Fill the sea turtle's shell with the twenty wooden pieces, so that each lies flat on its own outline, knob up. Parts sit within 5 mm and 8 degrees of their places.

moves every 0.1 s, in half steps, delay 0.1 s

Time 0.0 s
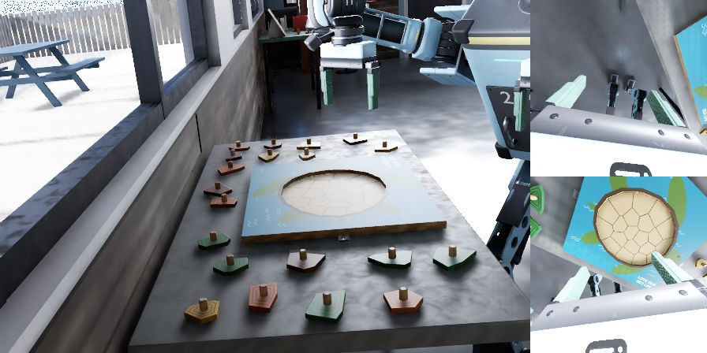C519 R537567542501600500433500574110e535523618 L620578493500600499432500574110e682534447

hold
R500502500 L500502500
Re500494500 Le502496500
R500502500e500488502 Le502488500
Re500482502 Le504484500
Re500482502 Le504484500
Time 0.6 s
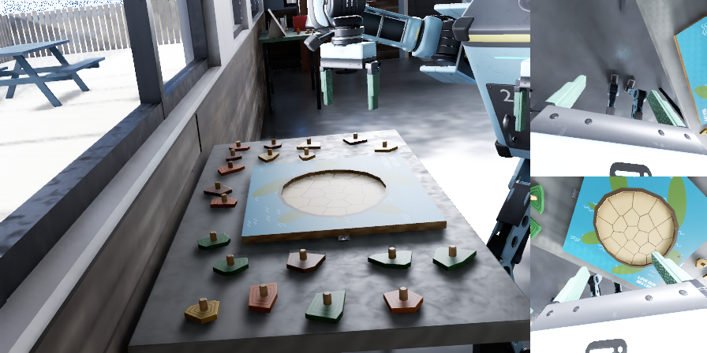C519 R537567542501600500433500574110e535522618 L620578493500600499432500574110e682533447

R500500500e500482502 Le502484500
Re500486500 L500500500
R498498500
R500500500
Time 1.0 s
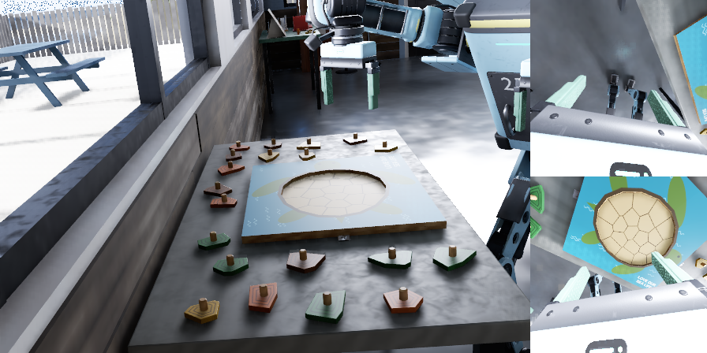C519 R537567542501600500433500574110e535518619 L620578493500600499432500574110e683530447

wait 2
R500500500
hold
B500500498
B502502490
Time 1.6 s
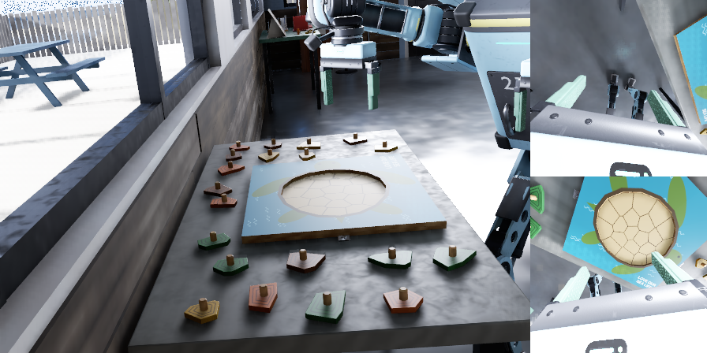C519 R537567542501600500433500574110e535518619 L620578493500600499432500574110e682530447

B505504479
B507507467
B510509457
B512511447
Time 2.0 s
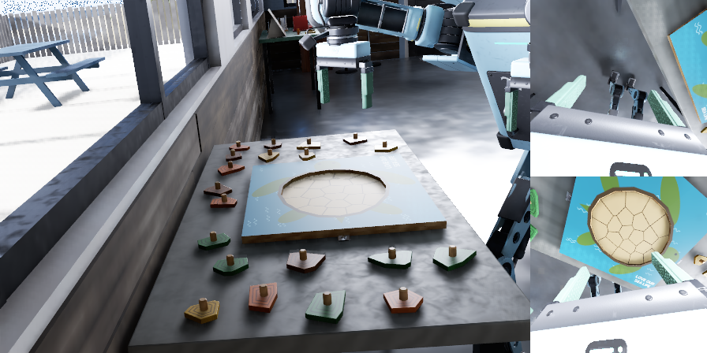C519 R534567548501600500437500578110e537518624 L615578494500600499437500577110e674530445

B514512438
B515513431
B517514427
B517515424
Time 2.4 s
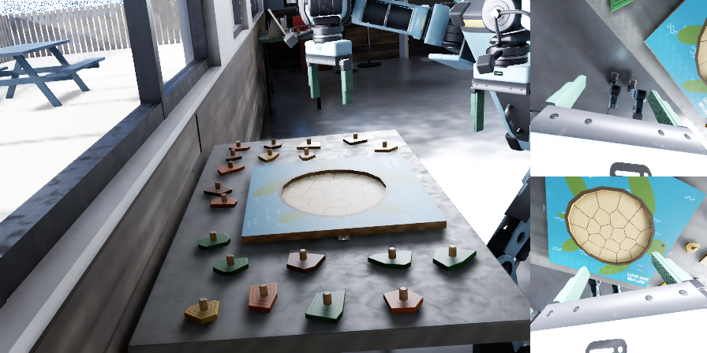C519 R528567566501600500452500588110e545518640 L598578498500600499452500588110e648530439

B518515422
B518514422
B517514424
B516514428
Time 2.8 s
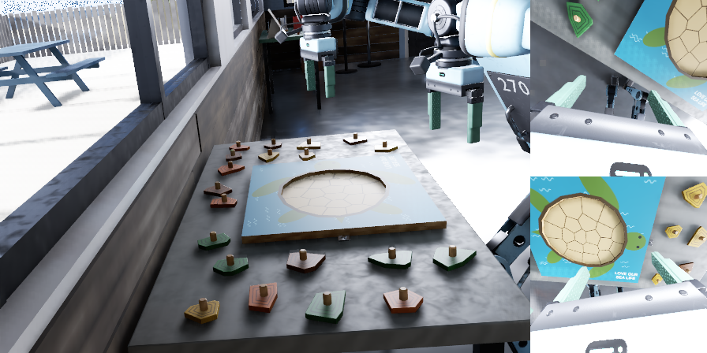C519 R525567590501600500474500597110e559518659 L577578508500600500473500596110e612530439

B515513434
B513511442
B511509451
B508508461
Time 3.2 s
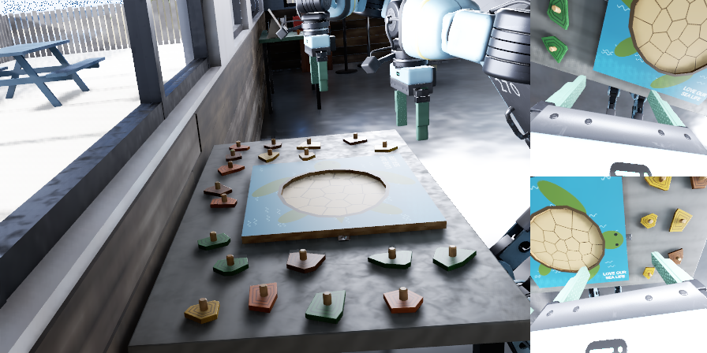C519 R527567610501600500494500600110e574518672 L562578520500600500493500600110e582530446

B506506471
B504503483
hold
hold
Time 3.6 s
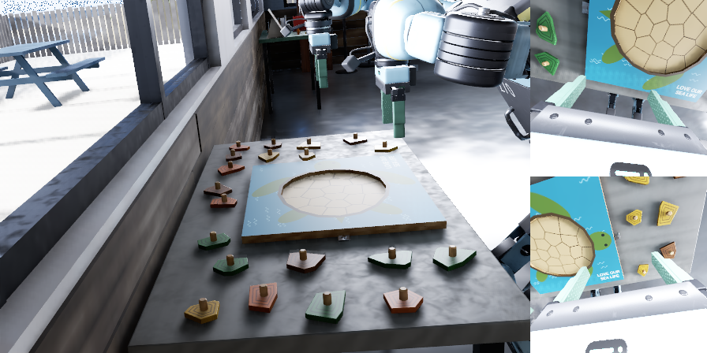C519 R530567620501600500503500600110e582518676 L555578527499600500502500600110e569530451

hold
hold
hold
hold
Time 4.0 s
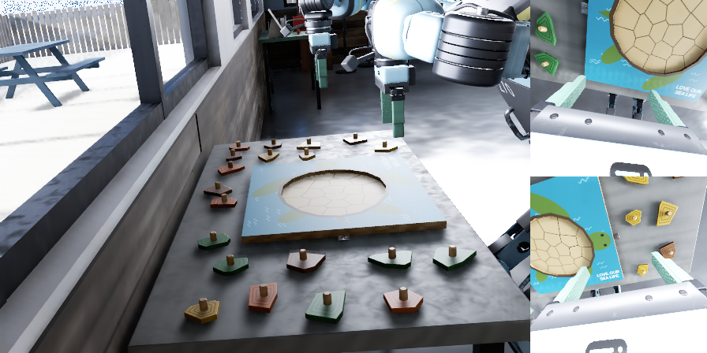C519 R530567620501600500503500600110e581518676 L556578527499600500502500600110e569530451

R517518508500498500460 L495514477500514500460
R538538517500494500460 L488530450500528500460
R559562525500492502460 L481548421500544500460
R575576531500490502460 L476558402500556500460
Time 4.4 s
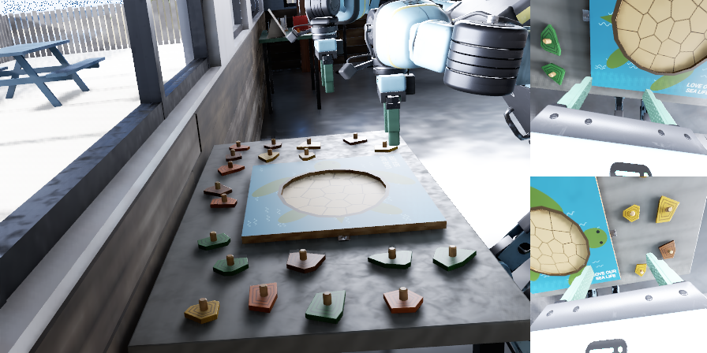C519 R535573623501600500500500600086e584520680 L554582520499600500517500599083e572532446

R584586537500488500460 L473564392500562498462e570536426
R584586537500488500473e560538552 L473566392500562500500e570526436
R584586537500490500500e563538546 L473566392500562500500e572524442
R582582536500490500500e563538542 L473564392500562502500e566522454
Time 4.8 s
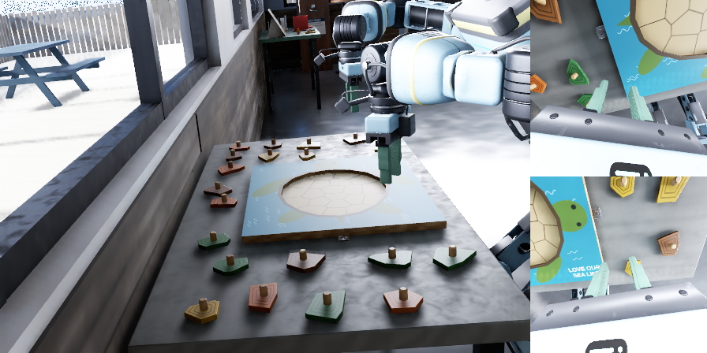C519 R553591630500600500492500600037e596529692 L548596497500600500558500581038e586540431

R574578533500490498500 L476558402500558502500e554520466
R565568528500490498500 L480550415500550500500e541514477
R552552522500492500500 L482538433500538500500e530508484
R538538517500494500500 L488530450500528502500e519504490
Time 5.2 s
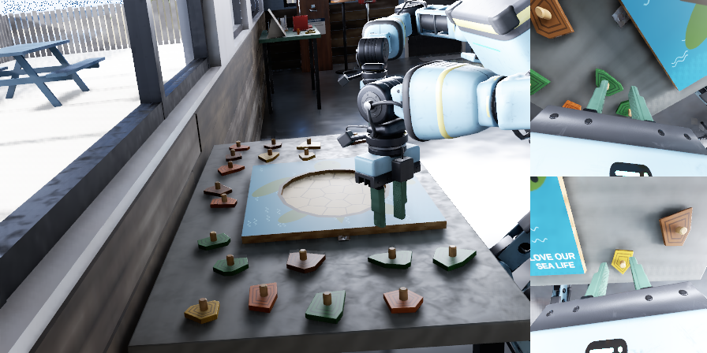C519 R568607637500600500484500599037e609537699 L543608477501600500585499552038e598544423

R523524511 L492518469500518502500
R513514506 L494510483500512500500
R506506503 L497504494
hold
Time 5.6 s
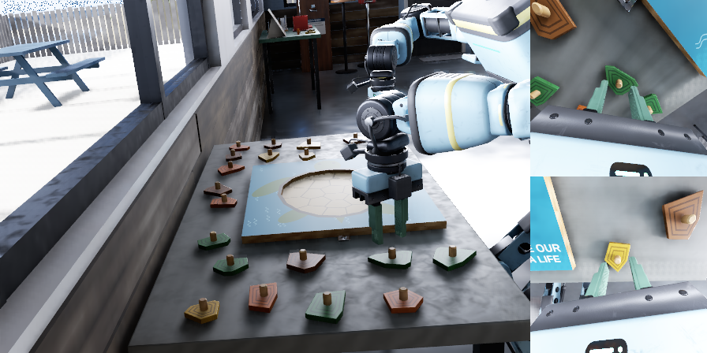C519 R573612639500600500482500598037e614540702 L541612470500600501591499541038e601545422

hold
hold
R500510498
R500522496
R502528496
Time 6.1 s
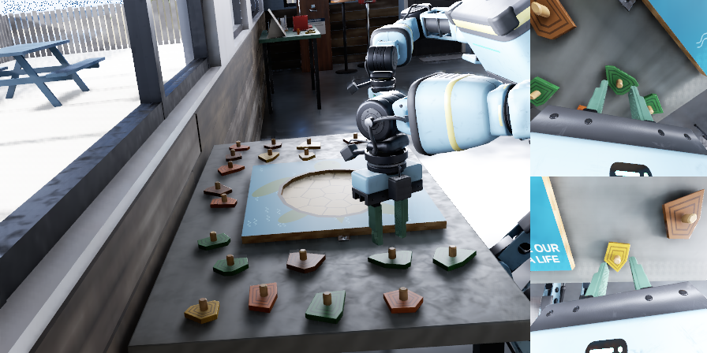C519 R573612639500600500483500598037e614540702 L541612470500600500591500541038e601545422

R502526496
R500520498
R498514500500500500488
R500508500
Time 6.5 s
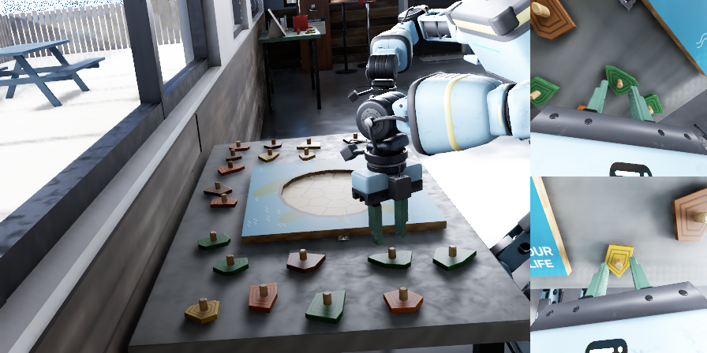C519 R574618638500600500483500598037e612542701 L541612471500600500591500541038e601545422

hold
R500500500
R500500500500500500475
hold
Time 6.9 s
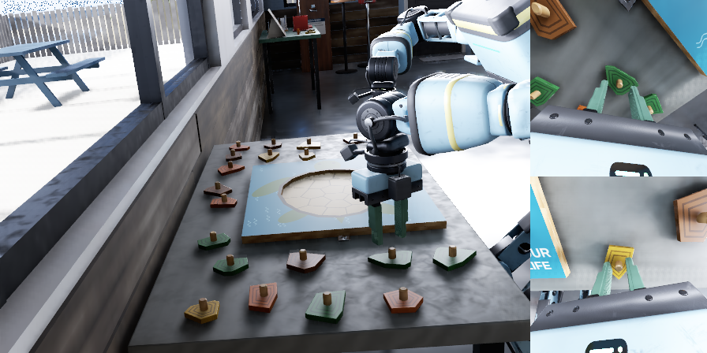C519 R574619638500600500483500598025e612542701 L541612471500600500591500541038e601545422

R500500500
hold
R500498500
R500484500
R499468496
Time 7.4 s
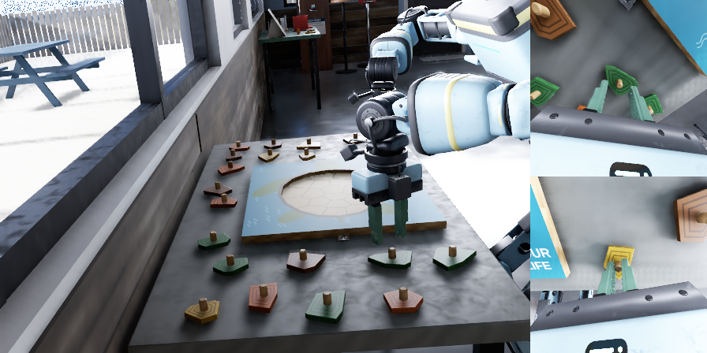C519 R574619638500600500483500598012e612542701 L541612471500600500591500541038e601545422

R487452478
R469448456e444474477
R450462427500502500500e405472452
R437482406500504500500e383474433
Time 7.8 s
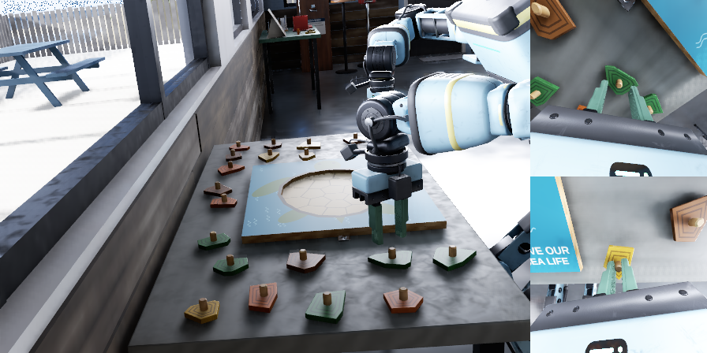C519 R570610633500600500483500598012e607539699 L542612471500600500591500541038e601545422

R432494397
R432498397500502500500
R432498395498504500500
R434500397
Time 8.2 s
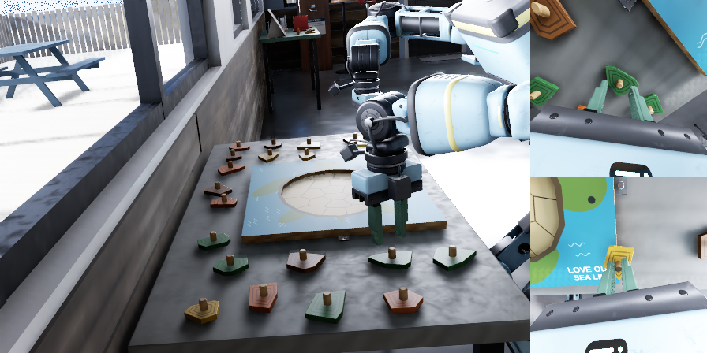C519 R554607609501600501485499599012e578535677 L541612471500600500591500541038e601546422

R439500408500502502500e436496412
R445502419500502502500
R457506436
R469514456498502502500
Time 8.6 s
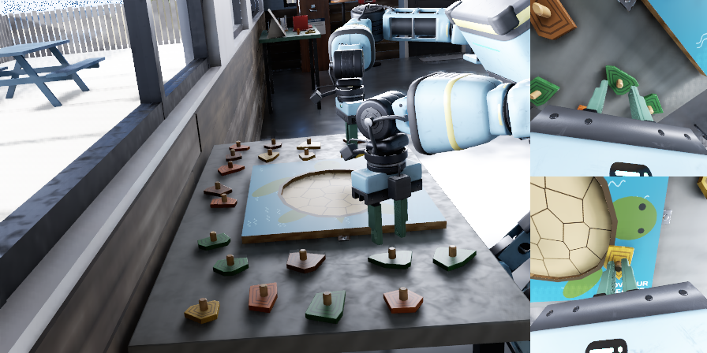C519 R543607592500600501487499599012e568535662 L541612470500600500591500541038e601545422

R479518473
R488520484
R495512493500500500500
hold
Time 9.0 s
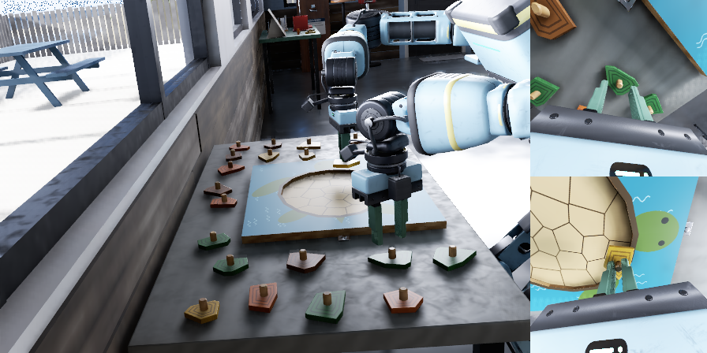C519 R538611585500600500488500599012e564538655 L541612471500600500591500541038e601545422

R500500502
hold
hold
hold
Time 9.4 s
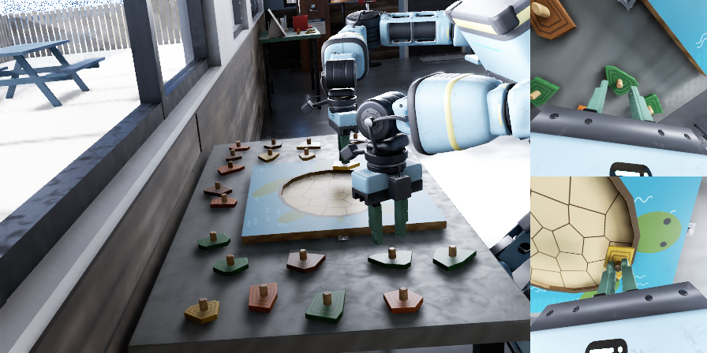C519 R538611585500600500488500599012e564538655 L541612471500600500591500541038e601545422

R500510500 L502512498
R500520498500502500500 L504524497
R500522498 L505530495
R500518500 L502528496
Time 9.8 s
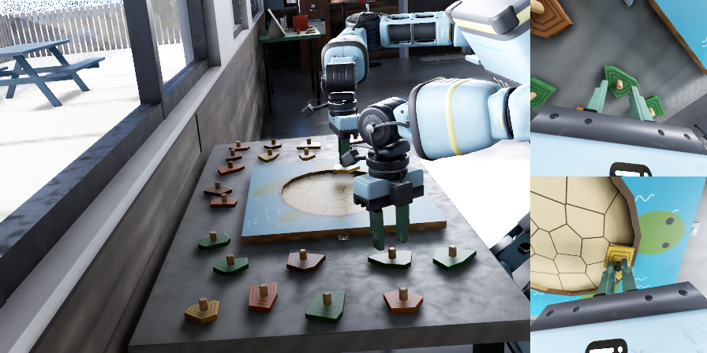C519 R538615585500600500489500599012e564540655 L542616470500600500591499541038e601546422

R502514500 L500520498
R500510500 L500514502500500502488
R500506500 L500508502
R500504500500500500514 L500504500500500500469
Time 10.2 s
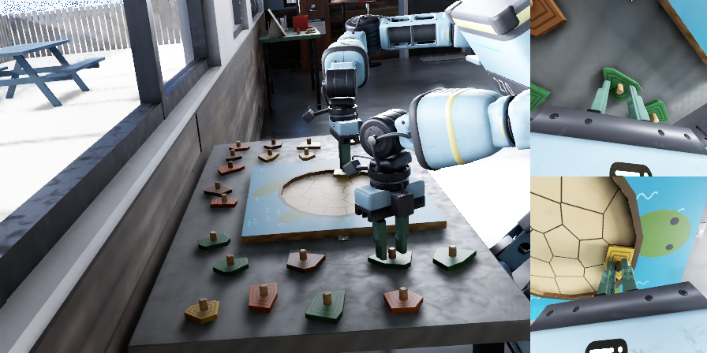C519 R538617585500600500489500599012e564541654 L542619470500600500591500541026e601547422

hold
hold
hold
R500496500 L500498500
R500478500e500480500 L500484500
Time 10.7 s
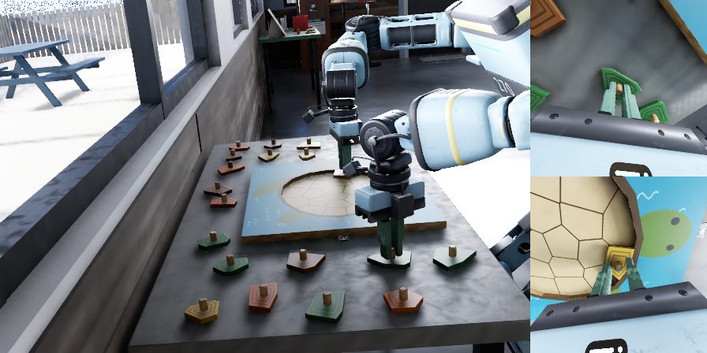C519 R538617585500600500489500599026e564541654 L542619470500600500591500541012e601547422

R501462504 L500468504
R506466521500498500500 L496452530
R509480543500496500512 L490446561
R516492570500494500500 L482460599498498500500
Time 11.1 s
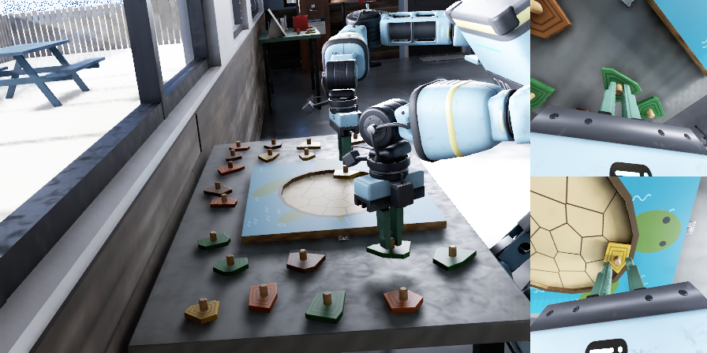C519 R538611586500600500488500599026e565537657 L542613472500600501591500541012e600546422

R519498591500494500500 L478482626498496498500e410498558
R522500599500494500500 L477496638e400500576
R522500599500494500500e559494578 L477498638500498500500e407506585
R522500597502492498500e562494572 L477500638502496500500e414506594
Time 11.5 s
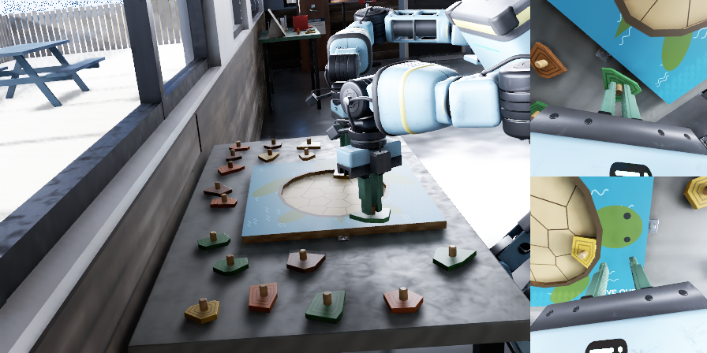C519 R543610607499600499483501599038e577536677 L537608501501600499590500543012e577546439

R522500597502492498500e566498569 L477500640e421504601
R522500597500494500500e573502565 L477502640500498500500e428506612
R522500599500494500500 L477500638500496500500e437504619
R522500599500492500500 L477498638
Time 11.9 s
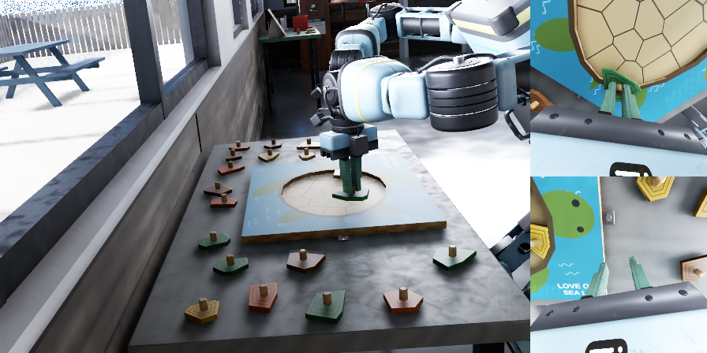C519 R547610625500600500479500598038e589536688 L533608527501600499590500545012e565547457

R524500598502492498500 L477500638502498500500
R522500597502494500500 L477500638502498500500
R520500597500494500500 L477500636502496500500
R519500589500494500500 L479500624e495500626
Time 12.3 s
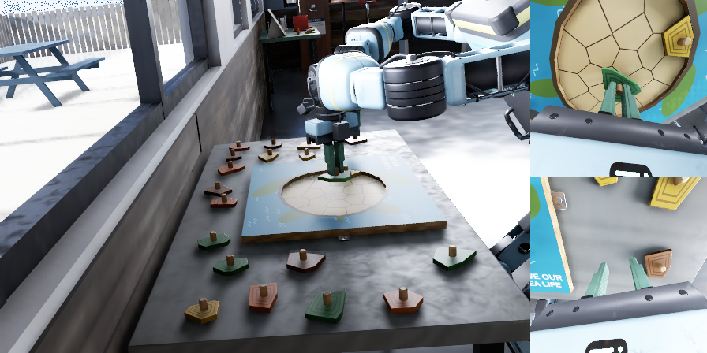C519 R553610649500600500473500596038e611539701 L527608561501600500588499547012e555549492

R519502577502494500500 L481502606500498502500e504494615
R515504560 L484506583
R509504543500498498500 L488514561
R505504527500498498500 L491520537502500500500
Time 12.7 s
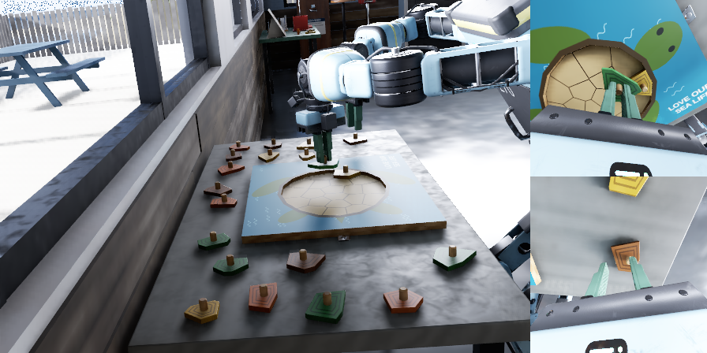C519 R556611663500600500469500595038e620540704 L524608581500600499588500548012e556548511

R502504516 L494520519
R501504506 L497512508
hold
hold
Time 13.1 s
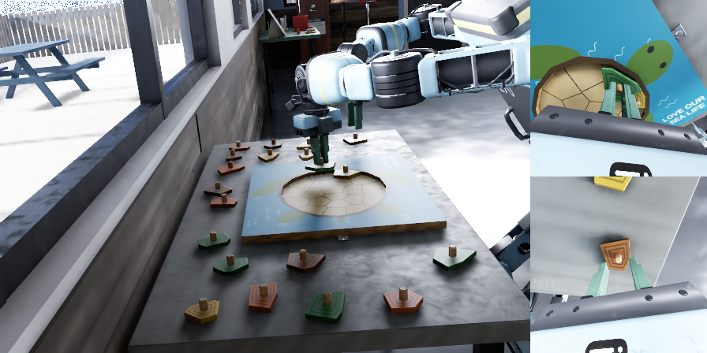C519 R557611668500600500469500595038e623541704 L523612586500600500588500548012e557550517

hold
R500508500 L494504497500498500500
R500518500 L490510497
R500518500 L494512497
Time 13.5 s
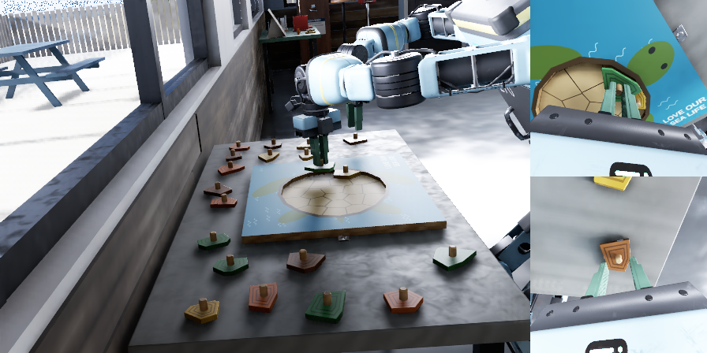C519 R557613667500600500469500595038e623541704 L522612586500600500587500549012e557551517

R500512500 L498512500
R500514498 L500514500
R500522498 L500516500
R500522500 L500512500
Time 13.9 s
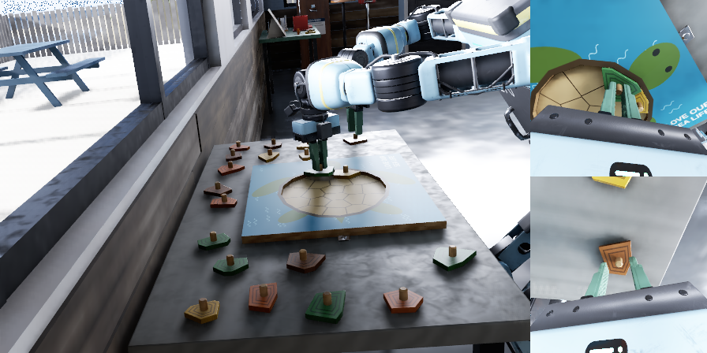C519 R557617667501600500468500595038e621542704 L522616586500600500587500549012e558553518

R500514502500500502488 L500510500
R500508500
R502504500500500500471 L500504500500500500514
hold
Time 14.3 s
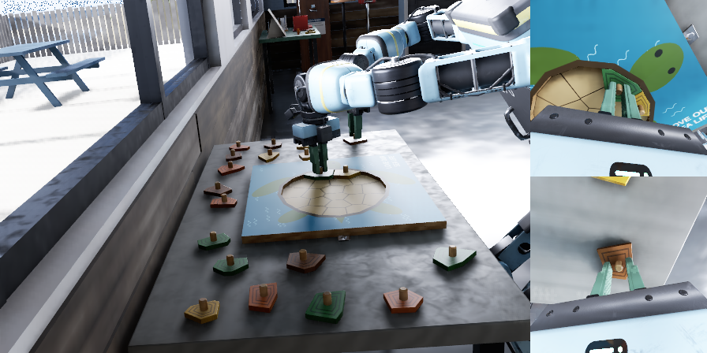C519 R557619667500600500468500595019e621542704 L522617586500600500587500549012e558553518

hold
hold
R500498500 L500496502
R500484500 L500478500
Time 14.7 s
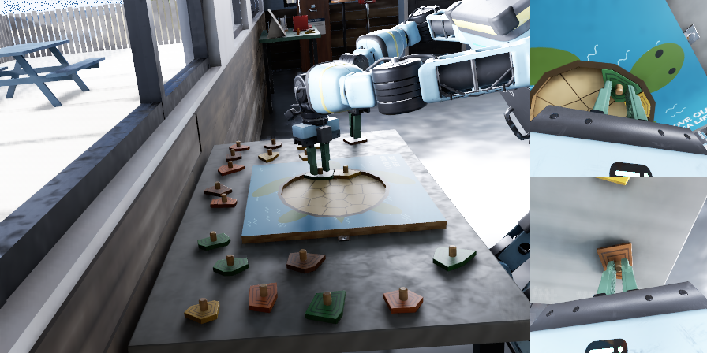C519 R557619667500600500468500595011e621542704 L521617586500600500587500549026e558553518

R499468496500498500500 L500462496
R489452478500494500500e486484498 L497466471
R475446455500488500500e461478489 L491482442500500500512e485484440
R459462422500480500500e428478477 L483494407e485488409
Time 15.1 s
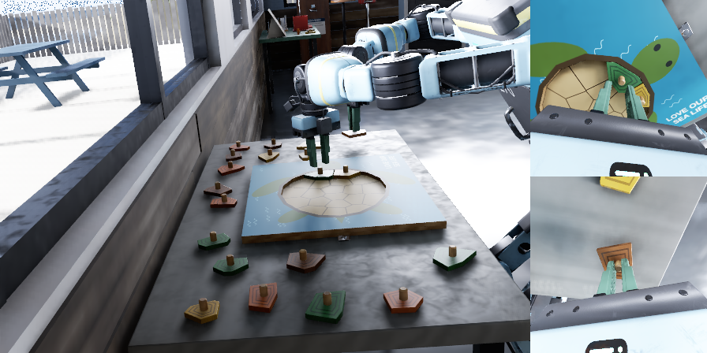C519 R556611664500600500466500594011e621541704 L521611582500600500587500549026e557551515

R448482401500472498500e402480464 L478496380e490494388
R442494394500470500500e393484451 L478498368500502500500e496498383
R442498394500470500500e396488443 L478500368e506498386
R444500394500472500500e401492435 L480500371e516496389
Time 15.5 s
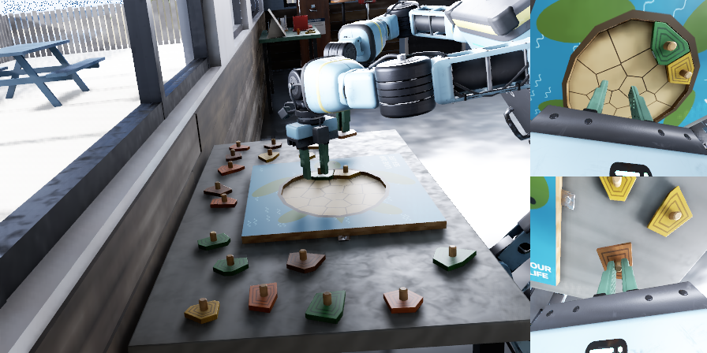C519 R544608644500600500448500585011e602536696 L517611557500600500588500548038e555549492

R445500392500472502500e406494428 L480500371e520498400
R445500392500470502500e413496423 L480500369500502500500e526496404
R442500394500470500500e420498416 L480500369e531498409
R442500394500470500500e426502410 L478500370e534496418
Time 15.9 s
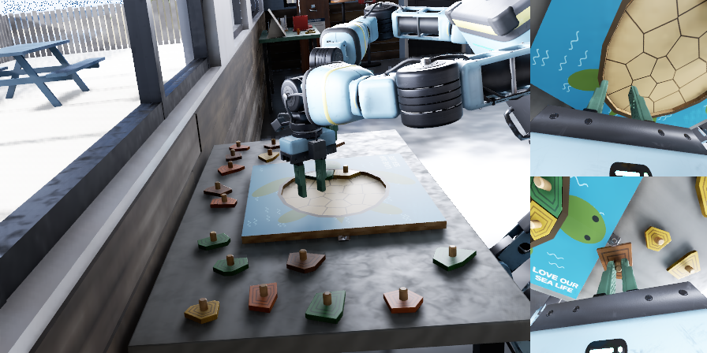C519 R530608618500600500428500570011e577535676 L512610525500600500588500547038e561548465

R444500394500470502500e435504407 L478502370e535494428
R444500394500472502500e441506402 L478500370e536494434
R444498394498472500500e448508397 L479500373500502500500e538496440
R449500405500474500500 L482500383e532498452
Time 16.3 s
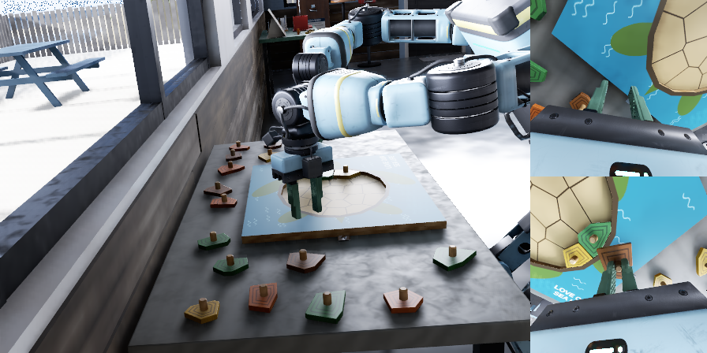C519 R520608598500600500416500555011e567536660 L507611500500600500588500547038e567547453

R456500418500478502500 L484500399e524498465
R465506437500482502500 L487502422
R475512455500486502500 L491502442
R483518472500492502500 L494506463
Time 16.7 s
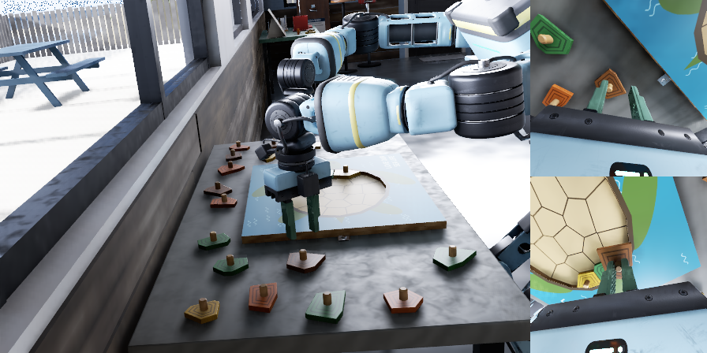C519 R511609581500600500409500541011e559538641 L504611480500600500589499547038e572547445

R490518485500496500500 L496506479
R495512493500498500500 L497504492500500502500
hold
hold
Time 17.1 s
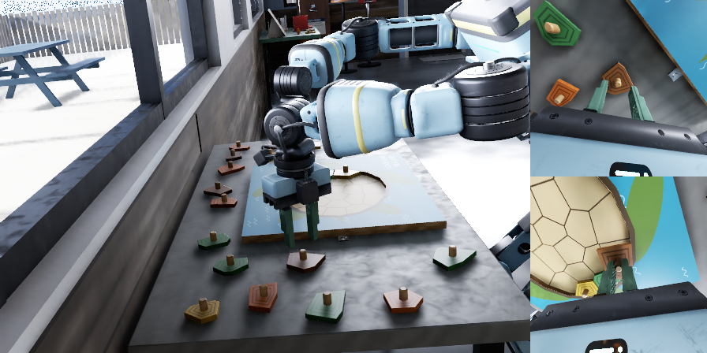C519 R509612578500600500407500538011e558541635 L503612476500600500589500546038e574548444

hold
R500510500 L500512498
R500520500 L500524496
R500522500 L500530496
R500518500 L500526498
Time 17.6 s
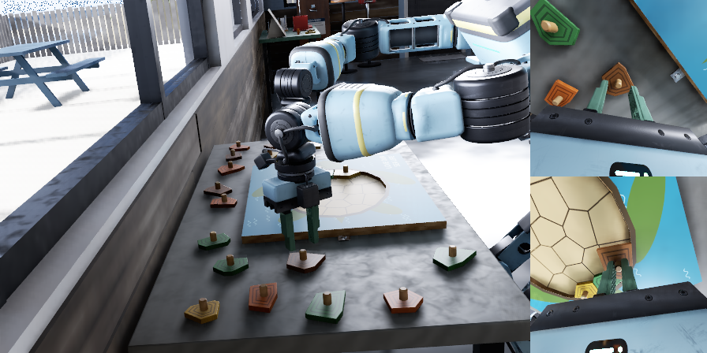C519 R509614578500600500407500538011e558542635 L504614476500600500589500546038e574549444

R500514500 L500520500
R500510500 L500514500500500500488
R500506500 L500508500
R500504500500498500514 L500504500500500500471
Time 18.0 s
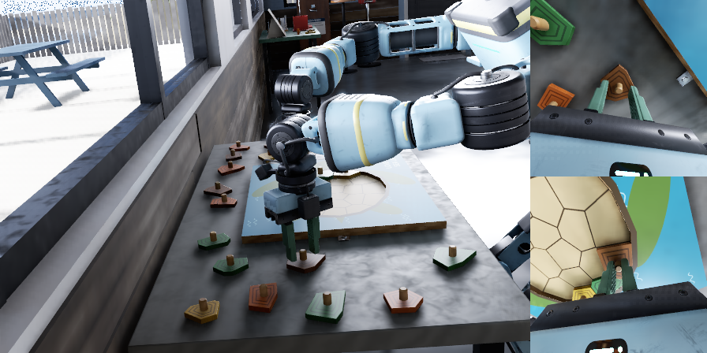C519 R509617578500600500407500538011e558544635 L504619475500600500589500546029e574551444

hold
hold
hold
R500496500 L500498500
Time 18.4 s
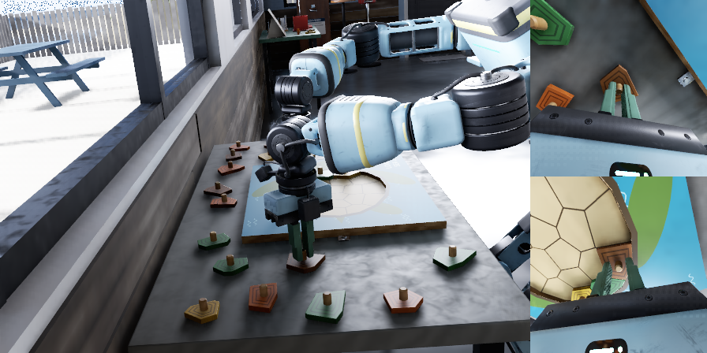C519 R509617578500600500407500537025e558544635 L504619475500600500589500546012e574551444

R500478500 L500484500
R500462504e500474504 L501468504
R496466518 L511452524500506500500
R490482535500500500512 L522444549500512500500
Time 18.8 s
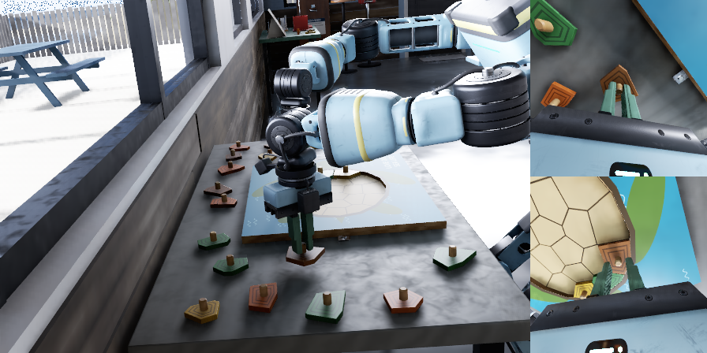C519 R509612579500600500407500537025e558542635 L504615476500600500589500546012e574550444

R485494557 L534460583498518500500e491478507
R479496574 L545482606498522500500e484486518
R478498580500498500500 L550496617500526498500e478498528
R478498580 L550498617502526498500e476502533
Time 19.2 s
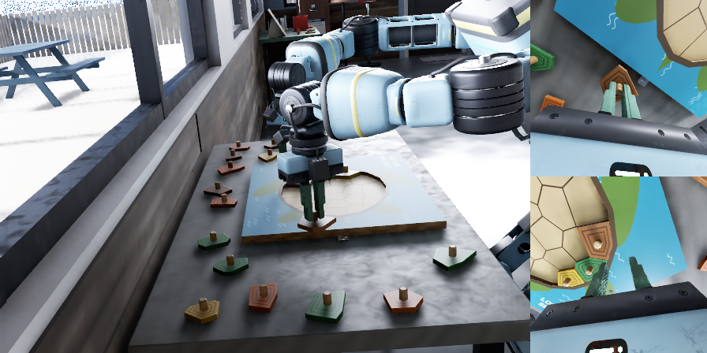C519 R505610592500600500407500537037e560540643 L512608495499600499594501533012e572546445

R480502580 L550502617500526498500e471504543
R478500580500498500500 L550500617500526500500e468500550
R478500580 L550500617500524500500
R478500580 L550500617500524500500
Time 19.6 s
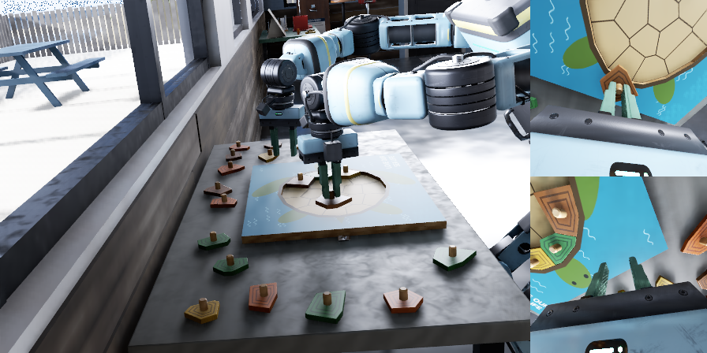C519 R500610611500600500406500535037e563541653 L525608524500600500599500512012e564546457

R478500580 L550500617500526500500
R476500580500498500500e508500519 L548500617500526500500
R476500580e506500515 L548500617500526498500
R478500578e504502513 L548500615502526498500
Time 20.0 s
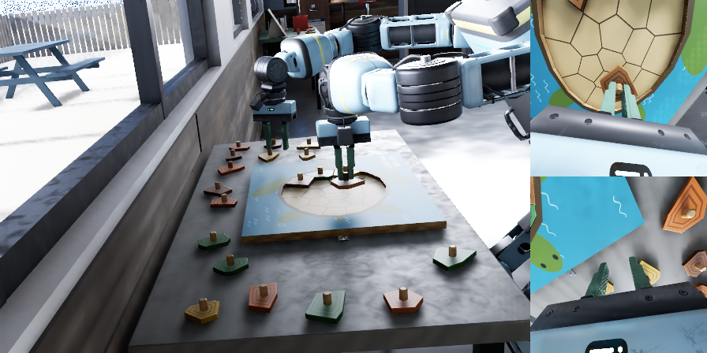C519 R496611626500600500406500534037e565541657 L534608546500600499600500495012e559547470

R481502570 L546500604502522500500
R482500562 L539500591500520500500
R486502549502498500500 L530506570500516500500e494500566
R490504535 L524512553502512500500
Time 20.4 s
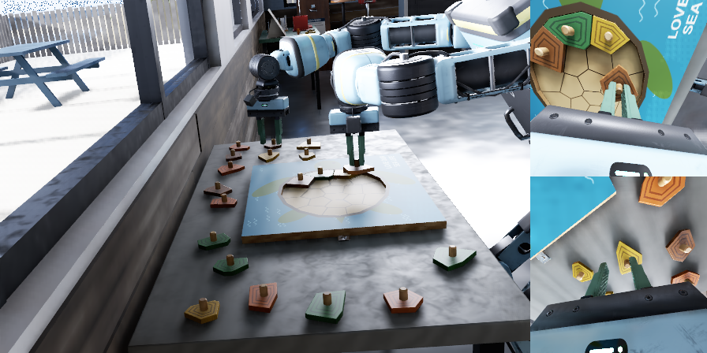C519 R492611641500600500406500534037e566542659 L543608567500600499598500478012e555548489

R493506521 L514518532502506500500
R497504512 L508520517500504500500
R499502506 L503512508
hold
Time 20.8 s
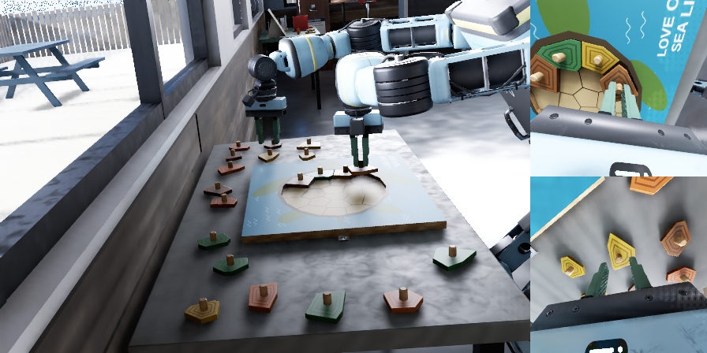C519 R491612645500600500406500533037e566544659 L546612574500600500596500474012e555550497

R500500500 L500500500
hold
R500502498 L500502500
R498514498 L502510500
R498526498 L502518500
R499530496 L502520500
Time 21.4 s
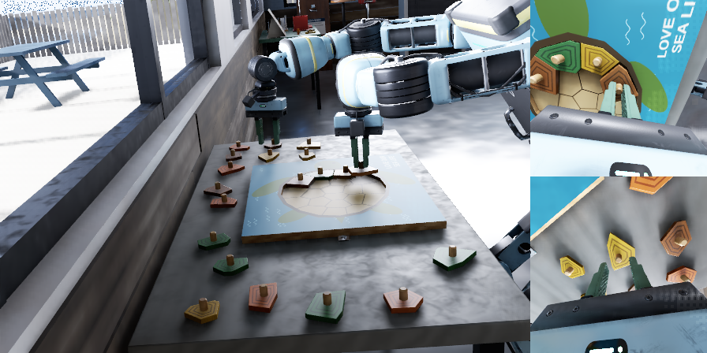C519 R491613645500600500406500534037e565544658 L546613574500600500596500474012e555551497

R498526498 L500518500
R500520500 L500514500
R502516500500500500488 L500510500
R500508500 L502506500
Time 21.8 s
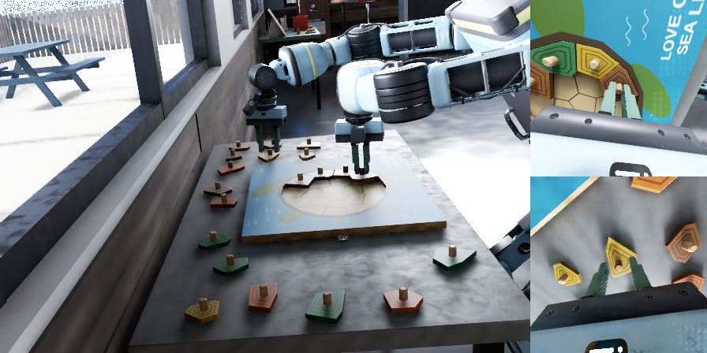C519 R491618645500600500406500534037e565548657 L546616574500600500596500474012e555553497

R498504500500500500471 L502504500500500500514
L500502500
hold
hold
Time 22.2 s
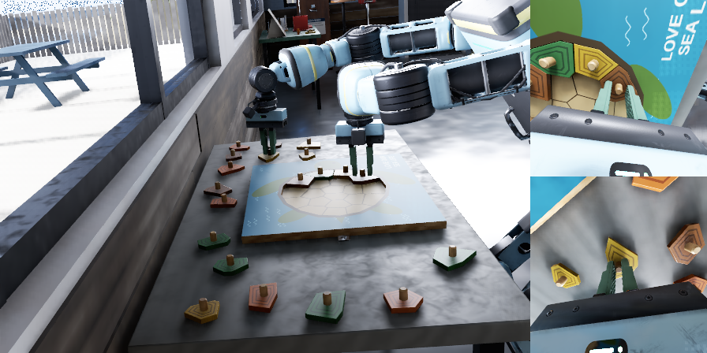C519 R490620645500600500406500534012e565548656 L547617574500600500596500474026e555553497

R500498500 L500496500
R500486500 L500478500
R502468498 L500462496
R511450477500502500500 L499466472500502500500
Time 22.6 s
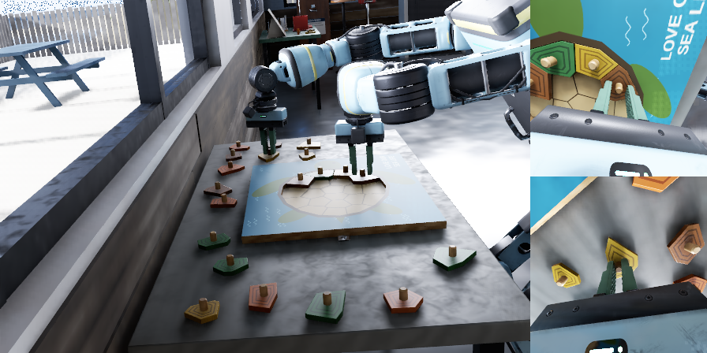C519 R490619645500600500406500534011e565548657 L547616574500600500596500474026e555553497

R522444452500506500500e508460519 L497482443500506500512e499480443
R532458421500510500500e504464513 L493492406500510500500
R540482400498512500500e500478502 L493496380500510500500
R544496389498512500500e493488489 L494500370500512500500
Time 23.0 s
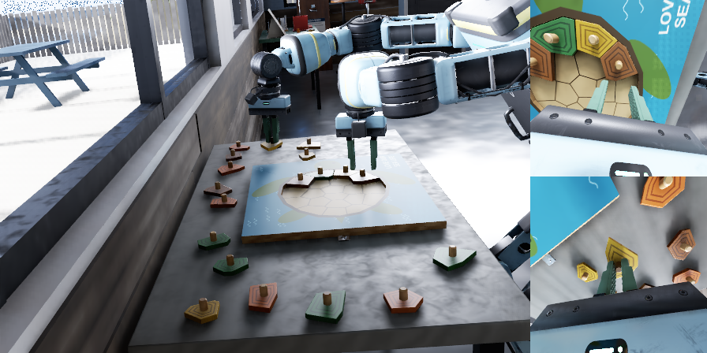C519 R496608632499600501408499539011e566540660 L546610559500600500595500469038e557548479

R546500387500512498500e489490476 L494502370500512500500
R546500389500514498500e488490470 L494502368500512500500
R546498389498514500500 L492500368500512500500
R546500389498512500500 L492500370498512500500
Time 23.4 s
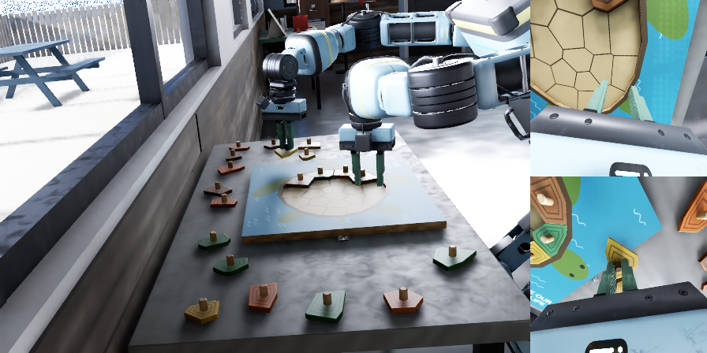C519 R504608611500600501411500546011e565538656 L544611534500600501592501462038e563547459

R546502389500512500500 L494500370498512500500
R546502389500514500500e481494441 L494500370500512500500e577488411
R546500389498514500500e481492437 L494500370500512500500e583486417
R544498391498512500500e484496432 L494500370500512500500e581488429
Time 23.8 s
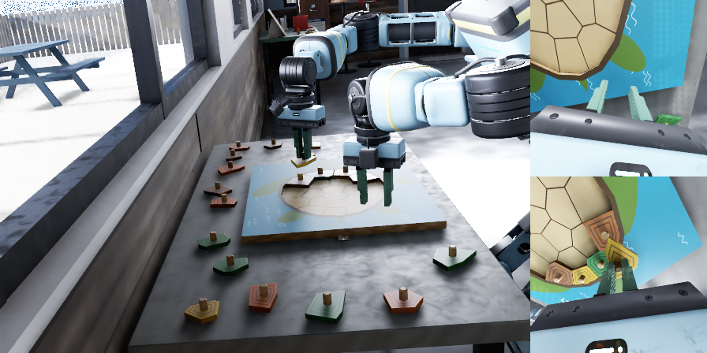C519 R514608587500600501416499555011e561537646 L543611506500600500588501453038e579546438

R544500391500512498500e487502426 L494500370500510500500
R544500389500512500500e490502420 L492500370500510500500
R546502389498512500500e492504416 L492500368498512500500
R546502389498514500500e498502415 L494500368498512500500
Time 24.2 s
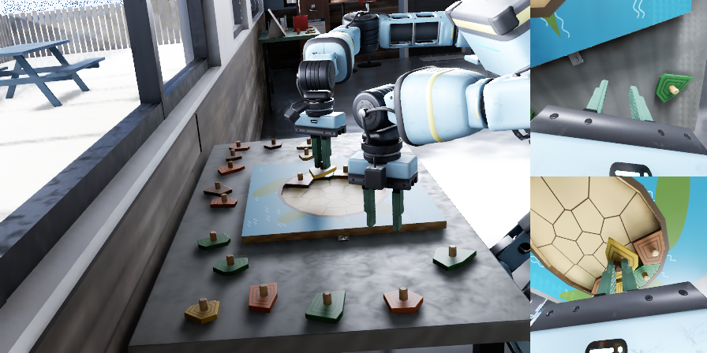C519 R525608560500600500423500563011e558537625 L541611474500600501584500445038e600544422

R545500393500514500500e503502410 L494498372500512500500
R540500402500512500500e507504412 L494500384500512500500
R535502414500508500500 L494502401500510502500
R526506433498506500500 L495502423500506502500
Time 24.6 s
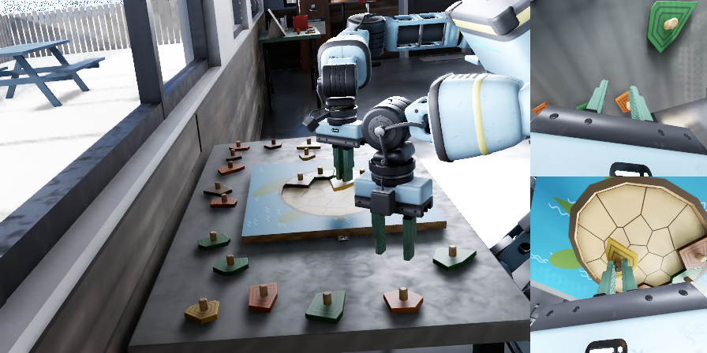C519 R533608540500600500428500570011e558538611 L540611450500600501579500439038e609543418

R520512450498506500500 L497502443500504500500
R512516469 L498504464498504500500
R506518483500502502500 L498506480
R503512492 L499506490
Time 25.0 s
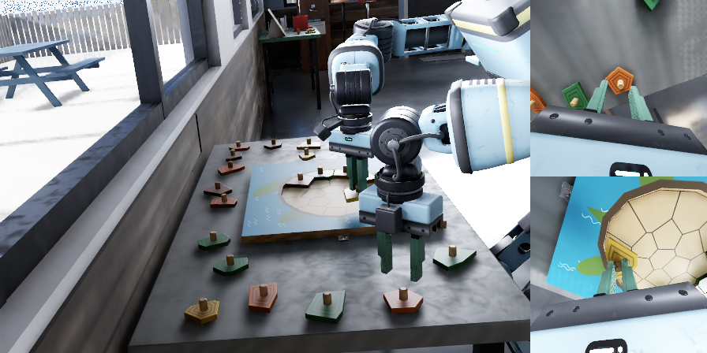C519 R538611528500600500431500573011e561541600 L539611437500600500576500435038e613543417

hold
L500500500
hold
R500502502 L500500502
R498510500 L500512502
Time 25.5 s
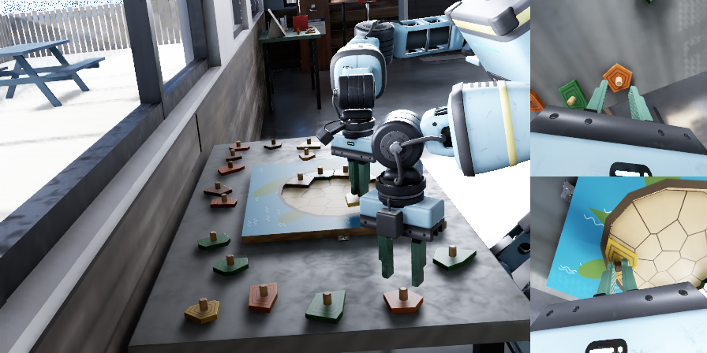C519 R538612527500600500432500573011e561541599 L539612436500600500576500436038e613544417

R498518500 L500524502
R500520500 L500528500
R500518500 L500526500
R500514500 L500520500
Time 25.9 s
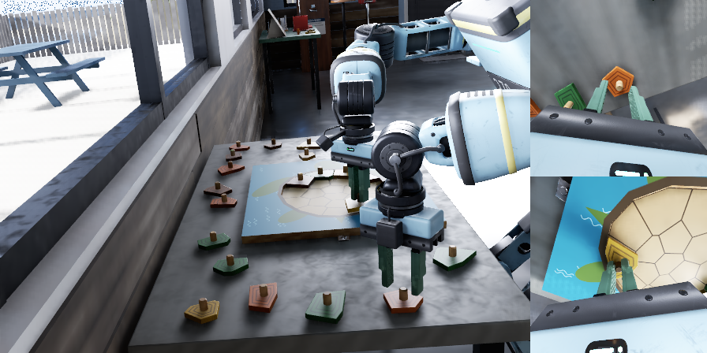C519 R538616527500600500432500573011e561544599 L539617436500600500576500435038e612545417

R500510498 L500512500500500500488
R500506498 L500506500
R500504500500500500514 L500504500500500500465
hold
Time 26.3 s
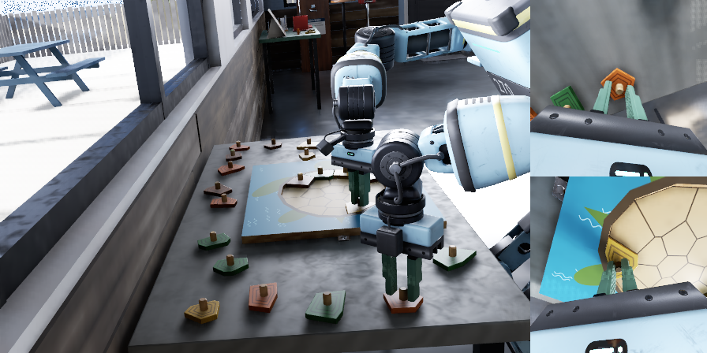C519 R538617527500600500432500573011e561545599 L539619436500600500576500435019e612545417

hold
hold
R500496500 L500498500
R500478500 L500484500
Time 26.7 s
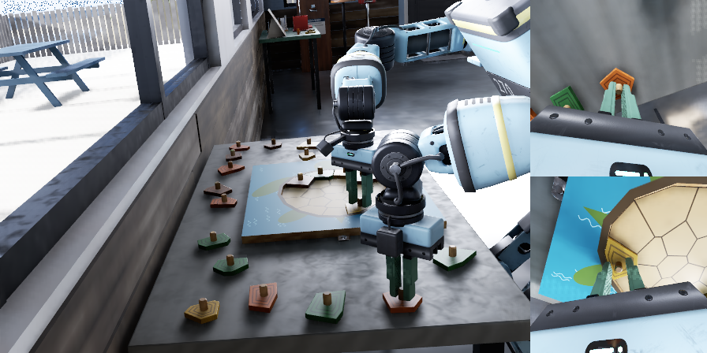C519 R538617527500600500432500573025e561545599 L539619436500600500576500435012e612545417

R500462504e497472506 L500468504500498500500
R497466528500498500500e492468529 L499452524500484500500
R493482558500496500512 L498446552500468500500
R487494591500494498500 L492462586500448498500
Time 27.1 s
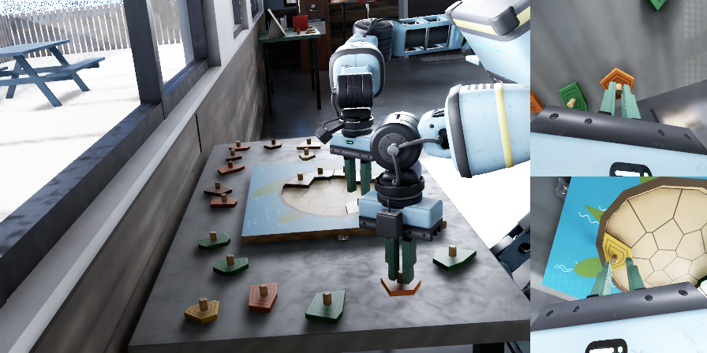C519 R537611531499600500431500572028e560540602 L539611439500600500581500442012e612544417

R484500617500490498500 L489484609500432498500
R482500629500488500500e493486622 L485496619500424498500e438498527
R484500631500488500500e504482619 L487500619500422498500e434496530
R484498631502488500500e512490614 L488500617500422500500
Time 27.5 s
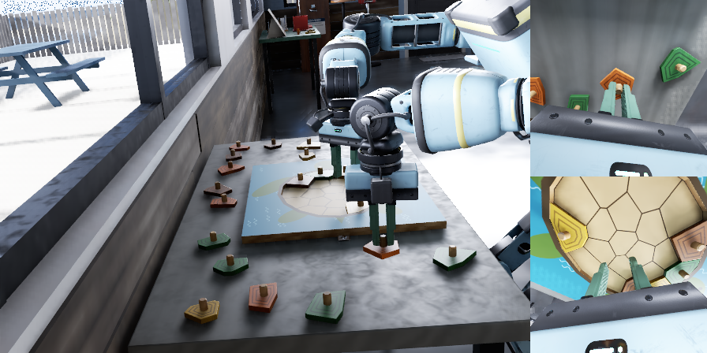C519 R534611560500600499425500566037e558537631 L536608466500600500600500496012e600543422

R484500631502490500500e521496611 L489500620500422500500
R482500629500490498500e528494604 L487500619500422498500
R482500629500488498500e534494599 L487500619500422498500
R484500629502488500500e541496596 L488500617500422500500
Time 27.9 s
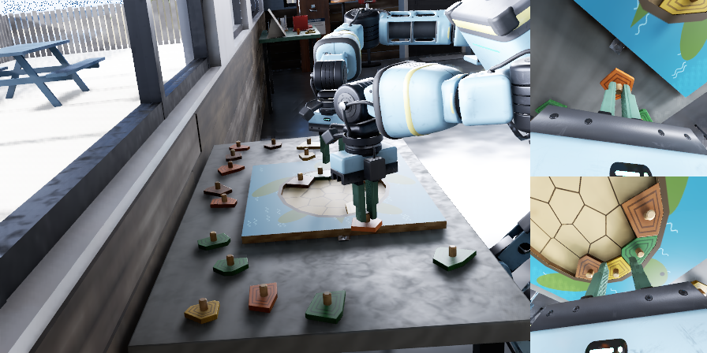C519 R531611584500600499420500561037e562536649 L534608489500600500590500545012e588543430

R484500631502490500500e547496592 L490500618500422500500
R484500631500490500500e550498585 L489500620500422500500
R484500629500490500500 L487500619500422500500
R484500629502488500500 L487500619500424500500
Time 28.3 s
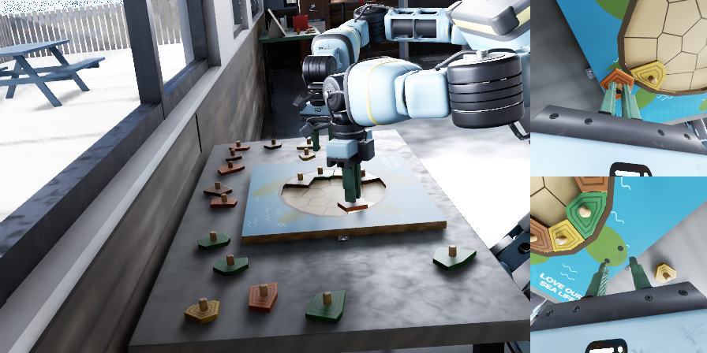C519 R527611612500600499416500554037e572535669 L532608514500600499551501586012e572544445

R482500629502488500500 L487500619500424500500
R482500629500490498500e550504552 L487500619500422500500
R484500627500490498500e547498544 L488500617502424500500
R486498617502490500500 L491498608502430500500
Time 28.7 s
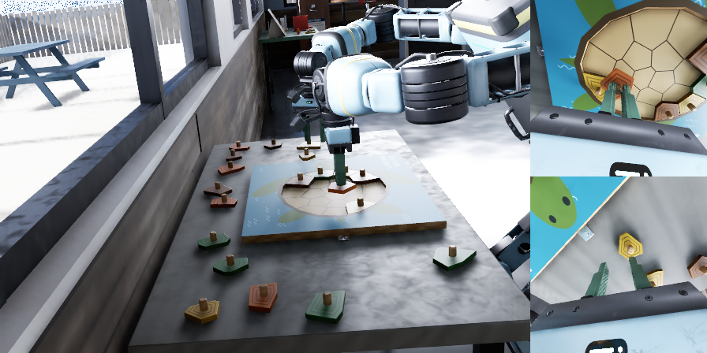C519 R524611640500600499412501547037e583537683 L529608540500600499496501600012e560546467

R488498599502492502500 L491500592500440500500
R491504577500494500500 L493508570500452500500
R491504557500494500500 L496512552500466500500
R494506535 L496518534500478500500
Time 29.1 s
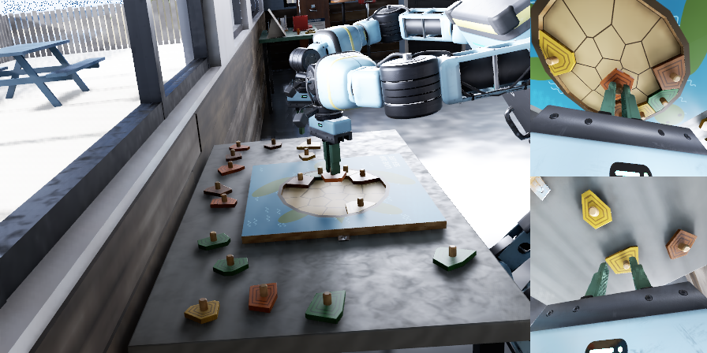C519 R521611660500600499409500541037e590538689 L527609558500600500456500590012e555548485

R497506522 L498520520500486500500
L499512508
R500500502 L500504502
hold
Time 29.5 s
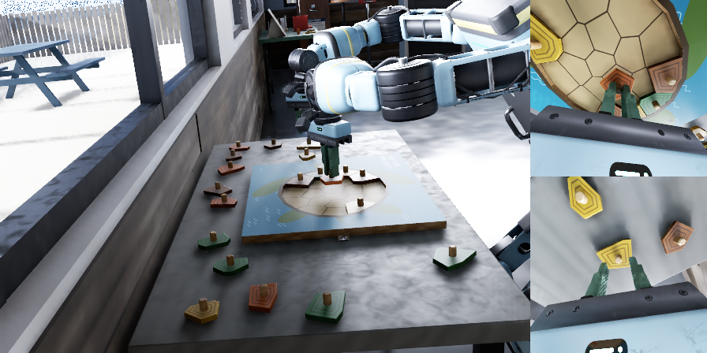C519 R521612664500600500409500540037e591539690 L527612562500600500448500586012e555550491

hold
R500512500 L502508500
R500524500 L502516498
R500528498 L502520498
R500526498e493500495 L500518500
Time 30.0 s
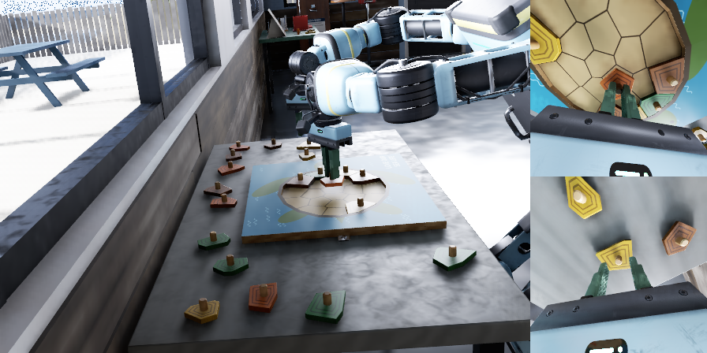C519 R521614664500600500409500540037e591540690 L527614562500600500449500586012e555551490

R500520500e493498495 L500514500
R500512502500500500488e496502498 L500510500
R500508500e500506500
R500506500500498500469 L500504500500500500514
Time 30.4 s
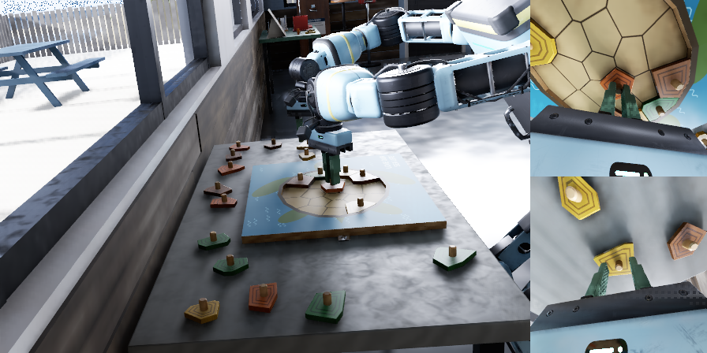C519 R521619664500600500409500540031e590540689 L527617562500600500449500586012e555553491

hold
hold
hold
R500498500 L500498500
R500484500 L500480500e498482498
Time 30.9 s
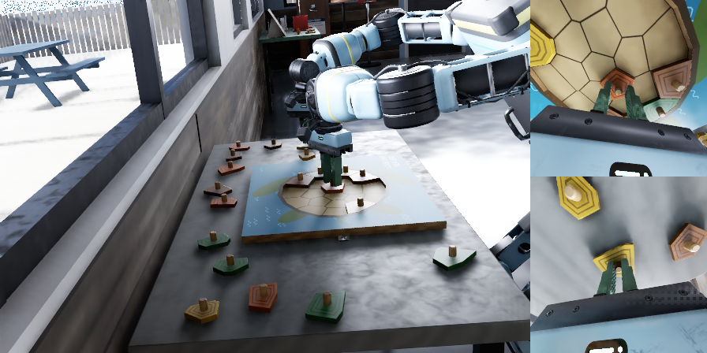C519 R521619664500600500408500540011e590541689 L527617562500600500449500586026e555553491

R499468494500502500500 L502462496500502500500
R495450471500514500500 L511464473500506500500
R491444440500526500500 L525482443500510500512
R484458401500540500500 L536492406500516500500
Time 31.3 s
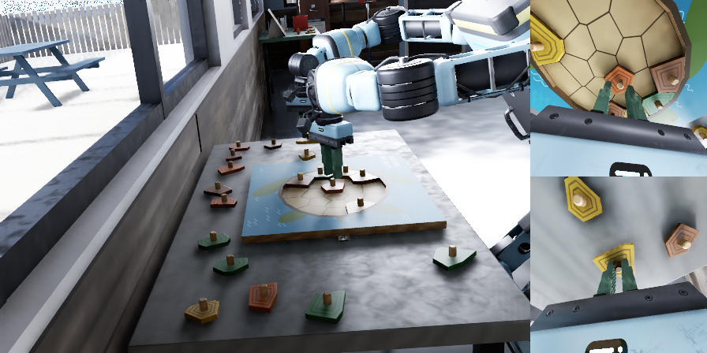C519 R521613662500600500410500544011e590539689 L528611560500600500450500587026e555550488

R481484375500552498500e442484447 L549498381500520500500e531492377
R479498362500558500500e434488433 L554500370500522500500e544488370
R477498362500560500500e435492425 L557500368500522500500e558490372
R479500362498560500500e438498418 L557502368500524500500e572492376
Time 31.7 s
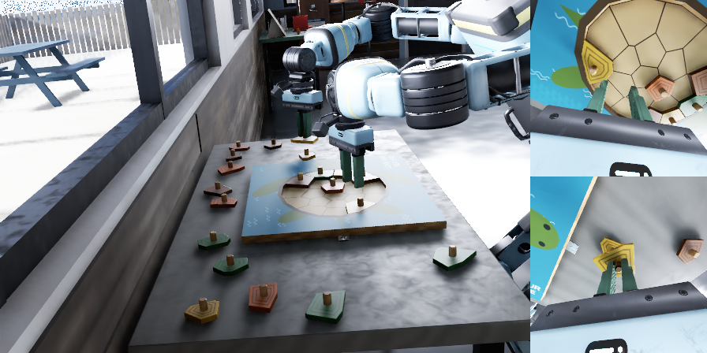C519 R516608634500600501435499576011e575535674 L539610533499600500465500594038e565548456

R478500364498558500500e441500410 L557502368500524500500e585492379
R476500364500558502500e445500403 L557502368498522498500e594492391
R477500362500560502500e450502395 L557502368498522498500e607490398
R479500362498560500500e457506388 L557502368500524500500
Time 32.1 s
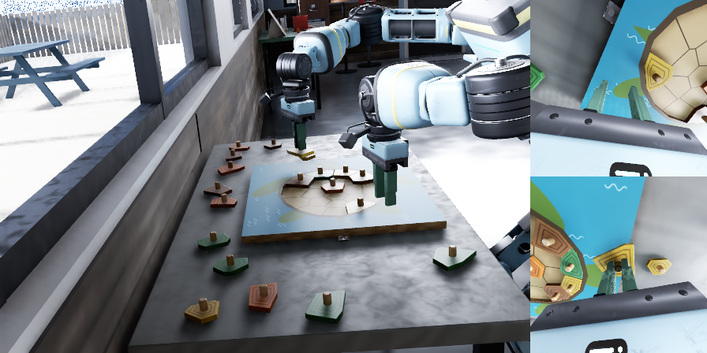C519 R511608604500600501474499596011e563535653 L551610505500600500481500598038e586546432

R478500364498558500500e466506381 L556500372500522500500
R481498377500552502500 L551500383498520500500
R483500395500546502500 L543500398498518498500
R486508420498536502500 L534502422498514498500
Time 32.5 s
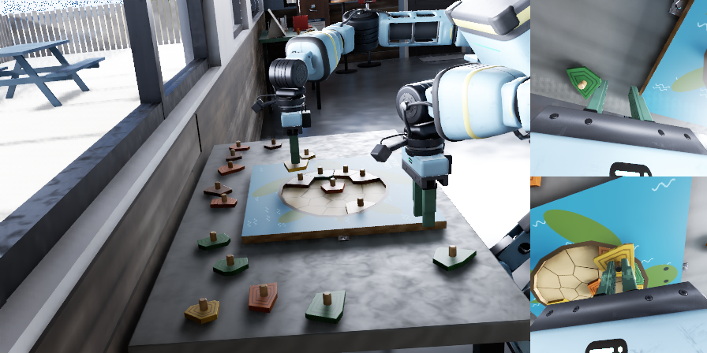C519 R507608579500600501510499599011e558536633 L561610481499600501495499600038e607544419

R489512440498526502500 L525504443500510500500
R493516461500516500500 L517506464500506500500
R497520477500510500500 L509506477
R497516492 L503504490498502500500
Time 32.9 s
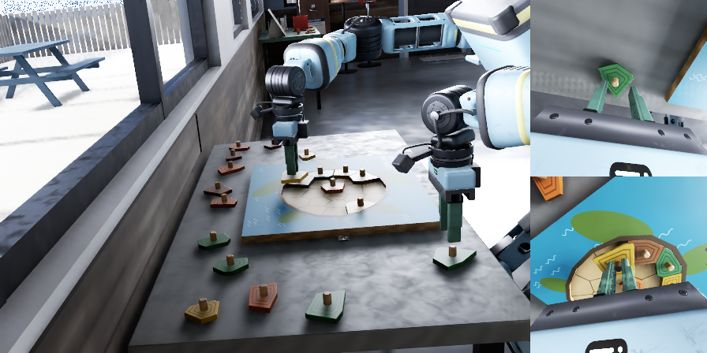C519 R504611564500600500532500595011e558541617 L568611468500600501504499600038e623543414

L500502498
hold
hold
R500508498500498500500 L500512500
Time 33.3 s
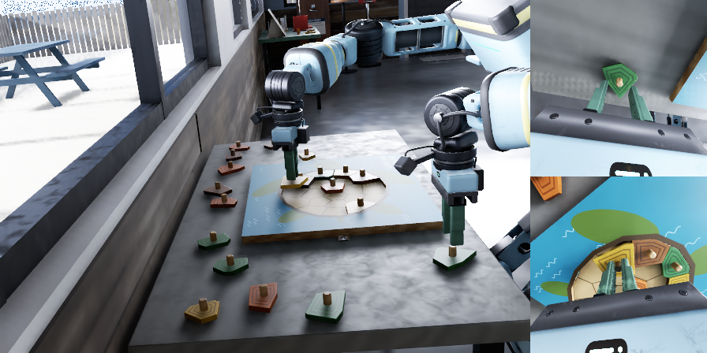C519 R504612564500600500533500594011e558542617 L568612467500600500505500600038e623543414

R502518498 L500524502
R502522498500498500500 L500528502
R500518500 L500524502
R498512500 L502520500
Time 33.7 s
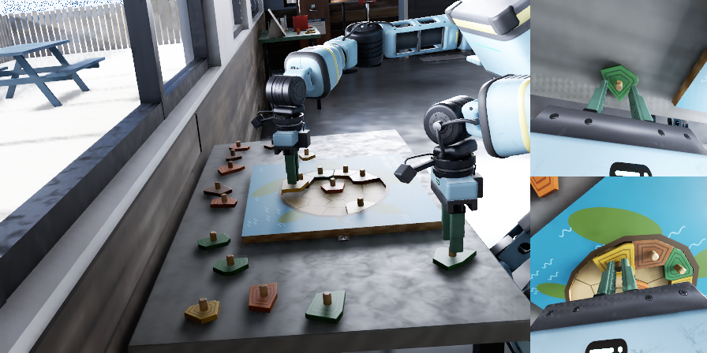C519 R504615564500600500532500595011e558543617 L568616467500600500505500600038e622544415

R500510500 L500514500500500500488
R500506500 L500508500
R500504502500500500514 L500502500500500500471
L500500500
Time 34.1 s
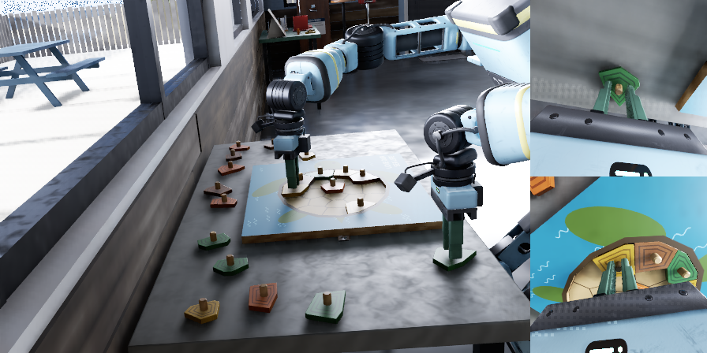C519 R504617564500600500532500595011e558545616 L568619467500600500504500600026e622544415

R500502500
hold
R500496500 L500498500
R500478500e498478500 L500484500
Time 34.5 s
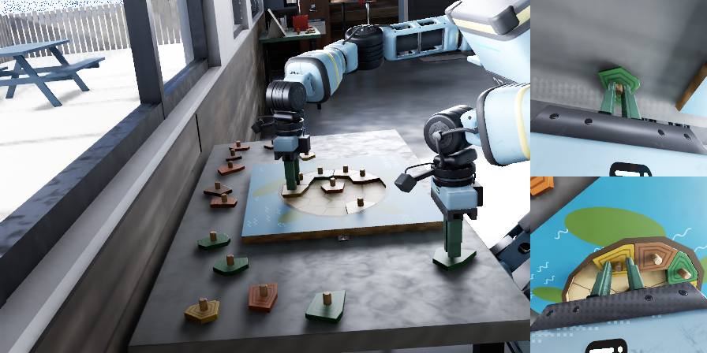C519 R504618564500600500531500595025e558545616 L568619467500600500504500600012e622544415

R500462502e498470504 L500468504500502500500
R499466510 L497452526500514500500
R497482522500500500512 L491446553500530500500
R494494535 L483462589500548500500
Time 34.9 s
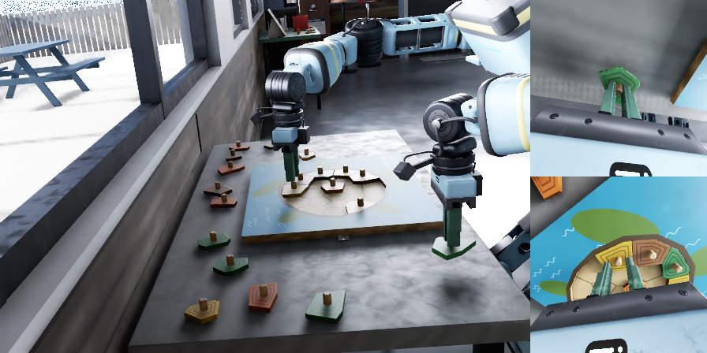C519 R504611565500600500532500595025e557540619 L567611471500600500512500599012e618544416

R490498545 L478486612500564500500e384500540
R490498549 L477498624500570500500e370500557
R492498549500498500500 L477498624500570500500e372502571
R492500549 L479500624502570498500e381504580
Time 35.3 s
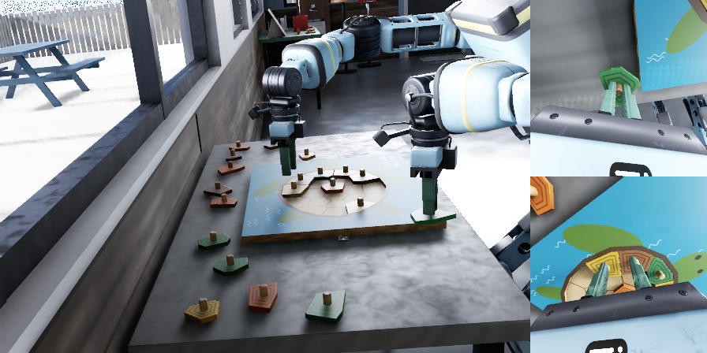C519 R502611575500600500531500595037e558539627 L563608495500600499555501583012e592544427

R492500549 L477500624502570498500e390506591
R492500549 L477500624502570500500e399502604
R492498549500498500500 L477500622502568502500
R492498545 L480500610502562500500
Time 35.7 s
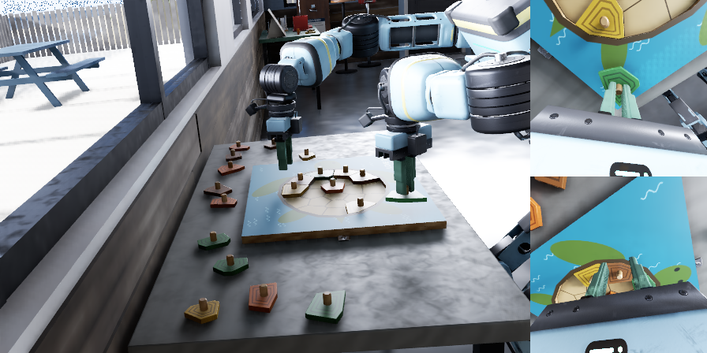C519 R501611584500600500531500595037e558539633 L559608518500600500587500550012e574545443

R493496537 L484498597502554500500
R495498528 L487498575500542500500
R497498522 L489500555500530500500
R498500514 L494500535502520500500
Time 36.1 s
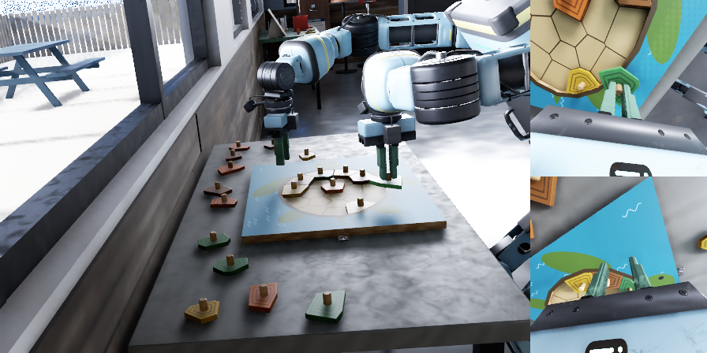C519 R499610592500600500530500595037e559539639 L555608539500600499599500511012e562545462

R499500508 L498500520502512502500
L497500508
hold
L500500500
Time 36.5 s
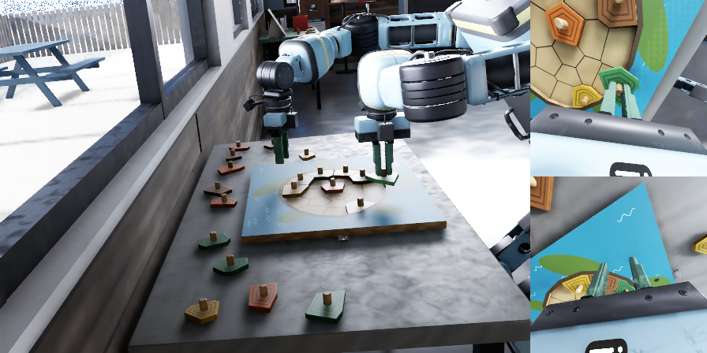C519 R499610594500600500530500595037e559539640 L554608545499600500600501501012e560546467

hold
hold
B507503500
B520507500
L496502500500500498500 B535512499
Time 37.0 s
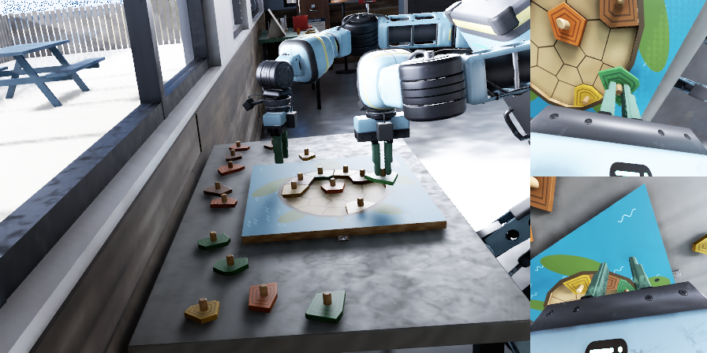C519 R497609593499600500530500595037e556539639 L551607544499600500600501501012e556546466

R492506499 B546517498
B553520498
L498500498 B555520499
B553519499
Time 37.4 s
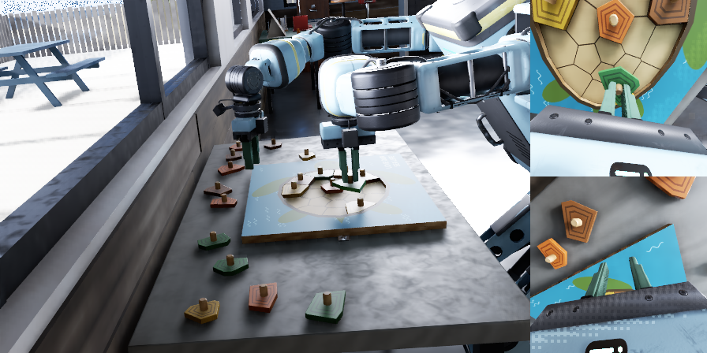C519 R477610588500600500530500595037e540539634 L532608538500600500600500500012e540546462

B547517498
R502500500500498500500 B537514498
B524509499
R504496500
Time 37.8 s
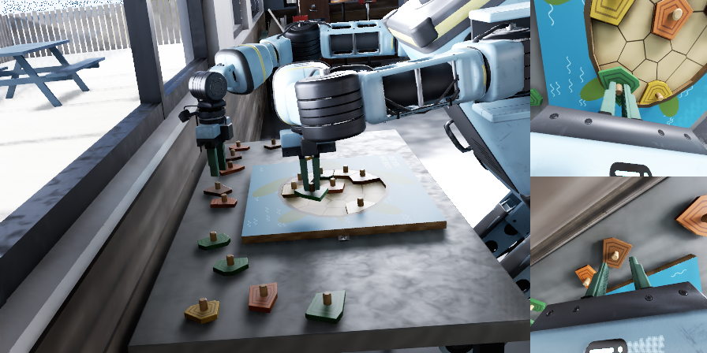C519 R457611582500600500530500595037e520539627 L512608531501600500600499500012e519546455

hold
hold
hold
hold
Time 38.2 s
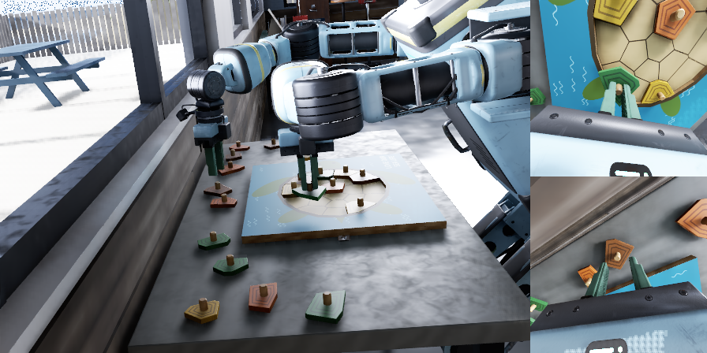C519 R457610582500600500530500595037e518539627 L512608532500600500600500500012e517546454

hold
hold
hold
hold
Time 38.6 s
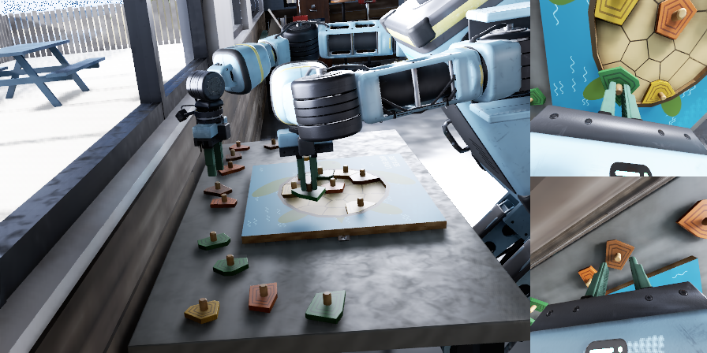C519 R457610582500600500530500595037e518539627 L512608531500600500600500500012e517546454

R498512500 L500512500
R498522498 L502524500
R500522498 L502530500
R500514500 L500530500
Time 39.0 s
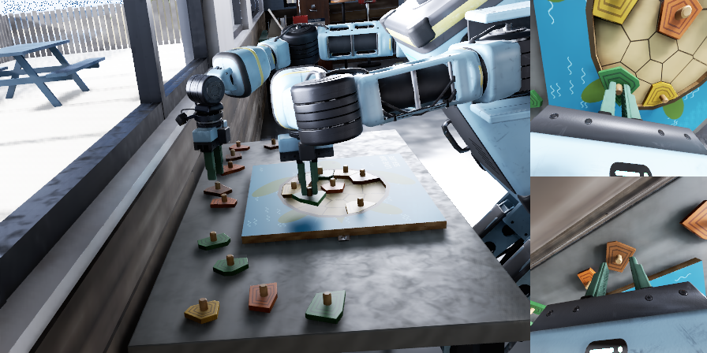C519 R457613581500600500530500595037e518541626 L512612531500600500600500500012e517548454

R500518500 L500526500
R500526498 L500520500
R500526498 L500512500
R500520500500500500488 L500508500
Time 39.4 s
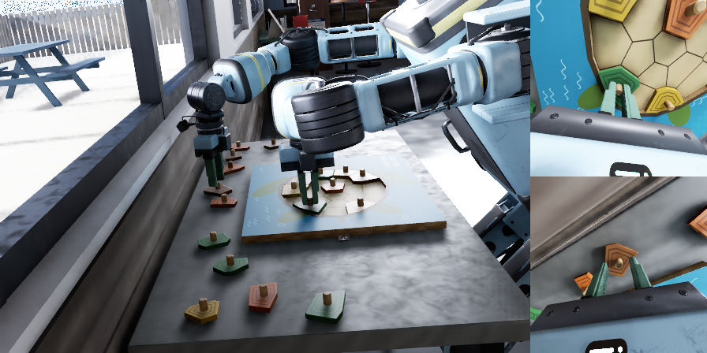C519 R457617581500600500530500595037e517543625 L512616531500600500600500500012e517551455

R500510500 L500506500
R500504500500500500463 L500506500500498500514
hold
hold
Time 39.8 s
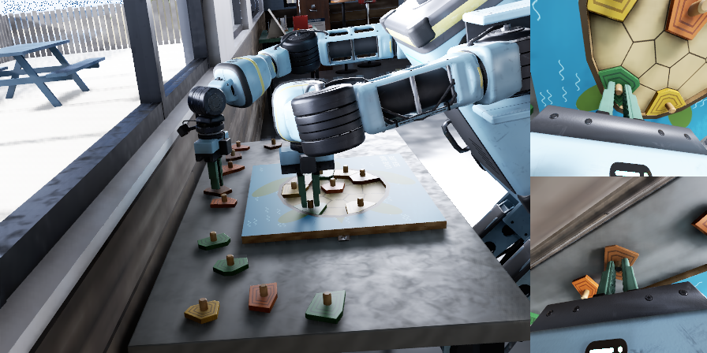C519 R457619581500600500530500595012e517545625 L512617531500600500600500501023e517552455

hold
R500498500 L500496500
R500486500 L500478498
R502468496500496500500 L499460494
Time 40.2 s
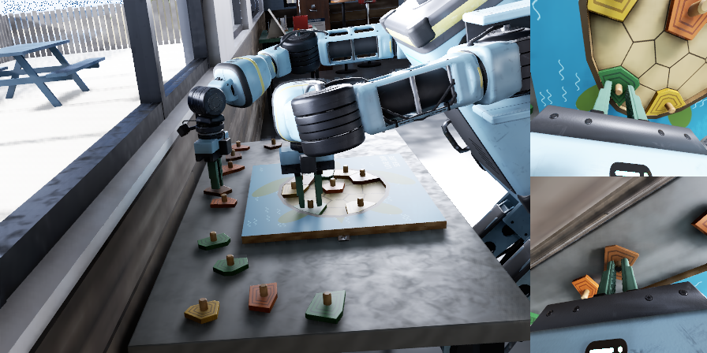C519 R457619581500600500530500595011e517545625 L512617531500600500600500501026e517552455

R523448481500480500500 L491466473
R547440461500458500500e504454517 L483482443500502500512e521482446
R576460437502430500500e504460513 L471492404e539484416
R597484417502408500500e502478500 L463496377e555484400
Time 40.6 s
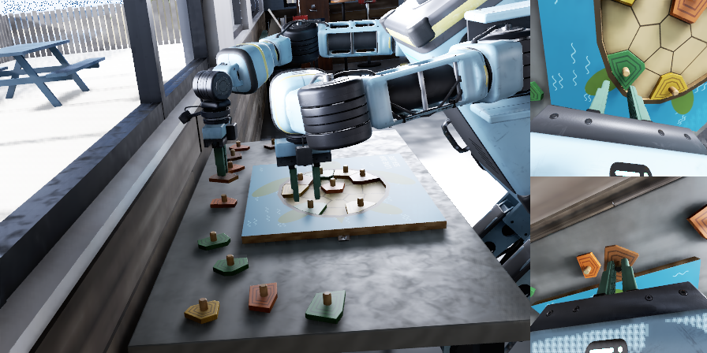C519 R463608576499600500508500600011e518538628 L509611523500600500600500500038e519548449

R608500410502400498500e497492488 L460500366
R608500410500400498500e495492475 L460500366
R608502410500400498500e492498463 L460502366500500500500
R608500408500400498500e492496451 L460500366
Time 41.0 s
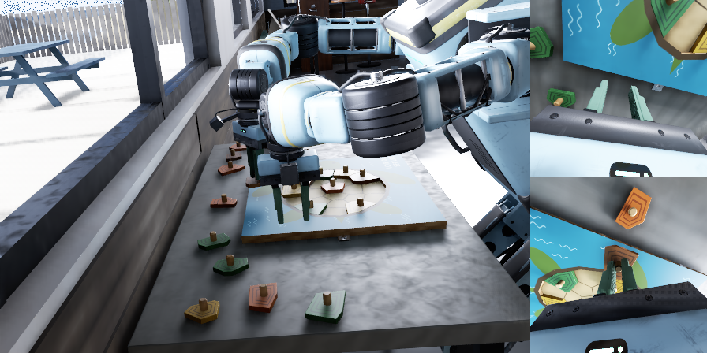C519 R486608557499600500439499579011e518535626 L500611494500600500600500500038e533545427

R608502408500400498500 L458500366
R605500412500402500500 L460500370
R596500421500410500500 L464500381
R583502432502422500500e500498436 L468500397
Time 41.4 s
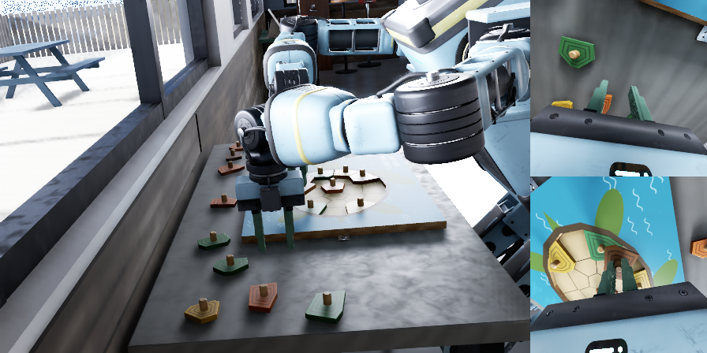C519 R509608537500600500401500517011e516535614 L492611466500600500600500500038e547544415

R565506446500438498500e501502440 L476502420
R547512459500454498500e502508454 L481504441500500502500
R531518476500472500500 L489506462e511498493
R516518486500484500500 L491502479
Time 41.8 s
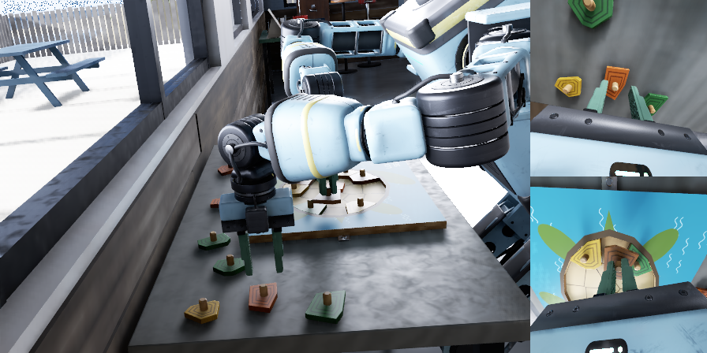C519 R522610526500600500403500474011e516536602 L487611449500600500600500500038e553545411

R507514493 L497504492
hold
R500500500
L500500500
R500500500
hold
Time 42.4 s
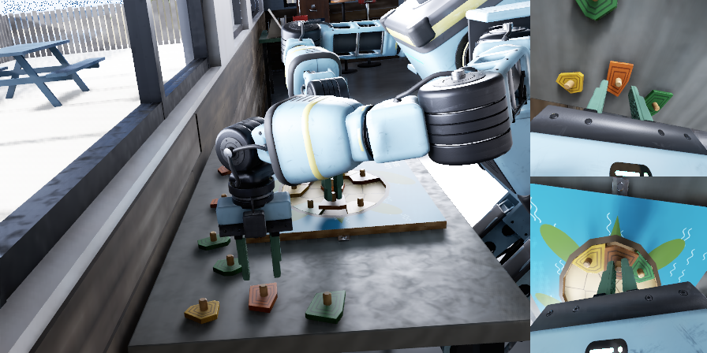C519 R524612525500600500405500470011e516537599 L486612448500600500600500500038e553544411

R500504498 L500506500
R500512498 L500518498
R500518498 L498526498
R500518500 L498528498
R500516500 L500524500
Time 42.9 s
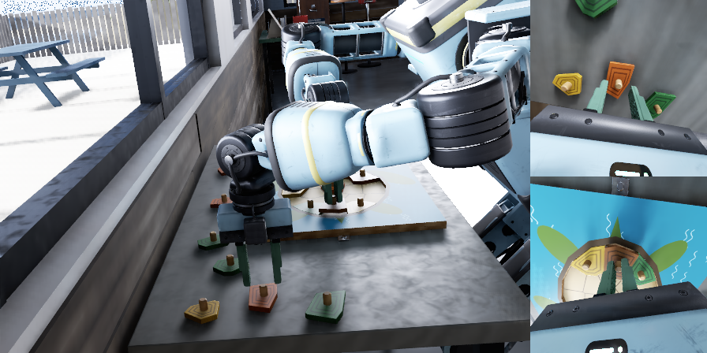C519 R524614525500600500405500470011e516539598 L486615447500600500600500500038e553545411

R500512500 L500516500
R500508500 L500508500500500500488
R500504500 L500506500
R500502500500500500514 L500504500500500500469
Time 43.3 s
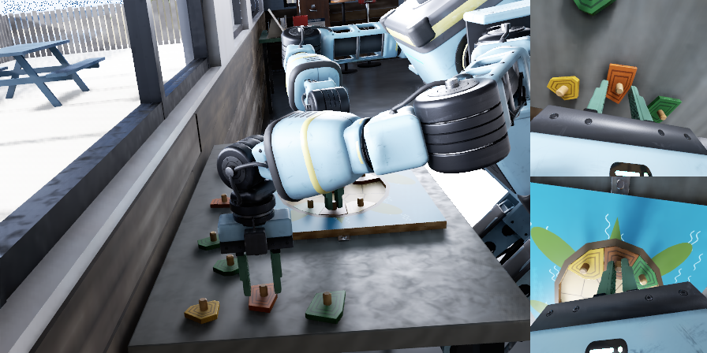C519 R524617525500600500405500470011e516540598 L486619447500600500600500500031e552546411

R500502500
hold
hold
R500488500 L500492500
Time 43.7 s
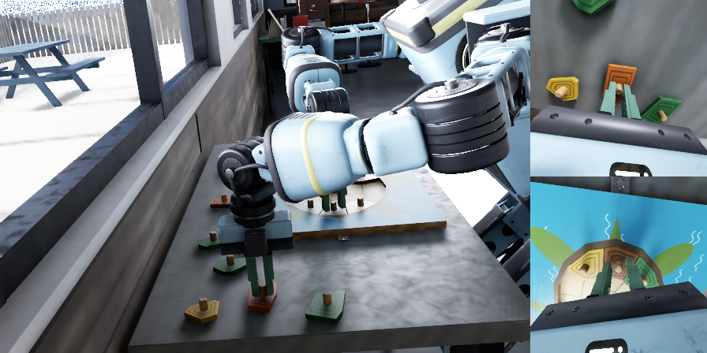C519 R524617525500600500405500470025e516541598 L486619447500600500600500500012e552547411

R500468500 L500476500
R492462513 L508458513500502500500
R477476538500498500500 L524446535500504500500
R457490567500496500512 L543452564500506500500
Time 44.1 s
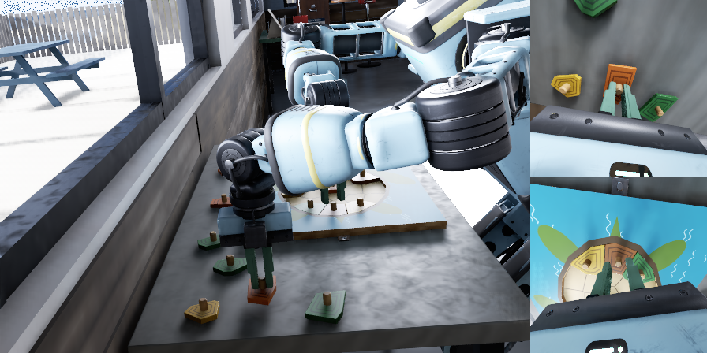C519 R523612526500600500405500470025e516538600 L486615448500600500600500499012e553545411

R440498597500496500500e500488595 L559472590500506498500e496488501
R430500614500496500500e507488608 L570492605500508498500e485492508
R427498618500496500500e515492609 L573500610500510498500e474496515
R427498616500496500500e520496599 L573500610500510500500
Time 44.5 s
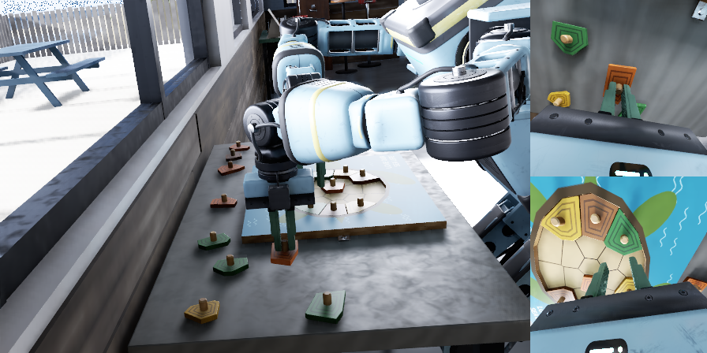C519 R511611545500600500405500468037e517536619 L498608466500600500600500495012e552543411

R427500616500496500500e525498592 L573500610500508500500
R427500618500496500500 L573502610500508498500
R427500618502496500500 L573502612500510498500
R427500618502496500500 L573502612500510498500
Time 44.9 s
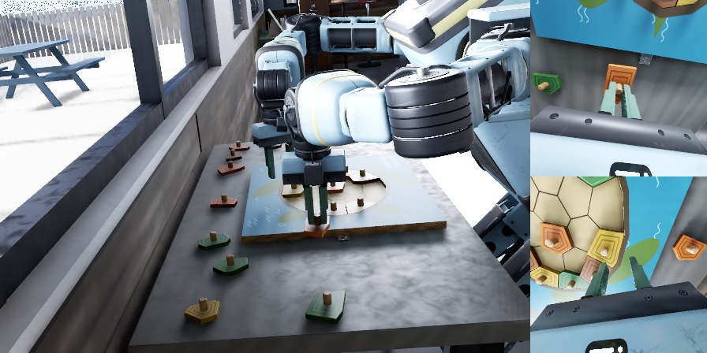C519 R496611570500600499406500465037e522535640 L514608489500600500599500488012e543543418

R427500616500496500500e529500556 L571500609500508500500
R427500616500496500500 L573500610500508500500
R425498616502496502500 L573500612500510500500
R430500610 L568500605500508498500
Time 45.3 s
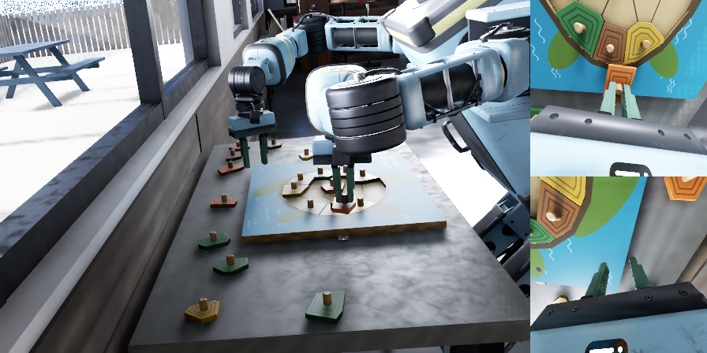C519 R480611595501600500408500462037e528536652 L530608513500600500598500481012e526546436

R437500599500496500500 L561500592500508498500e451508619
R450500580500496500500 L551504575502506500500
R462502562e502500502 L539508557502504500500
R473504541 L527514540
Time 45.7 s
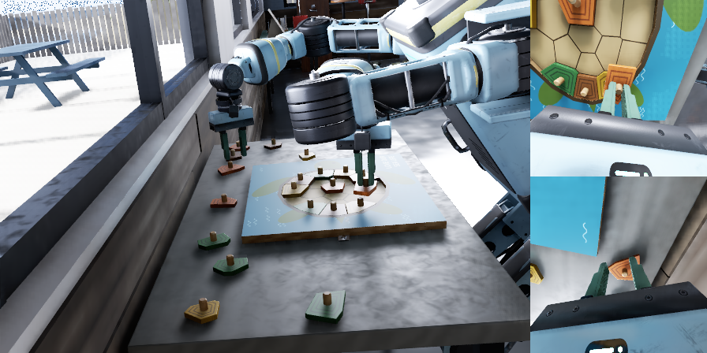C519 R467611617501600500409501459037e531539656 L544608533500600500597500476012e514549462

R483504524 L517520524500502500500
R493506511 L508518513
hold
hold
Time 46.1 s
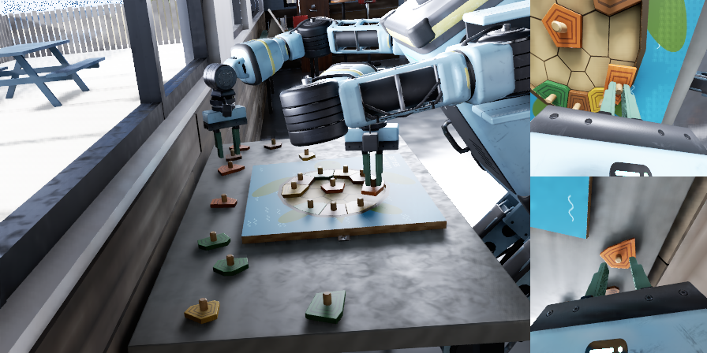C519 R463612623500600500409500459037e530539656 L548612540500600500597500474012e513552471

hold
R500512498 L500508500
R500524498500498500500 L500516502
R500528498 L500520502
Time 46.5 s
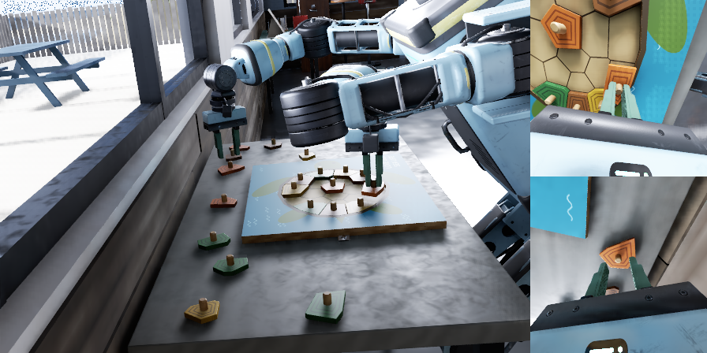C519 R463613623500600500409500459037e530540656 L548612540500600500597500474012e513552471

R500524500 L500518502
R500520500 L500514500
R500514500500500500488 L500510498
R500508500 L500506498
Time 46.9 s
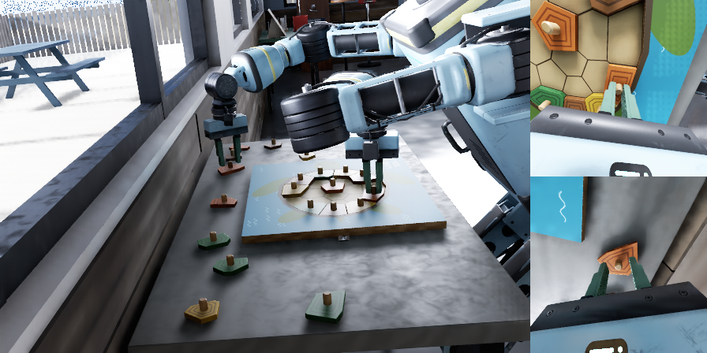C519 R463619623500600500409500458037e530543655 L548617540500600500597500474012e513555471

R500504500500500500468 L500504500500500500514
hold
hold
hold
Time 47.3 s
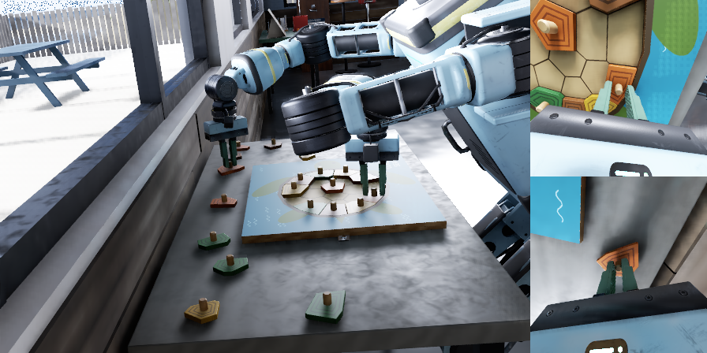C519 R463619623500600500409500458012e530543655 L548617540500600500597500474026e514556471

R500498500 L500496500
R500486500 L500478500
R502468496500504500500 L499462496
R513450477500516500500 L480466481500502500500
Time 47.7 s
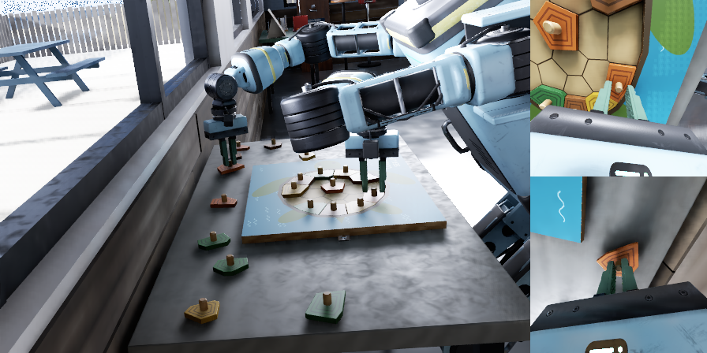C519 R463617623500600500409500459012e530543655 L548614540500600500597500474026e513555471

R526442455500532500500e502462502 L454482462500502498512
R539458428500550500500e499464496 L429494441500502498500
R550482407500566500500e495478489 L409498424502502500500
R555498398500572500500e485488476 L399498417500504500500
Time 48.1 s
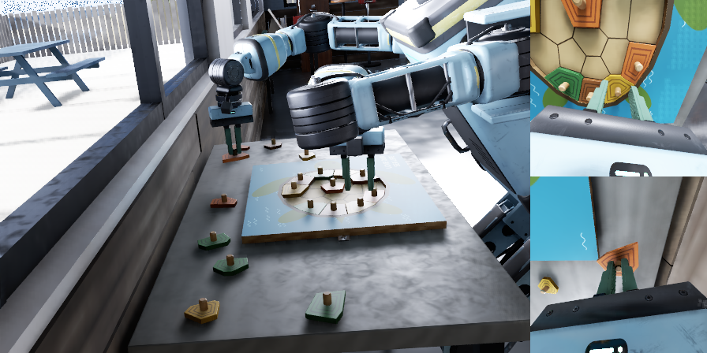C519 R469608611500600500401500486012e530536656 L536611530500600500596500473038e515550459

R555498396498576500500e482488470 L396500415500504500500
R559500394498576498500e478490463 L396500415500504500500e544482419
R559500394498576500500e477492455 L396498415e540482436
R557502394498578500500e474492448 L396500415500504502500e537488448
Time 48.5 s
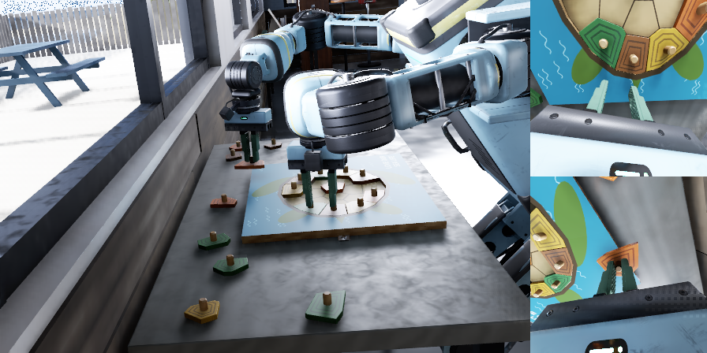C519 R483607586500600501412499547012e525533647 L511610510501600500595500470038e527545434

R555502394498578500500e473492440 L396500413500504502500e531496459
R557500394498576500500e474494434 L396500413500504500500e521498474
R557500396498576500500e477494429 L397500417500504500500e512496485
R552500406498570500500e480494429 L405500424502504502500e502496496
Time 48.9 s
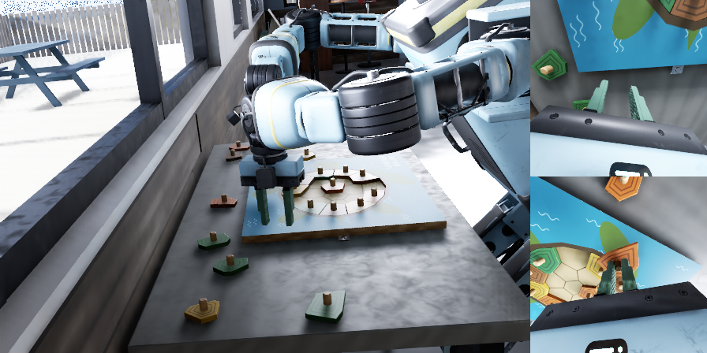C519 R494607566500600500445499584012e521532637 L491611493501600500595499468038e532545429

R544502417498560500500e484496434 L417500433
R536504434498548500500 L434500448500502502500
R528512451498536500500 L450504462
R518518470498524500500 L469506476
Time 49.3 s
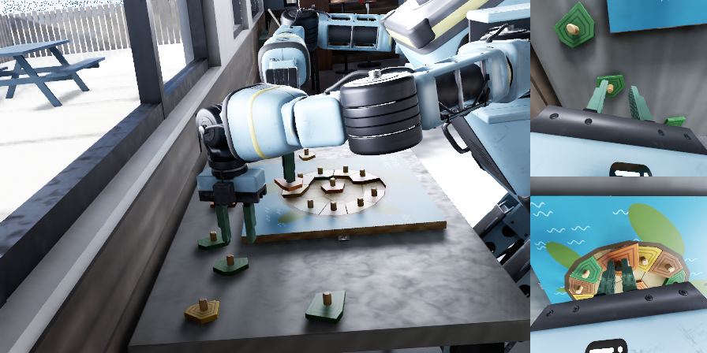C519 R503608549500600500484500599012e518531623 L474611479500600501594500466038e532544428

R510520483500514500500 L481506488500502500500
R503512492500506500500 L491504495
R500506496 L498502500
R500502500
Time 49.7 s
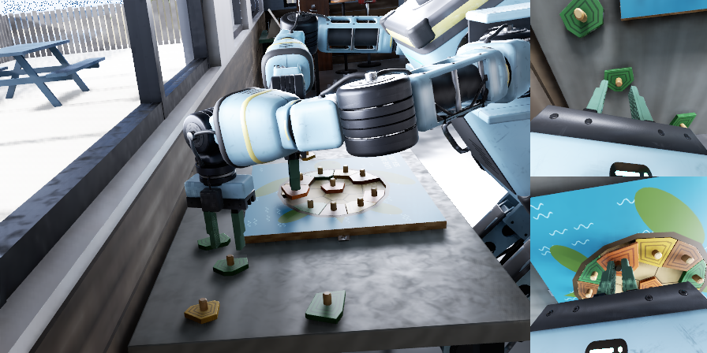C519 R505612546500600500493500600012e517533618 L471612477500600501594500465038e531545429

hold
L500502500
R500506500 L500512498
R500516500 L500522498
R500520500 L500528498
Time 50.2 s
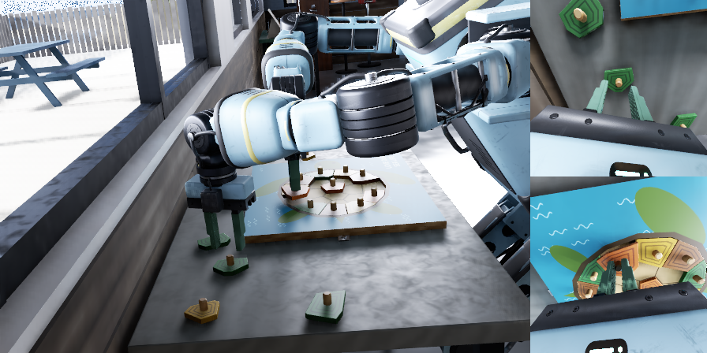C519 R505612546500600500493500600012e517533618 L471613477500600500594500465038e531546429

R500518500 L498526500
R500514500 L498522500
R500510500 L500516500500500500488
R500506500 L500508500
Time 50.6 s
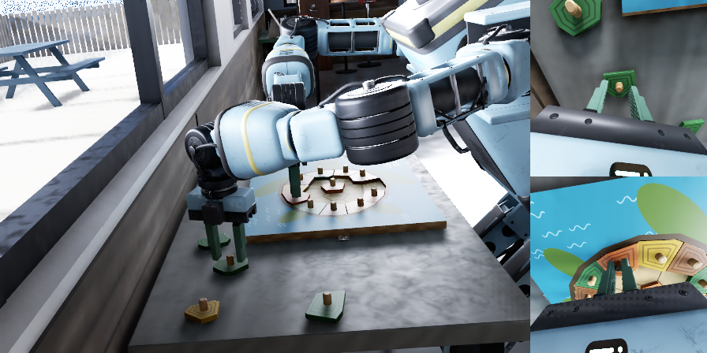C519 R505616546500600500493500600012e516536618 L471618477500600500594500465038e531548430

R500504500500500500514 L500502500500500502463
hold
hold
hold
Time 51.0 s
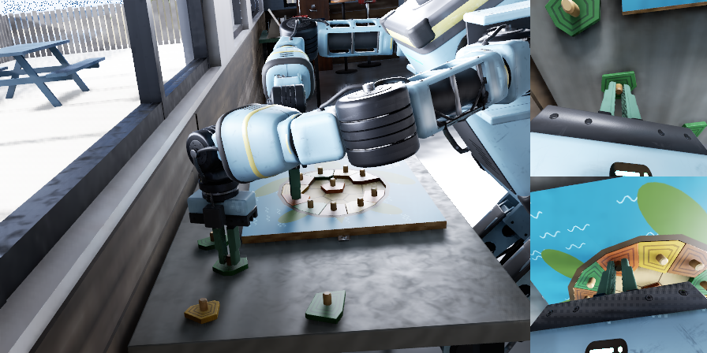C519 R505617546500600500493500600012e516536618 L471619477500600500594500465012e531549430

hold
hold
R500498500
R500480500 L500488500
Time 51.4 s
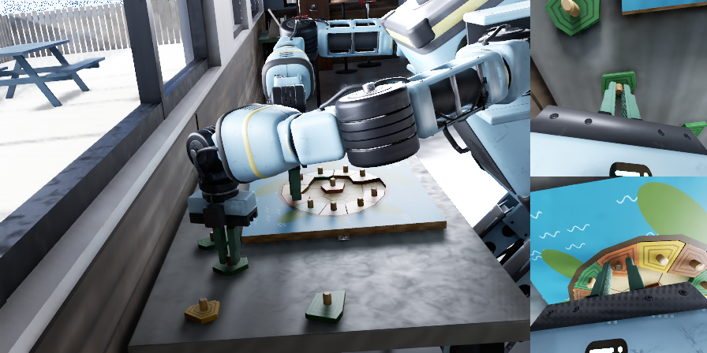C519 R505617546500600500493500600026e516537618 L471619477500600500594500465012e531549430

R500462504 L502470502e500482498
R499466526500498500500 L508452517500494500500e500474498
R495484556500496500512 L520448535498486498500e498474502
R491496592500494500500e518486581 L533460558498476498500e491482511
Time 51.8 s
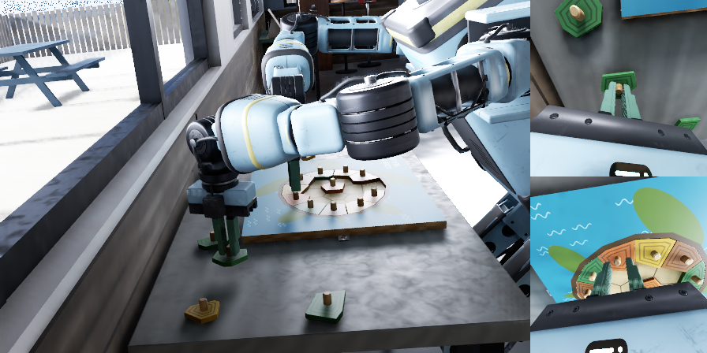C519 R505611548500600500492500600026e517533620 L471614478499600500594501467012e531546429

R487498619500494500500e530486604 L541478578500470498500e486490518
R488498633500494500500e542494618 L546492586500468500500
R489500638500492498500e551500613 L548498586500466500500
R489500636502492498500e558498606 L548500584500466498500
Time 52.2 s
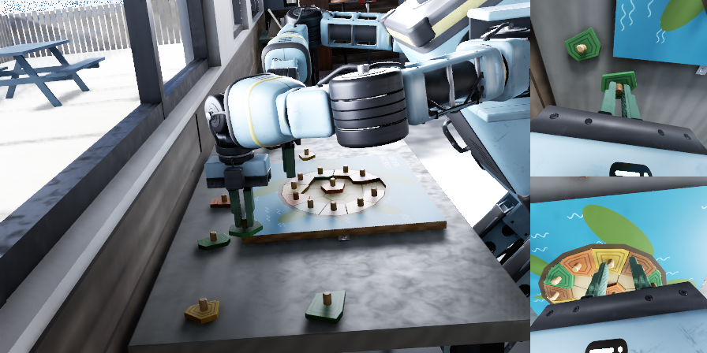C519 R502611571499600499488500599038e523531642 L480608493500600500599500486012e528543433

R488498633502492500500e564498599 L546498584500466498500
R490502634502494500500e569506593 L548502584498466498500
R487500635500494500500e574508586 L546500586500466500500
R489500636500492500500e575508576 L546500586500466500500
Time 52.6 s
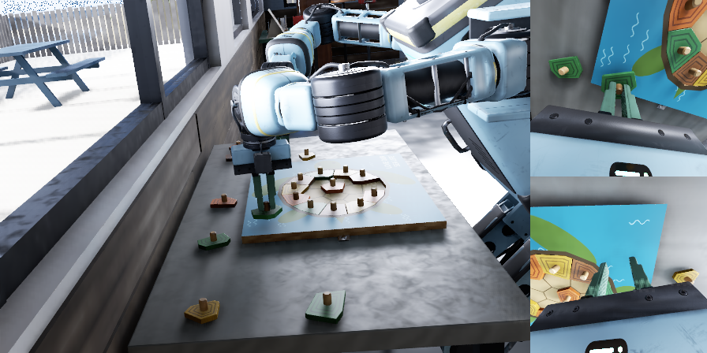C519 R500611600500600500482500598038e537531664 L490608511500600500599500512012e522543441

R487500635502492500500e573508563 L546500584500466498500
R488500633502492500500e568508553 L548500584500466498500
R490500634502492498500e565510546 L548500586500466500500
R489500636502494500500e560512538 L546500586500466500500
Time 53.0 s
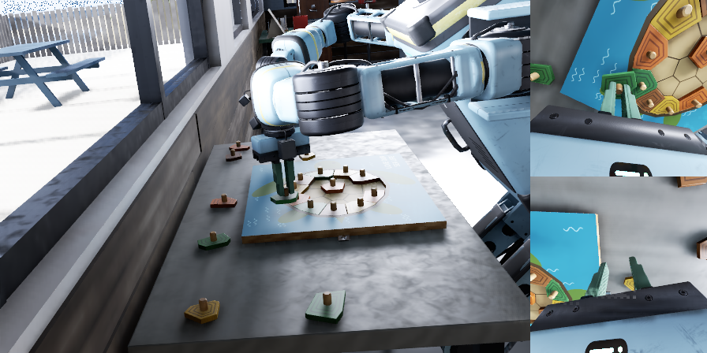C519 R498611630500600500476500597038e554533678 L500608530500600500593500537012e517544454

R488500633500494500500e551512530 L546500584500466500500
R489498622500494500500e540508521 L543500578500468500500
R491500606502494500500e527504513 L536502567500472500500
R492502584502494500500 L528506552500478498500
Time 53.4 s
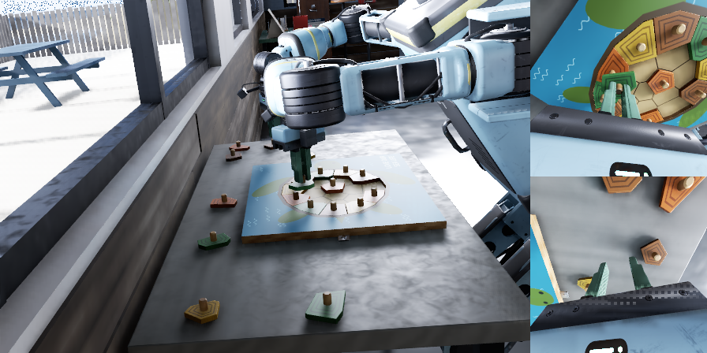C519 R495611658500600499472501596038e565536685 L510608548500600500581500558012e512545471

R494504562 L521512539500484500500
R497506540 L515516526500490500500
R497506522502498500500 L508518515502494500500
R499504510 L503512506
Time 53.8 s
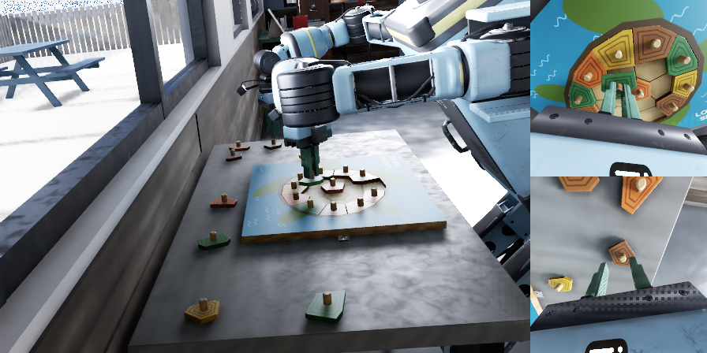C519 R494611672500600500469500595038e568537686 L515610557500600500573500568012e512547480

hold
hold
hold
R498512498 L500512498
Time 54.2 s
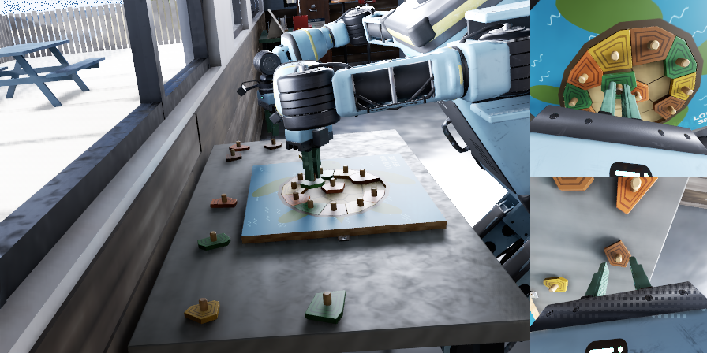C519 R494612674500600500468500595038e568537686 L516612558500600501572500569012e512548480

R498522498 L498520498
R498528500 L498522498
R498526500 L500518500500498500500
R500520498 L500514500
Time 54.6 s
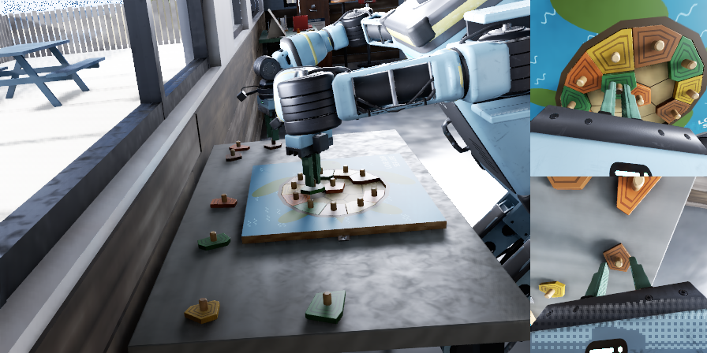C519 R494617674500600501468500595038e566538685 L515615557500600501572500569012e512550480

R500512500500500500488 L500510500
R500508500 L500506500
R500504500498500500462 L500504500500500500514
hold
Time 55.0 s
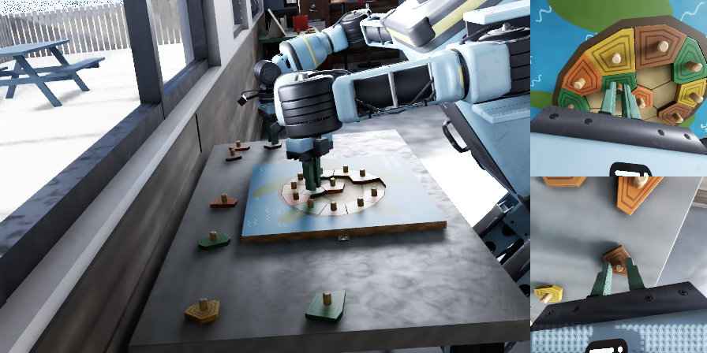C519 R494619673500600500468500595019e566539685 L515617557500600501572500570012e512551480

hold
hold
hold
hold
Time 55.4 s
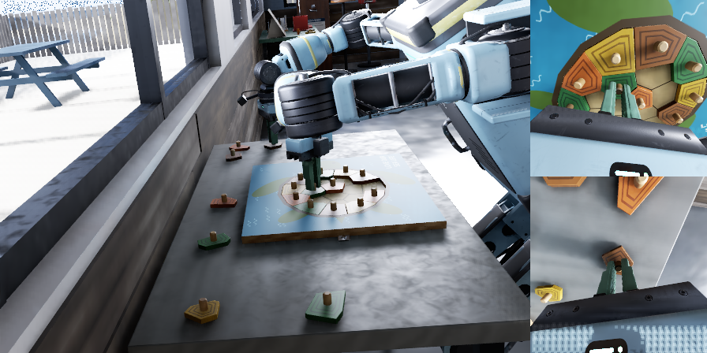C519 R494619673500600500468500595012e566539685 L515617557500600501572500570014e512551480

hold
hold
R500498500 L500496500
R500484500 L500480500
R500468496 L499462496500502500500
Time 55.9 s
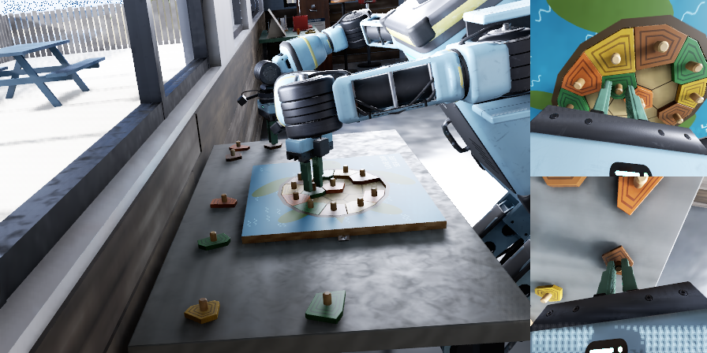C519 R494619673500600500468500595012e566539685 L515617557500600500572500570026e512551480

R505452472502496500500e508482503 L489464474500512500500
R511444441502492500500e506478503 L474480446500522500512
R518460403500488500500e496482498 L460492413500534500500e505494462
R523484376500484500500e481488492 L449498387500544500500e517490395
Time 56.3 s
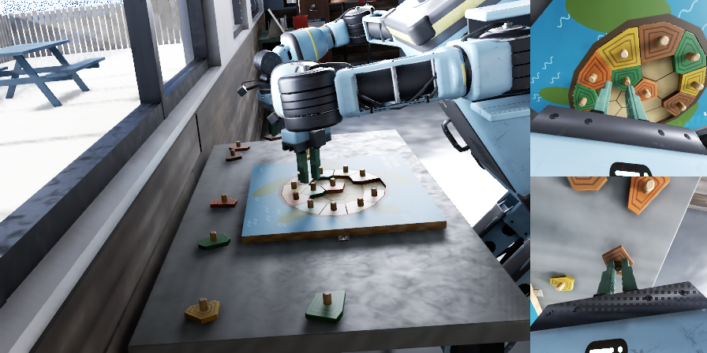C519 R495610667500600501465499594012e567536686 L513611552500600500577500564031e512547474

R525496364500482500500e466490484 L445500376502548500500e529490381
R525498362498482498500e455488476 L443500374502548500500e535486392
R527502364498482498500e443490469 L445502376500550500500
R525502364498480500500e438488462 L444500378500550500500
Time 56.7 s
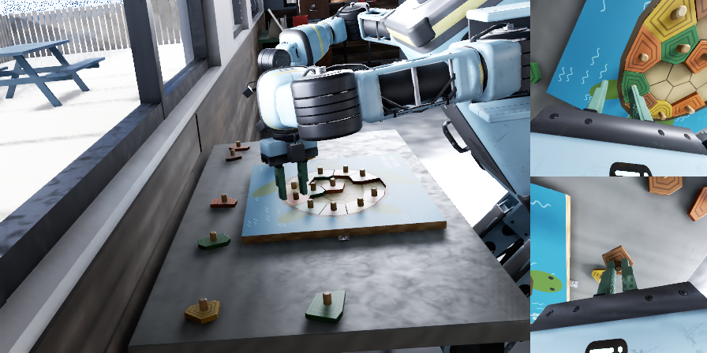C519 R500607639500600501454499589012e561533682 L501611527500600500594500534038e518545451

R525500364498480500500e428484449 L444500378500548500500
R527502364500482500500e423488440 L445500376500548502500
R525500364500482500500e420492430 L445500376500550502500
R525502364498482500500e421492420 L445502376500550500500
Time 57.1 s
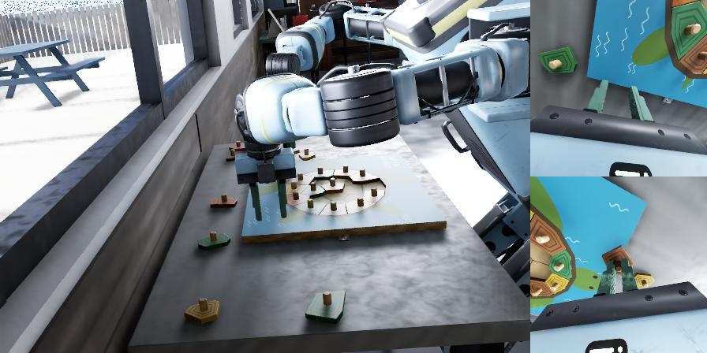C519 R506608606500600501441499580012e541530668 L488610497500600500600500494038e530543430

R525500364498482500500e423494408 L444500378500550500500
R525500364500482500500e426496396 L444498378502550502500
R525500364500482500500e433498389 L444500378502550502500
R526502366498482500500e444500384 L446502381500550502500
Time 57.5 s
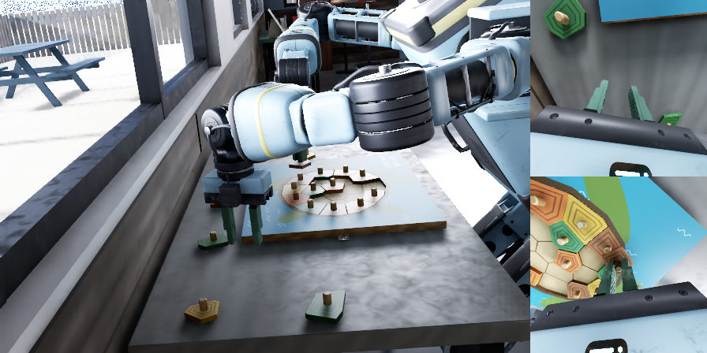C519 R511607581500600501431499573012e529529652 L477610473500600501593500462038e536543424

R523500378498482500500e457500392 L449500391500546502500
R519500396498486500500 L457500406500538502500
R516506419500490500500 L467502427500530502500
R511512441500492500500 L474502446500524502500
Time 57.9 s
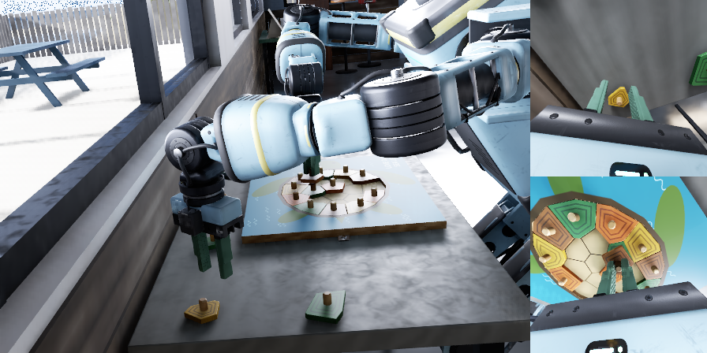C519 R516608552500600500422500563012e518530624 L465611447501600501574500432038e538544422

R507516461498494500500 L484506468498516502500
R503518478498496500500 L490506481498508502500
R501514492
L498502498500500500500
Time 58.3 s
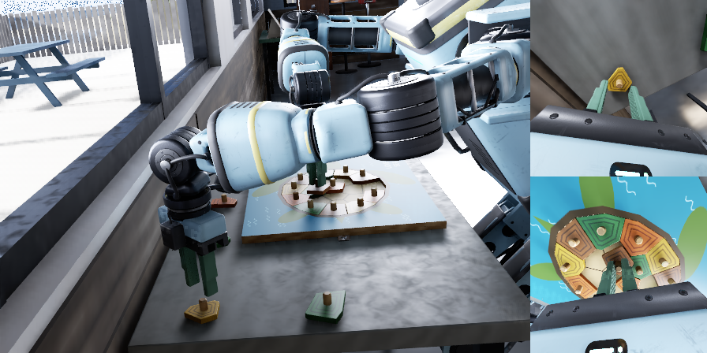C519 R517611545500600500420500560012e517533618 L462612441500600500566500425038e537545423

hold
hold
R500508498 L500512500
R500516498 L500524498
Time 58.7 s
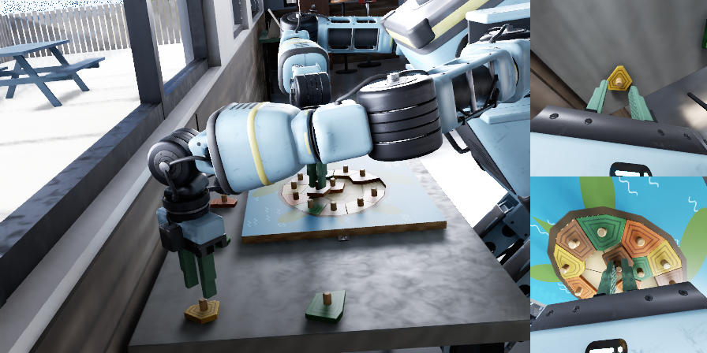C519 R517612545500600500420500560012e517533618 L462612441500600500566500425038e537545423

R500520498 L500528498
R500518498 L498524500e500502504
R500514500 L500518500
R500510500 L500514500500500500488
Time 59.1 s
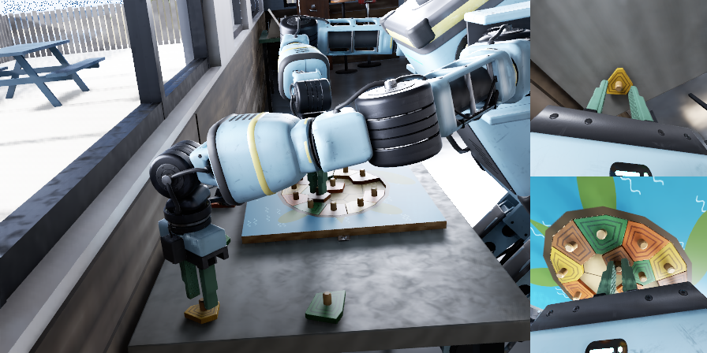C519 R518615544500600500420500560012e516535617 L462617440500600500566500425038e536547424

R500508500 L500510500
R500504500500500500514 L498504500500500500463
L500500500
hold
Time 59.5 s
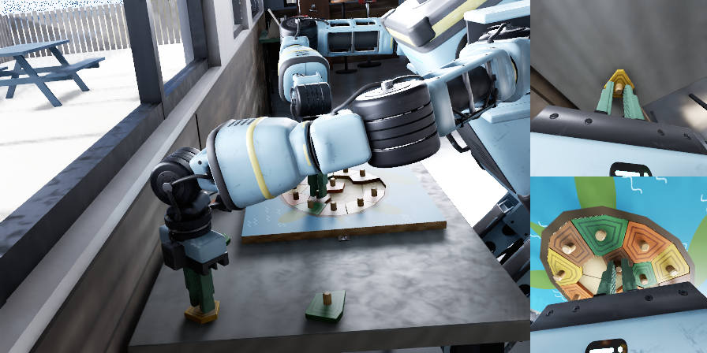C519 R518617544500600500420500560012e516536617 L462619440500600500566500425013e536548424

hold
R500496500 L500498500
R500478500 L500484500
R498462504500498500500 L501468504500498500500
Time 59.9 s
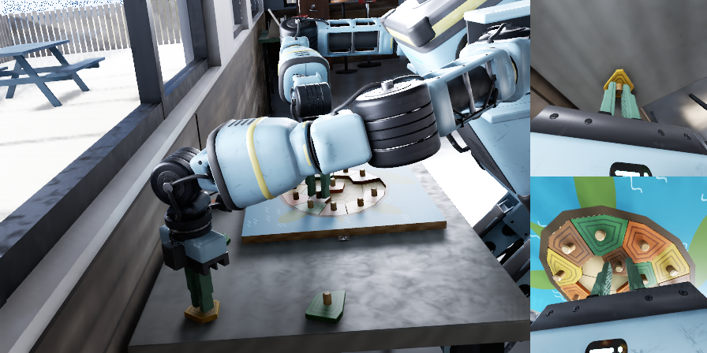C519 R518617544500600500420500560026e516536617 L462619440500600500566500425012e536548424

R489468525500492500500e505476523 L513452522500484500500
R476482549500486500512e509482545 L529446544500466500500
R460492576500480500500e515490572 L546460568500448498500e521478480
R452498595500474500500e522494585 L558482586500434498500
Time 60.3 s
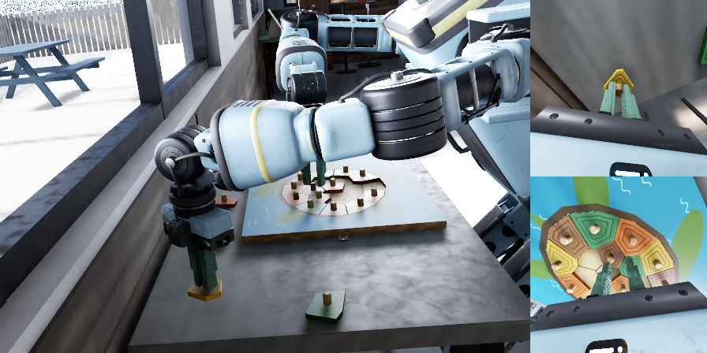C519 R515611549500600500417500555028e517532623 L465610445499600500575500434012e538544421

R447500604502472500500 L561496592498428498500
R447502606502470500500 L563502594499426496500
R447500604500470500500 L563502594500426496500
R447500604500470500500 L561500594500426498500
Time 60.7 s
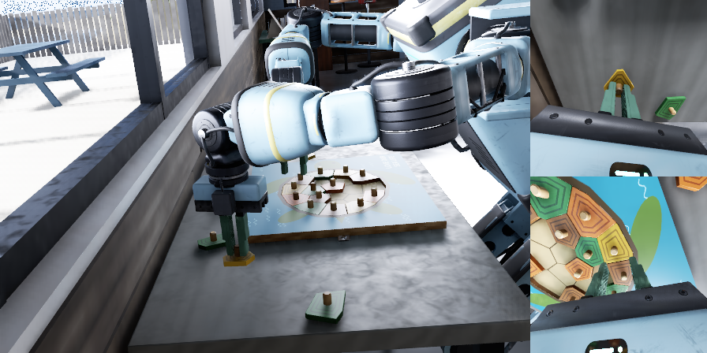C519 R504611571500600500407500537038e523531642 L478608464500600499598500480012e540542420

R447500604502470500500e535500561 L561500594500426498500
R447500604502470500500e534498553 L561500594500426498500
R447498602500472500500e534500549 L561502594500426498500
R449500603500472500500 L561502594500426500500
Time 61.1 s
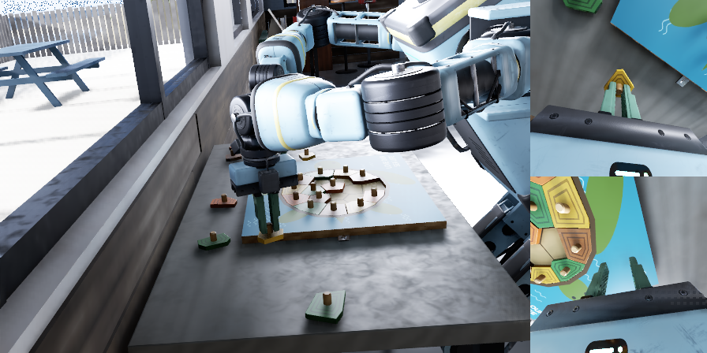C519 R493611593500600500401500516038e531532656 L491608484500600500594500534012e537542423

R447500604502470500500 L561500594500426500500
R447500604502470500500 L561500594500426498500e458506549
R447498602502470502500 L561500592500426498500e454502559
R447498602500470502500e512508516 L561500592500426498500
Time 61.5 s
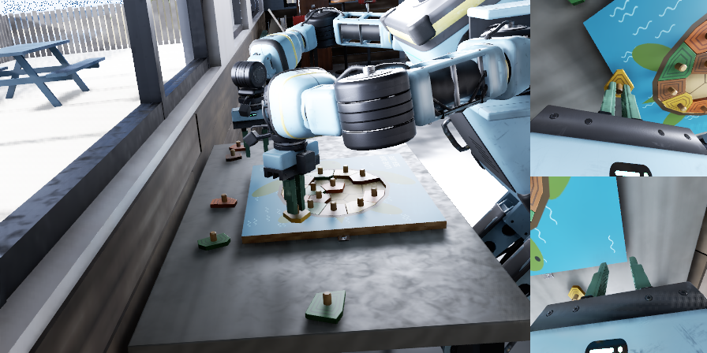C519 R481611616501600500400501494038e537534664 L505608505500600500563500578012e529543432

R447498602500470500500e509506509 L561498594500426500500
R450500599502472500500e504508502 L559500590500430500500
R455500591502474500500e497506496 L554500583500434500500
R460500576502478502500 L544504568500444498500
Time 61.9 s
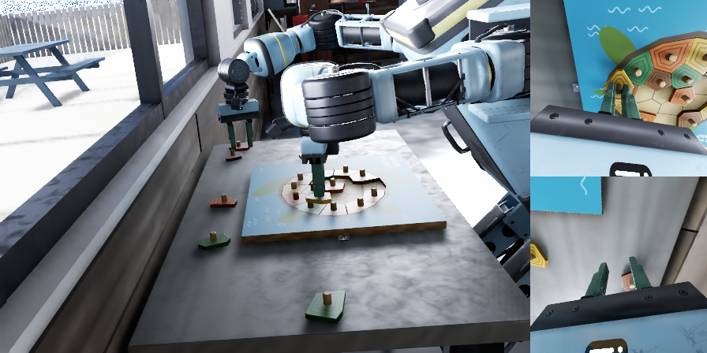C519 R470610638501600500404500473038e539536666 L518608525499600500514500599012e519544448

R471504557500482502500 L534510553500458498500
R479504538500488500500 L524516535500472500500
R487506523502494500500 L515520522500482500500
R493504511502496500500 L507516511500490500500
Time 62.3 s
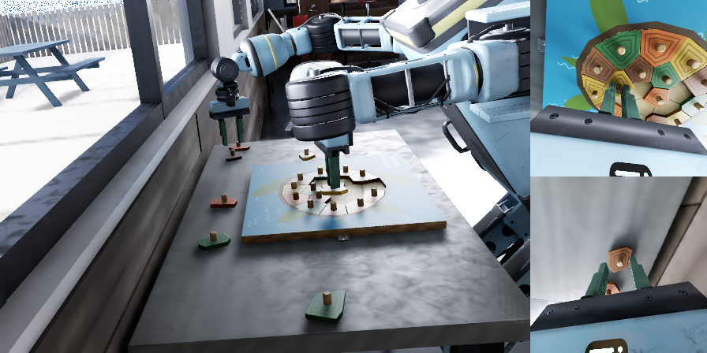C519 R464611652500600499408500460038e537538665 L526610537500600500482500598012e515547460

hold
L500502500
hold
hold
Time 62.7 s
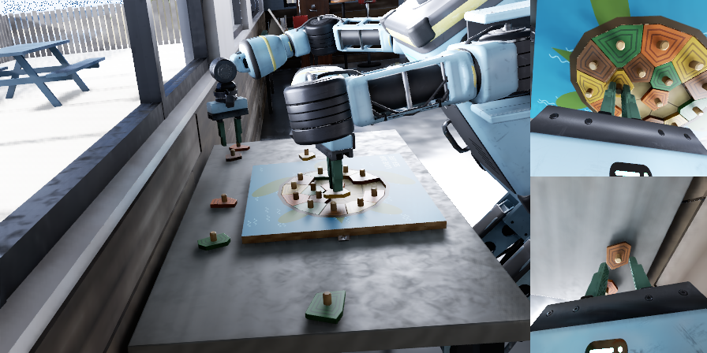C519 R463612653500600500409500459038e537539664 L527612538500600500477500597012e514549462

R500508500 L502506500
R500522500 L504514500
R500530500 L504520500
R500528500 L502518500
R500522500 L500516500
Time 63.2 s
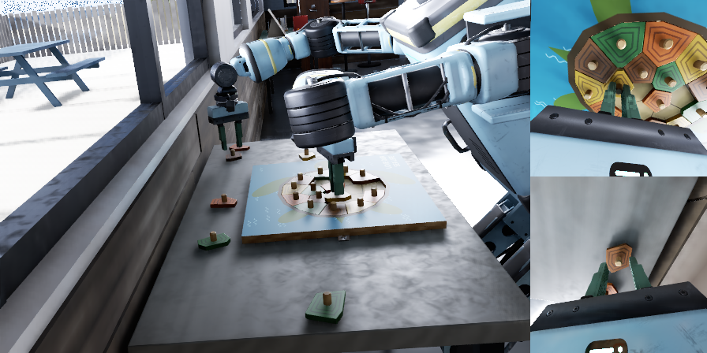C519 R463615653500600500409501459038e536541664 L528614538500600500477500597012e515551462

R500518500500500502488 L500512500
R500510500 L500508500
R500506500500500500471 L500504500502500500514
R500502500
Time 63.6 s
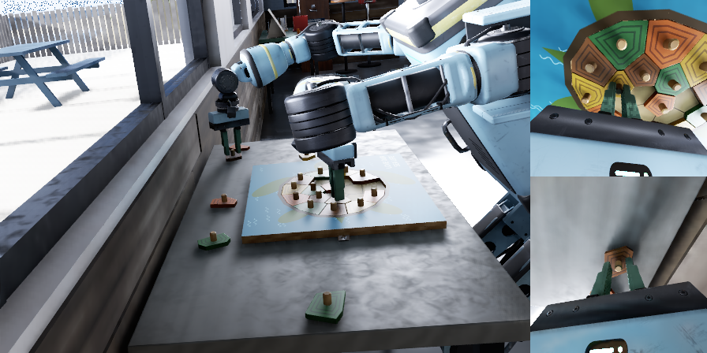C519 R463619653500600500409500459026e536543664 L528617538500600500477500597012e515552462

L500502500500500500500
hold
hold
R502490500 L500486500
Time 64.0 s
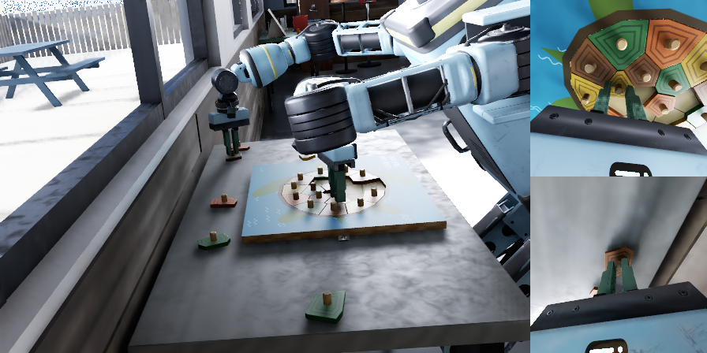C519 R463619653500600500409500459011e536543663 L528617538500600500477500597026e515553462

R502476500 L500466500
R511456489500510500500 L496462483500506500500
R528440469500524500500e520458521 L493476459500512500512
R547448445500540500500 L488488430500522500500
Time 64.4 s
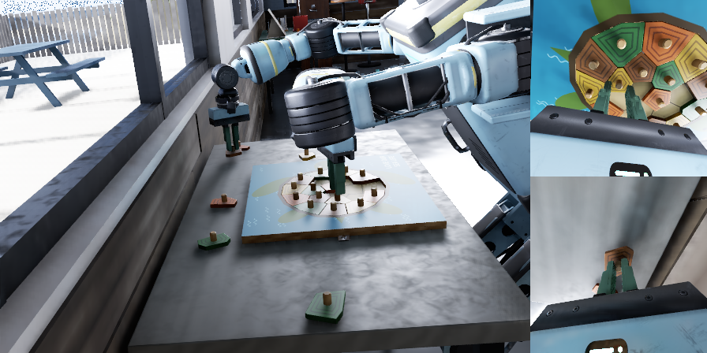C519 R465613651500600500407500464011e539538666 L527612536500600500480500598026e516549458

R566472425498554500500 L485496406500530500500
R577494415498564498500 L483500391500534500500e552482391
R577500411498568498500 L482500387500534500500e564482391
R580502409498568500500 L482498387500536500500e573484396
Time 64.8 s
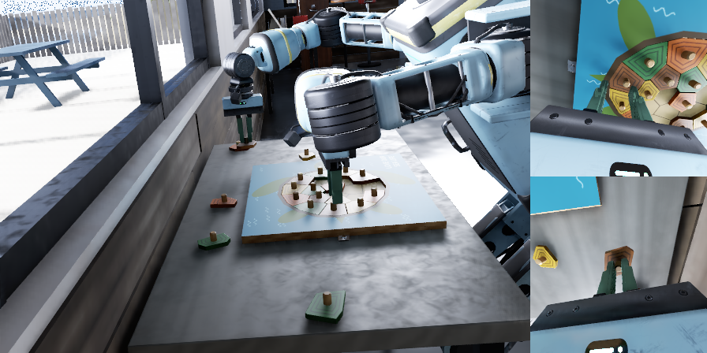C519 R477607638500600500400500498011e544534671 L524611518500600500499500600038e523547441

R580500409498568500500e506486503 L482500385500536500500e582484403
R582502409498568498500e495488493 L480500385498536500500
R580500409498568498500e489486489 L480500387498536500500
R580502409498568500500 L482500387500536500500
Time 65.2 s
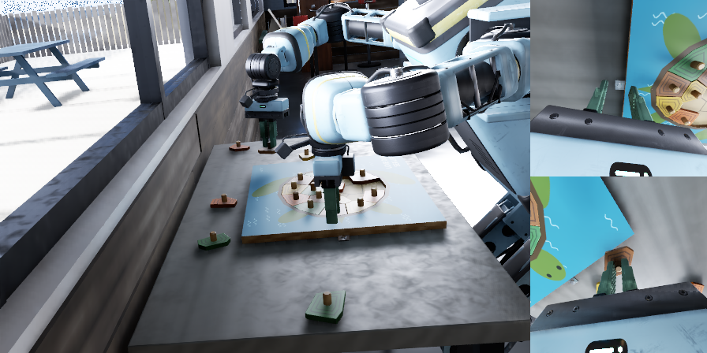C519 R494607618499600500412500547011e545532672 L520610494500600501525499597038e540543420

R580502409498568500500 L482500385500536500500
R580502409498568500500 L482500385500538500500
R579502411498568498500 L481502389500536500500
R577502413498566498500e454490444 L481500391498536502500
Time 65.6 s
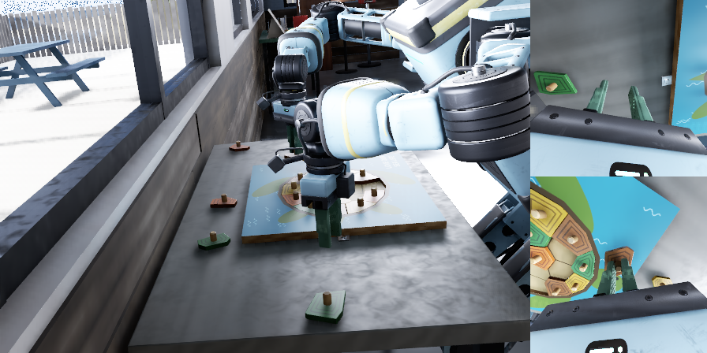C519 R511607599499600500445499584011e540530667 L516610469500600501550499586038e561543407

R572500418498562500500e455490442 L482500397498534502500
R566500425500556500500e455496438 L485500408500530500500
R552506440498546500500 L487500424500524500500
R540512455498536498500 L489504442500518500500
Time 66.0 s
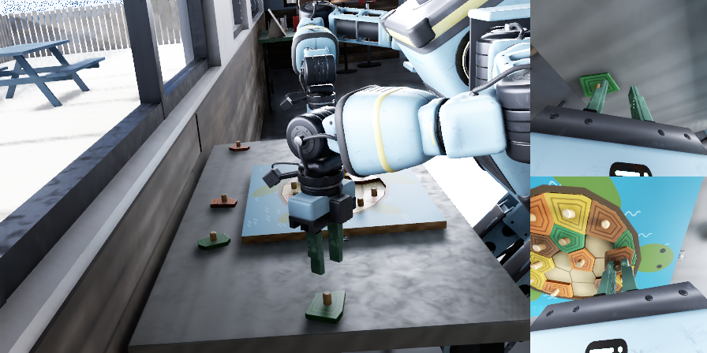C519 R527607581499600500488499599011e530529654 L512611447500600501570499572038e574543402

R528516471498524498500 L492504463500512500500
R516520484500514500500 L496506479498508502500
R507516493 L499504490
R502506496500502500500
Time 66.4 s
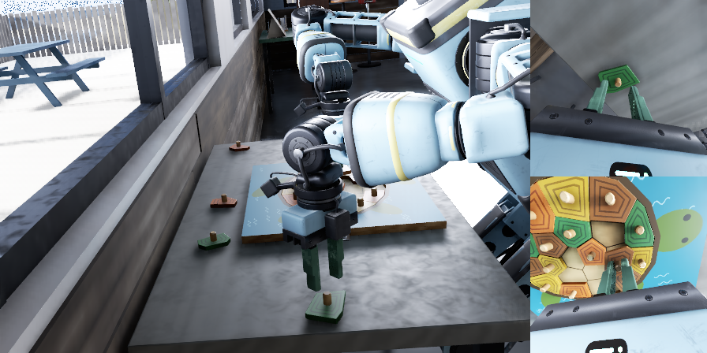C519 R533611574500600500507500600011e525532647 L510612438500600500577500564038e578543401

L500500500500500500500
hold
L500502500
R498506502 L500510500
R498516502500502500500 L500522502
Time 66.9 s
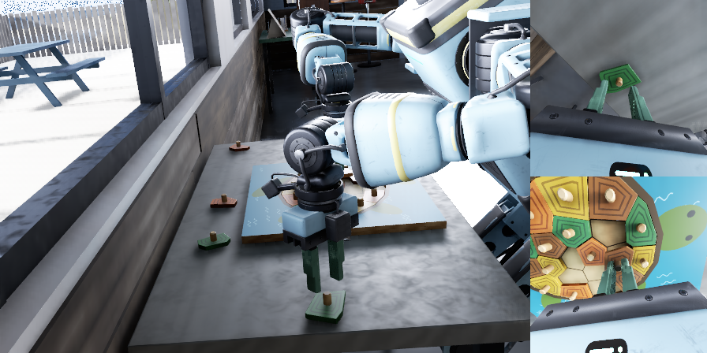C519 R533612573500600500508500600011e525532646 L510612437500600500577500564038e578543401

R500520500 L500528502
R500518500 L500528502
R500514500 L502522500
R502512500 L500514500500500500488
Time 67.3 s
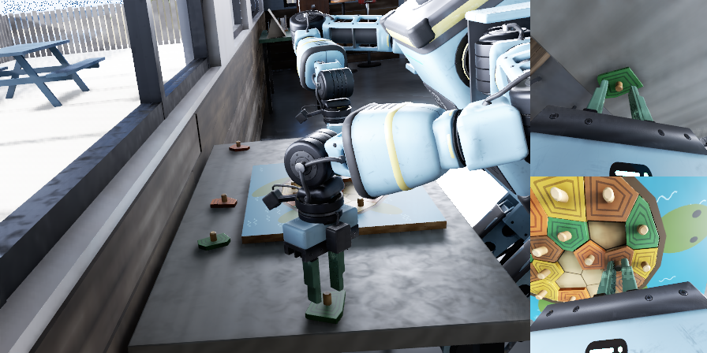C519 R533615573500600500509500600011e525535646 L510617437500600500577500564038e577544401

L500508500
R500504500500500500514 L500506500500500500465
hold
hold
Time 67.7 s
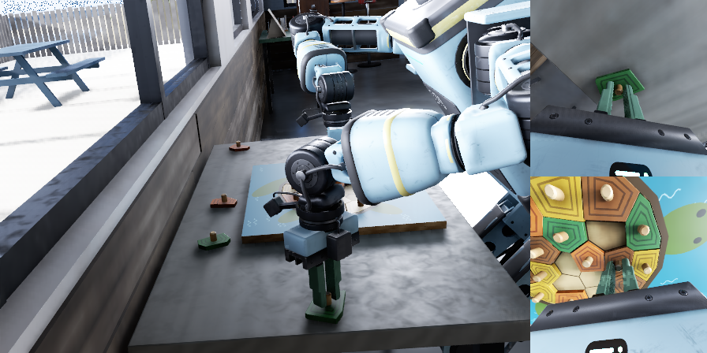C519 R533617574500600500509500600021e524536645 L511619437500600500577500564012e576544401

hold
L500500500
R500482500 L500488500
R498464502e505468507 L502472502
R488466519500492500500 L507454521500498500500
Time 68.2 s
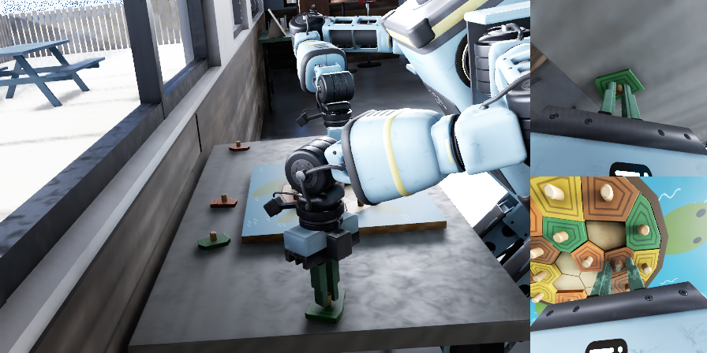C519 R533616574500600500509500600025e525535646 L511619437500600500577500564012e576544401

R475482541500480500512 L516444548
R455494573500466500500 L528456584500496500500
R438498597500456500500 L534478613500492498500e457490509
R429498606500452500500 L539494626500492498500
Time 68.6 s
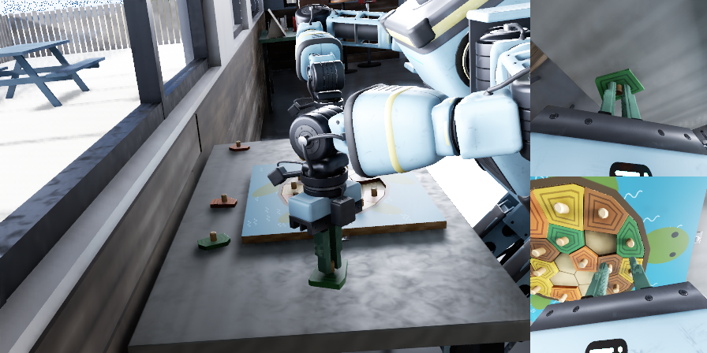C519 R526611585500600500490500600037e534531660 L515608451499600500575500566012e573542402

R428500608502450500500 L541500626500492500500
R428500608502448500500e559500558 L543502626500492500500
R428500608502448500500e551498545 L541500628500492500500
R428498610502448500500 L543500628500492498500e385500568
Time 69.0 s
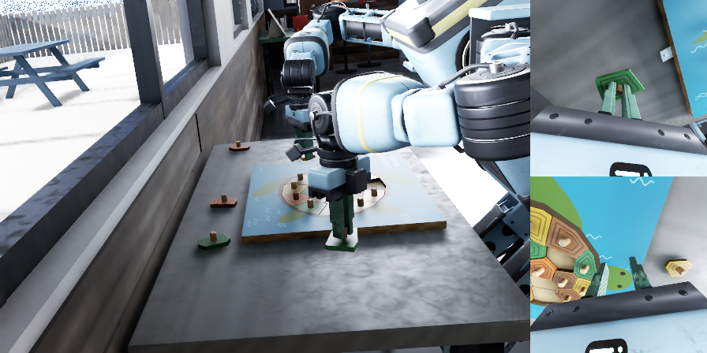C519 R512611605500600500459500591037e545531671 L523608475499600500572501570012e560542407

R430498610502448500500 L543502628500492498500e381498586
R430500608502448500500 L541500628502492500500
R428502608502448500500 L541500628502492500500
R428500608500450500500 L541500628502492500500
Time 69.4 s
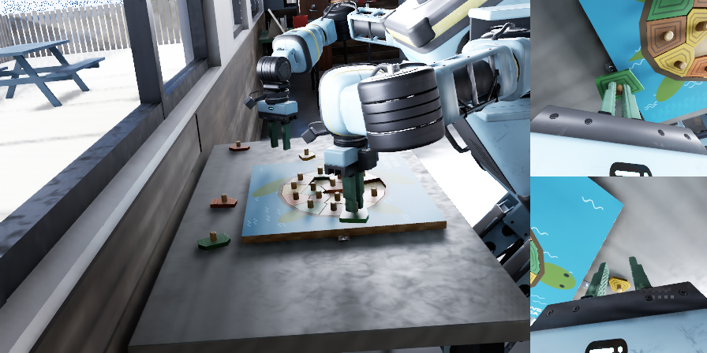C519 R497611629500600500428500569037e552532677 L532608502500600499567501574012e534543426

R428498608500450502500 L541500628500492498500
R428500608502448502500e485506490 L543500628500492498500e433512651
R429500606502448502500e472506480 L543500628502492500500e452506657
R434498597502452500500 L538500617502492500500
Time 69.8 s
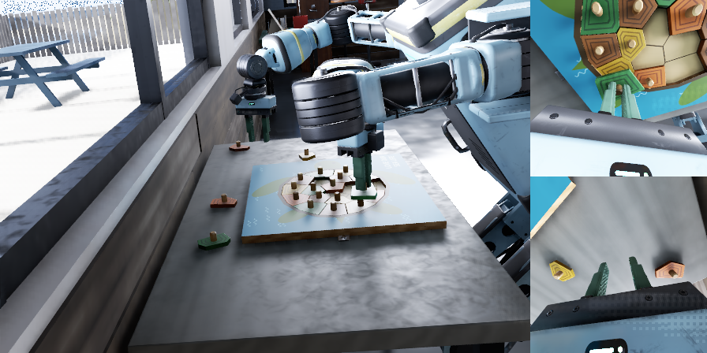C519 R482611653500600499408501538037e552535677 L541608530500600499563500578012e516546457

R443500586502458500500 L534500603502494498500
R454502567502466502500 L528504580502494498500
R464504548502474502500 L521510561
R476504529502484500500 L511516540500498500500
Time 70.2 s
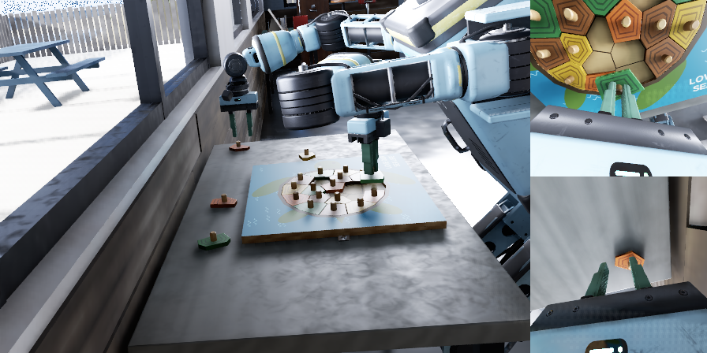C519 R470611672500600499400500508037e545538672 L549608552500600500559500581012e512548484

R486506516502490500500 L507520523
R491504507 L503514510
hold
hold
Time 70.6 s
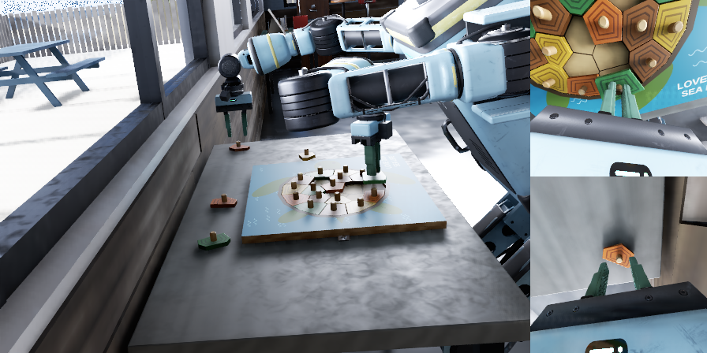C519 R466612677500600500400500500037e541540668 L551612558500600500558500581012e512551491

R500500500
R500502500 L500502500
R500510500 L498508502500498500500
R500522500 L498516502
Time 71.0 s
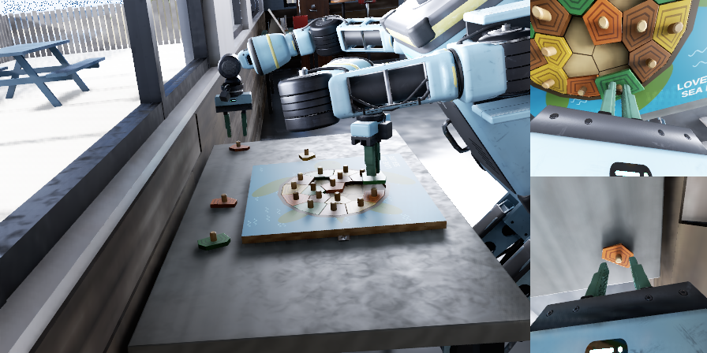C519 R466612677500600500400500500037e541540668 L551612558500600500558500581012e512551491

R500528500 L498520500
R500528500 L500520500
R500522500 L500514500
R500514500500500500488 L502510500
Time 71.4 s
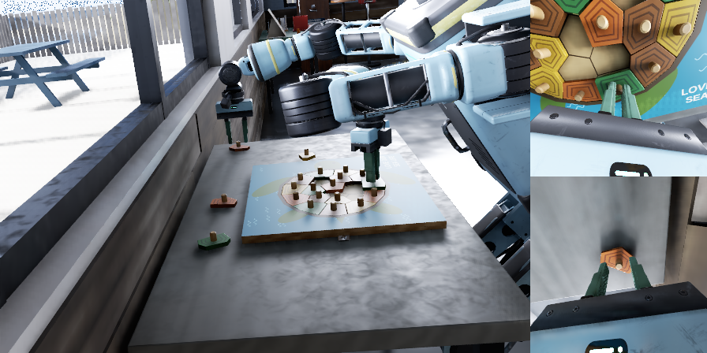C519 R466618677500600500400500500037e540543668 L551616558500600500557500582012e513554491

R500508500 L500506502
R500504500500500500469 L500504502500500500514
R500502500 L500502500
hold
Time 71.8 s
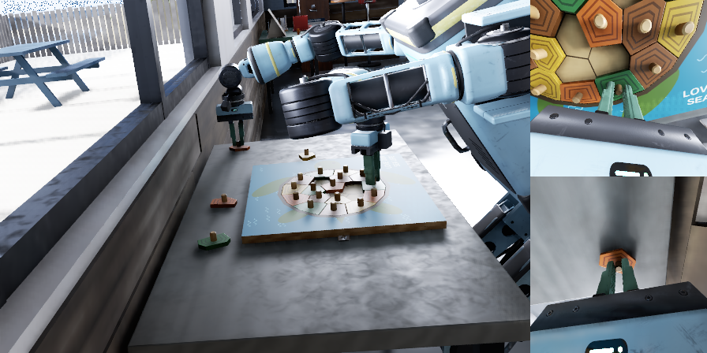C519 R466619677500600500400500500012e540544667 L551617558500600500558500582024e513554491

hold
R500500502
R500488502 L500484500
R500472498e505482505 L500464500
R511452479500504500500e516464516 L487464492
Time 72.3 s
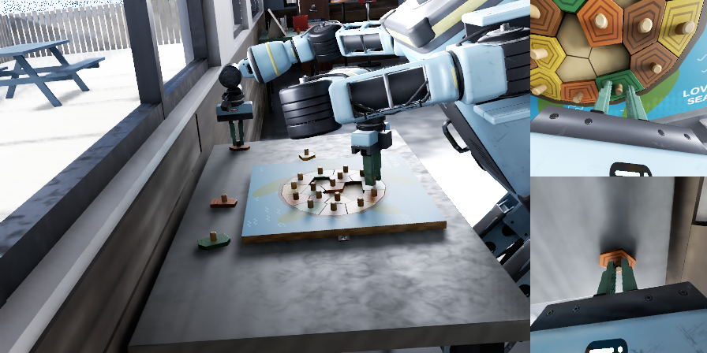C519 R466619677500600500400500500011e540544668 L551616558500600500558500582026e513554491

R525440457500510500500e531454528 L470478480500500500512
R541452428500518500500 L452490468
R552478406498526500500 L436494462
R558496392498528500500 L427498457e501484430
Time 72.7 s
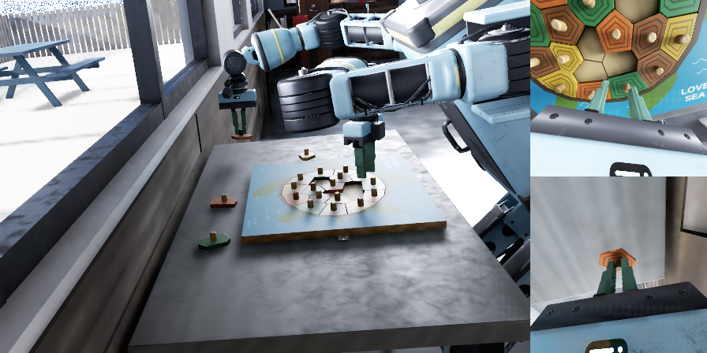C519 R471608668499600501400499507011e546536673 L545611555500600500558500582038e512550484

R560498386498530498500 L423500454e504484432
R562500385498530498500 L423500454e507488430
R562502385498530500500 L423500452e510492437
R562502385500530500500 L423500454e511492443
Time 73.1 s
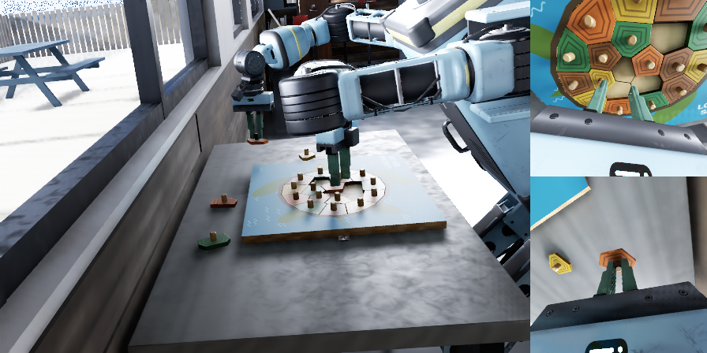C519 R484607644500600500404500529011e551533676 L528611545501600500557500582038e513548469

R561500385498530498500 L423500454e512494449
R561502385498530498500 L423500454e512494453
R561502385498530500500e466486466 L425500455502498500500e513496457
R562500385498528500500e457486458 L425500455e513496463
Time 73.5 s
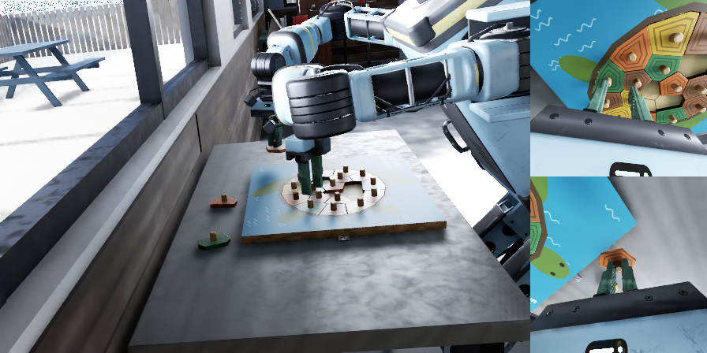C519 R497607619500600500413500549011e547531673 L512611535500600500558500582038e515546458

R562500385498530500500e450488450 L423500454e509494473
R561502385498530500500e443492437 L423502454
R560502386500530500500e440494428 L423500452
R562500385498530498500e440496416 L423498454
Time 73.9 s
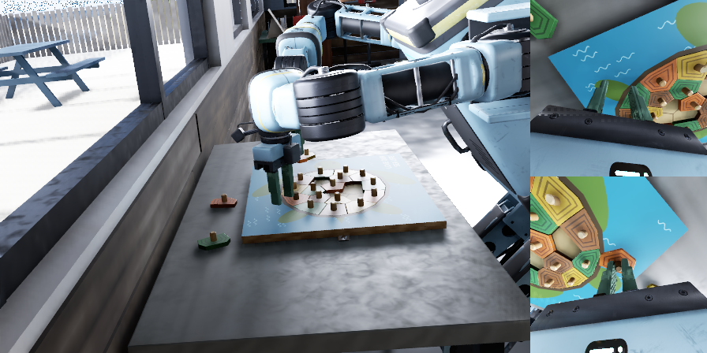C519 R510607594499600500426499567011e537528662 L495611525501600500557499582038e518545451

R562500385498530498500e441496404 L425500455
R562500387498530500500e446498395 L425500455
R562502387498530500500e453498391 L425500455
R557500396498528500500 L431502457
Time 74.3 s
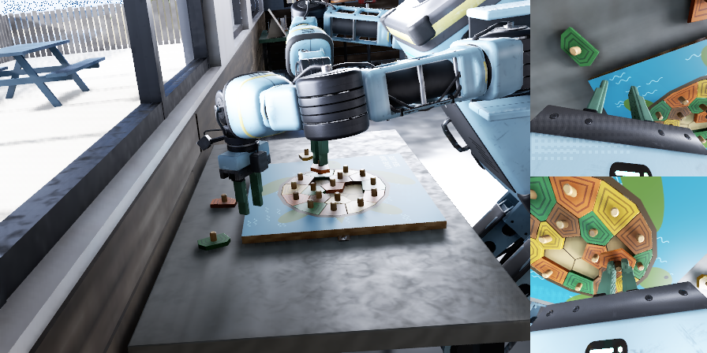C519 R524607570500600500442499582011e524527642 L478610515500600500557500582038e519545450

R550498407498524500500 L436498464
R542504424498520500500 L449502472
R531512443500516500500 L462504477502498500500
R519516462500510500500 L476506485
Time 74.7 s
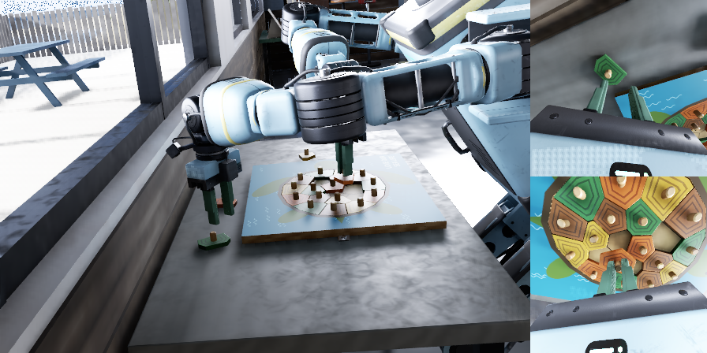C519 R535608550500600500458500591011e518528620 L465611507500600500557500582038e518546451

R511520477498506500500 L485506492500500502500
R505516491 L492504497
L498502500
R500500500
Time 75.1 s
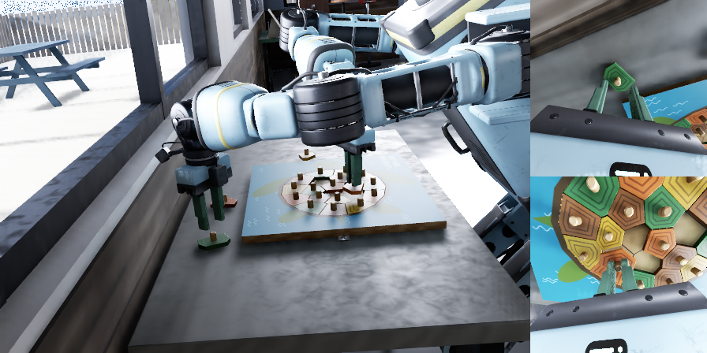C519 R538612544500600500463500593011e517531613 L461612504500600500557500582038e517547452

hold
R500500500
R500506500 L500508498
R500514500 L498520498
R500520500 L498528498e502506502
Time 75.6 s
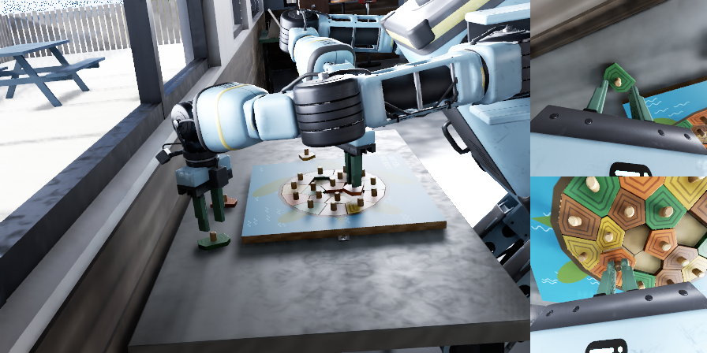C519 R538613544500600500463500593011e516532613 L461614504500600500556500583038e517548452

R500520500 L498528498
R500514500 L498522498
R500510500 L500518500500500500488
R500506500 L500508500
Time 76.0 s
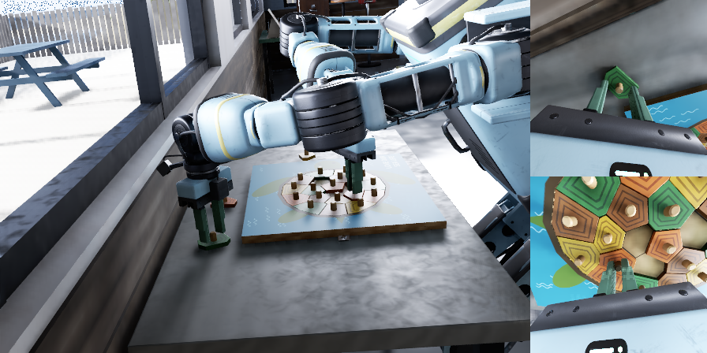C519 R538616544500600500463500593011e516533613 L460619504500600500557500582038e517549453

R500506500500500500514 L500504500500500500463
hold
hold
hold
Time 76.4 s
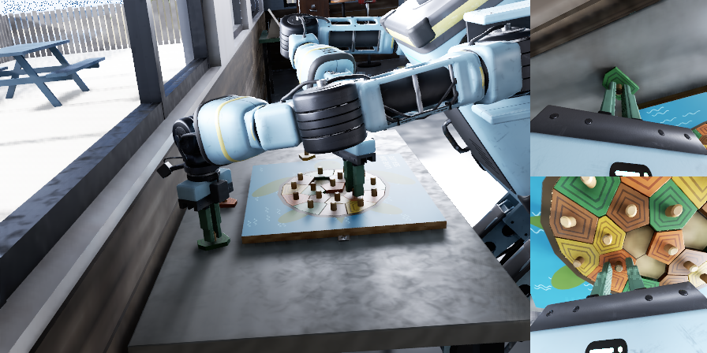C519 R538617544500600500463500593025e516534613 L460619504500600500557500582012e517550453

hold
R500484500 L500490500
R500464502 L502474500
R496464520502490500500 L517454510500512500500
R490480545502474500512e506476549 L537442527500530500500
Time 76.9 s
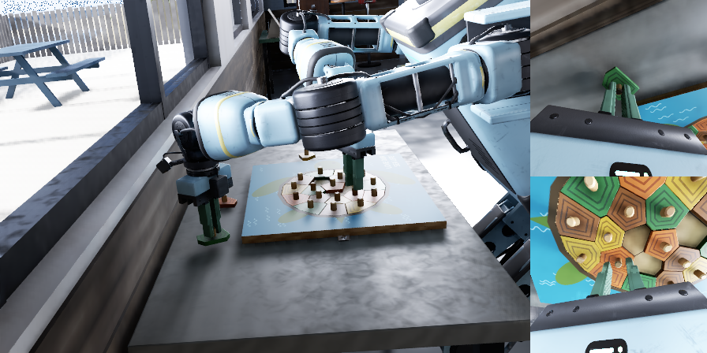C519 R538612544500600500462500593025e516532613 L461616504500600500557500582012e517549453

R482492580500456500500e514482584 L565454548500552500500
R474498610500440500500e526484616 L591478566500572500500e500488496
R473500626500430500500e540486632 L604494573500582500500e498492504
R472500628502428500500e554490632 L606498575500584500500e494494513
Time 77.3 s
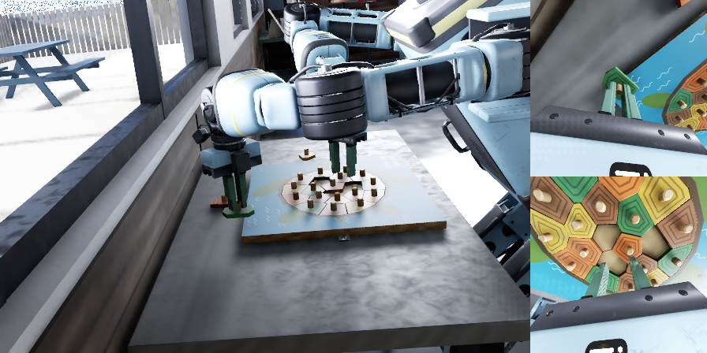C519 R533611563500600500432500573037e520528630 L477608515500600500586500550012e518544450

R473498626502428500500e564492623 L606500573500584500500e489498527
R473500624502430500500e578496620 L604502573500582498500e488502533
R473500622502432500500e584500607 L600502571500580498500e485500542
R473500618504432500500e585504593 L598500570500578500500
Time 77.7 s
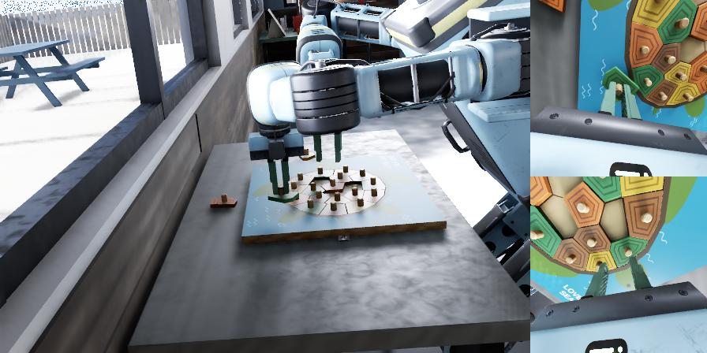C519 R528610590500600499404500529037e534526659 L499608531500600500600500491012e516544455

R474500616504434500500e590508586 L596500570500578500500
R472500615502434500500e593512576 L596500570500576500500
R474500614502436498500e587522561 L595502566500574498500
R477500606502440500500e582532550 L587500561500570498500
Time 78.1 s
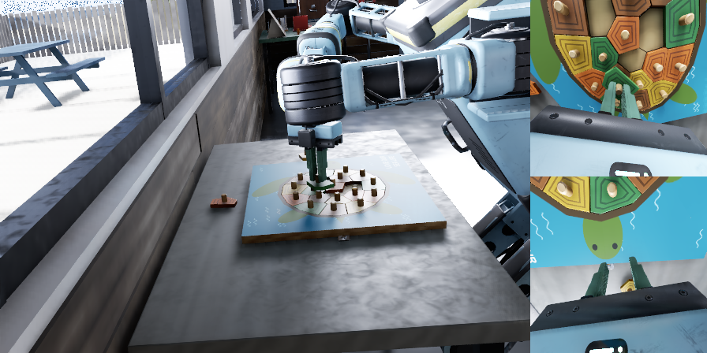C519 R521610618500600499403500474037e559529681 L523608548500600500574500432012e512543472

R478502594502446500500 L578502554502562500500
R483502574502458500500 L561506544502548500500
R487502553502470500500 L542510531500534500500
R492506531502480500500 L528518520500522498500
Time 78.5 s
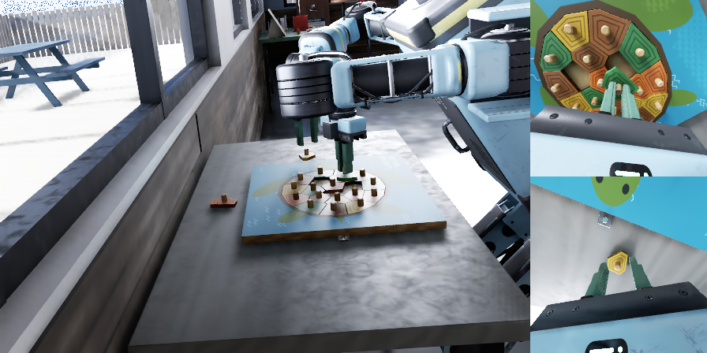C519 R518611635500600500416500445037e570534687 L536609558500600500543500410012e512545485

R496506518502488500500 L515520512500512498500
R497504508 L505512505
hold
hold
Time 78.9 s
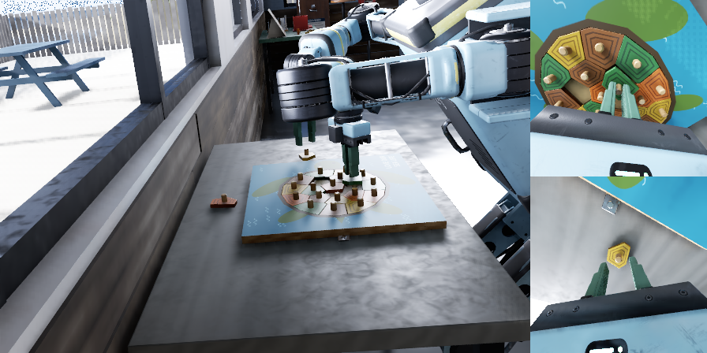C519 R517612637500600500419500441037e571535687 L539612559501600500538500408012e512546487

R502510498 L500510500
R502522498 L498520500
R502526498 L498522500
R500524498 L500518500
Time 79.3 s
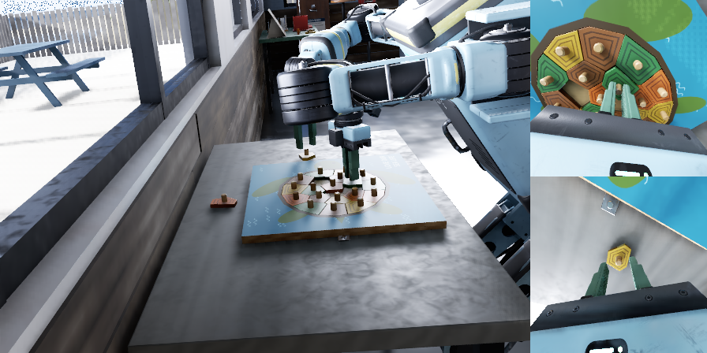C519 R517615637500600500419500441037e571535687 L538614559501600500538500408012e512548487

R500520500 L500514500
R500514500500500500488 L500510502
R500508500 L500506502
R500502500500500500468 L500504500500500502514
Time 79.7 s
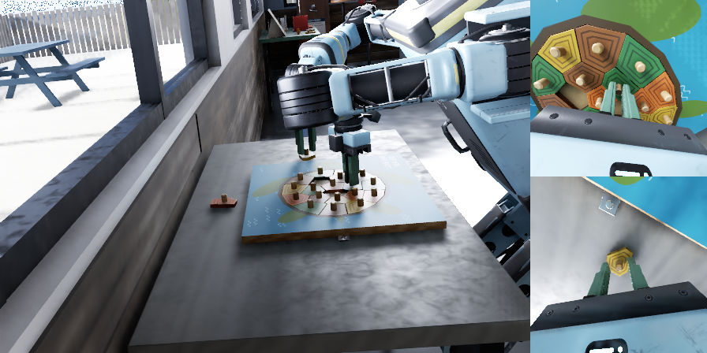C519 R518619637500600500419501441025e569537687 L538617559501600500538500408012e512550487

R500500500
hold
hold
R500498500 L500496500
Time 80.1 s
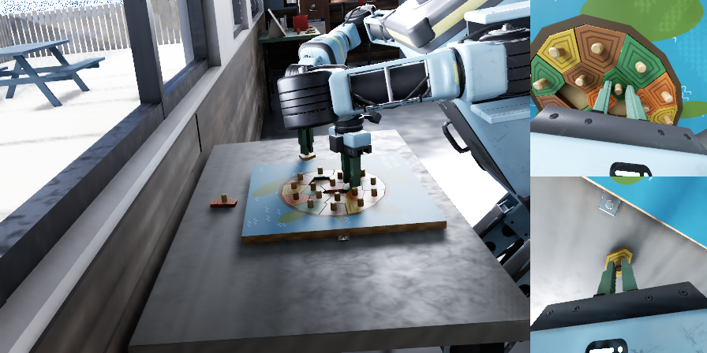C519 R518619637500600501419501441011e569537687 L538617559500600500538500408026e512550487

R500484500 L500478500
R500468496500502500500 L499462496
R504452470500518500500 L493466475
R507444440500536500500 L484478450500500500540e499478445
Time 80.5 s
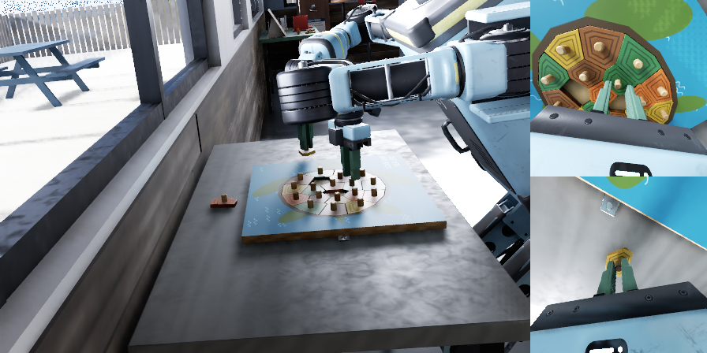C519 R518614636500600500418500443011e570536687 L538612558500600500538500408026e512548487

R511460413500552500500 L475480426500500500540e502476420
R513484397498564500500 L471478412500502500540e508478400
R514498389498568500500 L471476406500500498540e517482393
R514500389498570500500 L469476406500500500540e525480394
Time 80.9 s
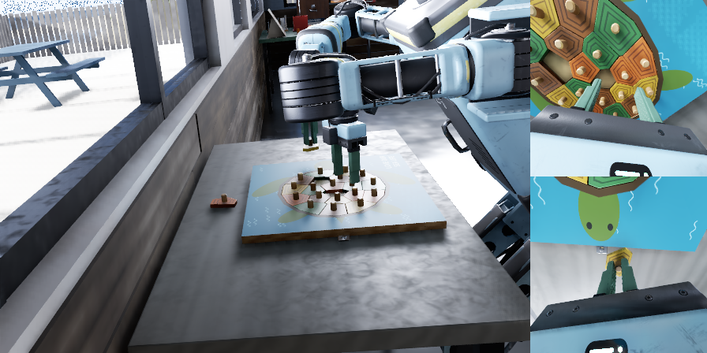C519 R520607617500600500402500480011e560531682 L533608542500600500538500408067e512543471

R514502389498570500500 L469476406500500500536e533482393
R514500387498570500500 L470476404e543482396
R514500385498572500500 L468476403e551480397
R513500381498576502500 L468476399
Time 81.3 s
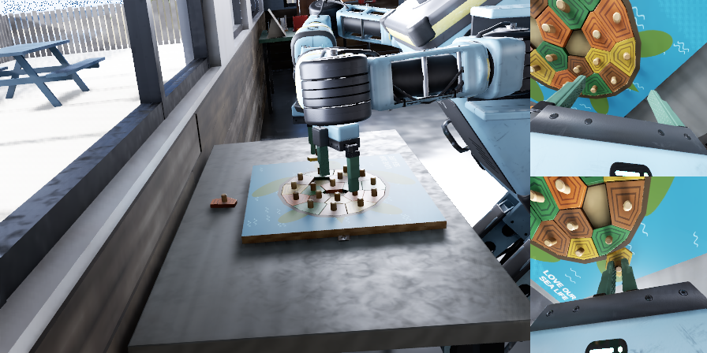C519 R523607589500600501407500538011e535527661 L525601519500600501538501408110e523538441

R515502377498578500500 L469474395
R515500379498576500500e438504384 L466472397
R514500387498570500500e451504387 L469476406
R512502403498562500500e464506403 L474478418
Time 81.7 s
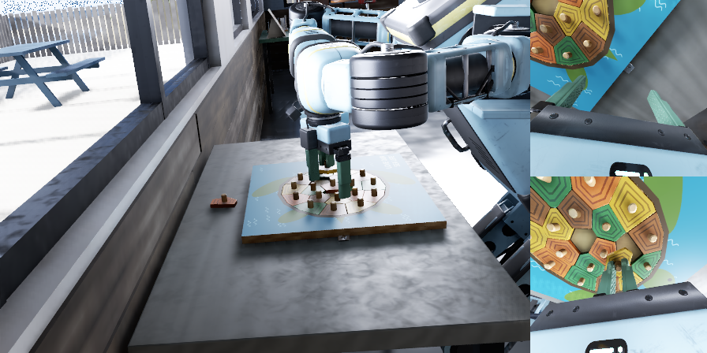C519 R526607566500600501436500577011e524528642 L519597499500600500538500408110e534536426

R509506425498548500500e477508425 L480482437
R506512448498534502500 L485488456
R502520468498522502500 L491494473
R502520484500512500500 L496496487
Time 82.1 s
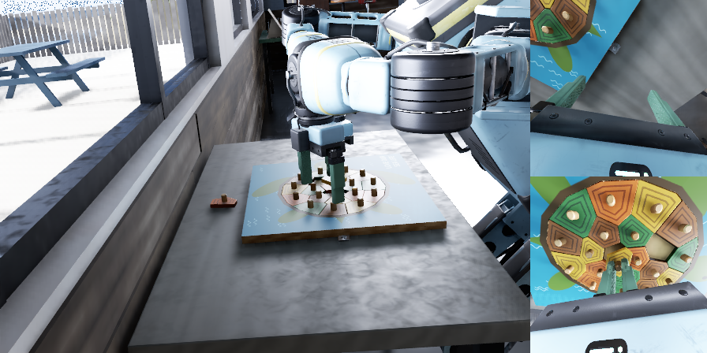C519 R528610551500600500465500594011e518530623 L515593486500600500538500408110e546536415

hold
L498500500
hold
hold
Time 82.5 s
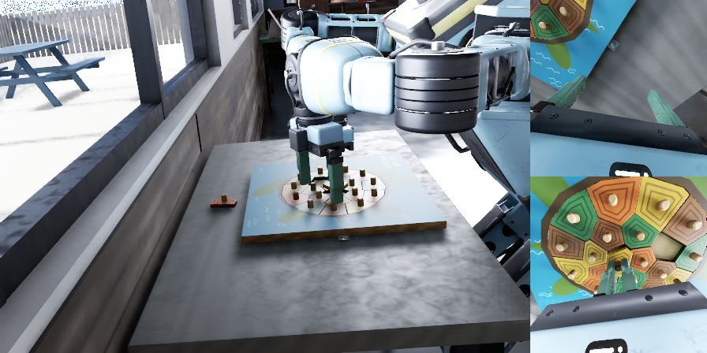C519 R528611550500600500467500594011e517531622 L514593486500600500539500408110e546536415

R498508500
R498518500
R498522500
R500518500
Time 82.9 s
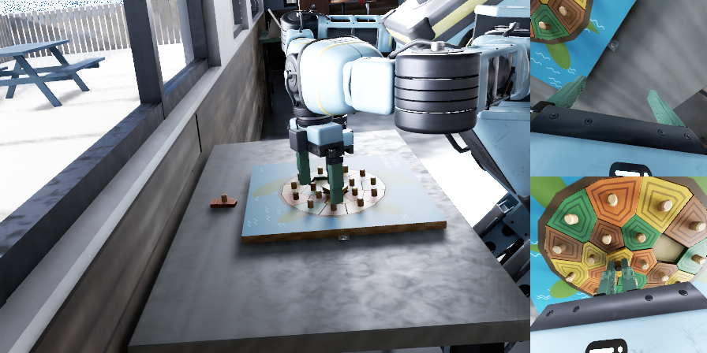C519 R527614550500600501467499594011e517533622 L514593486500600500539500408110e546536415

R500514500
R500510500
R500506500
R500504500498500500514
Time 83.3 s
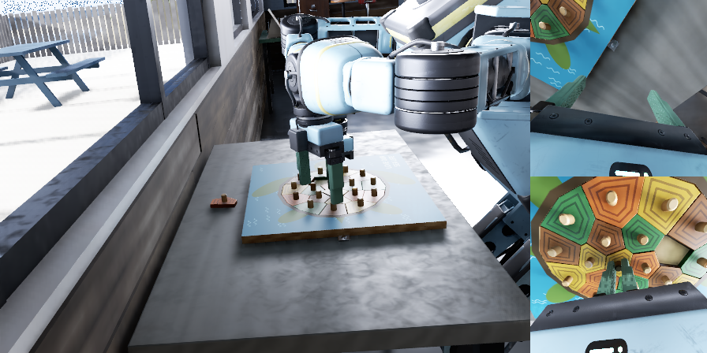C519 R527617550500600501467499594011e517535621 L514593486500600500539500408110e546536415

hold
hold
hold
R500496500
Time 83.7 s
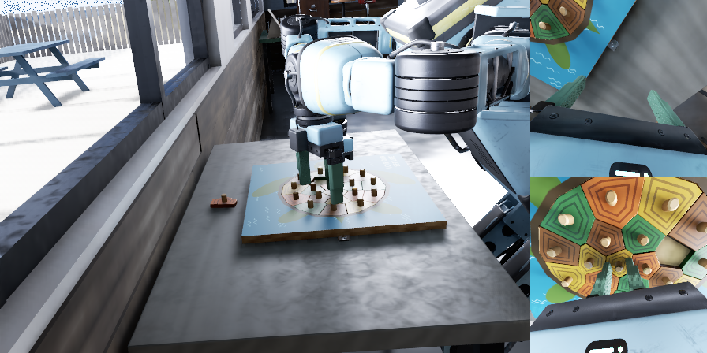C519 R527617550500600500467500594025e517535622 L514593486500600500539500408110e546536415

R500478500
R496462500500496500500
R473466503502484500500e503476504
R447480506502468500512e503486508
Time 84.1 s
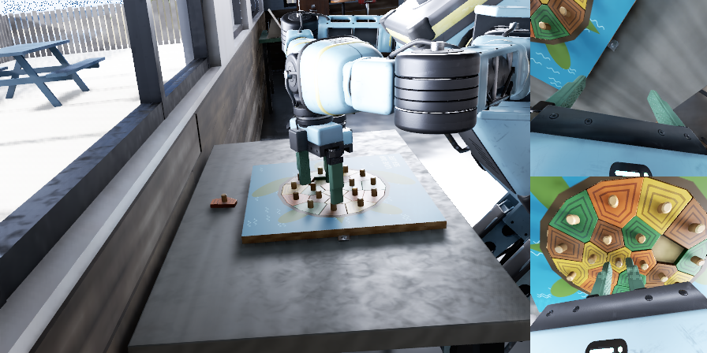C519 R526612550500600500464500593025e517533623 L514593486500600500539500408110e546536415

R416492510500450500500e502498514 Le502496500
R396496513500436500500e502506514
R387500514500430500500e500512504 L500500500
R386502512500428500500e497516494
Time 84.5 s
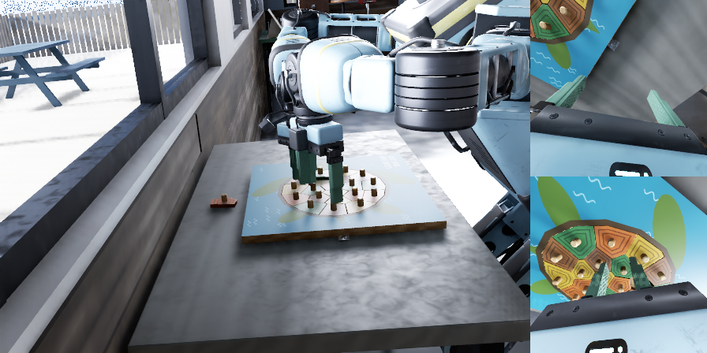C519 R504610553500600500427500568037e518532625 L514593486500600500539500408110e546536415

R386500512502428500500
R385498514502430502500
R390498513500432502500
R398500512500436502500e494520465
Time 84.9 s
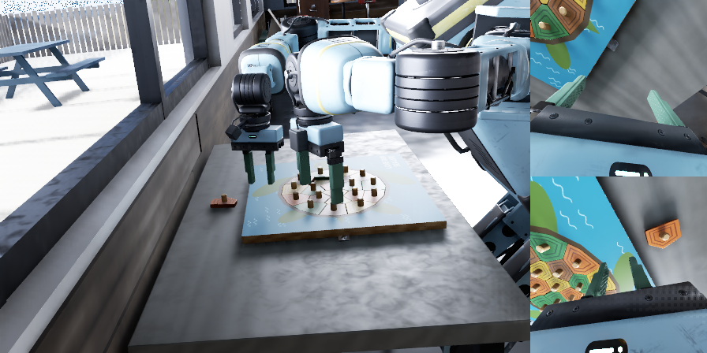C519 R483610556501600500404500529037e517536623 L514593486500600500539500408110e546536415

R412500509500444502500e495516461
R433502508502456502500e496512463
R453504504502470502500
R471506503500482502500
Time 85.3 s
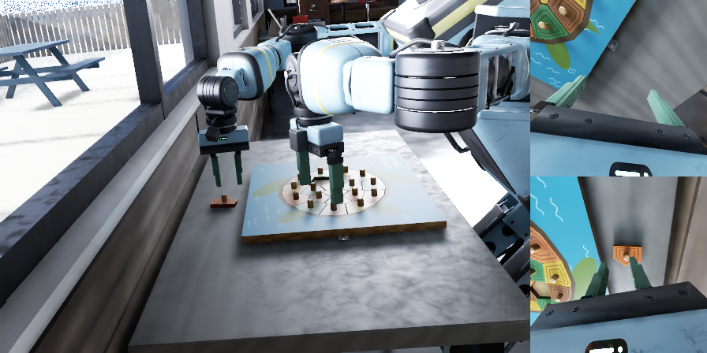C519 R465611558500600500401500490037e516540613 L514593486500600500539500408110e546536415

R484506502500490500500
hold
hold
R500500498500500502500
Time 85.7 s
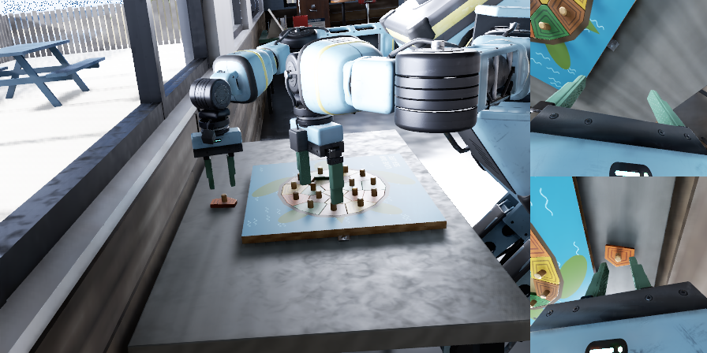C519 R463611558501600500401501485037e516542612 L514593486500600500539500408110e546536415

hold
hold
R500512500
R500526498
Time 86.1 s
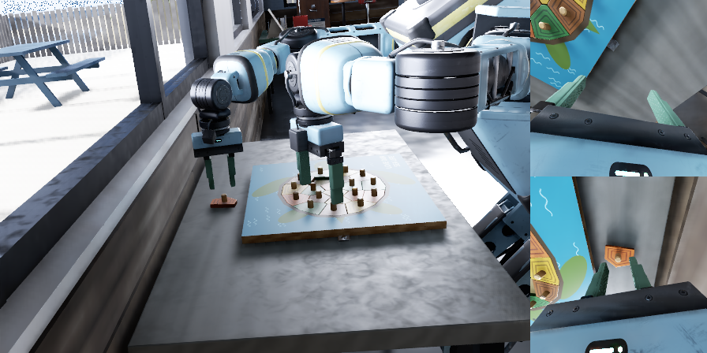C519 R463612558500600500401500485037e516542612 L514593486500600500539500408110e546536415

R502532498
R500528498
R500522500
R500516500500500500488
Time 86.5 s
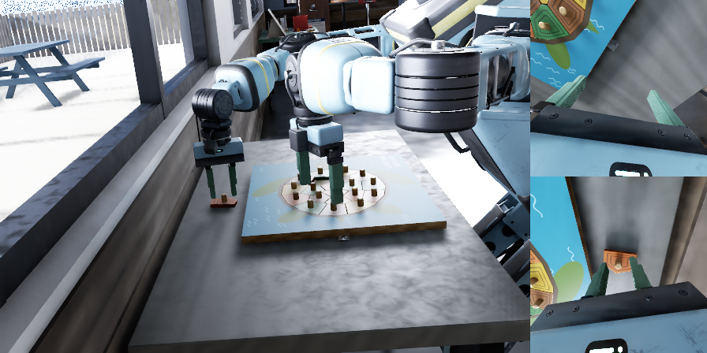C519 R463618558500600500401500485037e516545611 L514593486500600500539500408110e546536415

R500510500
hold
hold
R500500500500500500474
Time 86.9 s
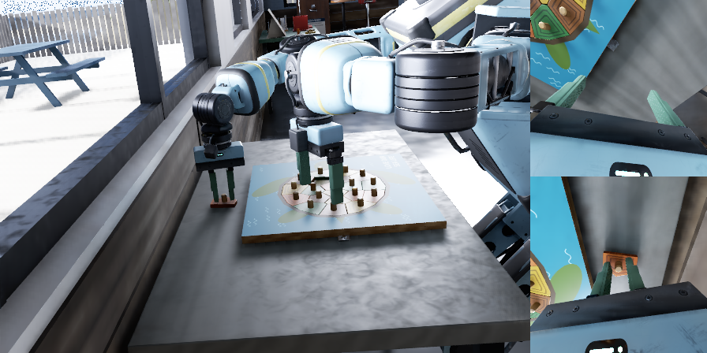C519 R463620558500600500401500485025e516546611 L514593486500600500539500408110e546536415

hold
hold
hold
R500496500
R500484500
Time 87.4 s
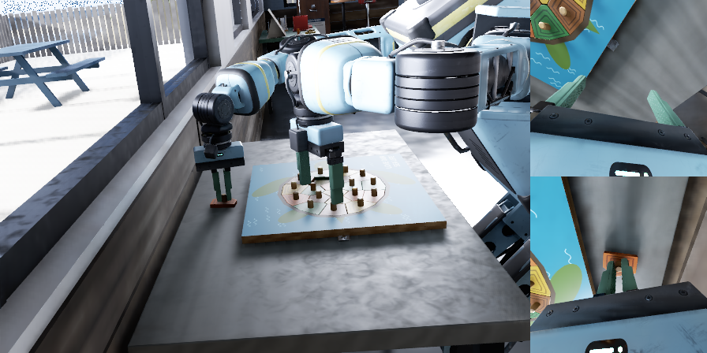C519 R463619558500600500401500485011e516546611 L514593486500600500539500408110e546536415

R504468500500504500500
R523450507500520500500e500460530
R547442514500540500500e502448549
R570458519500560500500e508452563
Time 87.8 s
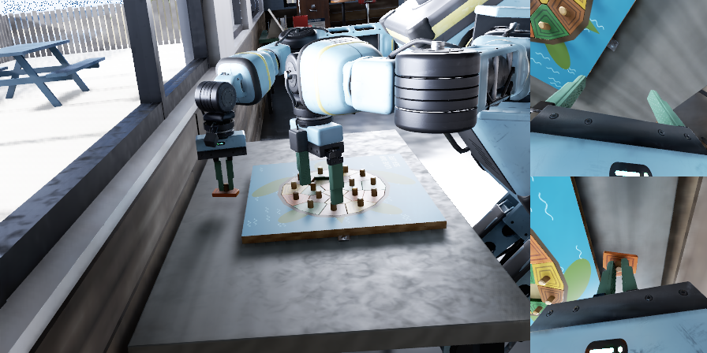C519 R466611558499600500400499495011e516542614 L514593486500600500539500408110e546536415

R586484523498572498500
R594498526498580498500
R596500526500582498500
R598502524500584498500e518474553
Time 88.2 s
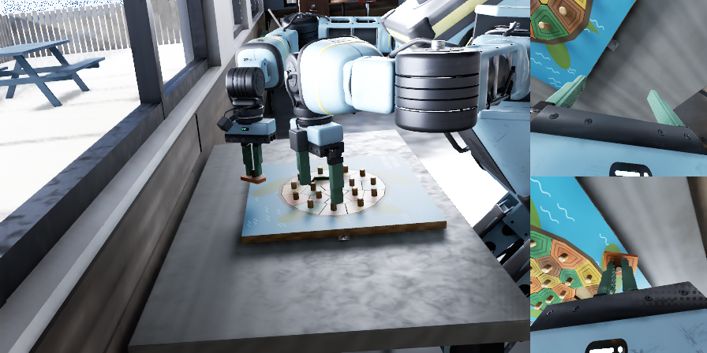C519 R484607563499600500412499548011e518534628 L514593486500600500539500408110e546536415

R598502524498584498500
R598502524498584500500
R592502525500580498500
R584502522500572498500e515488528
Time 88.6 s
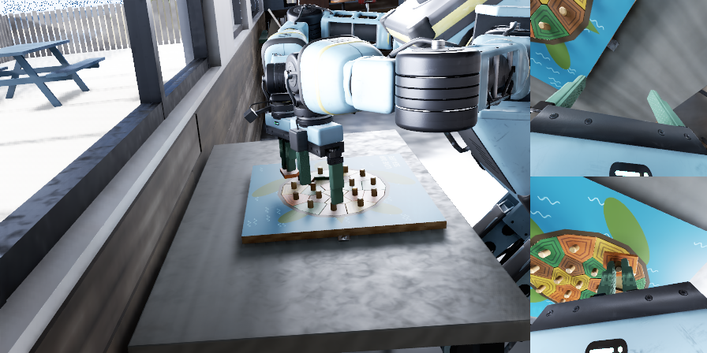C519 R507607569499600500462500593011e523529641 L514593486500600500539500408110e546536415

R567506516500558498500
R551512512500544500500
R533518508498528500500
R520520504498516500500
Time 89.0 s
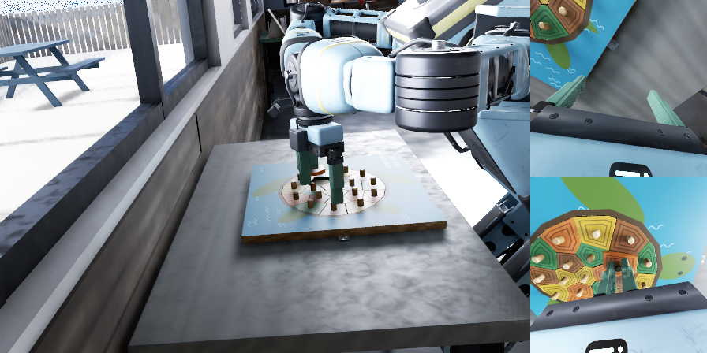C519 R518609572500600500494500600011e525529644 L514593486500600500539500408110e546536415

R508514503500508498500
hold
hold
hold
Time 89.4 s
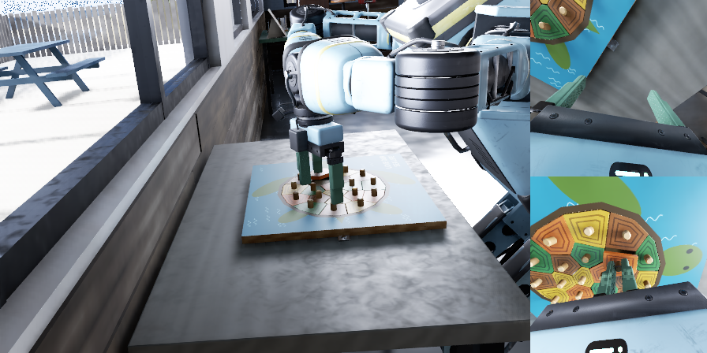C519 R520611572500600500499500600011e525530645 L514593486500600500539500408110e546536415

R500510498
R500520498
R500522500
R500518500
R500512500
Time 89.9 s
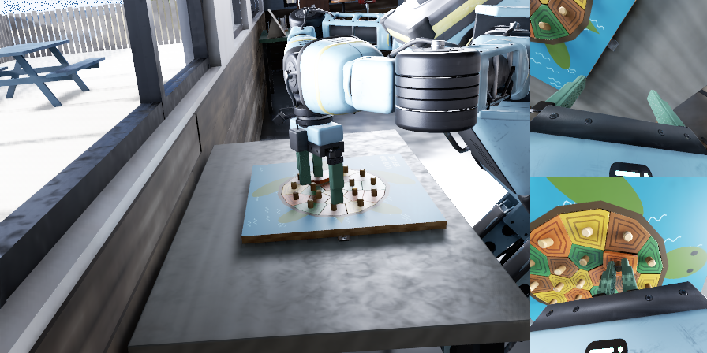C519 R520615572501600500499500600011e524532644 L514593486500600500539500408110e546536415

R498508500500500502500
R500506500
R502506500500500500514
hold
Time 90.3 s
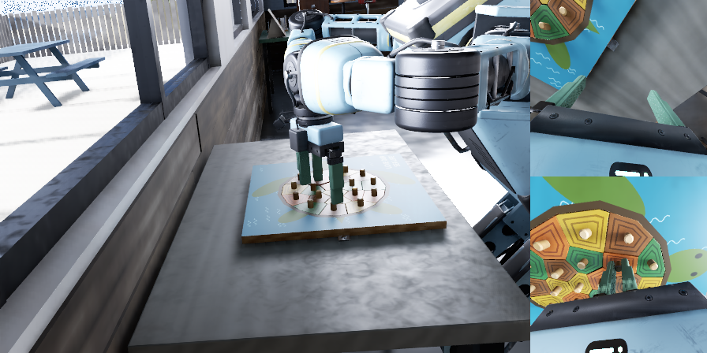C519 R520617572500600500499500600011e524534644 L514593486500600500539500408110e546536415

hold
hold
R500496500
R500478500e502480498
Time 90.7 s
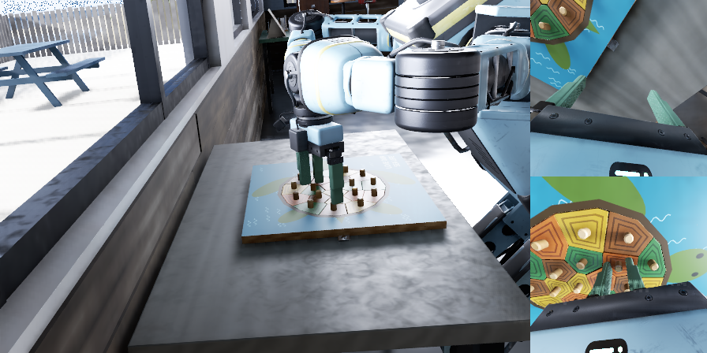C519 R520617572500600500499500600025e524534644 L514593486500600500539500408110e546536415

R500460504
R499462526
R499470558500500500540
R498466595500500500540
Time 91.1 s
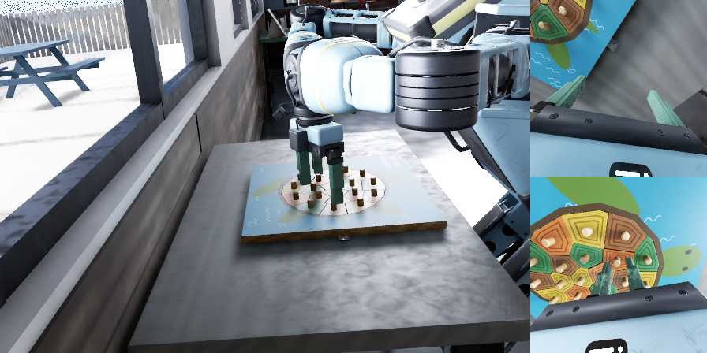C519 R520610576500600500499500600027e528529651 L514593486500600500539500408110e546535415

R497458621500500500540e585480609
R498454631500500500540e602482607
R498454631502500498540e610494602
R500458619502500498533e605506583
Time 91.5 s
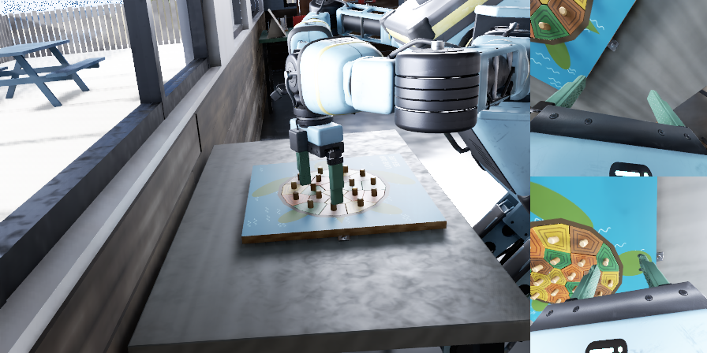C519 R519601601499600500499500600084e549526674 L514593486500600500539500408110e546536415

R499466603e591508562
R498474580
R499480560
R497486540
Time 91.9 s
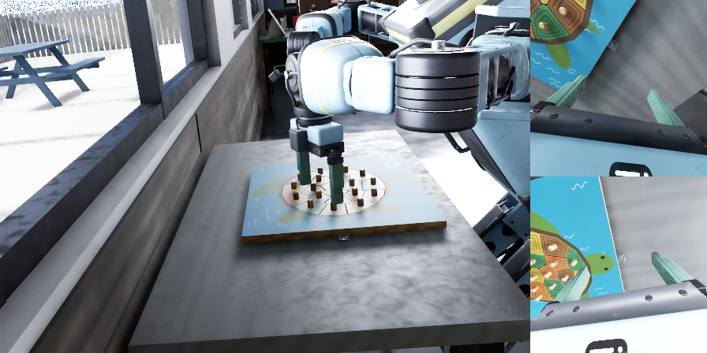C519 R519594621500600500499500600110e565528684 L514593486500600500539500408110e546536415

R499492522
R499496510
hold
hold
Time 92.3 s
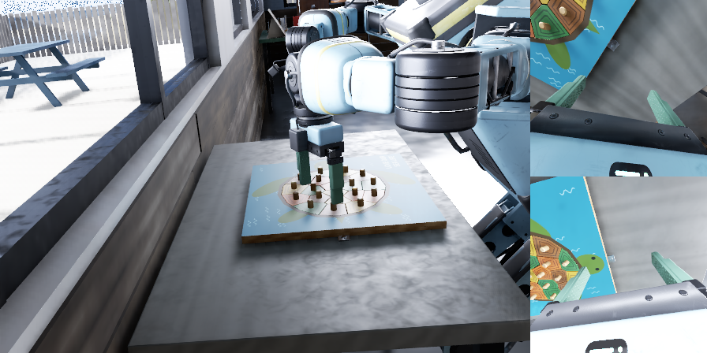C519 R519593626500600500499500600110e568529685 L514593486500600500539500408110e546536415

hold
hold
hold
hold
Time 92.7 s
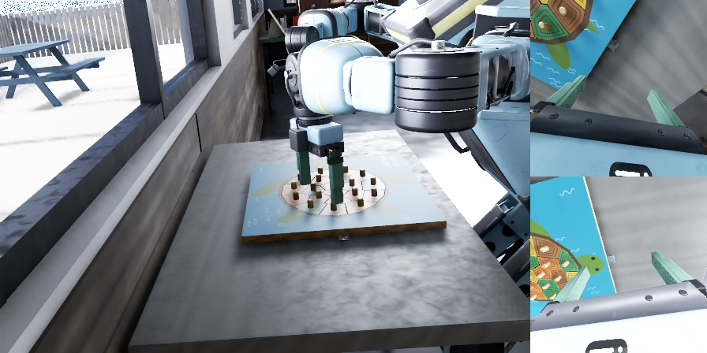C519 R519593626500600500499500600110e568529685 L514593486500600500539500408110e546536415

hold
hold
hold
hold
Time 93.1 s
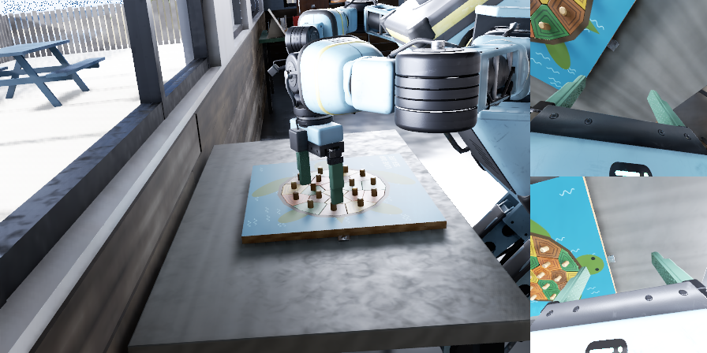C519 R519593626500600500499500600110e567529685 L514593486500600500539500408110e546536415

done
